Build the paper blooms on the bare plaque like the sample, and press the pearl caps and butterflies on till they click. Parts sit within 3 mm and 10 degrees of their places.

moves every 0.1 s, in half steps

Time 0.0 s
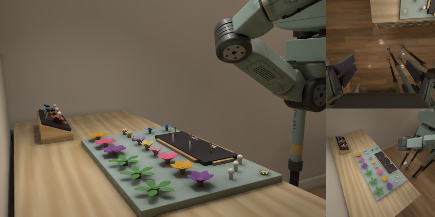C510 R610514420500600500464500593120e547494469

hold
B504497500
B514490500
B525483500
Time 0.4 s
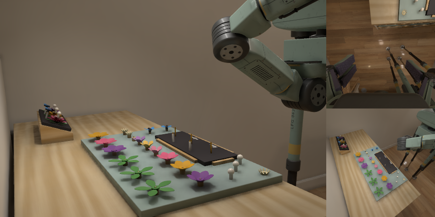C510 R607514420500600500464500593120e545494470

B528482500
B521487500
hold
hold
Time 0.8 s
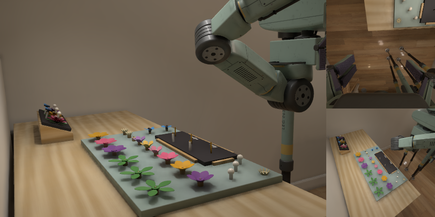C510 R598514422500600500464500593120e534494472

hold
hold
hold
hold
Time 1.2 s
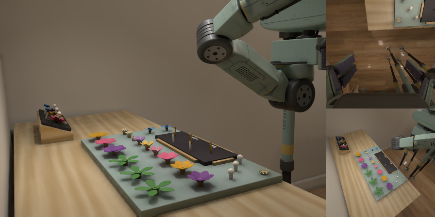C510 R598514422500600500464500593120e535494472

R480510498500506500470
R456520496500514500500
R427534495500524500500
R409542492500530500500
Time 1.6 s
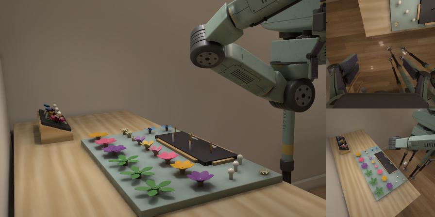C510 R590518421500600500472500596110e531497476

R397548492500534500500e463512574
R394548491500536500500e469504577
R394546491500536500500
R399546491500534500500
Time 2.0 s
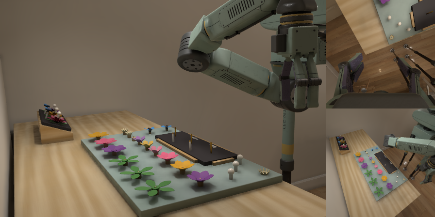C510 R566529419501600500500500600090e524501490

R393550490501534502500
R394548491499534503500
R396548490498534501500e489510544
R399548491498534501500e496494544
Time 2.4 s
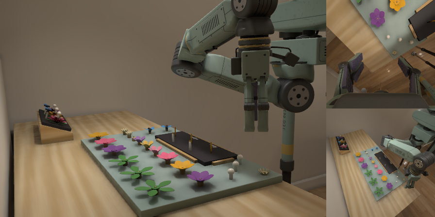C510 R545539418501600500524500597090e520506499

R397546492499534503500e496500533
R394546491499536503500
R396548490500534500500
R393548490498536501500
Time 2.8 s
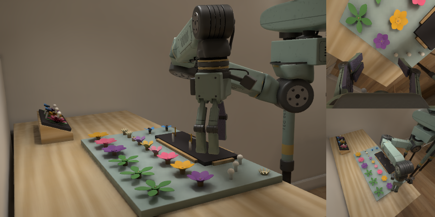C510 R523549416501600500548499588090e519508503

R396548490498534501500
R396548490498534501500
R398548489499534503500
R405546490501532502500
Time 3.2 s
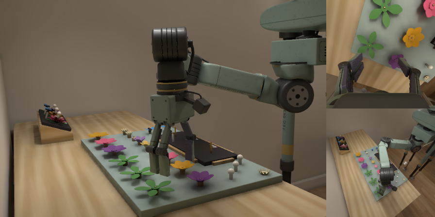C510 R502559414500600500568500574090e517514502

R428540492499524503500
R455534495498514501500
R479520496
hold
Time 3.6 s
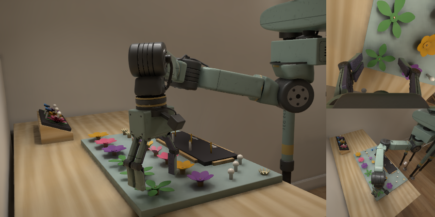C510 R493565414501600500574500567090e516517500

hold
hold
hold
hold
R503508501
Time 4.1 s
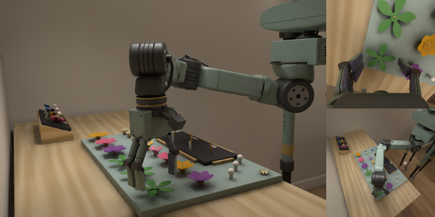C510 R493565413500600500574500567090e516517500

R503516501
R503520501
R503516501
R500510500
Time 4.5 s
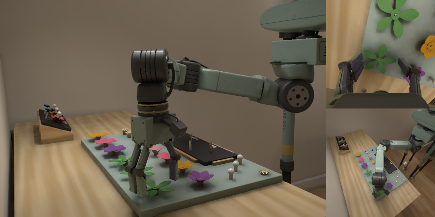C510 R494568413500600500574500567090e516519500

R500504500
hold
R502500499500500500489
R500500500
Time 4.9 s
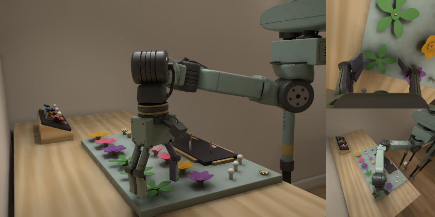C510 R494568413500600500574500567088e516519500

hold
hold
hold
hold
R500488500
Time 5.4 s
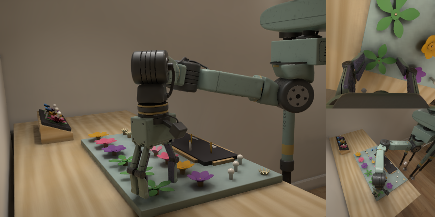C510 R494568413500600500574500567081e516519501

R501474502
R503454510
R506448525
R511458557
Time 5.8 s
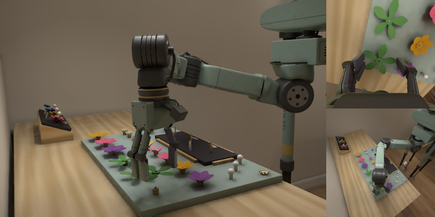C510 R495559417500600500574500567081e517515502

R519478586
R525494607
R528498612
R527502614
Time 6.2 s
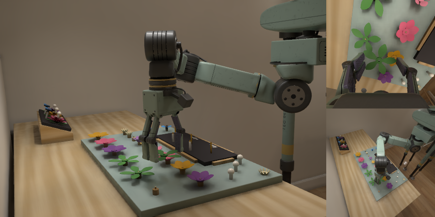C510 R500558438499600499574501567081e517513523

R526502617
R527502614
R528500616
R528500616
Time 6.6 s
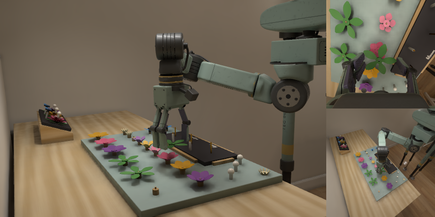C510 R505558462499600499574501567081e523515546

R528500616e562484607
R525502616e572480604
R527502619e574498600
R526502613
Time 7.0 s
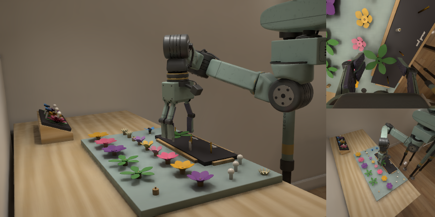C510 R510558483499600499574501567081e537513568

R526500608e581506584
R521500585e577484561
R515500559e557484540
R507502531
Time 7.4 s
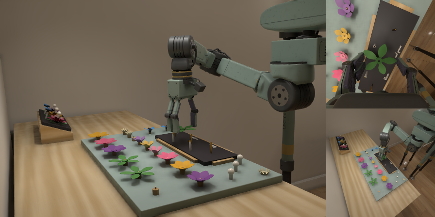C510 R515558502500600500574501567081e552513582

hold
R500500500
hold
hold
hold
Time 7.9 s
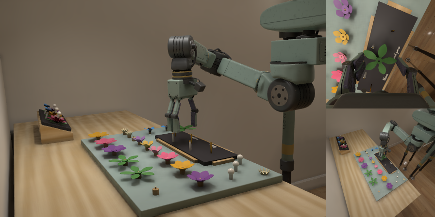C510 R515558502500600500574500567081e553513582

R511500487
R524502474
R528502469
R524504474
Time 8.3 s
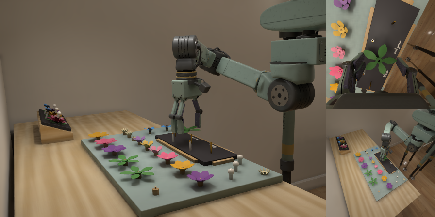C510 R518558498500600500574500567081e551512581

R516506483
R508508493
R502512496
R500516500
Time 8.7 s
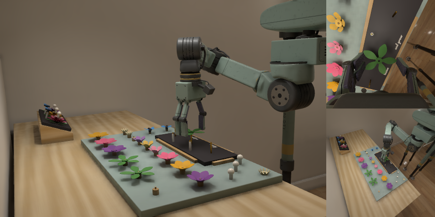C510 R520560495500600500574500567081e550512580

R500524500
R500528500
R500530500
R500526500
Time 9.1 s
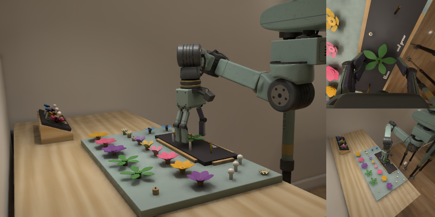C510 R520565495500600500574500567081e550514580

R500520500
R500512500500500500507
hold
hold
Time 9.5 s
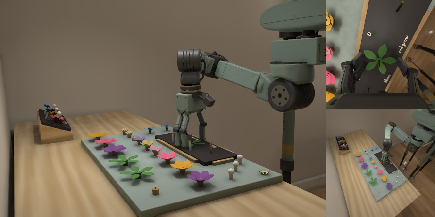C510 R520568495500600500574500567086e549516581

hold
hold
hold
R500478500
R498454501500500500486
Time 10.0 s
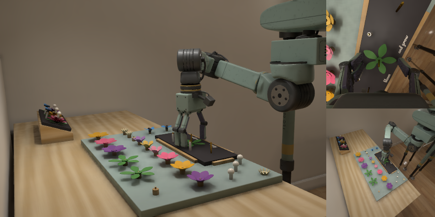C510 R520567495500600500574500567088e550515581

R485444507500502500500
R469452514500504500500
R437470527500508500500
R411490538500510500500
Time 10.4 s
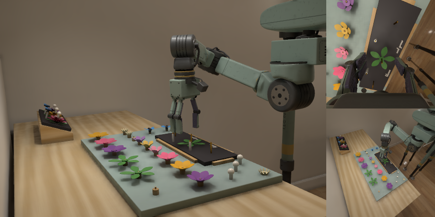C510 R514557498500600500576500565074e550512580

R394500545500512500500
R391502547500512500500
R391500547501512502500
R390502546501512502500
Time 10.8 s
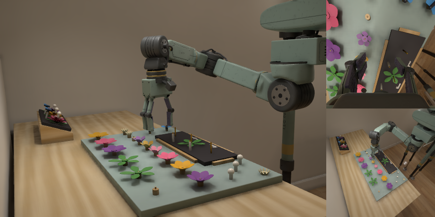C510 R492557508501600499581500559074e547514578

R390502546501512502500
R392502546501512502500
R392502546501512502500
R391502545501512502500
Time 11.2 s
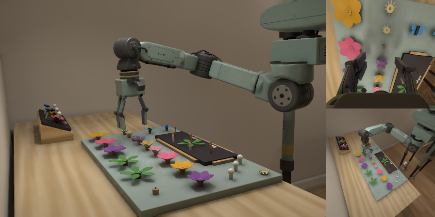C510 R470557517501600499586499551074e540515571

R390502546502512503500
R391502545502512503500
R398506543502512503500
R412516537502510503500
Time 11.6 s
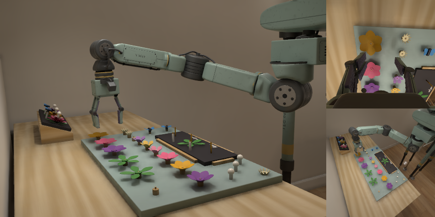C510 R448557527501600499590499544074e530516559

R440530525
R470536511
R488526503
R497512502
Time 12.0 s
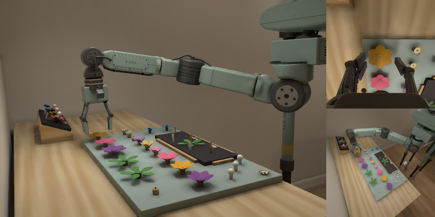C510 R440563530500600500591500542074e525519553

R500502500
hold
hold
R500508500500502500500
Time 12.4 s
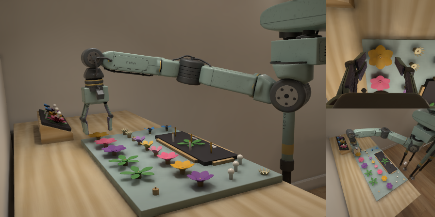C510 R440563530500600500591500542074e526519554

R498516501
R498518501
R499514498
R502508499
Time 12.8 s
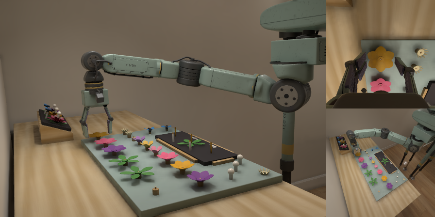C510 R440566530500600500591500541074e526520554

R500504500
hold
R500502500500500500495
hold
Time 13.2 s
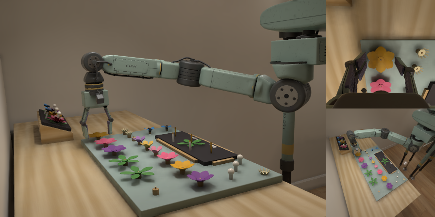C510 R440567530500600500591500541074e526521554

hold
hold
R500500500500500500495
hold
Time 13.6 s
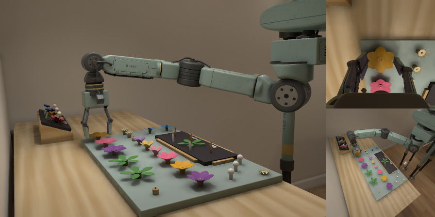C510 R440567530500600500591500541067e526521555

hold
hold
hold
hold
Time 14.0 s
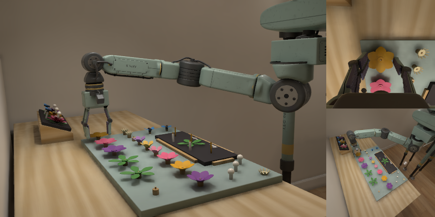C510 R440567530500600500591500541065e526521555

hold
hold
R500490500
R502476499500498500500
R509456495
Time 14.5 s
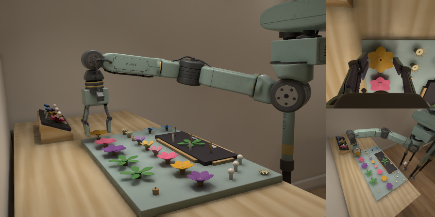C510 R440564530500600500591500541065e526520554

R520446490500496500500
R549458480500490500500
R579478469500484500500
R598492462499480498500
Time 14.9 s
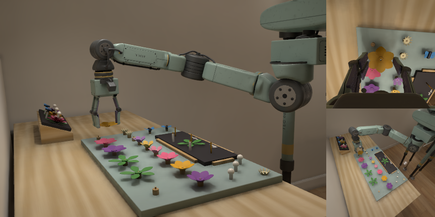C510 R449557526499600501588500547065e531515561

R605498457499478498500
R607502456499478498500
R609502455499478498500
R607500456498476497500
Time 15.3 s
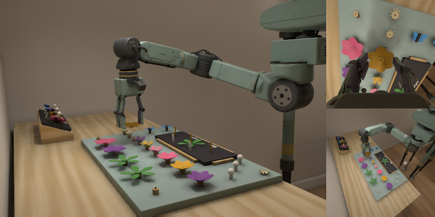C510 R474556516499600501579501562065e541514572

R609500455498476497500
R609500455499476498500
R607500456499478498500
R606500455499478498500
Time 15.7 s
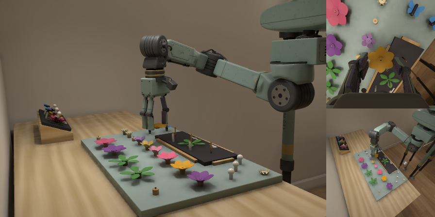C510 R496556507499600500567501574065e547514579

R602502457498478497500
R582502465500482496500
R557500478501488497500
R528500488499494498500
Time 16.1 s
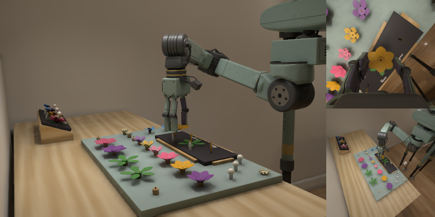C510 R510556502499600501559500581065e550513580

hold
hold
hold
hold
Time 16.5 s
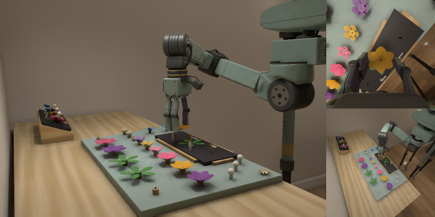C510 R511556501500600500559500581065e550514581

R518500487
R536502474
R541502471
R535504477
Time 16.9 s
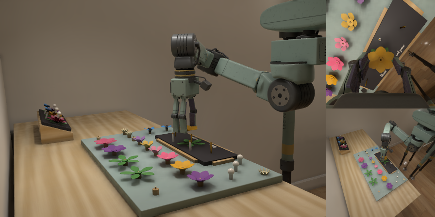C510 R517557496499600500559500581065e549513580

R523506484
R513508490
R505510497
R502514499
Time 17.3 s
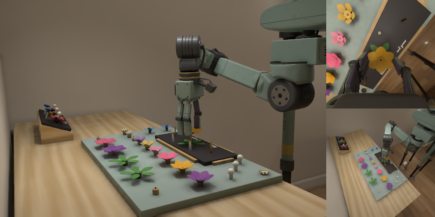C510 R520558495500600500559500581065e549513579

R500522500
R500528500e501506502
R500528500
R500522500
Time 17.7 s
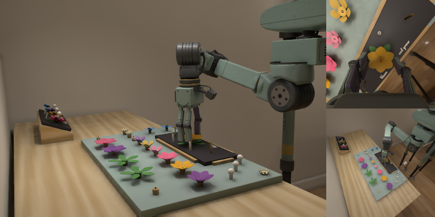C510 R520564495500600500559500581065e549514580

R500516500
R498510501500500500508
R498504501
hold
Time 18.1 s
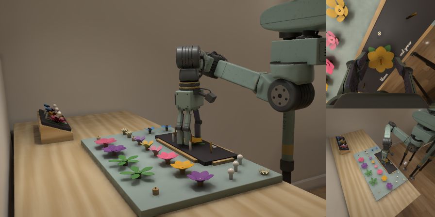C510 R519566495500600500559500581073e549515580

hold
hold
hold
R502478499
R500456496500500500488
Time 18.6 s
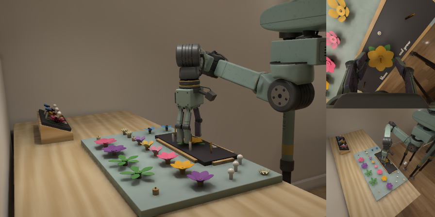C510 R520563495500600500559500581073e549515580

R495452477500506500500
R491464450500512500500
R484480419500522500500
R479494396500530500500
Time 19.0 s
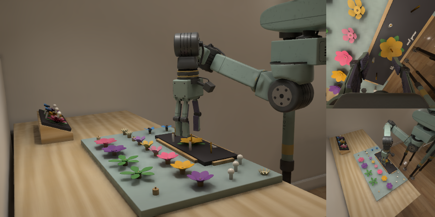C510 R517556483500600500567500574061e543508572

R476500383500534500500e427478399
R477500385500534500500e428498396
R478500382498534501500e438498393
R477502385498532501500e451492396
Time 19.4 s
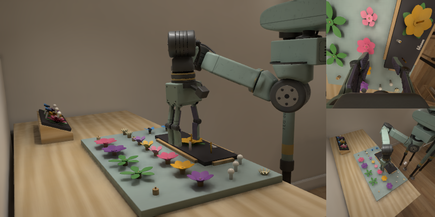C510 R513557458500600500583499556061e529505550

R479504391498530501500e452514398
R480512402498528501500e459526408
R486528434498518501500
R492534467499508503500
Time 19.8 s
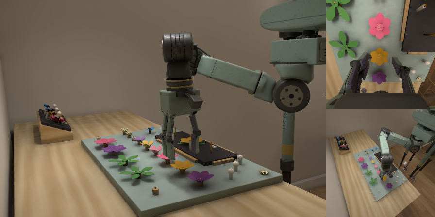C510 R509559442501600500591499542061e521507531

R498526489
hold
hold
hold
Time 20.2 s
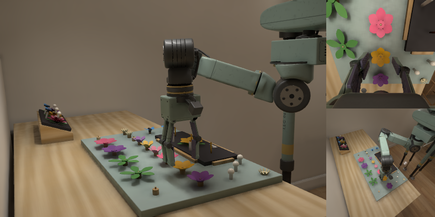C510 R509562440500600500591500541061e520509530

R499506503
R498514501
R498516501500502500500
R500514500
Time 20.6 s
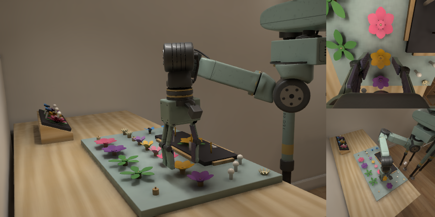C510 R509565441500600500591500540061e520510530

R500508500
hold
hold
R500500500500500500495
hold
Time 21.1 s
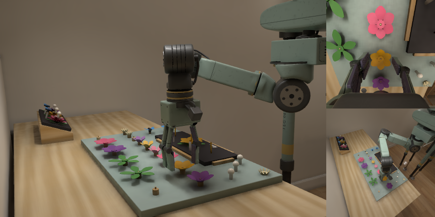C510 R509565441500600500591500540059e520510530

hold
hold
R500500500500500500495
hold
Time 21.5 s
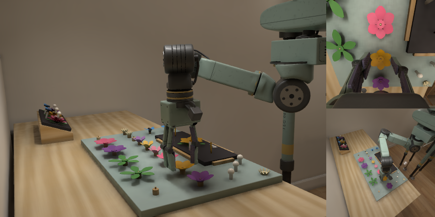C510 R509565441500600500592500540053e520510530

R500500500500498500500
hold
hold
hold
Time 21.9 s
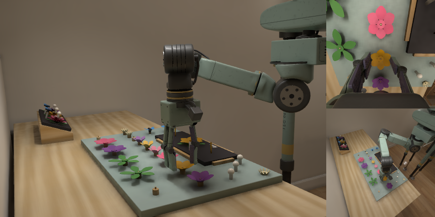C510 R509565441500600500591500541051e520510530

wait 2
R500490500
R501476502
R501458509
R502448520
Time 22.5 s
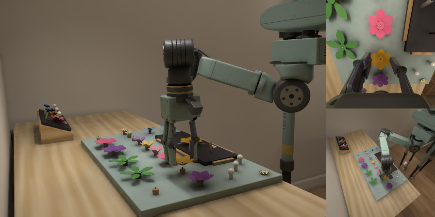C510 R509561441499600500591501541051e520508531

R505458551
R510478578
R511492603
R512498609
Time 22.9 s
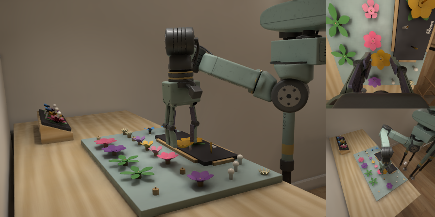C510 R511555456499600500591501541051e526506545

R512500609
R512500609
R513500611
R513500611
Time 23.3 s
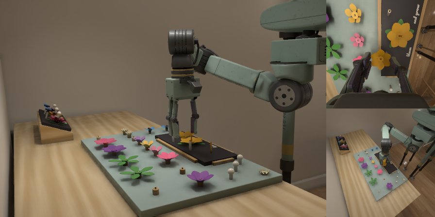C510 R513555478499600499591501541051e536510565

R512500609
R512502605
R510502583e566500556
R506500557e557480536
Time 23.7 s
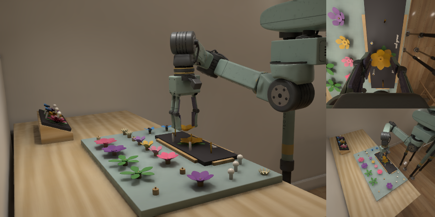C510 R516555499499600499591501541051e551514581

R503500528e533478515
Re512490504
hold
hold
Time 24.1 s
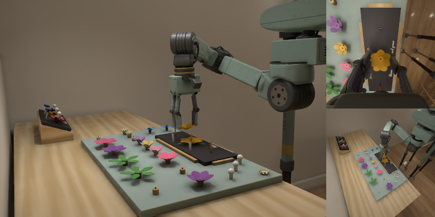C510 R516555503500600500591500541051e555511583

hold
R507500484
R512500469
R515502463
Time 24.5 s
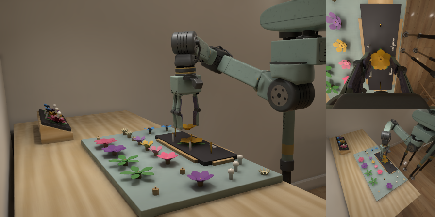C510 R517555500499600500591500541051e553510581

R514504468
R509506480
R505508490
R502510496
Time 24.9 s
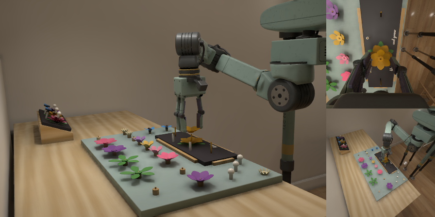C510 R519556495499600500591500541051e551509579

R500514500
R500520500
R500524500
R500524500
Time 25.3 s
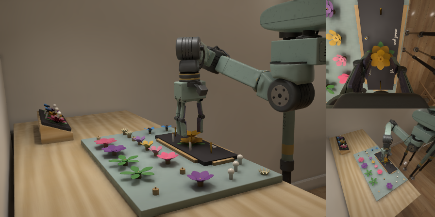C510 R520560495500600500591500541051e550510579

R500520500
R500514500
R500508500500500500508
hold
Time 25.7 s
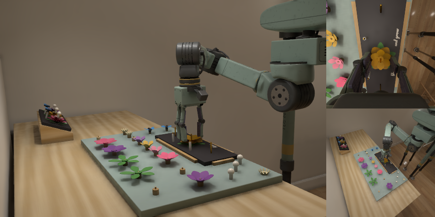C510 R520563495500600500591500541051e550512580

hold
hold
hold
hold
R498478501
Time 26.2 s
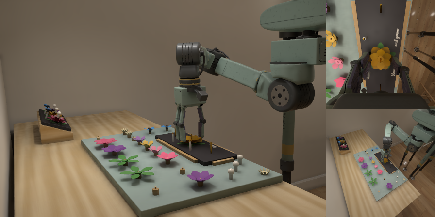C510 R520563495500600500591500541059e550512580

R488460500500498500489
R462462499500492500500
R431480497500482500500
R405492497500474500500
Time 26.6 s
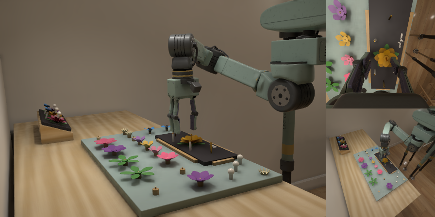C510 R512557495500600500588500547049e547511577

R390498496500468500500
R386504497500468500500
R398512498501472502500
R431526497501482502500
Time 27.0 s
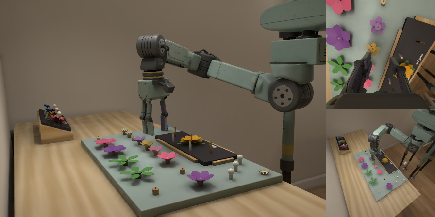C510 R490557494501600500577500564048e538515569

R462534499501490502500
R486526499
R497510499499500503500
hold
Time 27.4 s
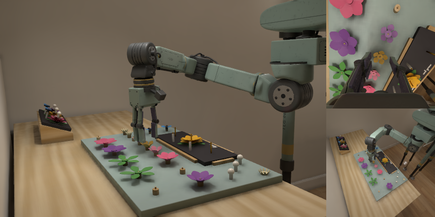C510 R485562494500600500574500568048e535517567

hold
R498506501
R498512501500502500500
R500516500
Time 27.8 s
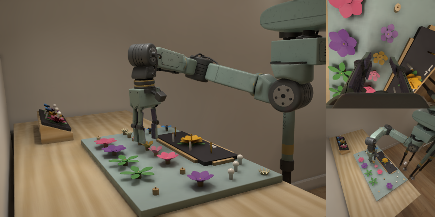C510 R485563494500600500574500567048e535518568

R500514500
hold
R500502500
R500500500500500500495
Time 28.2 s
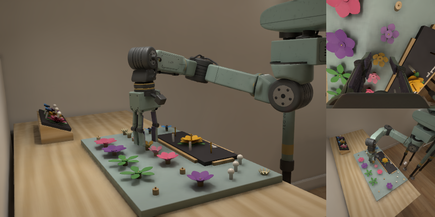C510 R485565494500600500575500567048e535519568

hold
hold
hold
R500500500500500500495
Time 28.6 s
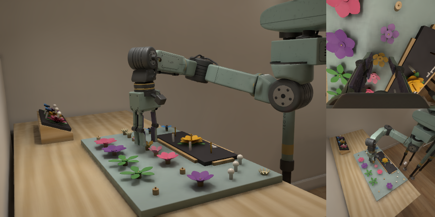C510 R485565494500600500575500567043e535519568

hold
hold
R500500500500498500500
hold
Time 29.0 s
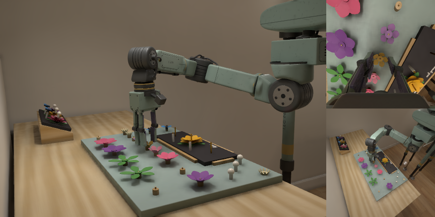C510 R485565494500600500574500567039e535519568

hold
hold
hold
R502490499
R502476499
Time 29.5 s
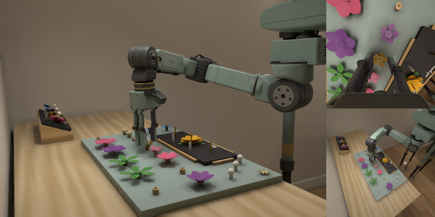C510 R485564494500600500574500567039e535519568

R508456502
R522446505500496500500
R552458508500484500500
R583478513500472500500e539488537
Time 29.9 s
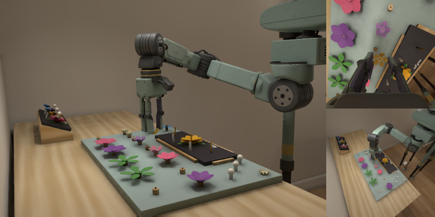C510 R493555495500600500569500573039e538514569

R601494516500468500500e557474548
R604498517500468500500e560472545
R584500512501472497500
R557502510501480497500
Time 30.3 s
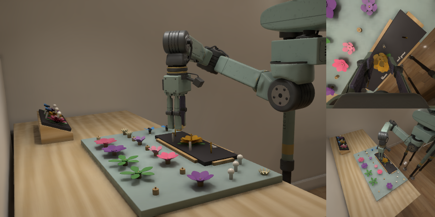C510 R512554498499600500552500586039e549510578

R529502506
hold
R502500499499500498500
hold
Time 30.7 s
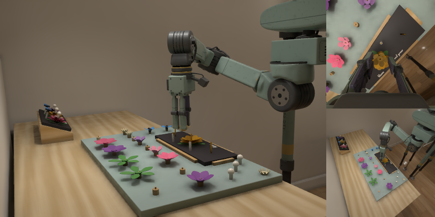C510 R514554499499600500550500587039e550511580

hold
R512500493
R522502487
R526502484
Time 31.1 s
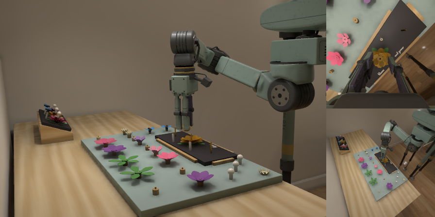C510 R517555497500600500550500587039e550511580

R523504488
R515506493
R507508496
R501512497
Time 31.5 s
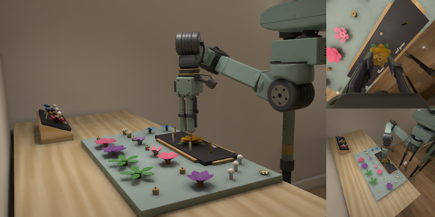C510 R520556495500600500550500587039e550511579

R502516499
R500522500
R500524500
R500522500
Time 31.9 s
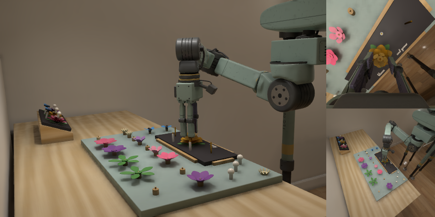C510 R520560495500600500550500587039e550513580

R500514500500500500508
R500506500
hold
hold
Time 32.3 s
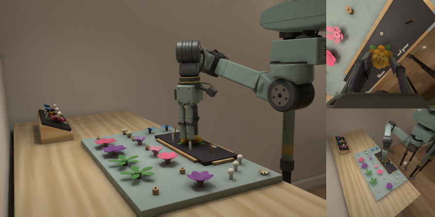C510 R520562495500600500550500587047e549513580

R500500500
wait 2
R497482502500500500487
R489468509
R468470524500504500500
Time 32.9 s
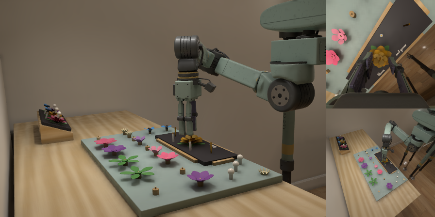C510 R518558496500600500550500587038e550512580

R444484543500510500500
R424494555500514500500
R416498562500514500500
R411500565500516500500
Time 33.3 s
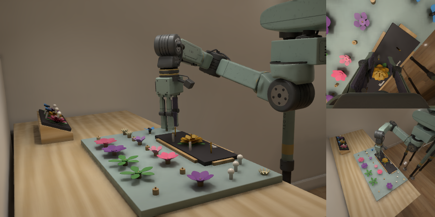C510 R505556506500600499557500582034e552514582

R411500565501516502500
R411500565503516501500
R411500565503516501500
R411502565501516502500
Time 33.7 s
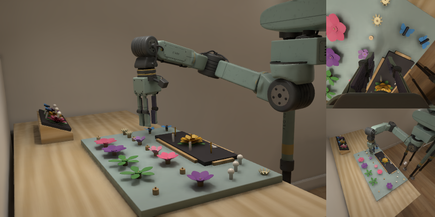C510 R484556522501600500567500574034e550516581

R411502565501516502500
R421508559501514502500
R431516551502512503500
R454528532
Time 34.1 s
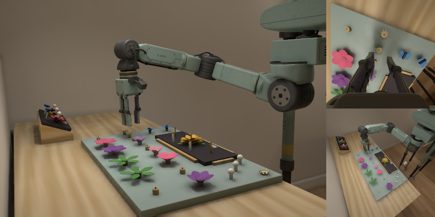C510 R469558534501600500574500567034e546517578

R476534514501502502500
R492524502
R498510501
hold
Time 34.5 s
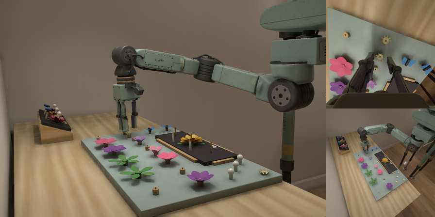C510 R467562534500600500574500567034e544519578

hold
R500508500
R498514501
R498516501
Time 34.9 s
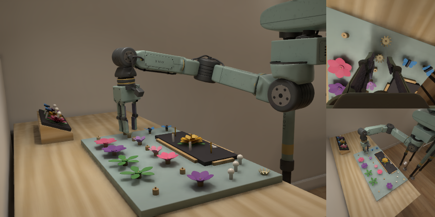C510 R467564535500600500574500567034e545520578

R500514500
hold
R500504500
hold
R500500500500502500495
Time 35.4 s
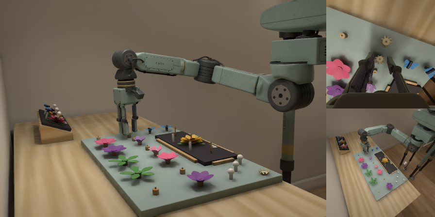C510 R467566535500600500574500567034e545521578

R500500500
hold
hold
R500500500500498500495
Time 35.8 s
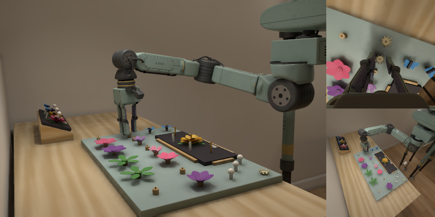C510 R467566535500600500575500567029e545521578

hold
hold
hold
hold
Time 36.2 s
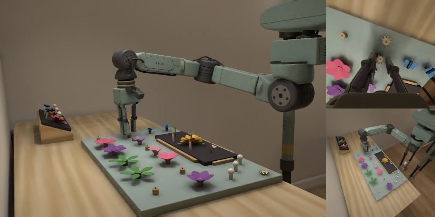C510 R467566535500600500574500567025e545521578

hold
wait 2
R500490500
R502478499
R506458494
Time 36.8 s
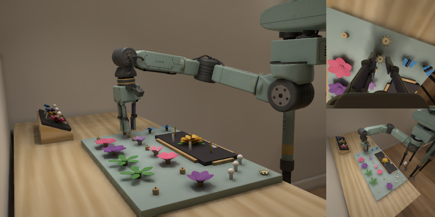C510 R467563534500600500574500567024e545520578

R514448489
R537458473500496500500
R561478454500492500500
R580492440500490500500
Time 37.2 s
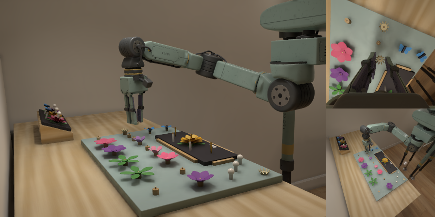C510 R476556527499600500572500570024e547516579

R587498436500488500500
R591500434499488498500
R590500432499488498500e516486507
R588500433499490498500e511486503
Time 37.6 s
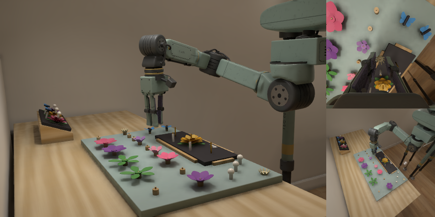C510 R495555514499600500566500576024e551514582

R591500434499490498500
R587500436499490498500
R582500439499490498500
R566500451499492498500
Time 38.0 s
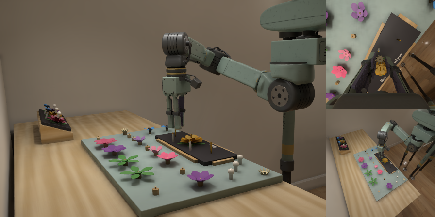C510 R512555501499600500560500580024e552511581

R547500465499494498500
R522502482
R509502492499498498500
hold
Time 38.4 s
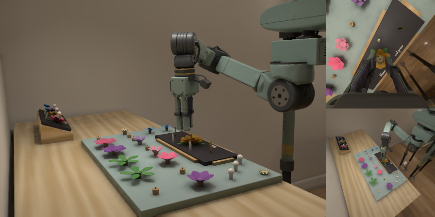C510 R516556498500600500558500581024e551510580

hold
R509500492
R520502486
R520506486
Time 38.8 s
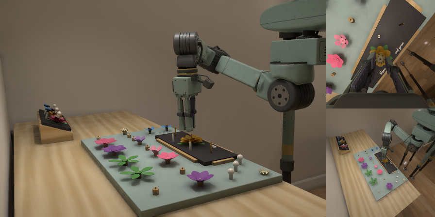C510 R519556496500600500558500581024e551510580

R511510491
R505514497
R502516499
R500516500
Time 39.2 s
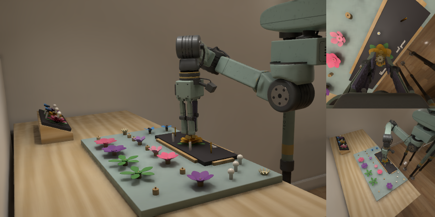C510 R520559495500600500558500581024e550511580

R500514500
R500510500
R500506500500500500508
R500504500
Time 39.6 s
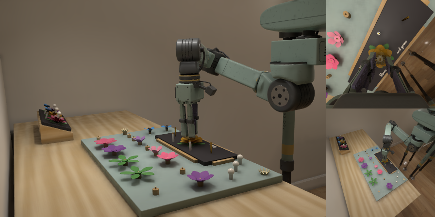C510 R520561495500600500558500581028e550512580

hold
R500500500
hold
hold
R492484495500500500540
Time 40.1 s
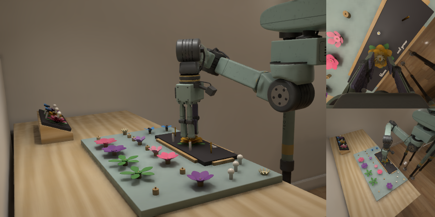C510 R520561495500600500558500581033e550512580

R480470486500502500540
R455474469500506500540
R430488449500510500540
R411498437500512500540
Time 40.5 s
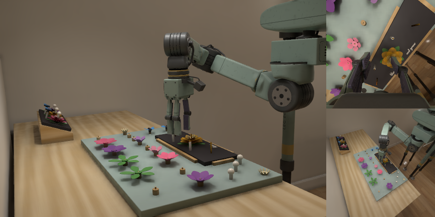C510 R509556488500600500562500578059e544509573

R406500433500512500536
R405502431500512500500
R402502431499512503500
R403502432499512503500
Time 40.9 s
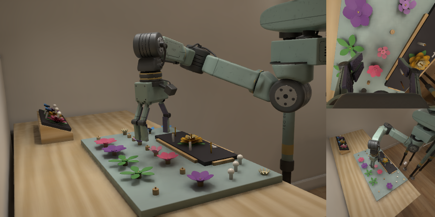C510 R489556474501600500569499572090e531508556

R406502433499512503500
R414512440499510503500
R430524449499508503500
R456536470
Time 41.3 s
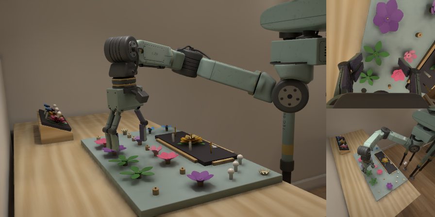C510 R473559462501600500574499568090e522510538

R481542488499502503500
R495532499
hold
hold
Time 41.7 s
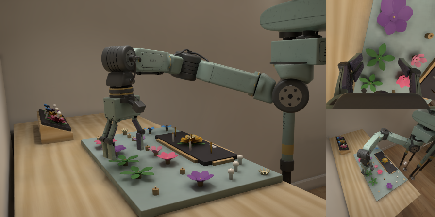C510 R472564461500600500574500567090e520513537

hold
R500510500
R500518500
R500522500
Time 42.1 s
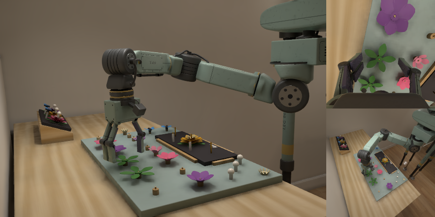C510 R472566461500600500574500567090e520514537

R500516500
R500510500
R500504500
hold
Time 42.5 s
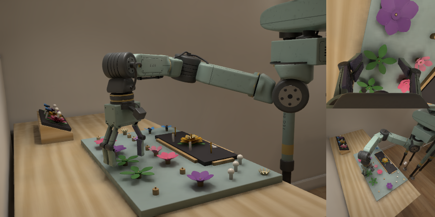C510 R472568461500600500574500567090e520515538

R500500500500500500489
hold
hold
hold
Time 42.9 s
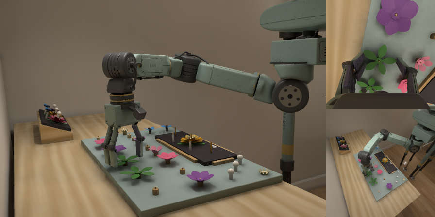C510 R472568461500600500574500567081e520515538

hold
hold
R500488500
R501476502
R504458507
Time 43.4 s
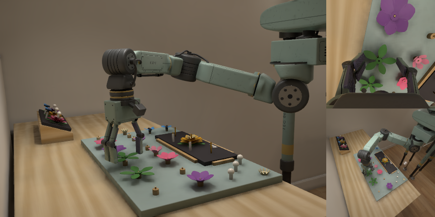C510 R472566461500600500574500567081e520514538

R509450518
R520458544
R533476571
R541492592e544486588
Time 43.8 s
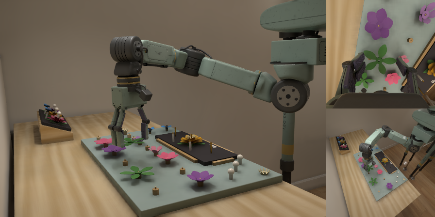C510 R477558472499600500574501567081e525510545

R546498599
R547500600
R547500600
R548502602
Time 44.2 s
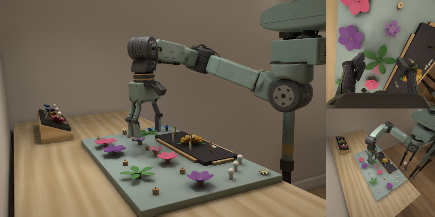C510 R486558493499600499574501567081e536509565

R548502602
R548502602
R547500600
R546500599
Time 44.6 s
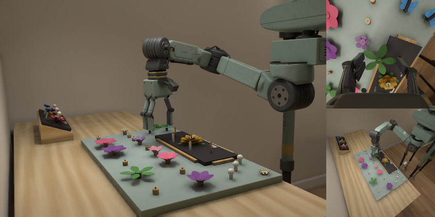C510 R495558511499600499574501567081e552511581

R545500594
R536500574
R523500549
R510502524
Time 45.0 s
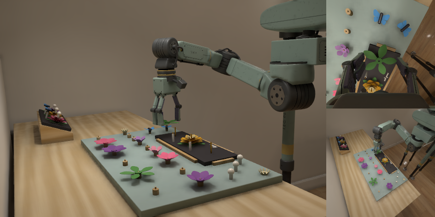C510 R503558527499600499574501567081e566514590

hold
R500500500
R500500500
R502500499
R512500488
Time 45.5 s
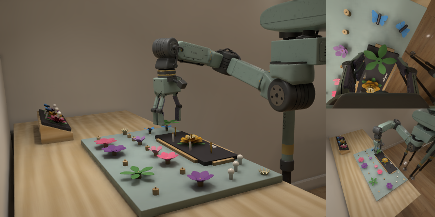C510 R503558528500600500574500567081e566514590

R524500474
R528502469
R524504474
R515506482
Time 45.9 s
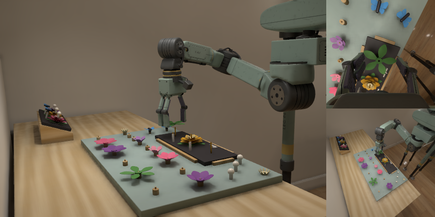C510 R508558522500600500574500567081e566513590

R508508490
R502512496
R500516500
R500524500
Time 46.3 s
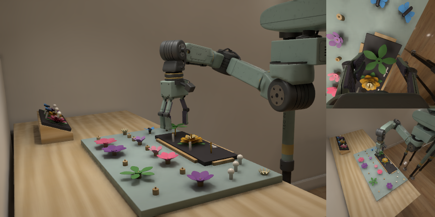C510 R509561521500600500574500567081e566514590

R500530500
R500530500
R500526500
R500520500
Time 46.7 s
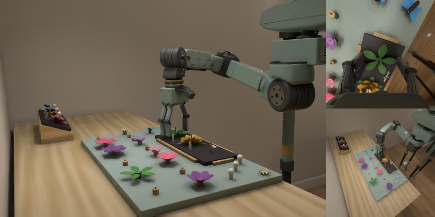C510 R509566521500600500574500567081e565516591

R500512500500500500506
R500504500
hold
hold
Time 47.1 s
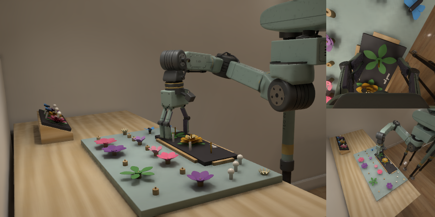C510 R509568521500600500574500567087e565517591

hold
hold
R500478500
R499456498500500500487
R489446493500502500500
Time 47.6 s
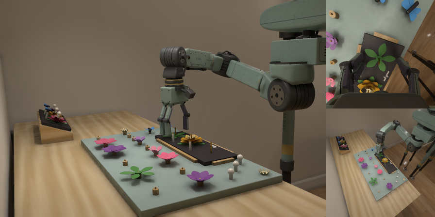C510 R509564521500600500574500567087e566515591

R474450481500504500500
R449470463500510500500
R426488444500514500500
R413500433500516500500
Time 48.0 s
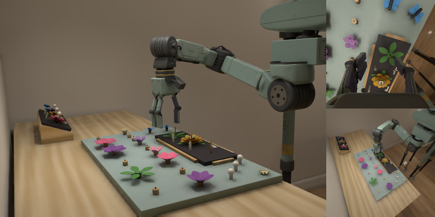C510 R502557516500600500577500564074e556510583

R409500431500516500500
R410500433501518502500
R406500430501518502500
R406502430499518503500
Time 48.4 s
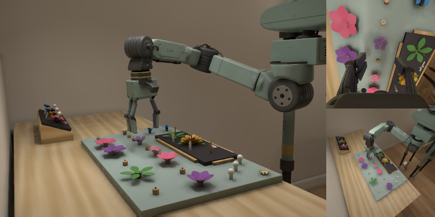C510 R480557500501600500585499552074e539508567

R410502433499518503500
R415508437499516503500
R427516446501514502500
R452530463
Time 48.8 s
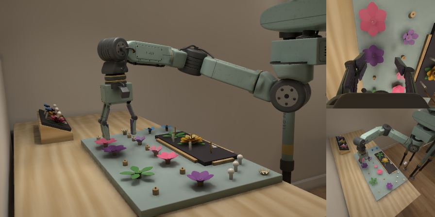C510 R463558487501600500591499542074e527510550

R477536481
R491528496499500503500
hold
hold
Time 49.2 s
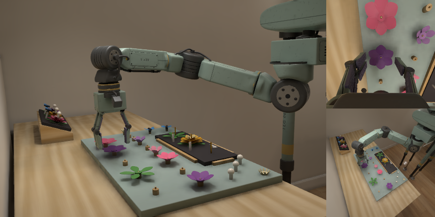C510 R460563484500600500591500541074e524512547

hold
R501508502
R500516500500502500500
R500520500
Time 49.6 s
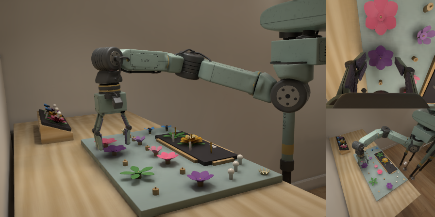C510 R460565485500600500591500541074e524513548

R500516500
hold
R500502500
hold
R500500500500500500495
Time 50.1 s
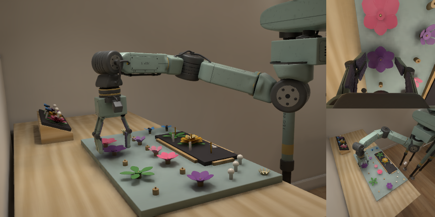C510 R460567485500600500591500540074e524514548

hold
R500502500
hold
R500500500500500500495
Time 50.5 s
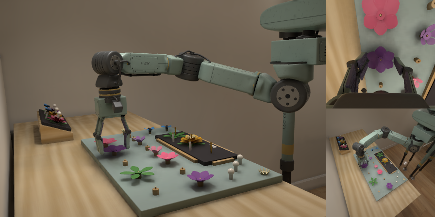C510 R460567485500600500591500540069e524514548

hold
R500500500500498500500
hold
hold
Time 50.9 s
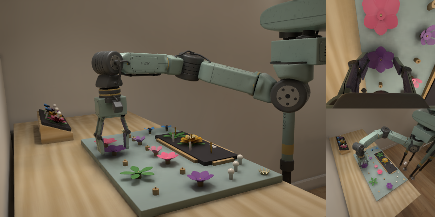C510 R460567485500600500591500541065e524514548

R500500500
hold
hold
R500490500
R500478500
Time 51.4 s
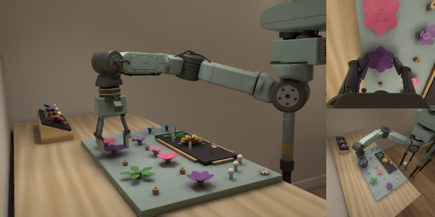C510 R460566485500600500591500541065e524514548

R503460505
R512452512500498500500
R529456532500490500500
R547472551500482500500
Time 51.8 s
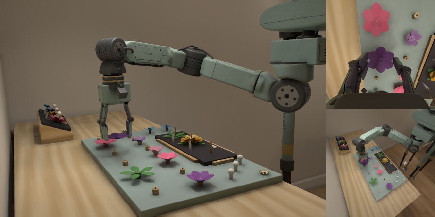C510 R464557489500600500589500545065e527510551

R561490566500476500500e551488577
R570498573499474498500
R573500578499472498500
R573500578499472498500
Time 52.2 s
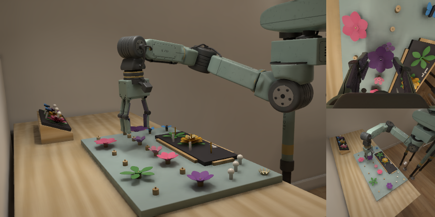C510 R478556504499600499579501561065e539509567

R573500578502472499500
R574500579502472499500
R572500576501472497500
R567502572501474497500
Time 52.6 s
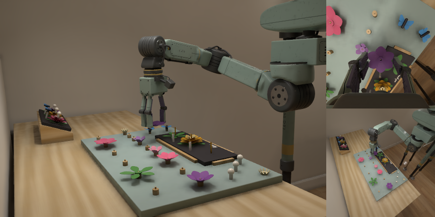C510 R491556518499600500567501574065e554511582

R553502557501478497500
R537502538499486498500
R518500517499492498500
R506500506
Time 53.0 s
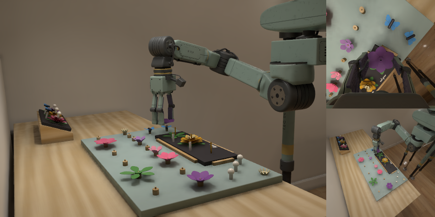C510 R500556526499600499558501581065e563514589

hold
hold
R516502488
R535502477
R539502472
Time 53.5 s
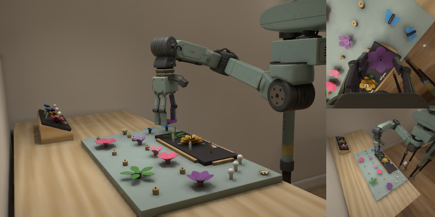C510 R503557524500600500558501581065e564513589

R535502477
R523506484
R511508491
R502512496
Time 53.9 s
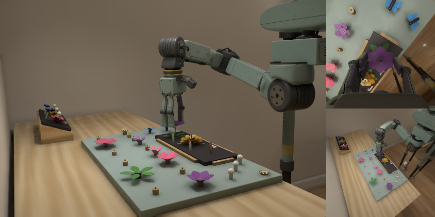C510 R508558521499600500558501581065e565513589

R502516499
R500522500
R500526500
R500526500
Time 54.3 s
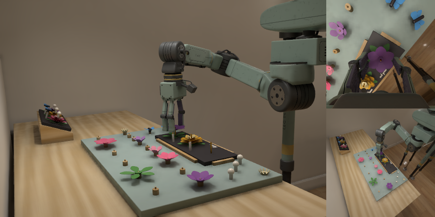C510 R508562520500600499558501581065e564515590

R500522500
R500516500
R500510500500500500508
R500506500
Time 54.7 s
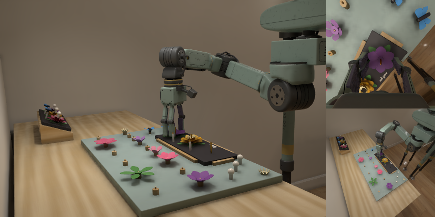C510 R508566520500600500558500581065e564517590

R500502500
hold
hold
hold
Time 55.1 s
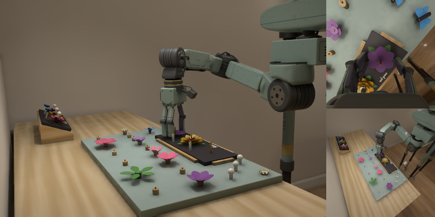C510 R508566520500600500558500581073e564517591

R500478500
R501458497500500500488
R503452477500502500500e491464485
R504462456502506499500
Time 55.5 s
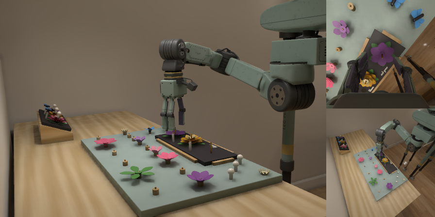C510 R508558517500600500559501581064e564513589

R506478424502512499500
R508492402500516500500
R512500388500518500500
R512500388500516500500e428482436
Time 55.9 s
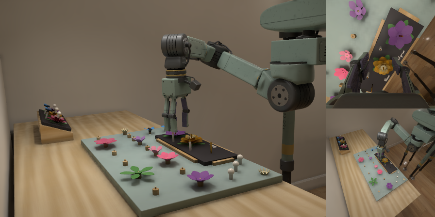C510 R510556497500600501568499574061e553505579

R512500388498516501500e423498430
R511500383498518501500e426496423
R511502386498518501500e427502418
R512500388498518501500e430510411
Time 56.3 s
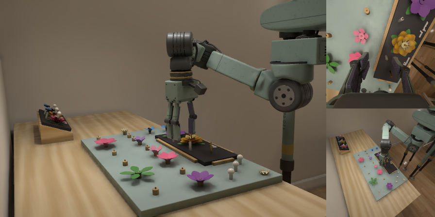C510 R513556474500600501576500565061e537504563

R511500386497518499500
R510500389499518498500
R511498383498518501500e449508396
R512500385498516501500e452518393
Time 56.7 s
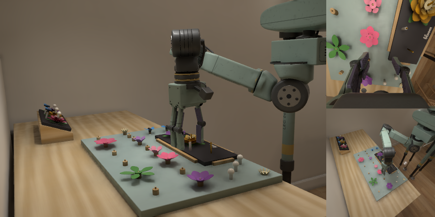C510 R515556450500600500584500554061e525504542

R511502386498516501500
R510502389500518500500
R510506393498516501500
R509512406498514501500
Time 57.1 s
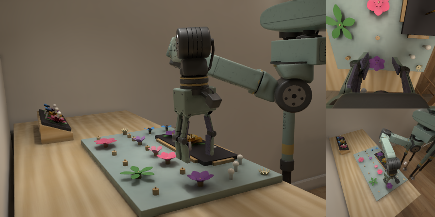C510 R517557427500600501590499544061e520504520

R505524439
R501532471498504501500
R499526491
hold
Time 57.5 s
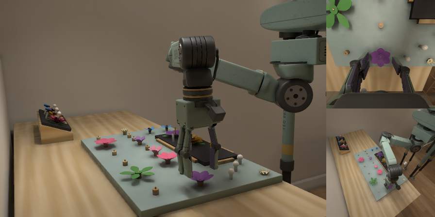C510 R518562421500600500591500541061e519506511

hold
hold
R498506501
R498514501500502500500
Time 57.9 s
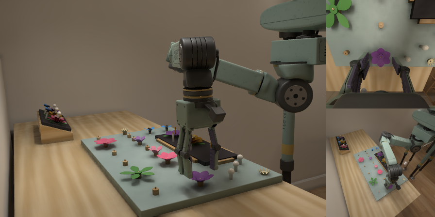C510 R518563421500600500591500541061e519507512

R501518502
R500514500
R500506500
R500502500
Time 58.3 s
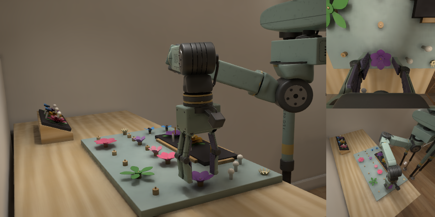C510 R518565421500600500591500540061e518508512

R500500500500500500495
hold
hold
R500502500
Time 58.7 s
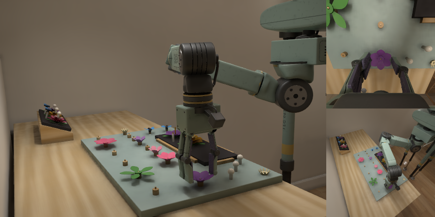C510 R518565421500600500591500540056e518508512

R500502500500500500495
hold
hold
R500500500500498500500
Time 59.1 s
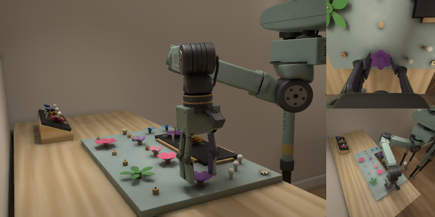C510 R518566421500600500591500541052e518508512

hold
hold
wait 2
R500488500
R501476502
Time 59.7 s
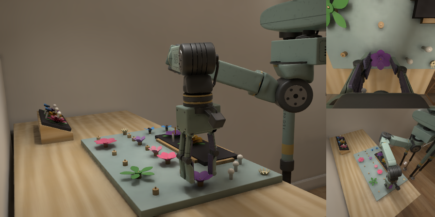C510 R518565421500600500591500541051e518508512

R500458507
R498450520
R492458549
R489476579
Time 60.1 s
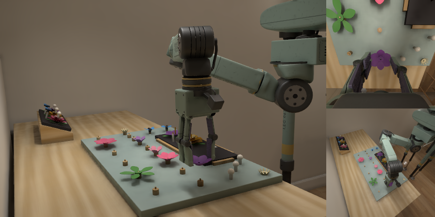C510 R517556426500600500591500541051e520504516

R487492602
R488498608
R486500612
R486500612
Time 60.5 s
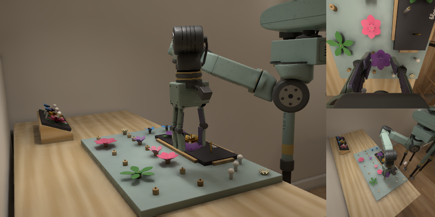C510 R515555447499600499591501541051e524504537

R486500612
R486500609
R487500613
R486502612
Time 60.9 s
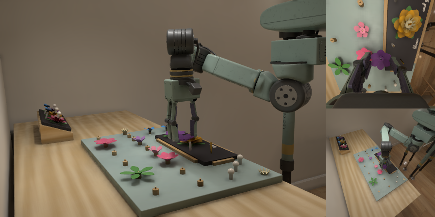C510 R512555470500600499591501541051e532508558

R486500612
R486500609
R486500609
R486502609e564518567
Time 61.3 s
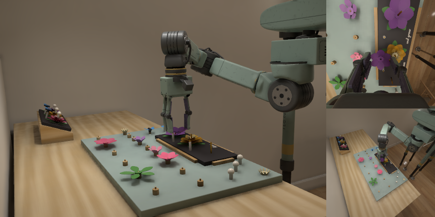C510 R509555493500600499591500541051e544513575

R487500610e579492562
R487500610e581490556
R486500609e571504548
R486500600e566502540
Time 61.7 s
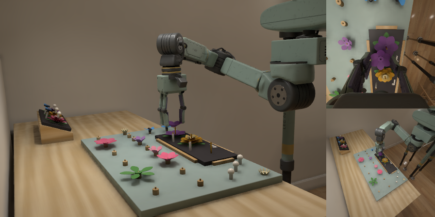C510 R506555516500600500591500541051e559513587

R489500579e556482522
R493498554e539484514
R498500527e520490506
Re507498503
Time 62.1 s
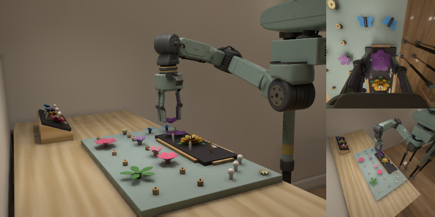C510 R505555528500600500591500541051e568511591

R500500500
hold
hold
hold
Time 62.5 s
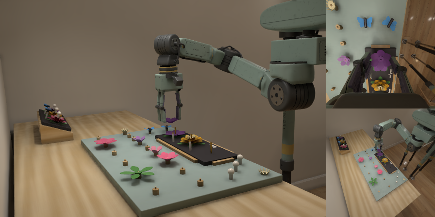C510 R505555528500600500591500541051e568511591

R507500484
R514500468
R517502462
R515504467
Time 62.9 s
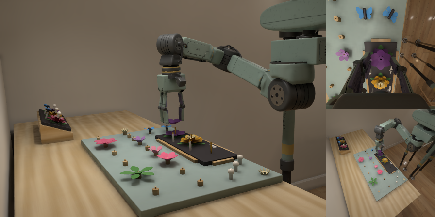C510 R507555523500600500591500541051e566510589

R509506480
R504508491
R501512497
R502516499
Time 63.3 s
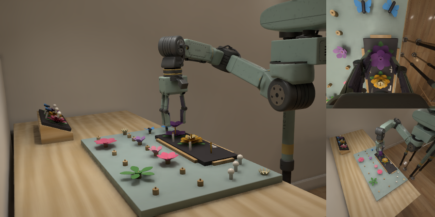C510 R508557521500600500591500541051e565510589

R502520499
R500522500
R500522500
R500520500
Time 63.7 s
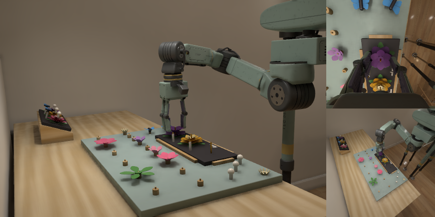C510 R508562521500600500591500541051e565512590

R500514500
R500508500500500500508
hold
hold
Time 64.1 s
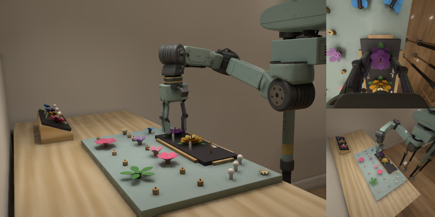C510 R508563521500600500591500541058e565513590

hold
hold
hold
R497480499
R492462498500498500489
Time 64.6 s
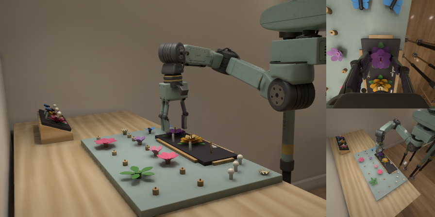C510 R508561521500600500591500541059e565513590

R469462488500492500500
R443476479500484500500
R416490469500474500500
R400498462500468500500
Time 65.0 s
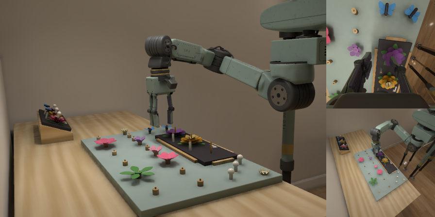C510 R495556516500600500585500553048e556511584

R399506461500466500500
R408514464501470502500
R437526477499482503500
R467532487499492503500
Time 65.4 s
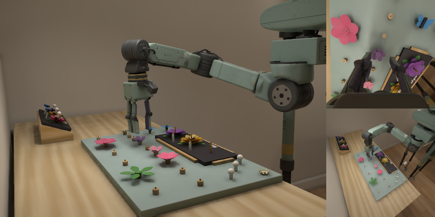C510 R479560510501600500574499567048e542514573

R489524497
R497510499
hold
hold
R500506500
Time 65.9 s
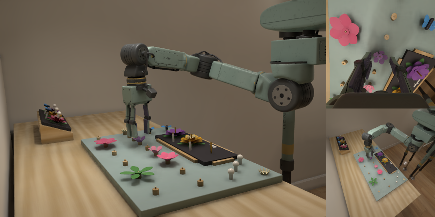C510 R478562510500600500574500567048e541515573

R500514500
R498516501
R500512500
R500506500
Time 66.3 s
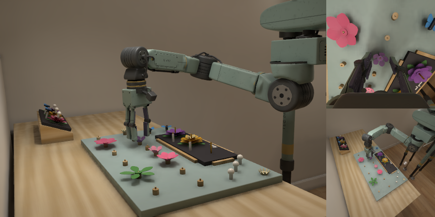C510 R478564510500600500574500567048e541517574

hold
hold
R500500500500502500495
hold
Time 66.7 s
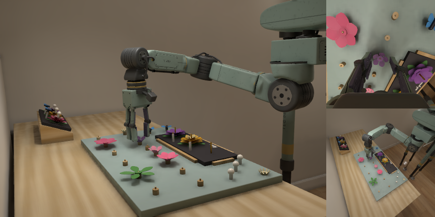C510 R478565510500600500574500567048e541517574

R500502500500500500500
hold
R500500500500500500495
hold
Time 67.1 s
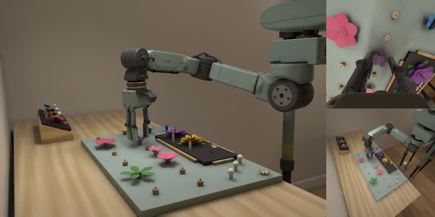C510 R478565510500600500575500567041e541517574

R500500500500498500500
hold
hold
hold
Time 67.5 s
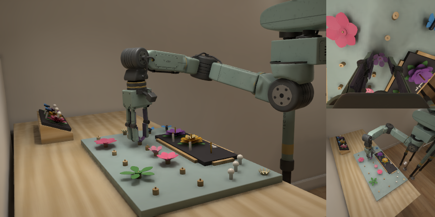C510 R478565510500600500574500567039e541517574

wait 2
R500490500
R503476501
R508456505
R519448512500496500500
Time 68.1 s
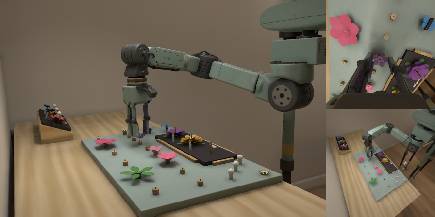C510 R479560510500600500574500567039e542515573

R544460527500484500500
R570478542500474500500
R586490553500468500500
R588498552499466498500e581498556
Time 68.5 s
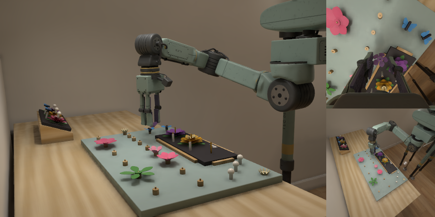C510 R491554518499600500563501578039e552514582

R573502543499472498500e577482542
R551500530501480497500e558478526
R525500515
R508502505502496499500
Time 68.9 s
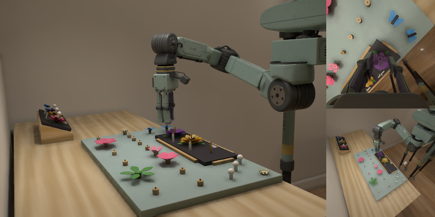C510 R502554524500600500550500586039e564511588

hold
R500500500
R502500499
R512500493
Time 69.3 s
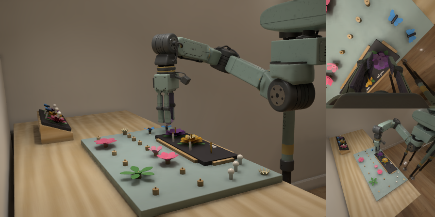C510 R503555524500600500550500587039e564511588

R522500487
R525502487
R522504487
R515506491499500498500
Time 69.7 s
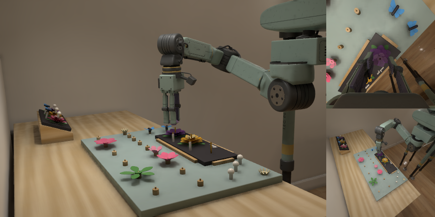C510 R508555521500600500550500587039e565510589

R509508495
R502512499
R500516500
R500522500
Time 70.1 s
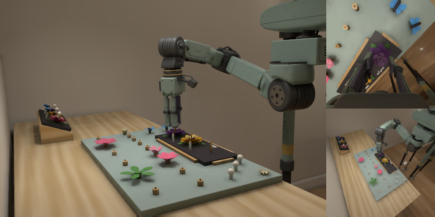C510 R508558521500600500550500587039e565512589

R500524500
R500520500
R500514500500500500508
hold
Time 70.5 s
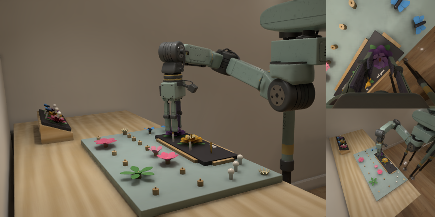C510 R508562521500600500550500587041e565514590

R500502500
hold
hold
hold
R497484502500500500487
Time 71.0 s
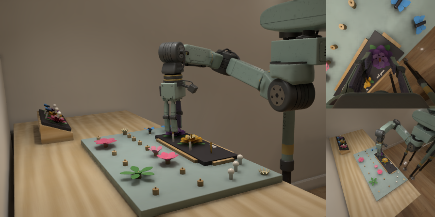C510 R508562521500600500550500587047e565514590

R490468506
R466470518500506500500
R441482531500512500500
R420494541500516500500
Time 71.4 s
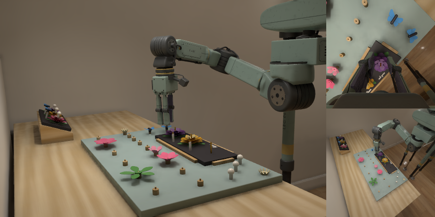C510 R499556526500600500554500584034e563512588

R411498549500518500500
R406500550501518502500
R403500552501520502500
R403502552501520502500
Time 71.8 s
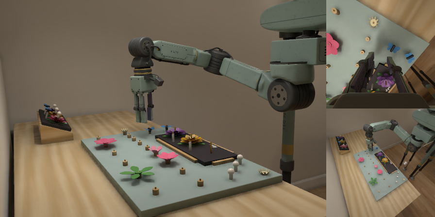C510 R480556536501600499565500576034e556513584

R405502552501518502500
R414508547501516502500
R428518539501514502500
R452530525502510503500
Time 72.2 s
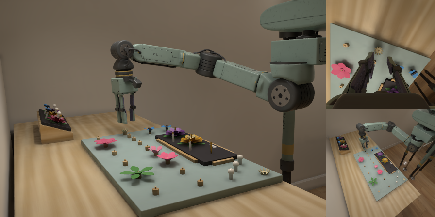C510 R464558545501600499573500568034e547514578

R477534512
R493524504
hold
hold
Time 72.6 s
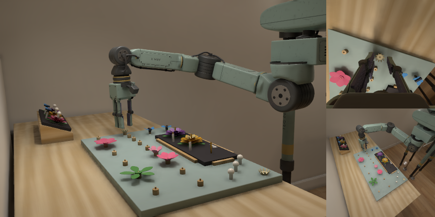C510 R462563546500600500574500567034e545517578

hold
R499506498
R499514498500502500500
R500518500
R500514500
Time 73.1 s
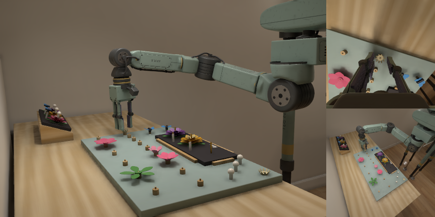C510 R462565546500600500574500567034e545517578

R500508500
hold
hold
R500500500500500500495
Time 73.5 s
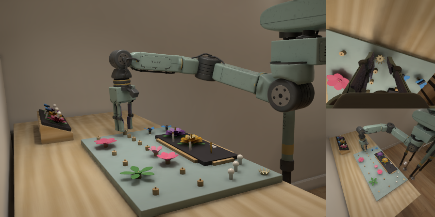C510 R462566546500600500575500567034e545518578

R500502500
hold
hold
R500500500500500500495
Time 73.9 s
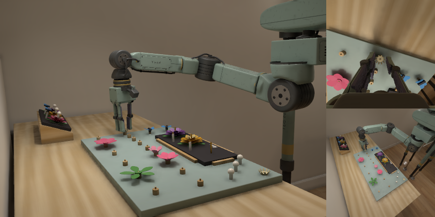C510 R462566546500600500574500567028e545518578

hold
R500500500500498500500
hold
hold
hold
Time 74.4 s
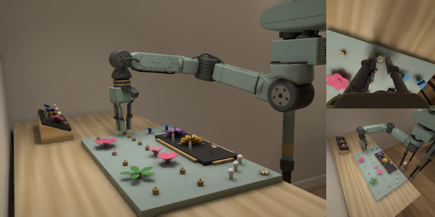C510 R462566546500600500574500567024e545518578

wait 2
R500490500
R500476500
R505458497
R516450492
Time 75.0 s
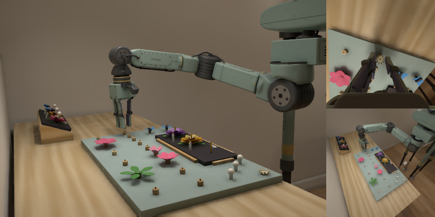C510 R462562546500600500574500567024e546516578

R541458480500496500500
R565476465500490500500
R585490455500486500500
R592496451499486498500
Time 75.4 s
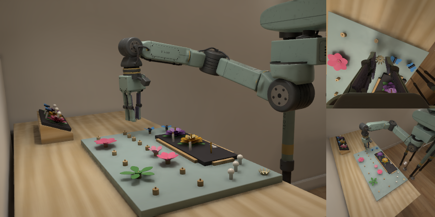C510 R474555539499600500570500572024e552512582

R597500451499486498500
R597500451499488498500
R597502451499488498500
R589502453499488498500e534488514
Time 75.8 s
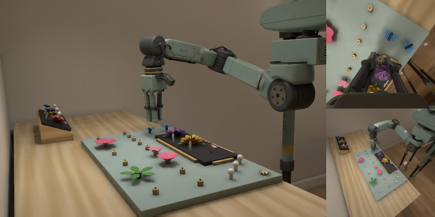C510 R494555529499600500563500578024e562511587

R569502463498490497500e525492511
R547500474499492498500
R525500487
hold
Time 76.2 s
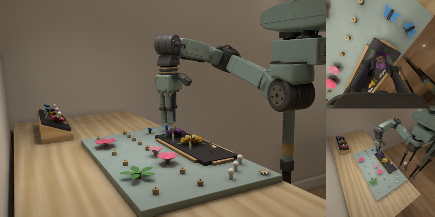C510 R504555524499600500558500581024e566510589

hold
R500500500499500498500
R501500497
R511502491
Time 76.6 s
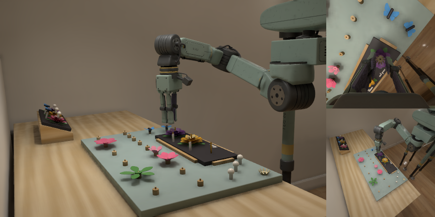C510 R505555523500600500558500581024e565510589

R520504486
R520506486
R511508491
R505512497
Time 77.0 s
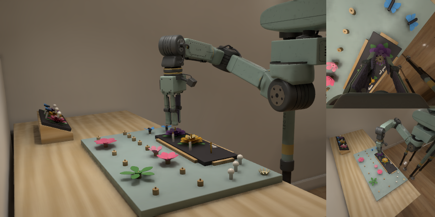C510 R508556521500600500558500581024e566510589

R502516499
R500516500
R500514500
R500510500
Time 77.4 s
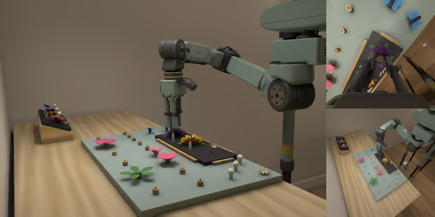C510 R508560521500600500558500581024e566512590

R500508500500500500508
hold
hold
hold
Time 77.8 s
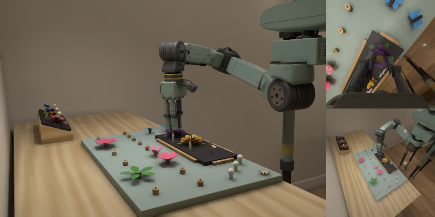C510 R508561521500600500558500581032e566512590

hold
hold
R497484495500500500540
R494472483500502500540
R485474453500504500540
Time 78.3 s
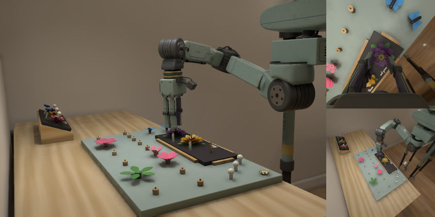C510 R508558519500600500559500581039e565510589

R478488425500504500540
R471496405500506500540
R468500398500508500535
R468500398500508500500
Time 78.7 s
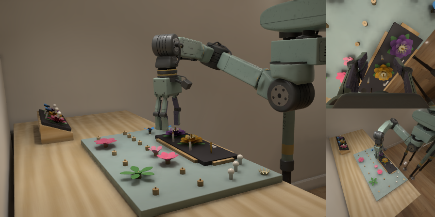C510 R503556504500600500562500579069e550506577

R466500394500508500500
R465500392498508501500e421510419
R468500393498508501500e425518419
R469502395498506501500e437510414
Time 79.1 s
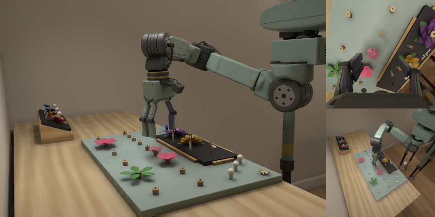C510 R496556480501600500567500575090e534506561

R468500393499508503500
R466500394499508503500
R466500394499508503500
R466500397500508500500
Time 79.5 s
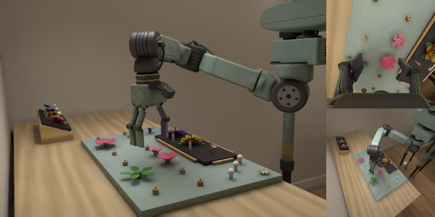C510 R489556458500600500571500571090e524505541

R467502396498508501500
R472514412498506501500
R479528434499504503500
R486538462
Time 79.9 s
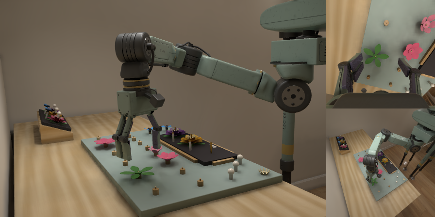C510 R484559440501600500574499567090e519507522

R492540484
R497526499
hold
hold
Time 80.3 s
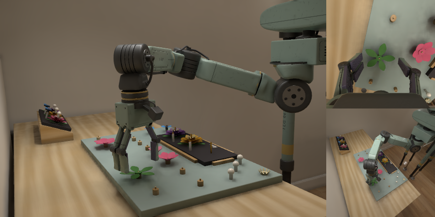C510 R483564438500600500574500567090e518510520

hold
R500510500
R502518499
R502522499
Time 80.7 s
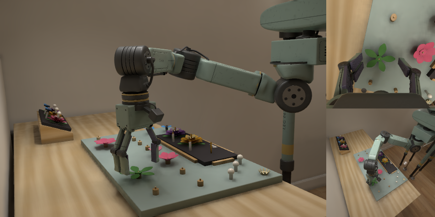C510 R483566437500600500574500567090e518511521

R500518500
hold
R498504501
hold
R500502500500500500489
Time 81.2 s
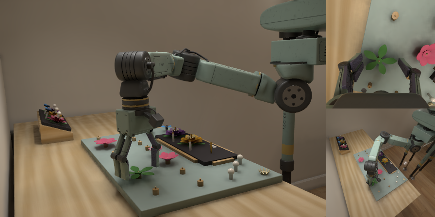C510 R483568437500600500574500567090e517512521

hold
hold
hold
hold
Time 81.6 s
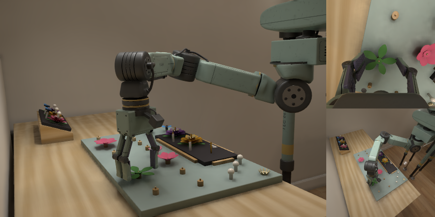C510 R483569437500600500574500567081e517512521

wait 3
R500488500
R500476500
R505460504
R513452511
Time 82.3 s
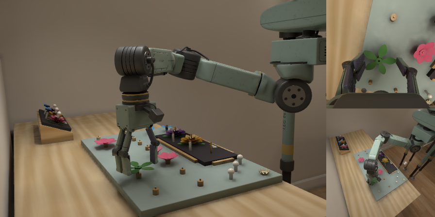C510 R483564438500600500574500567081e518510521

R532456530
R552472548
R568490562
R575498569
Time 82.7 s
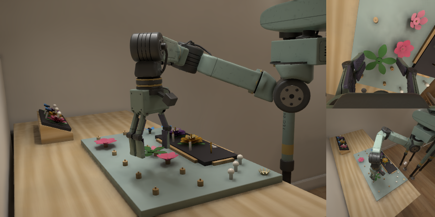C510 R493558446499600500574501567081e522505532

R579502574e524506586
R580500571e521524581
R579502574
R579502574
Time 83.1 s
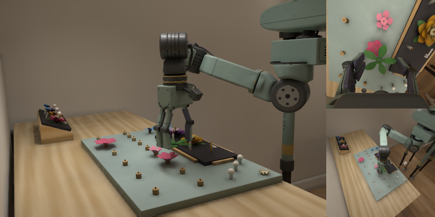C510 R509558461499600500574501567081e527507549

R578500572
R573500566
R560502553
R541500536
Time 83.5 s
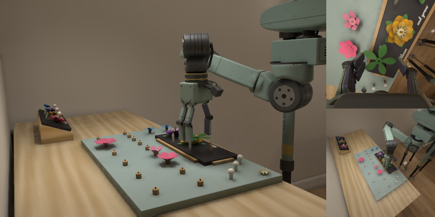C510 R523558474499600500574501567081e536508564

R520500518
hold
hold
hold
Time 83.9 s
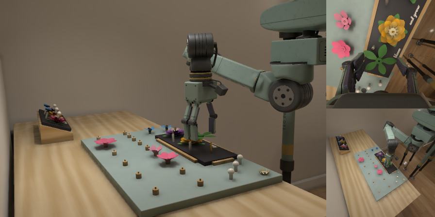C510 R526558477499600500574501567081e538508566

R512502486
R526502473
R530502468
R524504474
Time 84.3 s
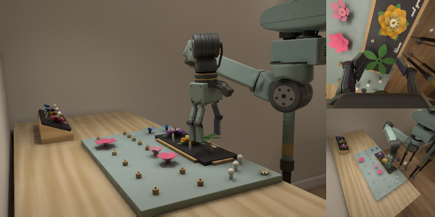C510 R530558472500600500574500567081e536506562

R516506483
R508508490
R502510496
R500516500
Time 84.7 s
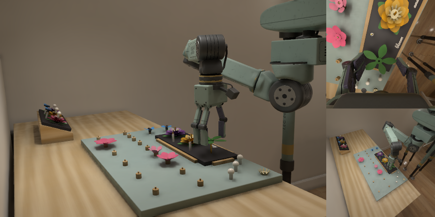C510 R532560470500600500574500567081e534506560

R500524500
R500530500
R500530500
R502526499
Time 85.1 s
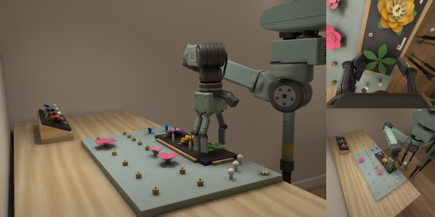C510 R532565470500600500574500567081e533508560

R500518500
R500510500500500500507
R500504500
R500502500
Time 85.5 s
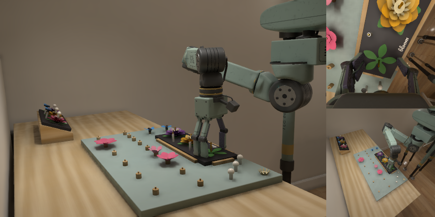C510 R532568470500600500574500567087e533509560

hold
hold
hold
R500476500
R498454501500500500486
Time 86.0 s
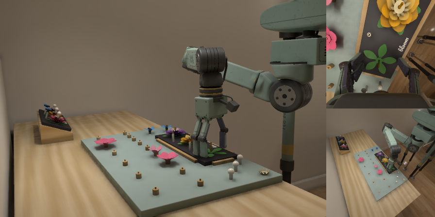C510 R532568470500600500574500567088e533509560

R485444507500502500500
R465452516500504500500
R433470529500508500500
R408490541500510500500
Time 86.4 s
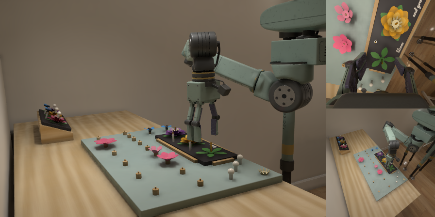C510 R527557472500600500575500566074e536507563

R393500548500512500500
R390502550500512500500
R390500550500512500500
R390502550501512502500
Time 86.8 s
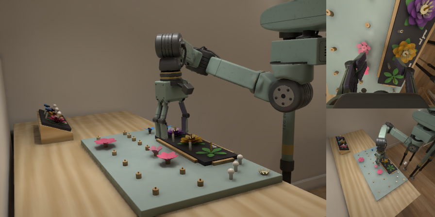C510 R506557482501600499580500559074e536511566

R392502549501512502500
R388502551501512502500
R390500550501512502500
R391500547502512503500
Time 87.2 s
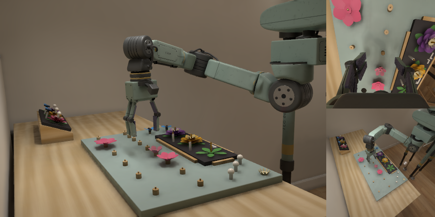C510 R481557494501600499586499551074e534513564

R389502548502512503500
R391502547501512502500
R397506546501512502500
R410514540499510503500
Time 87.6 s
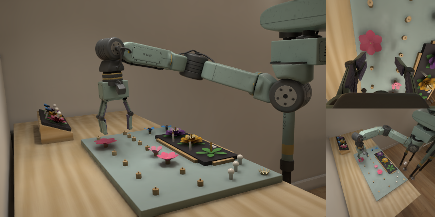C510 R458557504501600500590499544074e529515557

R441528526500506504500
R468538512
R488528503
R497512499501500502500
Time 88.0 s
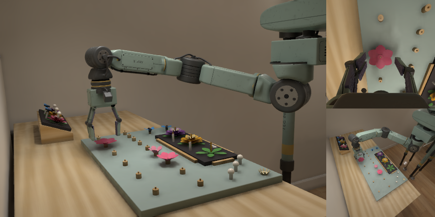C510 R450563507500600500591500541074e526518554

R500500500
hold
R499502498
R499508498
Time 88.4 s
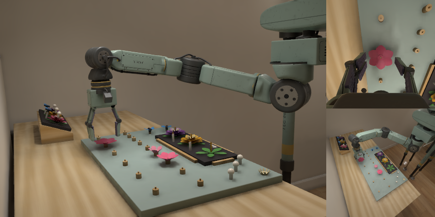C510 R450563507500600500591500541074e526518554

R500516500
R500518500500502500500
R500516500
hold
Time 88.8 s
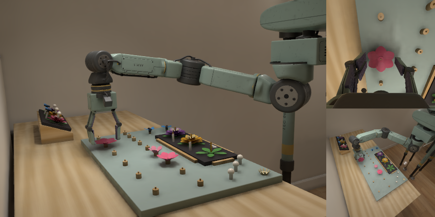C510 R450567507500600500591500540074e526519554

hold
hold
R500500500500500500495
hold
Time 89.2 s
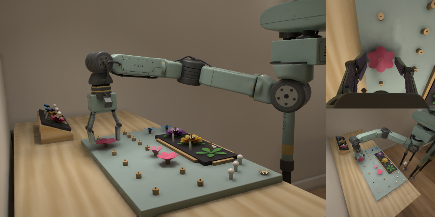C510 R450567507500600500591500540072e526520555

hold
hold
R500500500500500500495
R500500500500498500500
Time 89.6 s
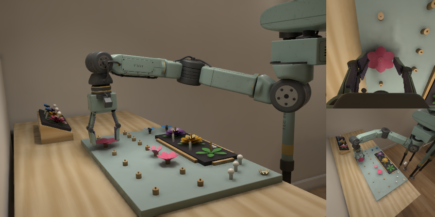C510 R450567507500600500591500540067e526520555

hold
hold
hold
hold
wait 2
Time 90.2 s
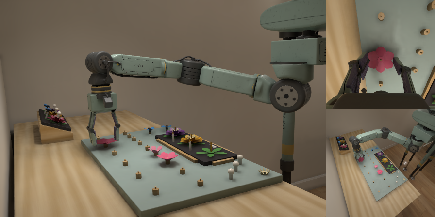C510 R450567507500600500591500541065e526520555

R500490500
R502476499
R510456497500498500500
R524446490500496500500
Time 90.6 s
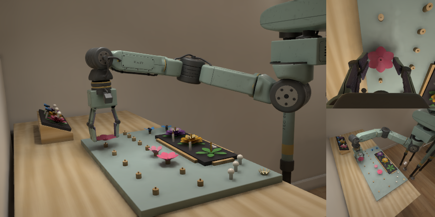C510 R451562507500600500591500542065e526517554

R554458477500490500500
R582478465500484500500
R600494456499480498500
R607498452499478498500
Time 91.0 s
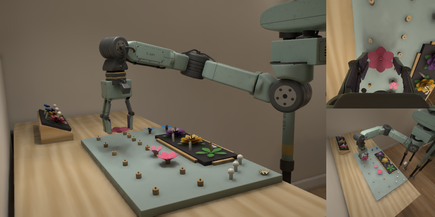C510 R465556500499600500586501551065e531514560

R608500454499478498500
R608502454501478497500
R609500453501476497500
R610500450499476498500
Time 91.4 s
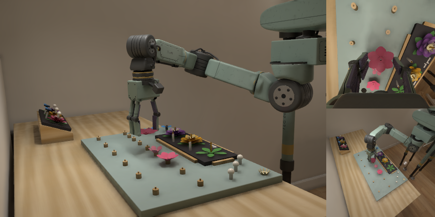C510 R487556491499600500577500564065e536513566

R610500450499478498500
R608500454499478498500
R608500454501478497500
R601500455499478498500
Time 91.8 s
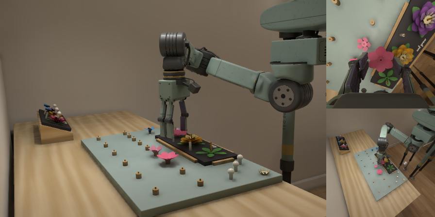C510 R510556481499600500566500575065e537511566

R580500463499482498500
R557502475498488497500
R529500487
hold
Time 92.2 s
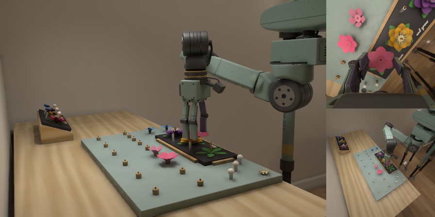C510 R522556476499600500559501581065e535510564

hold
hold
R516502488
R534502475
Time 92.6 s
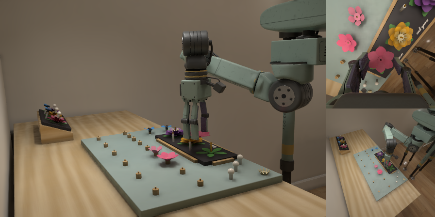C510 R524556475500600499559500581065e535510564

R540502469
R535504472
R521506485
R512508493
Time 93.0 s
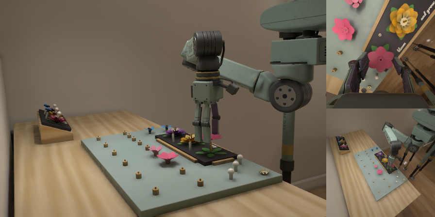C510 R530557470500600500559500581065e533508559

R505510497500500500500
R502516499
R500522500
R500526500
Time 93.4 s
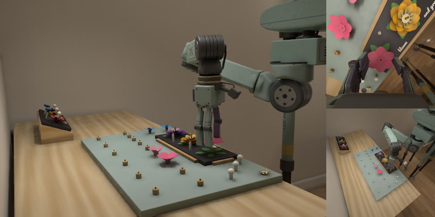C510 R531560469500600500559500581065e532509559

R500526500e498506501
R500524500e499504503
R498516501
R498510501500500500508
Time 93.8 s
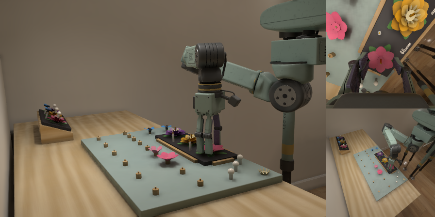C510 R531565469500600500558500581065e532510560

hold
hold
hold
hold
hold
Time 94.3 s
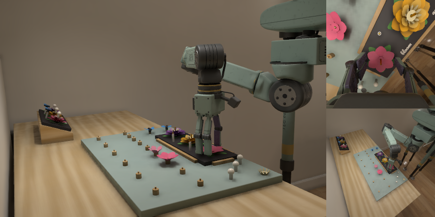C510 R531566469500600500558500581073e532510560

R500478500
R496456498500502500488
R477452493500510500500
R457464486500518500500
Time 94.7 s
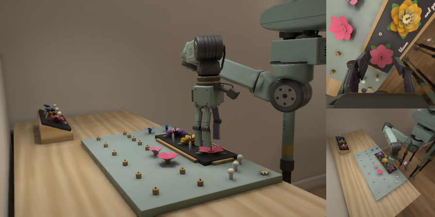C510 R529559469500600500561500580066e533507559

R438482482500530500500
R428494478500536500500
R425500477500538500500
R423502477501540502500
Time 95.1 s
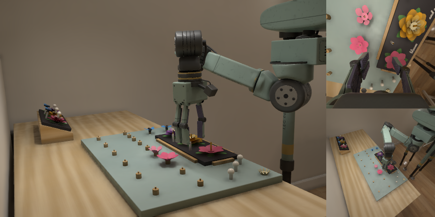C510 R516556465501600500577500563061e530505553

R421506478501540502500
R429512480499536503500e479512469
R449524484498526501500e476534479
R472534492e480540491
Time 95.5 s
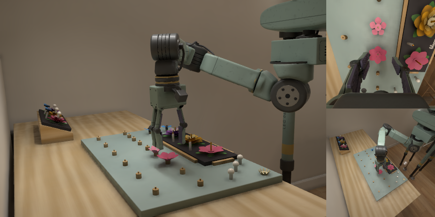C510 R502559460500600500591500542061e526507547

R489526497
hold
R502500499
hold
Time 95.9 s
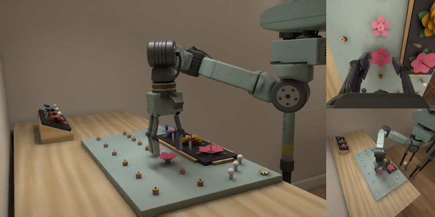C510 R500562460500600500591500542061e525510547

R500502500
R500508500
R500514500500502500500
R500516500
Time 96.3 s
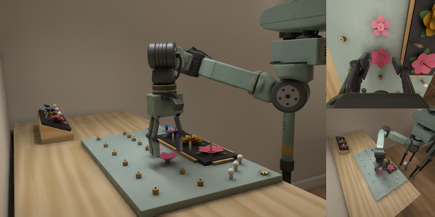C510 R500564460500600500591500541061e525511547

R500512500
R500508500
hold
hold
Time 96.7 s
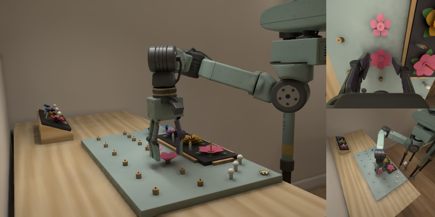C510 R500566460500600500591500541061e525511547

R500500500500500500495
hold
hold
hold
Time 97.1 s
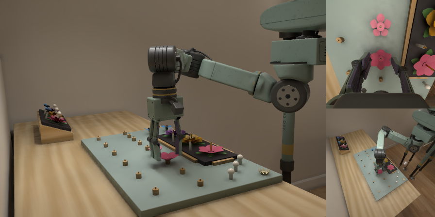C510 R500566460500600500591500541056e525511547

R500500500500500500495
hold
hold
hold
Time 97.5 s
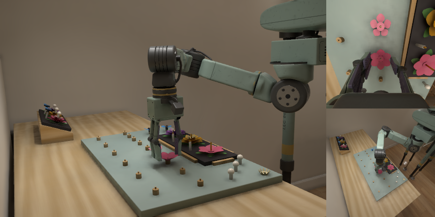C510 R500566460500600500591500541051e525511547

R500500500500498500500
hold
hold
hold
R500488500
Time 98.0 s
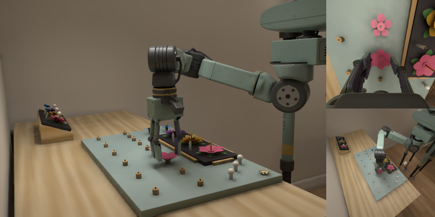C510 R500565460500600500591500542051e525511547

R503474501
R510454505
R524446516
R553460533
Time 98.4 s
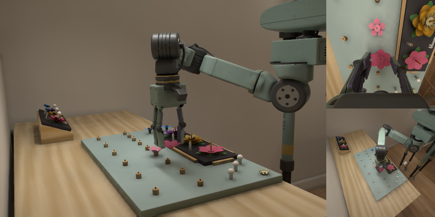C510 R503556462500600499591501542051e527508548

R579480550
R597494560
R597500560
R578502548
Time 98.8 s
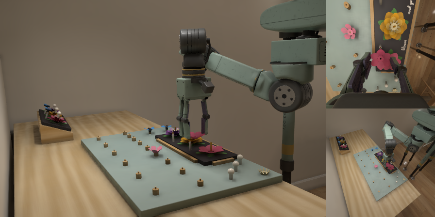C510 R523555474499600499591501542051e535506561

R554502535
R529500517
hold
hold
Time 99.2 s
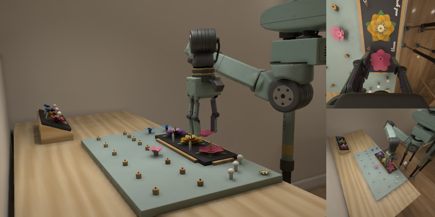C510 R528555477500600499591501542051e539506566

hold
R507502484
R514502468
R518502464
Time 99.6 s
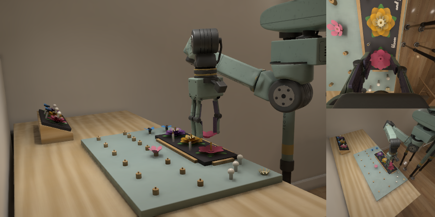C510 R530555473500600500591500542051e537505564

R514504468
R509506480
R503508489
R502512496
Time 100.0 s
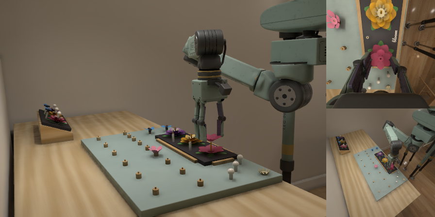C510 R531557469500600500591500542051e535504559

R502516499
R500520500
R500522500
R500522500
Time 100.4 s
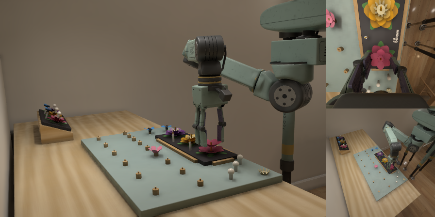C510 R531561469500600500591500542051e534505560

R500520500
R500514500
R500508500500500500508
hold
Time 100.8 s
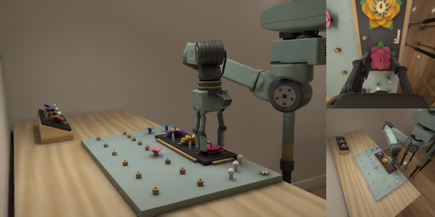C510 R531563469500600500591500542056e534507560

hold
hold
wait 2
R498482501
R494464501500500500489
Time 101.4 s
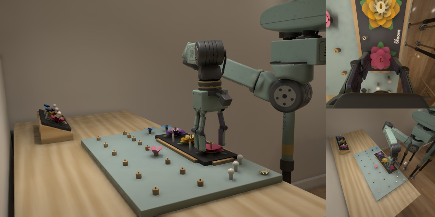C510 R531562469500600500591500542059e534506560

R474462507500496500500
R447474513500488500500
R420488518500480500500
R404496523500476500500
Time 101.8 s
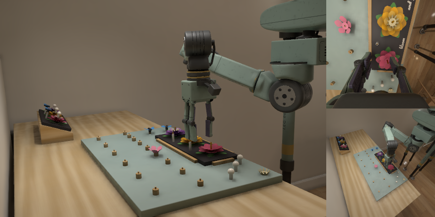C510 R521556472500600499588500548048e534507561

R393500525501474502500
R393502525501474502500
R401508522501476502500
R416514520501478502500
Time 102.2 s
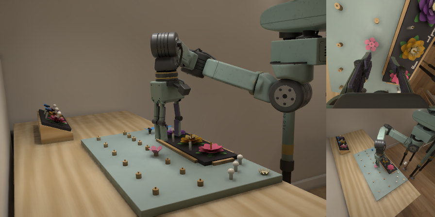C510 R500557477501600500578500563048e531513560

R443524514
R471532506
R491524501
hold
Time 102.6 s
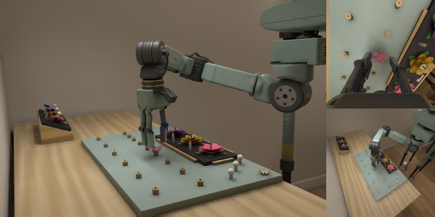C510 R492562478500600500574500567048e530517559

hold
hold
R500508500
R500514500
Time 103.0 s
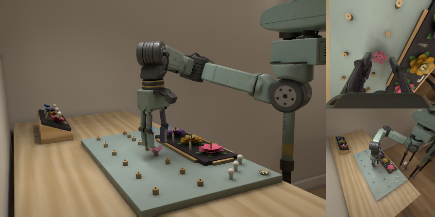C510 R492562478500600500574500567048e530517559

R500516500
R499512498500502500500
hold
R500502500
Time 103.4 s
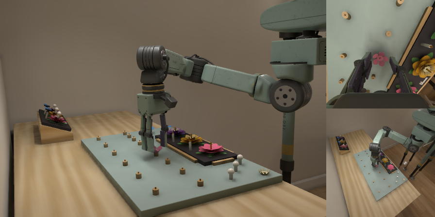C510 R492565478500600500575500567048e529518560

hold
R500500500500500500495
hold
R500502500
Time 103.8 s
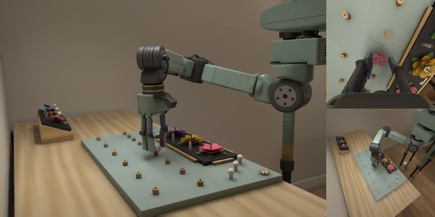C510 R492565478500600500575500567043e529518560

hold
R498500501500500500495
hold
R500500500500498500500
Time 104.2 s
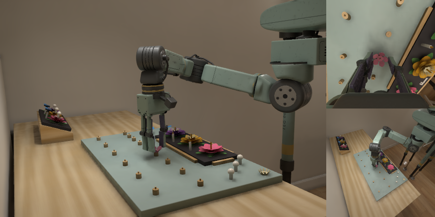C510 R492565479500600500575500567040e529518560

hold
hold
hold
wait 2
R500490500
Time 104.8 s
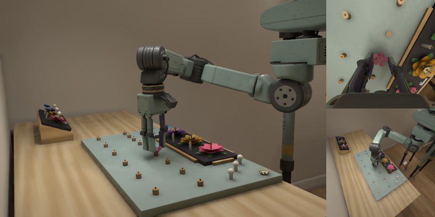C510 R492565478500600500574500567039e529518560

R500478500
R504462500
R515452498500498500500
R538458493500490500500
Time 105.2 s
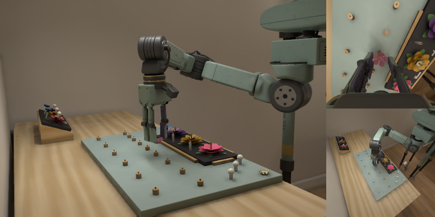C510 R494557478499600500573500568039e530515559

R564472490500482500500
R585488486499478498500
R597496483499474498500
R597500483500472500500
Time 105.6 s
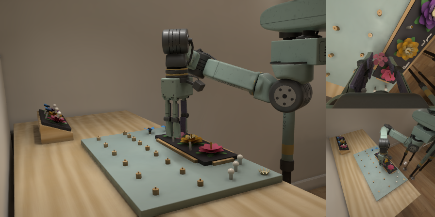C510 R512554475499600500561501579039e532513561

R594502485502474499500
R573502489501480497500
R549500492499486498500
R525500494
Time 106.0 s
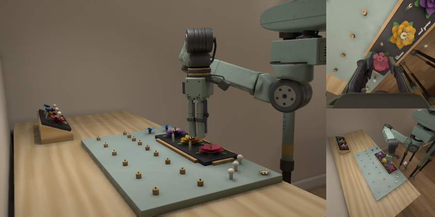C510 R525555473499600500550501587039e532512561

hold
hold
R500500500
R502500499
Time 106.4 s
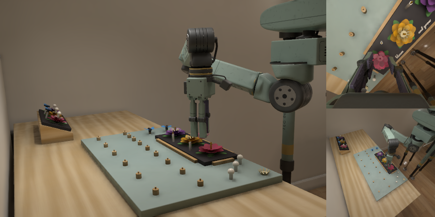C510 R526555473500600500550501587039e532513561

R512500493
R522502487
R526502484
R522504489
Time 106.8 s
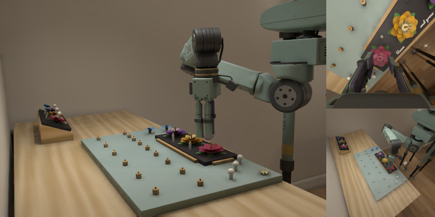C510 R530555470499600500550501587039e532512560

R515506493
R507508496
R503512498
R502516499
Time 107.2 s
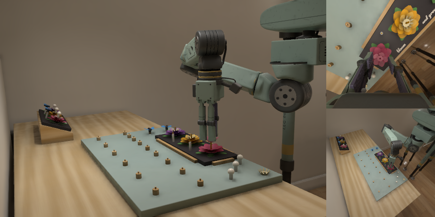C510 R532557470500600500550500587039e531512559

R500520500
R500524500
R500520500
R500514500500500500508
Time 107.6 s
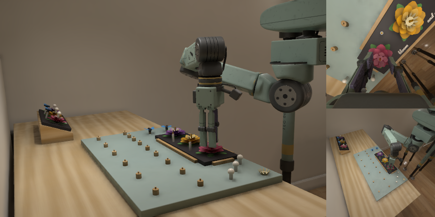C510 R531561470500600500550500587039e531514559

hold
hold
R500500500
hold
hold
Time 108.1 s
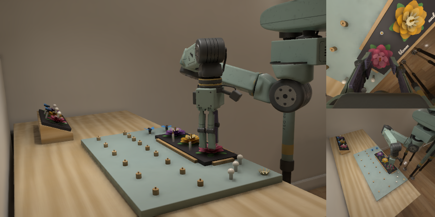C510 R531562470500600500550501587047e530514559

R502482496500500500487
R509466488
R526470466500506500500
R544484441502514499500
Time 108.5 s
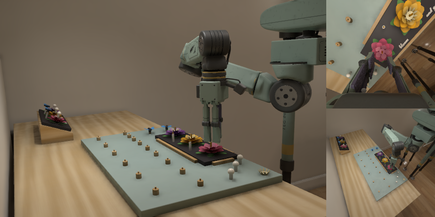C510 R535557465499600500552501585034e530511556

R557494421502518499500
R564498412500520500500e470466404
R569500409498520501500e466484394
R569502409497520499500e466502385
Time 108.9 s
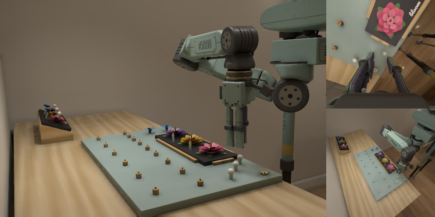C510 R548556447499600500564500577034e524503536

R563508415499520498500e472510388
R554514427499518498500e484504404
R535528453
R517534478
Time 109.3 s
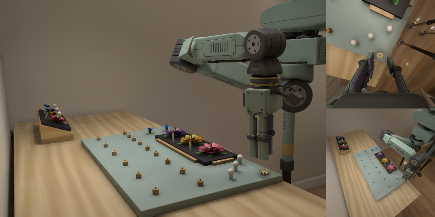C510 R558560434500600501571500571034e520504517

R504526495
hold
hold
hold
R500504500
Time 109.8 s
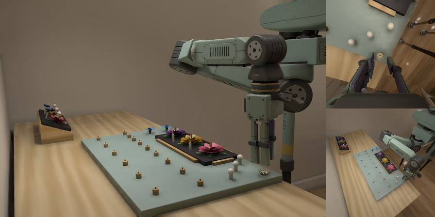C510 R558562434500600500571500571034e519505516

R500508500
R500518500
R500524500
R500526500
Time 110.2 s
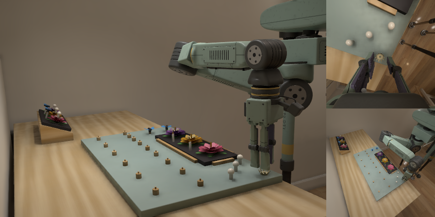C510 R558566434500600500571500571034e519507516

R500522500
R500514500
hold
hold
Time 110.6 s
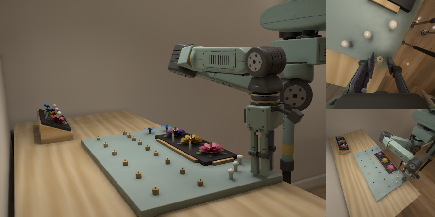C510 R558569434500600500571500571034e518508516

R500500500500500500495
hold
hold
hold
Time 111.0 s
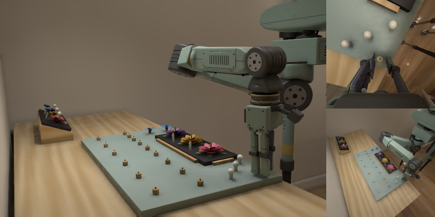C510 R558569434500600500571500571029e518508516

R500500500500500500495
hold
hold
hold
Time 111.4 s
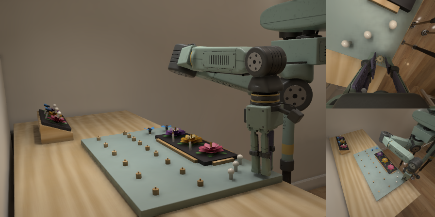C510 R558569434500600500571500571025e518508516

hold
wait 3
R500490500
R500476500
R498454501
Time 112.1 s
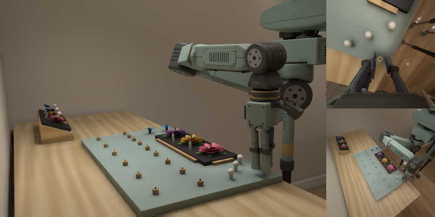C510 R558566434500600500571500571024e519507516

R494440506
R477446528500496500500
R460462550500494500500
R443482572500492500500
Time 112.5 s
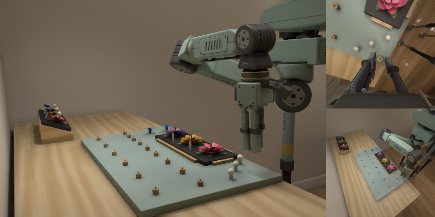C510 R552556441500600499569501573024e520505523

R434494584500490500500
R430500589503490501500
R430500589503490501500
R430502589503488501500e539512603
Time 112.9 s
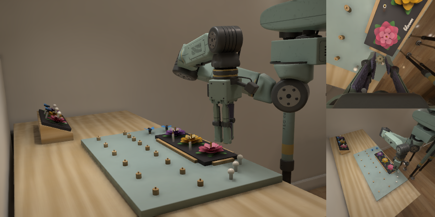C510 R538555459500600499563500578024e523512544

R434502584500488500500e545506594
R447500567500492500500e538506571
R464500545501494502500e527500545
R481500523e517490520
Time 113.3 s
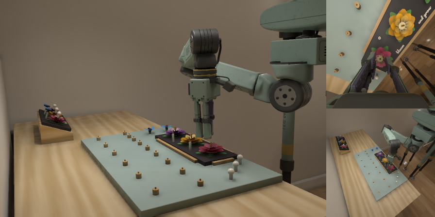C510 R528555472500600499558501581024e531514560

Re508490505
hold
R499500498
hold
hold
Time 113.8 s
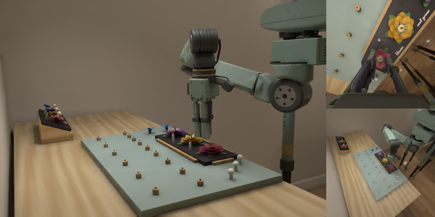C510 R528555472499600500558500581024e532513561

R502500499
R511502491
R521504485
R520506486
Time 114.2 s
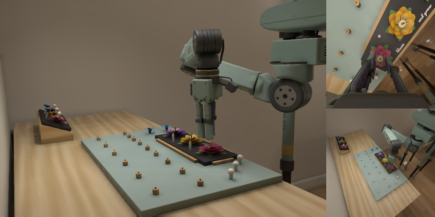C510 R530556470499600500558500581024e531512560

R512508493
R505512497
R502516499
R500518500
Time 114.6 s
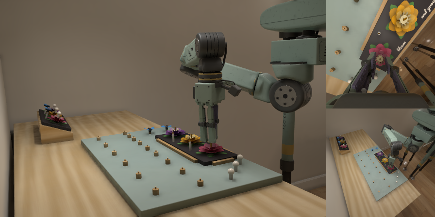C510 R531558470499600500558500581024e531512559

R500514500
R500512500
R500508500500500500508
hold
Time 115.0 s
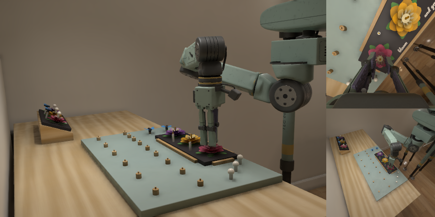C510 R531561470499600500558500581025e530514559

hold
hold
hold
hold
R503484493500500500492
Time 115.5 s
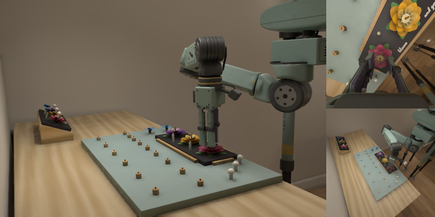C510 R531561470499600500558500581033e530514559

R507472484500502500500
R515474458500508500500
R523488434500512500500
R532496413500516500500
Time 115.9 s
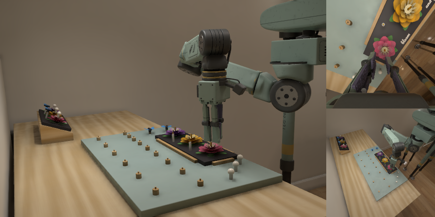C510 R534556462499600500562500578025e528508551

R535500407499516498500
R533506412499516498500e475482408
R530514421500514500500e470510411
R518524449498510501500e475526443
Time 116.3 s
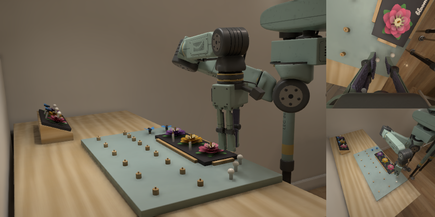C510 R541557444500600501570500571025e522505532

R510530473
R501520495
R500508500
hold
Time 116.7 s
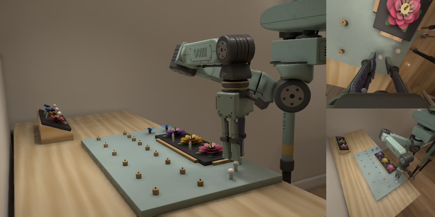C510 R542562441500600500572500569024e520508528

hold
R500512500
R502522499
R502526499
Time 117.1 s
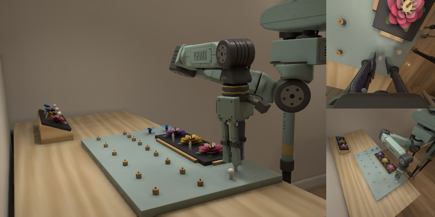C510 R542565440500600500572500570025e520509528

R500522500
R499514503
R500506500
hold
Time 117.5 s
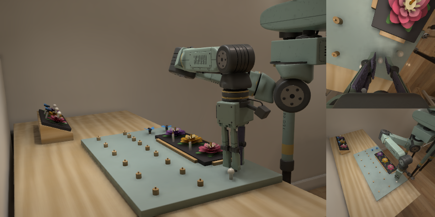C510 R542567441500600500572500570024e519510528

R500500500
R500500500500500500476
R500500500
hold
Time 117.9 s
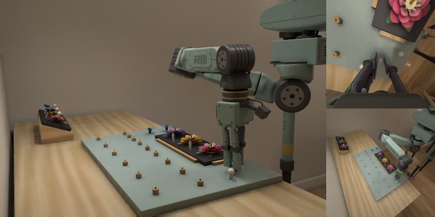C510 R542567440500600500572500570015e519510528

hold
hold
hold
hold
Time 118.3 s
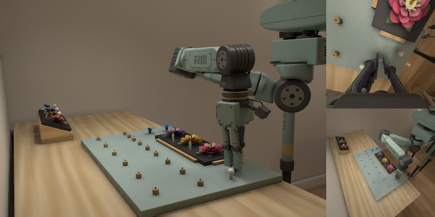C510 R542567440500600500572500570013e519510528

hold
R500488500
R500476500
R500464500
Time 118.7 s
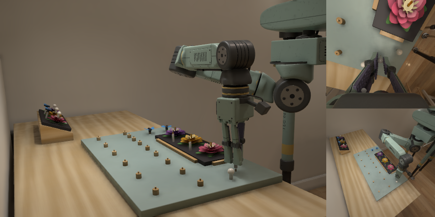C510 R542565440500600499572501570013e519509528

R498456504
R491450520
R484452540
R472468570
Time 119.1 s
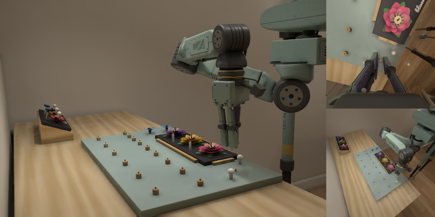C510 R540554446500600499572501570013e522506533

R463488593
R459500602502500499500
R459500599
R468500578
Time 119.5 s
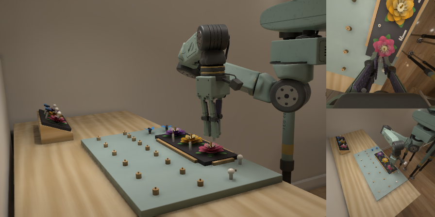C510 R532553466500600499572501570013e527511553

R478502556e531502551
R490502527e520488525
hold
hold
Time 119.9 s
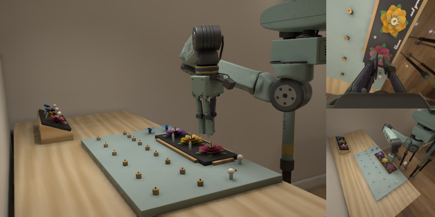C510 R530553471500600500572500570013e532511560

hold
R503502493
R509504488
R509506488
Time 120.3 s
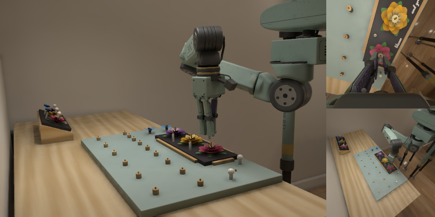C510 R531554470500600500572500570013e531511559

R505508492
R502512499
R502514499
R500514500
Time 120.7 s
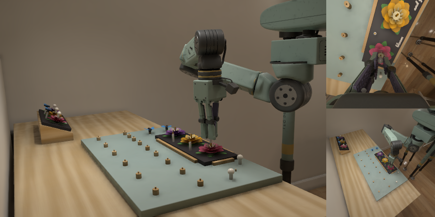C510 R531557469500600500572500570013e530512558

R500512500
R500510500
R500508500
R500508500
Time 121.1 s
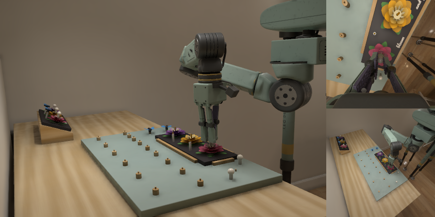C510 R531559469500600500572500570013e530513558

R500510500
R500512500
R500516500
R500518500
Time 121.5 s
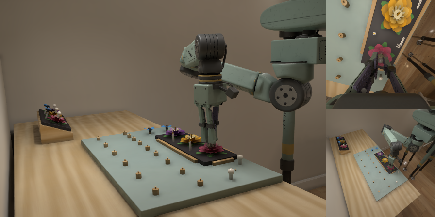C510 R531559469500600500572500570013e530513559

R500518500
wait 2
R499510498
R499502498500498500510
R500500500
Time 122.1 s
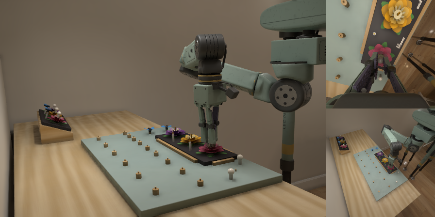C510 R531559469500600500571500570015e530513558

R500500500500500500500
hold
hold
hold
R501482497
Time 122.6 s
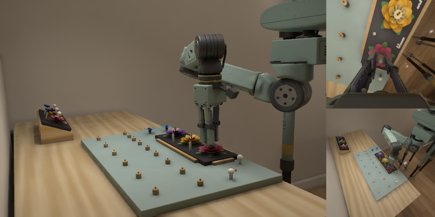C510 R531559469500600500572500570023e530513559

R506466494
R522466478
R539478460
R556490443
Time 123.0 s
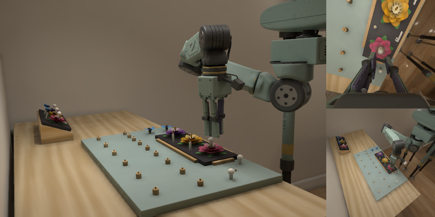C510 R535553465500600500572500570023e529508554

R564500436
R555518444
R541534456
R522542478
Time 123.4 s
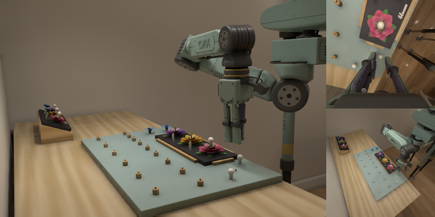C510 R547556453500600500572500570023e525504541

R508538493
R500524500
hold
hold
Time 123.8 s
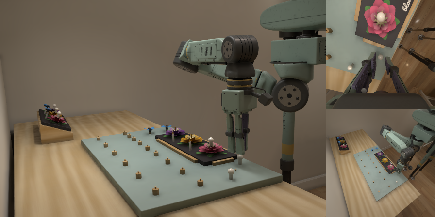C510 R547562453500600500572500570023e524506540

hold
R501512502
R501524502
R500526500
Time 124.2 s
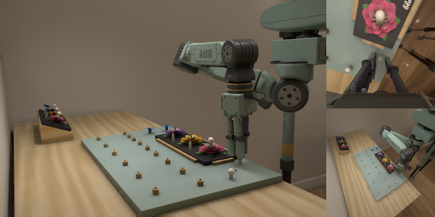C510 R548565453500600500572500570023e523507540

R500522500
R500514500
hold
hold
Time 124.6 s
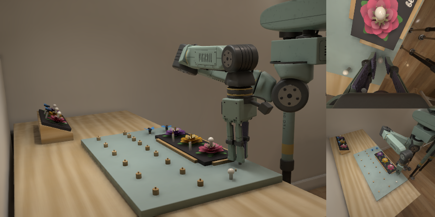C510 R548567453500600500572500570023e523508540

R500500500500500500477
hold
hold
hold
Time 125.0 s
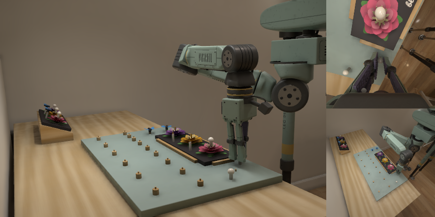C510 R548567453500600500572500570014e523508540

hold
hold
hold
hold
R500490500
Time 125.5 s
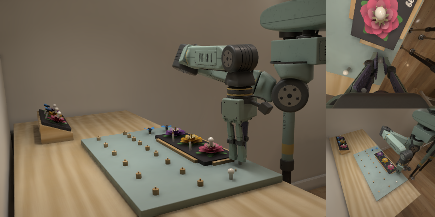C510 R548567453500600500572500570013e523508540

R500478500
R500466500
R500460500
R498446504
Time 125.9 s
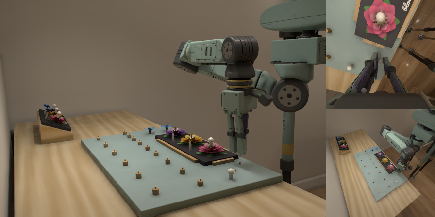C510 R548562453500600500572500570013e524505540

R493438511
R478448534
R461468556
R448488576
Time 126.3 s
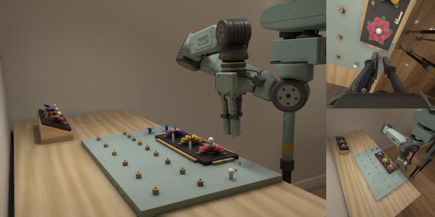C510 R543551459500600500572500570013e527504547

R443496584
R440500590e541534587
R440500590e560506588
R439502593e563504581
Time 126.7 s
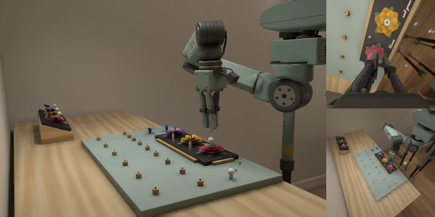C510 R531550477500600499572500570013e536511565

R440500590e564498571
R445502580e560494557
R452504571e549498543
R470514546
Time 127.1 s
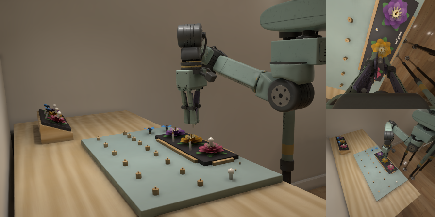C510 R520550494500600500572500570013e548510578

R485522521
R494518506
hold
hold
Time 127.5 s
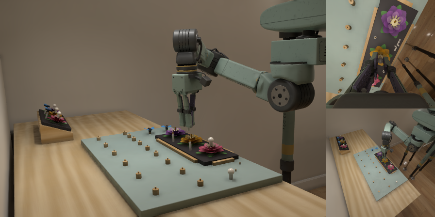C510 R518553497500600500572500570013e549513579

hold
R506502494
R510504489
R510506489
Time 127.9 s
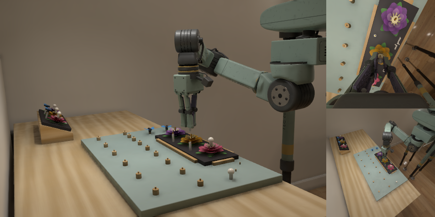C510 R519554496500600500572500570013e549513579

R506508494
R501512497
R500516500
R500516500
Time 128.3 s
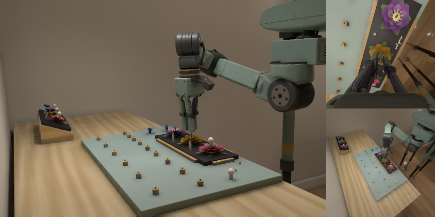C510 R520557495500600500572500570013e548513579

R500512500
R500508500
R500506500
R500510500
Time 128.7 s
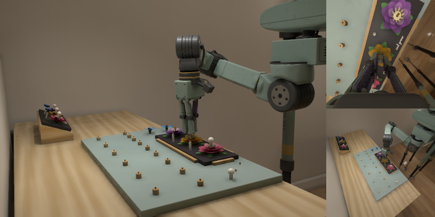C510 R520558495500600500572500570013e548514579

R500512500
R500512500
R500516500
R500518500
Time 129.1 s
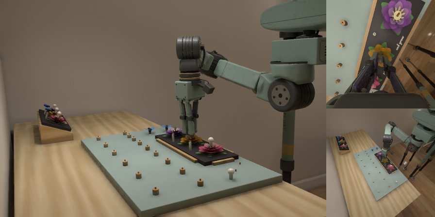C510 R520559495499600500572501570013e548515579

R500520500
hold
R500520500
hold
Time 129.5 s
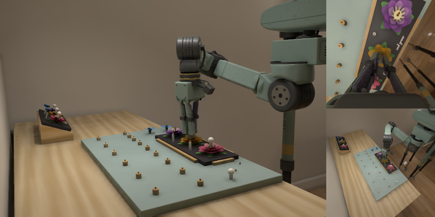C510 R520559495499600500572501570013e548515579

hold
R500508500
R500502500500500500510
hold
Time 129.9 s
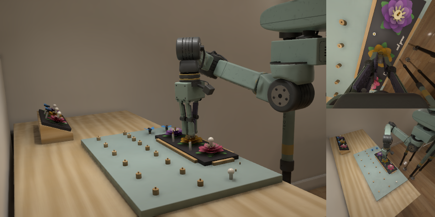C510 R520560495500600500572500570016e548515579

R500500500
hold
hold
hold
R500480500
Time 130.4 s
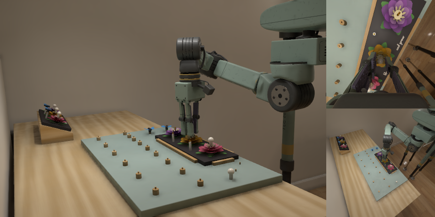C510 R520560495499600500572500570023e548515579

R502464492
R507464470
R514478445
R520490420
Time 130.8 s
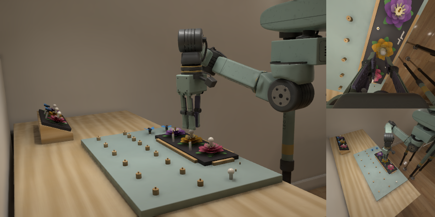C510 R521553489499600500572501570023e545511575

R524496404
R527500397
R526500396499500498500
R527500395e445486405
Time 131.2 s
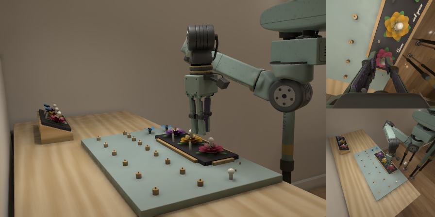C510 R526553469500600500572500570023e534504558

R527500397e444504400
R527502397e453500400
R526502396
R526500396e468500393
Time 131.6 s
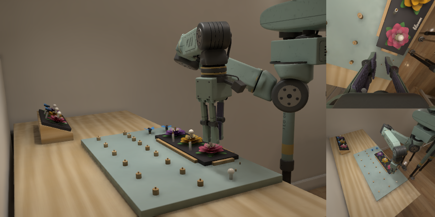C510 R532553447500600501572499570023e524502537

R525502398e468520393
R521518415e477522411
R515534440e486518438
R509542469
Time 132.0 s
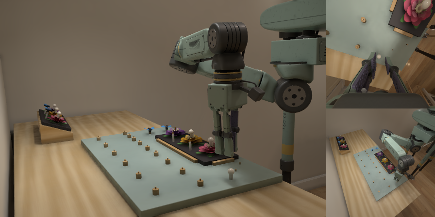C510 R536556430500600501572499570023e519505518

R503540489
R500526500
hold
hold
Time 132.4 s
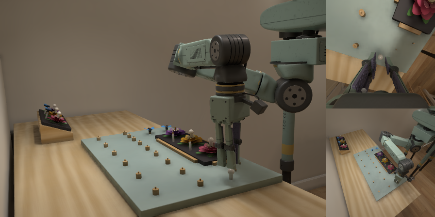C510 R537562429500600500572500570023e518508517

hold
R502512499
R502522499
R500526500
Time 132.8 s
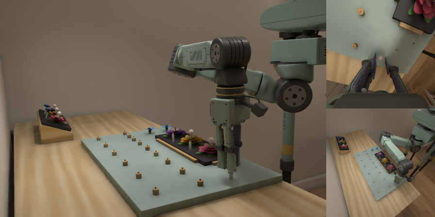C510 R537563428500600500572500570023e518509517

R498522501
R500514500
R500506500
hold
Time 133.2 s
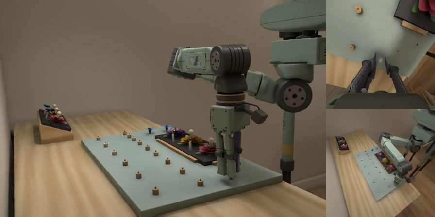C510 R537567428500600500572500570023e518510517

R500500500500500500477
hold
hold
hold
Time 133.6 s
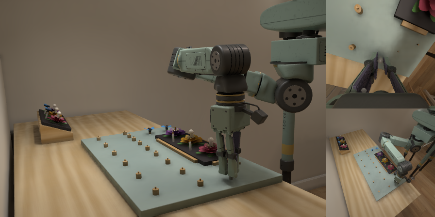C510 R537567428500600500572500570014e518510517

hold
hold
hold
hold
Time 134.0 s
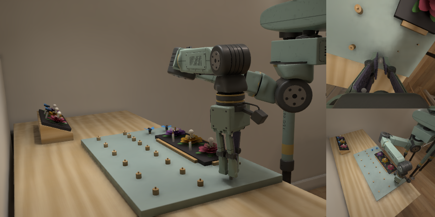C510 R537567428500600500572500570013e518510517

R500488500
R500476500
R500460500
R499452503
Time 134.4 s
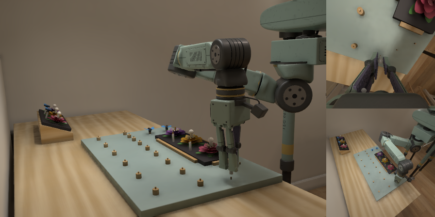C510 R537563428500600500572500570013e518508517

R496440509
R491436524
R482454555
R473478587
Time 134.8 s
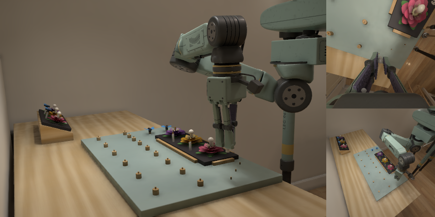C510 R535551434500600500572500570013e520504522

R467494604
R466498610
R464502611
R463502613
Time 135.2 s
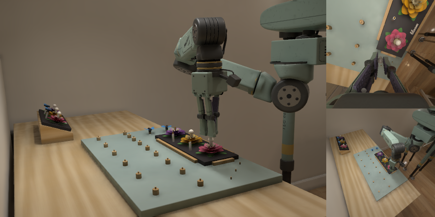C510 R528550456500600499572501570013e525508545

R463502613e550514605
R463500613e565496603
R464500611e568498592
R463500613e576494587
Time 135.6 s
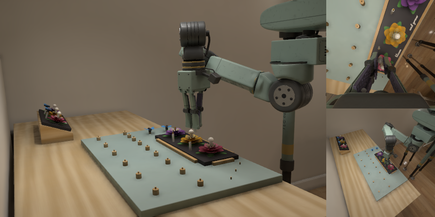C510 R521550476500600499572501570013e537510566

R465502612e574504579
R465500612e579492569
R464500611e579492562
R465500608e569504552
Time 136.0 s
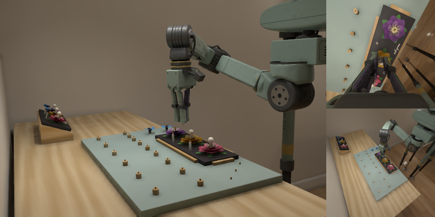C510 R514550500500600499572500570013e553510581

R465500605e565500542
R470504593e562490533
R479512562e540494520
R490522530e516508511
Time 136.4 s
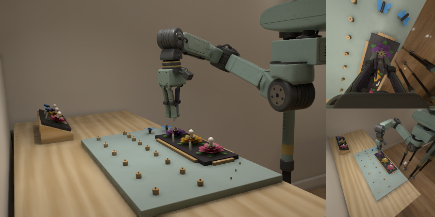C510 R507551521500600499572500570013e565510588

R496520509
R499508503
hold
hold
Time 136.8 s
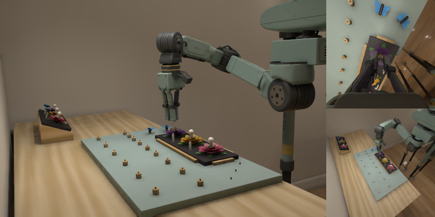C510 R507553522500600500572500570013e565511589

R505502492
R510504489
R510506489
R506508494
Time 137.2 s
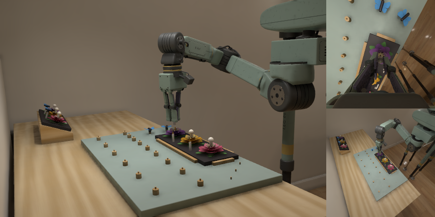C510 R508554521500600500572500570013e565511589

R502512496
R500516500
R500516500
R500514500
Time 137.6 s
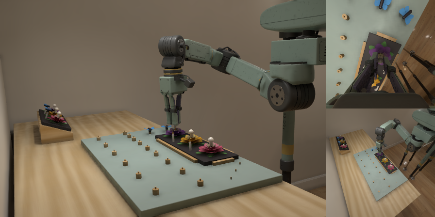C510 R508557521500600500572500570013e565512589

R500508500
R500506500
R500508500
R500512500
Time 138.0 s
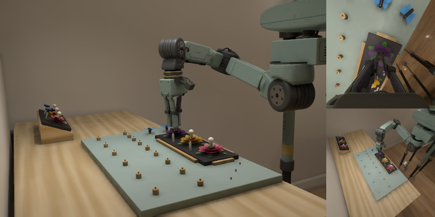C510 R508559521500600500572500570013e565513589

R500512500
R500516500
R500518500
R500518500
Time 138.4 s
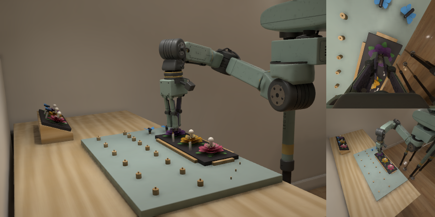C510 R508559521500600500572500570013e565513590

hold
hold
R500510500
R500502500500500500510
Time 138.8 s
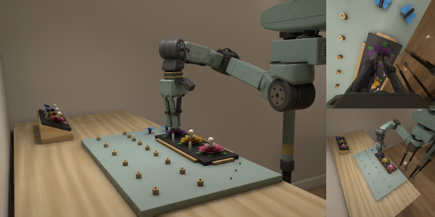C510 R508559521500600500572500570013e565513590

R500500500
hold
hold
hold
hold
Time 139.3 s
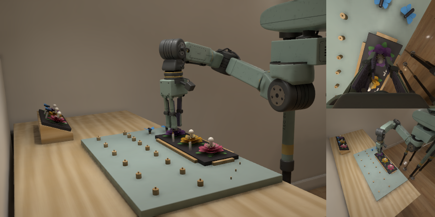C510 R508559521499600500572500570023e565513590

R499482503
R500466507500498500511
R496464524500486500500
R492478540499474498500
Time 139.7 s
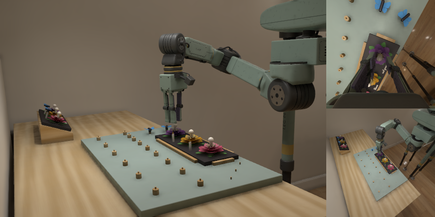C510 R508554523499600500569500572031e566512590

R488490549499468498500e523502512
R488498554500464500500e531488509
R488500554501464502500e530494510
R488500554501464502500e527498510
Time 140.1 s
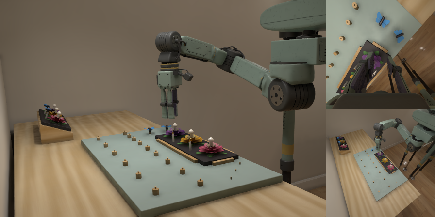C510 R506553533500600499549501587034e572512592

R486500555502464499500e526492508
R488500554502464499500e520496506
R488502554500462500500e517508509
R489506551500464500500e519506507
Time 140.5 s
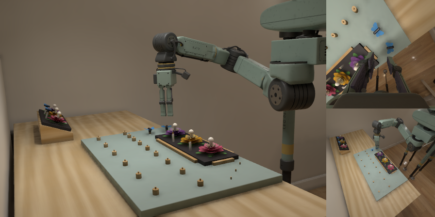C510 R503553544500600499525500597034e576512594

R489522544501472502500e522496505
R491536536501480502500e518504506
R496544521e510516508
R498542508500496500500e501520506
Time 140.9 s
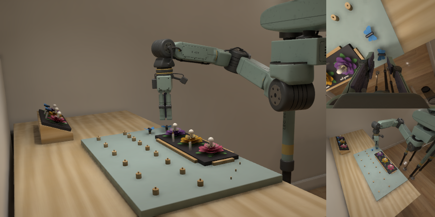C510 R501558552500600500510500599034e579514595

R500526500
hold
hold
hold
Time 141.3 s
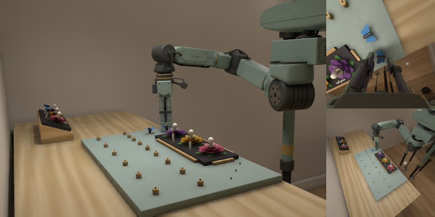C510 R501562552500600500510500600034e579515596

R498510501
R498520501500502500500
R498524501
R500520500
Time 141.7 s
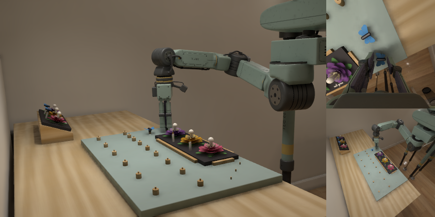C510 R501566552500600500510500599034e579517596

hold
hold
R500500500
R500502500500500500493
hold
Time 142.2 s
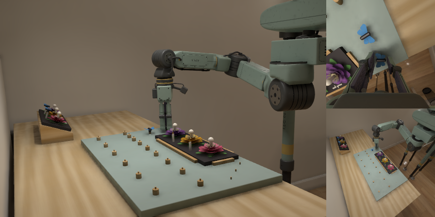C510 R501567552500600500511500599031e579517596

hold
hold
R500500500500500500494
hold
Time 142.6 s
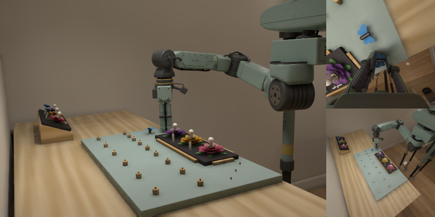C510 R501567552500600500510500599026e579518596

R500500500500498500494
hold
hold
hold
R500500500500500500508
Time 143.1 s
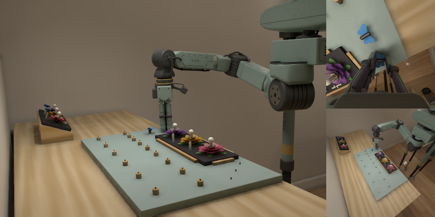C510 R501567552500600500510500600024e579518597

hold
hold
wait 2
R500490500
R500478500
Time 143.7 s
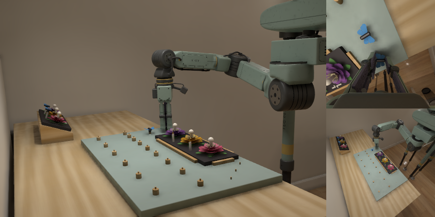C510 R501567552500600500510500600025e579517596

R500460500
R500446496500502500500
R501442483500508500500
R502446464500520500500
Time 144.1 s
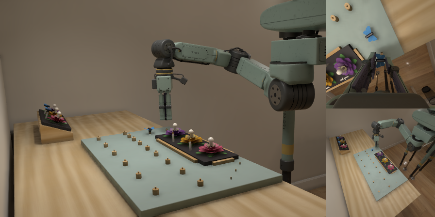C510 R501557551500600500512500599025e579512595

R503466440502540499500
R503486416500560500500
R504498406500568500500
R502500407499568498500e458478474
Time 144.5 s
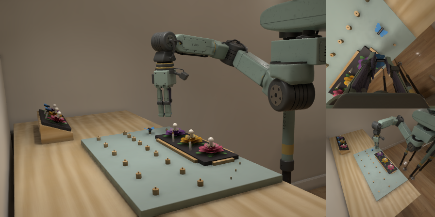C510 R502552535500600501547500588025e573504590

R502500407497570499500e446502476
R504502406498570501500e442506474
R504502414500564500500e447496471
R504504425500556500500e451502473
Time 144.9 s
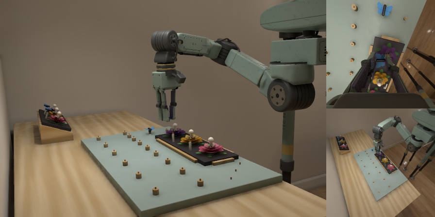C510 R503552517500600501582500557025e562503584

R502514450498538501500e465512484
R501522474498518501500
R500516493
hold
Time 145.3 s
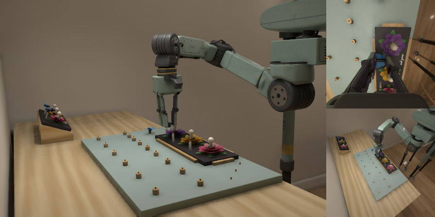C510 R503555510500600500591500541025e557504582

hold
hold
R505502490
R510502478
R513504471
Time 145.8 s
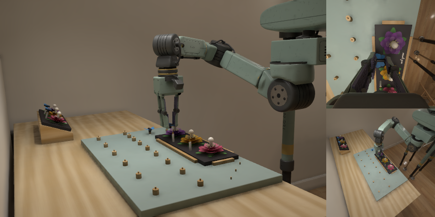C510 R504556507500600500591500541025e556504581

R512504477
R508508486
R503510493
R501512497
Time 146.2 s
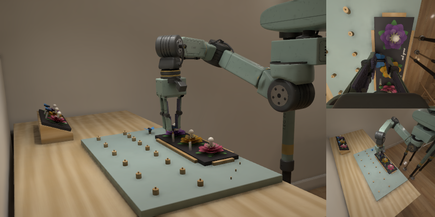C510 R506557504500600500591500541025e555504580

R501514497
R502514499
R500512500
R500510500
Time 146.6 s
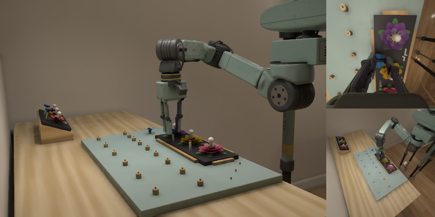C510 R506560504500600500591500541025e554505580

R500510500
hold
R500510500500500500506
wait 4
R500506500
R500502500499500498513
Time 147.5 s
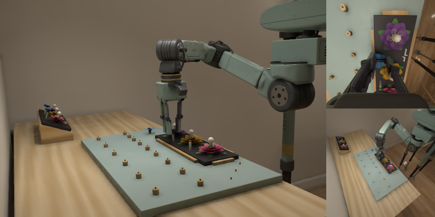C510 R506560504499600500591501541026e554505580

R500500500
R500500500500500500500
hold
hold
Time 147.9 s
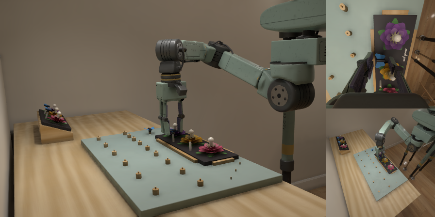C510 R506560504500600500591500541039e554505580

hold
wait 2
R498482501
R496464505500504500495
R489462521500522500500e511490503
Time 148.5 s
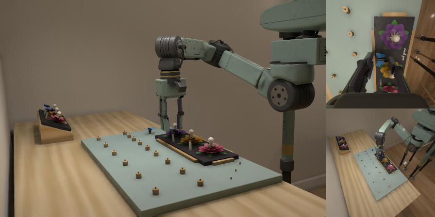C510 R505556504500600500591500540039e555504580

R482474539500542500500e510510513
R473488556500558500500e518512517
R469496561500566500500e524500516
R470500563500570500500
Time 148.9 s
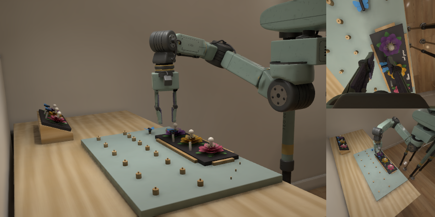C510 R500553514500600500600500504034e559505583

R469500561500570500500
R470500563502570499500
R470500563502572499500e512510512
R470500563501572502500e509516511
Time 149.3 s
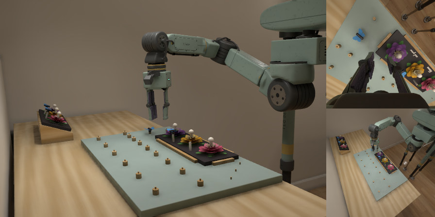C510 R494553527500600500589500455034e563503585

R469502561501570502500e512506509
R468500564501572502500
R471504560500568500500
R475522552500554500500
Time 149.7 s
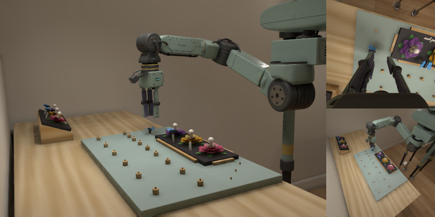C510 R488553540500600500556500417034e565503586

R480540540502538499500
R489546521501520502500
R495540508
R500526500
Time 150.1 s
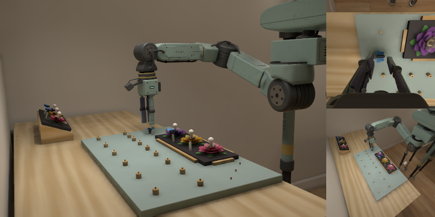C510 R485561545500600500540500408034e565506587

hold
hold
hold
R500510500
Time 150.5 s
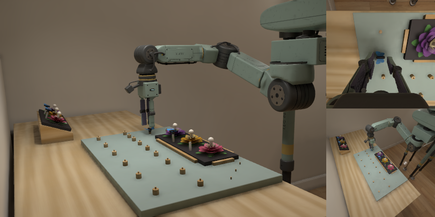C510 R485562545499600500541500409034e565506587

R498520501
R498524501
R500518500
R500512500
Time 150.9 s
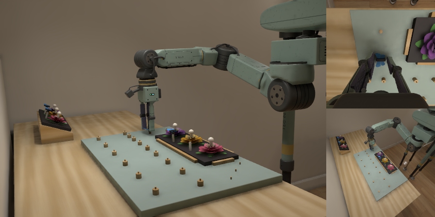C510 R485567545500600500541500409034e565508588

R500504500
hold
R500498500500500500493
R500500500
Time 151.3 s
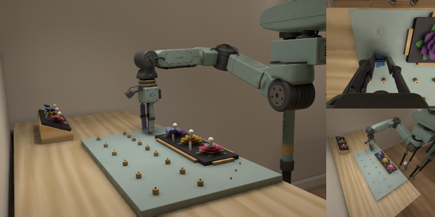C510 R485567545499600500541500409030e565508588

hold
R500502500
R500500500500500500494
hold
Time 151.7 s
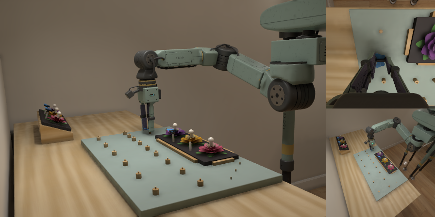C510 R485567545500600500541500409026e565509588

R500500500500500500494
hold
R500500500500498500507
hold
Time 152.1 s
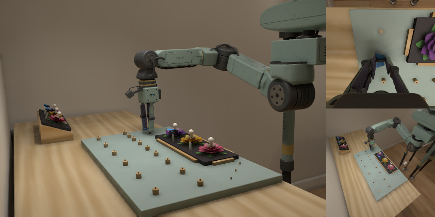C510 R485567545500600500542500409024e565509588

hold
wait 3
R500488500
R500474500
R502450499
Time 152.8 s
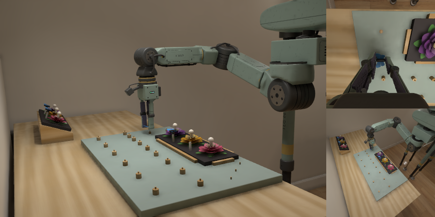C510 R485564545499600500542500409024e565507588

R503436493500498500500
R513440471502482499500
R527456444501462497500
R537478419499444498500
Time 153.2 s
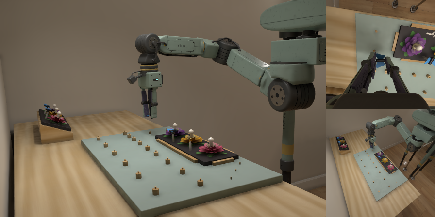C510 R489553537500600500557500418024e565503585

R547492404500430500500
R550500397500422500500
R551500395499420498500
R549500396499422498500
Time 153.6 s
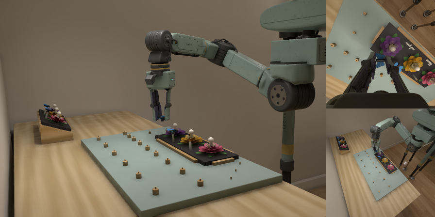C510 R499552517500600501591501459024e560504583

R551502395499420498500
R551502395499420498500
R548500398499424498500
R546500402497426499500
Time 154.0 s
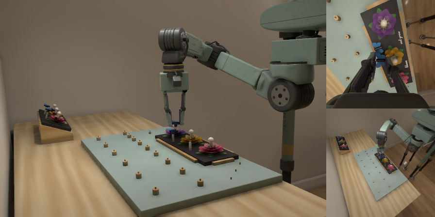C510 R509552495500600501599500515024e549506577

R542502411497432499500
R528514441499456498500
R515522470500480500500
R505520490
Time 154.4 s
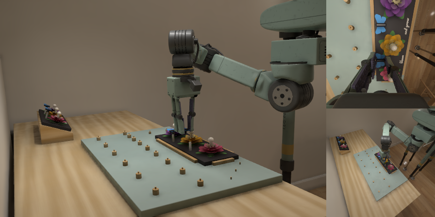C510 R514555484500600500591500541024e541508569

hold
hold
R500500500
R501500497
R504500488
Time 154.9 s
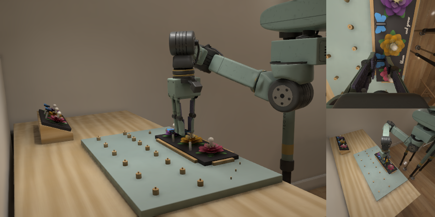C510 R514556484500600500591500541024e541508570

R510502478
R514504473
R512506477
R507506484
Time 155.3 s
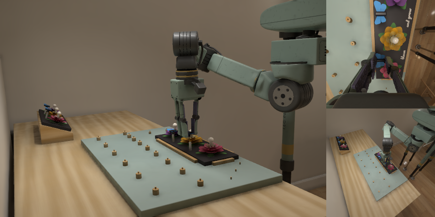C510 R517556479500600500591500541025e538507566

R505508492
R502512496
R500514500
R500514500
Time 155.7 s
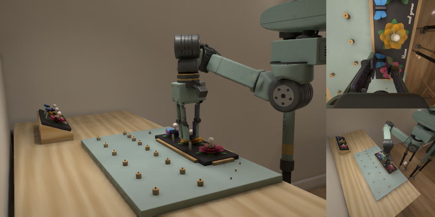C510 R517559478500600500591500541026e537508566

R500514500
R500510500
R500510500
hold
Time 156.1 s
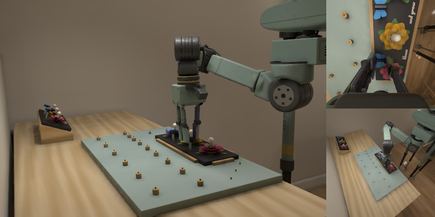C510 R517560478500600500591500541026e537508566

hold
R500506500
R500502500500500500513
R500500500
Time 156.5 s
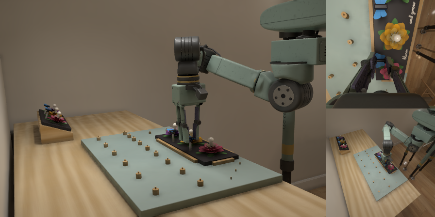C510 R517560478500600500591500541026e537509566

hold
hold
hold
hold
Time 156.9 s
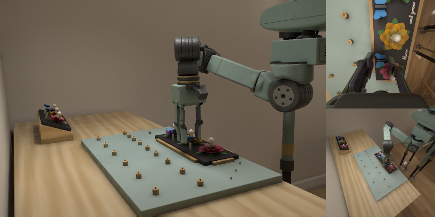C510 R517560478500600500591500541039e537508566

R500482500
R500460500500500500540
R505436504500500500540
R513422511500500500540
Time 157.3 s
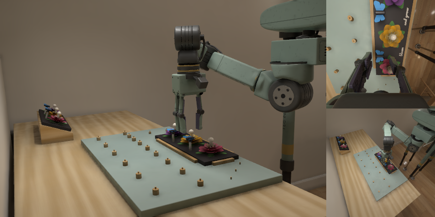C510 R518550479499600500591501541050e539505566

R525414518500500500540
R533412524500500500540
R537414527502500499540e533464513
R535418528501500497540e534466510
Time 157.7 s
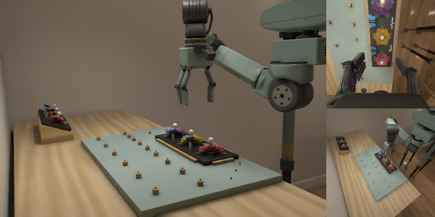C510 R525532484499600500591501541085e545498568

R530436522501500497540
R521456515
R509480506
hold
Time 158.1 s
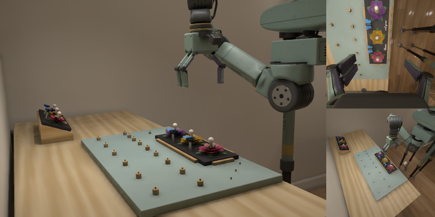C510 R528524486500600500591500541115e549495569

R500500500
hold
hold
hold
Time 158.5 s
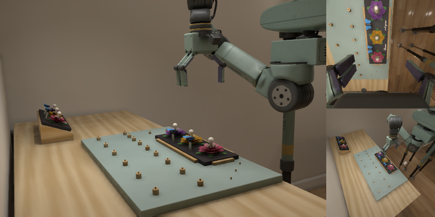C510 R528524486500600500591500541120e549495569

hold
hold
hold
hold
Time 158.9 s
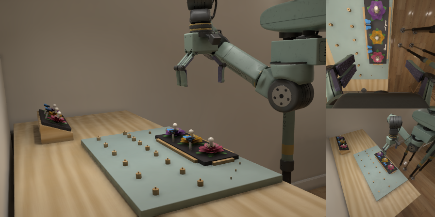C510 R528524486500600500591500541120e549495569

done
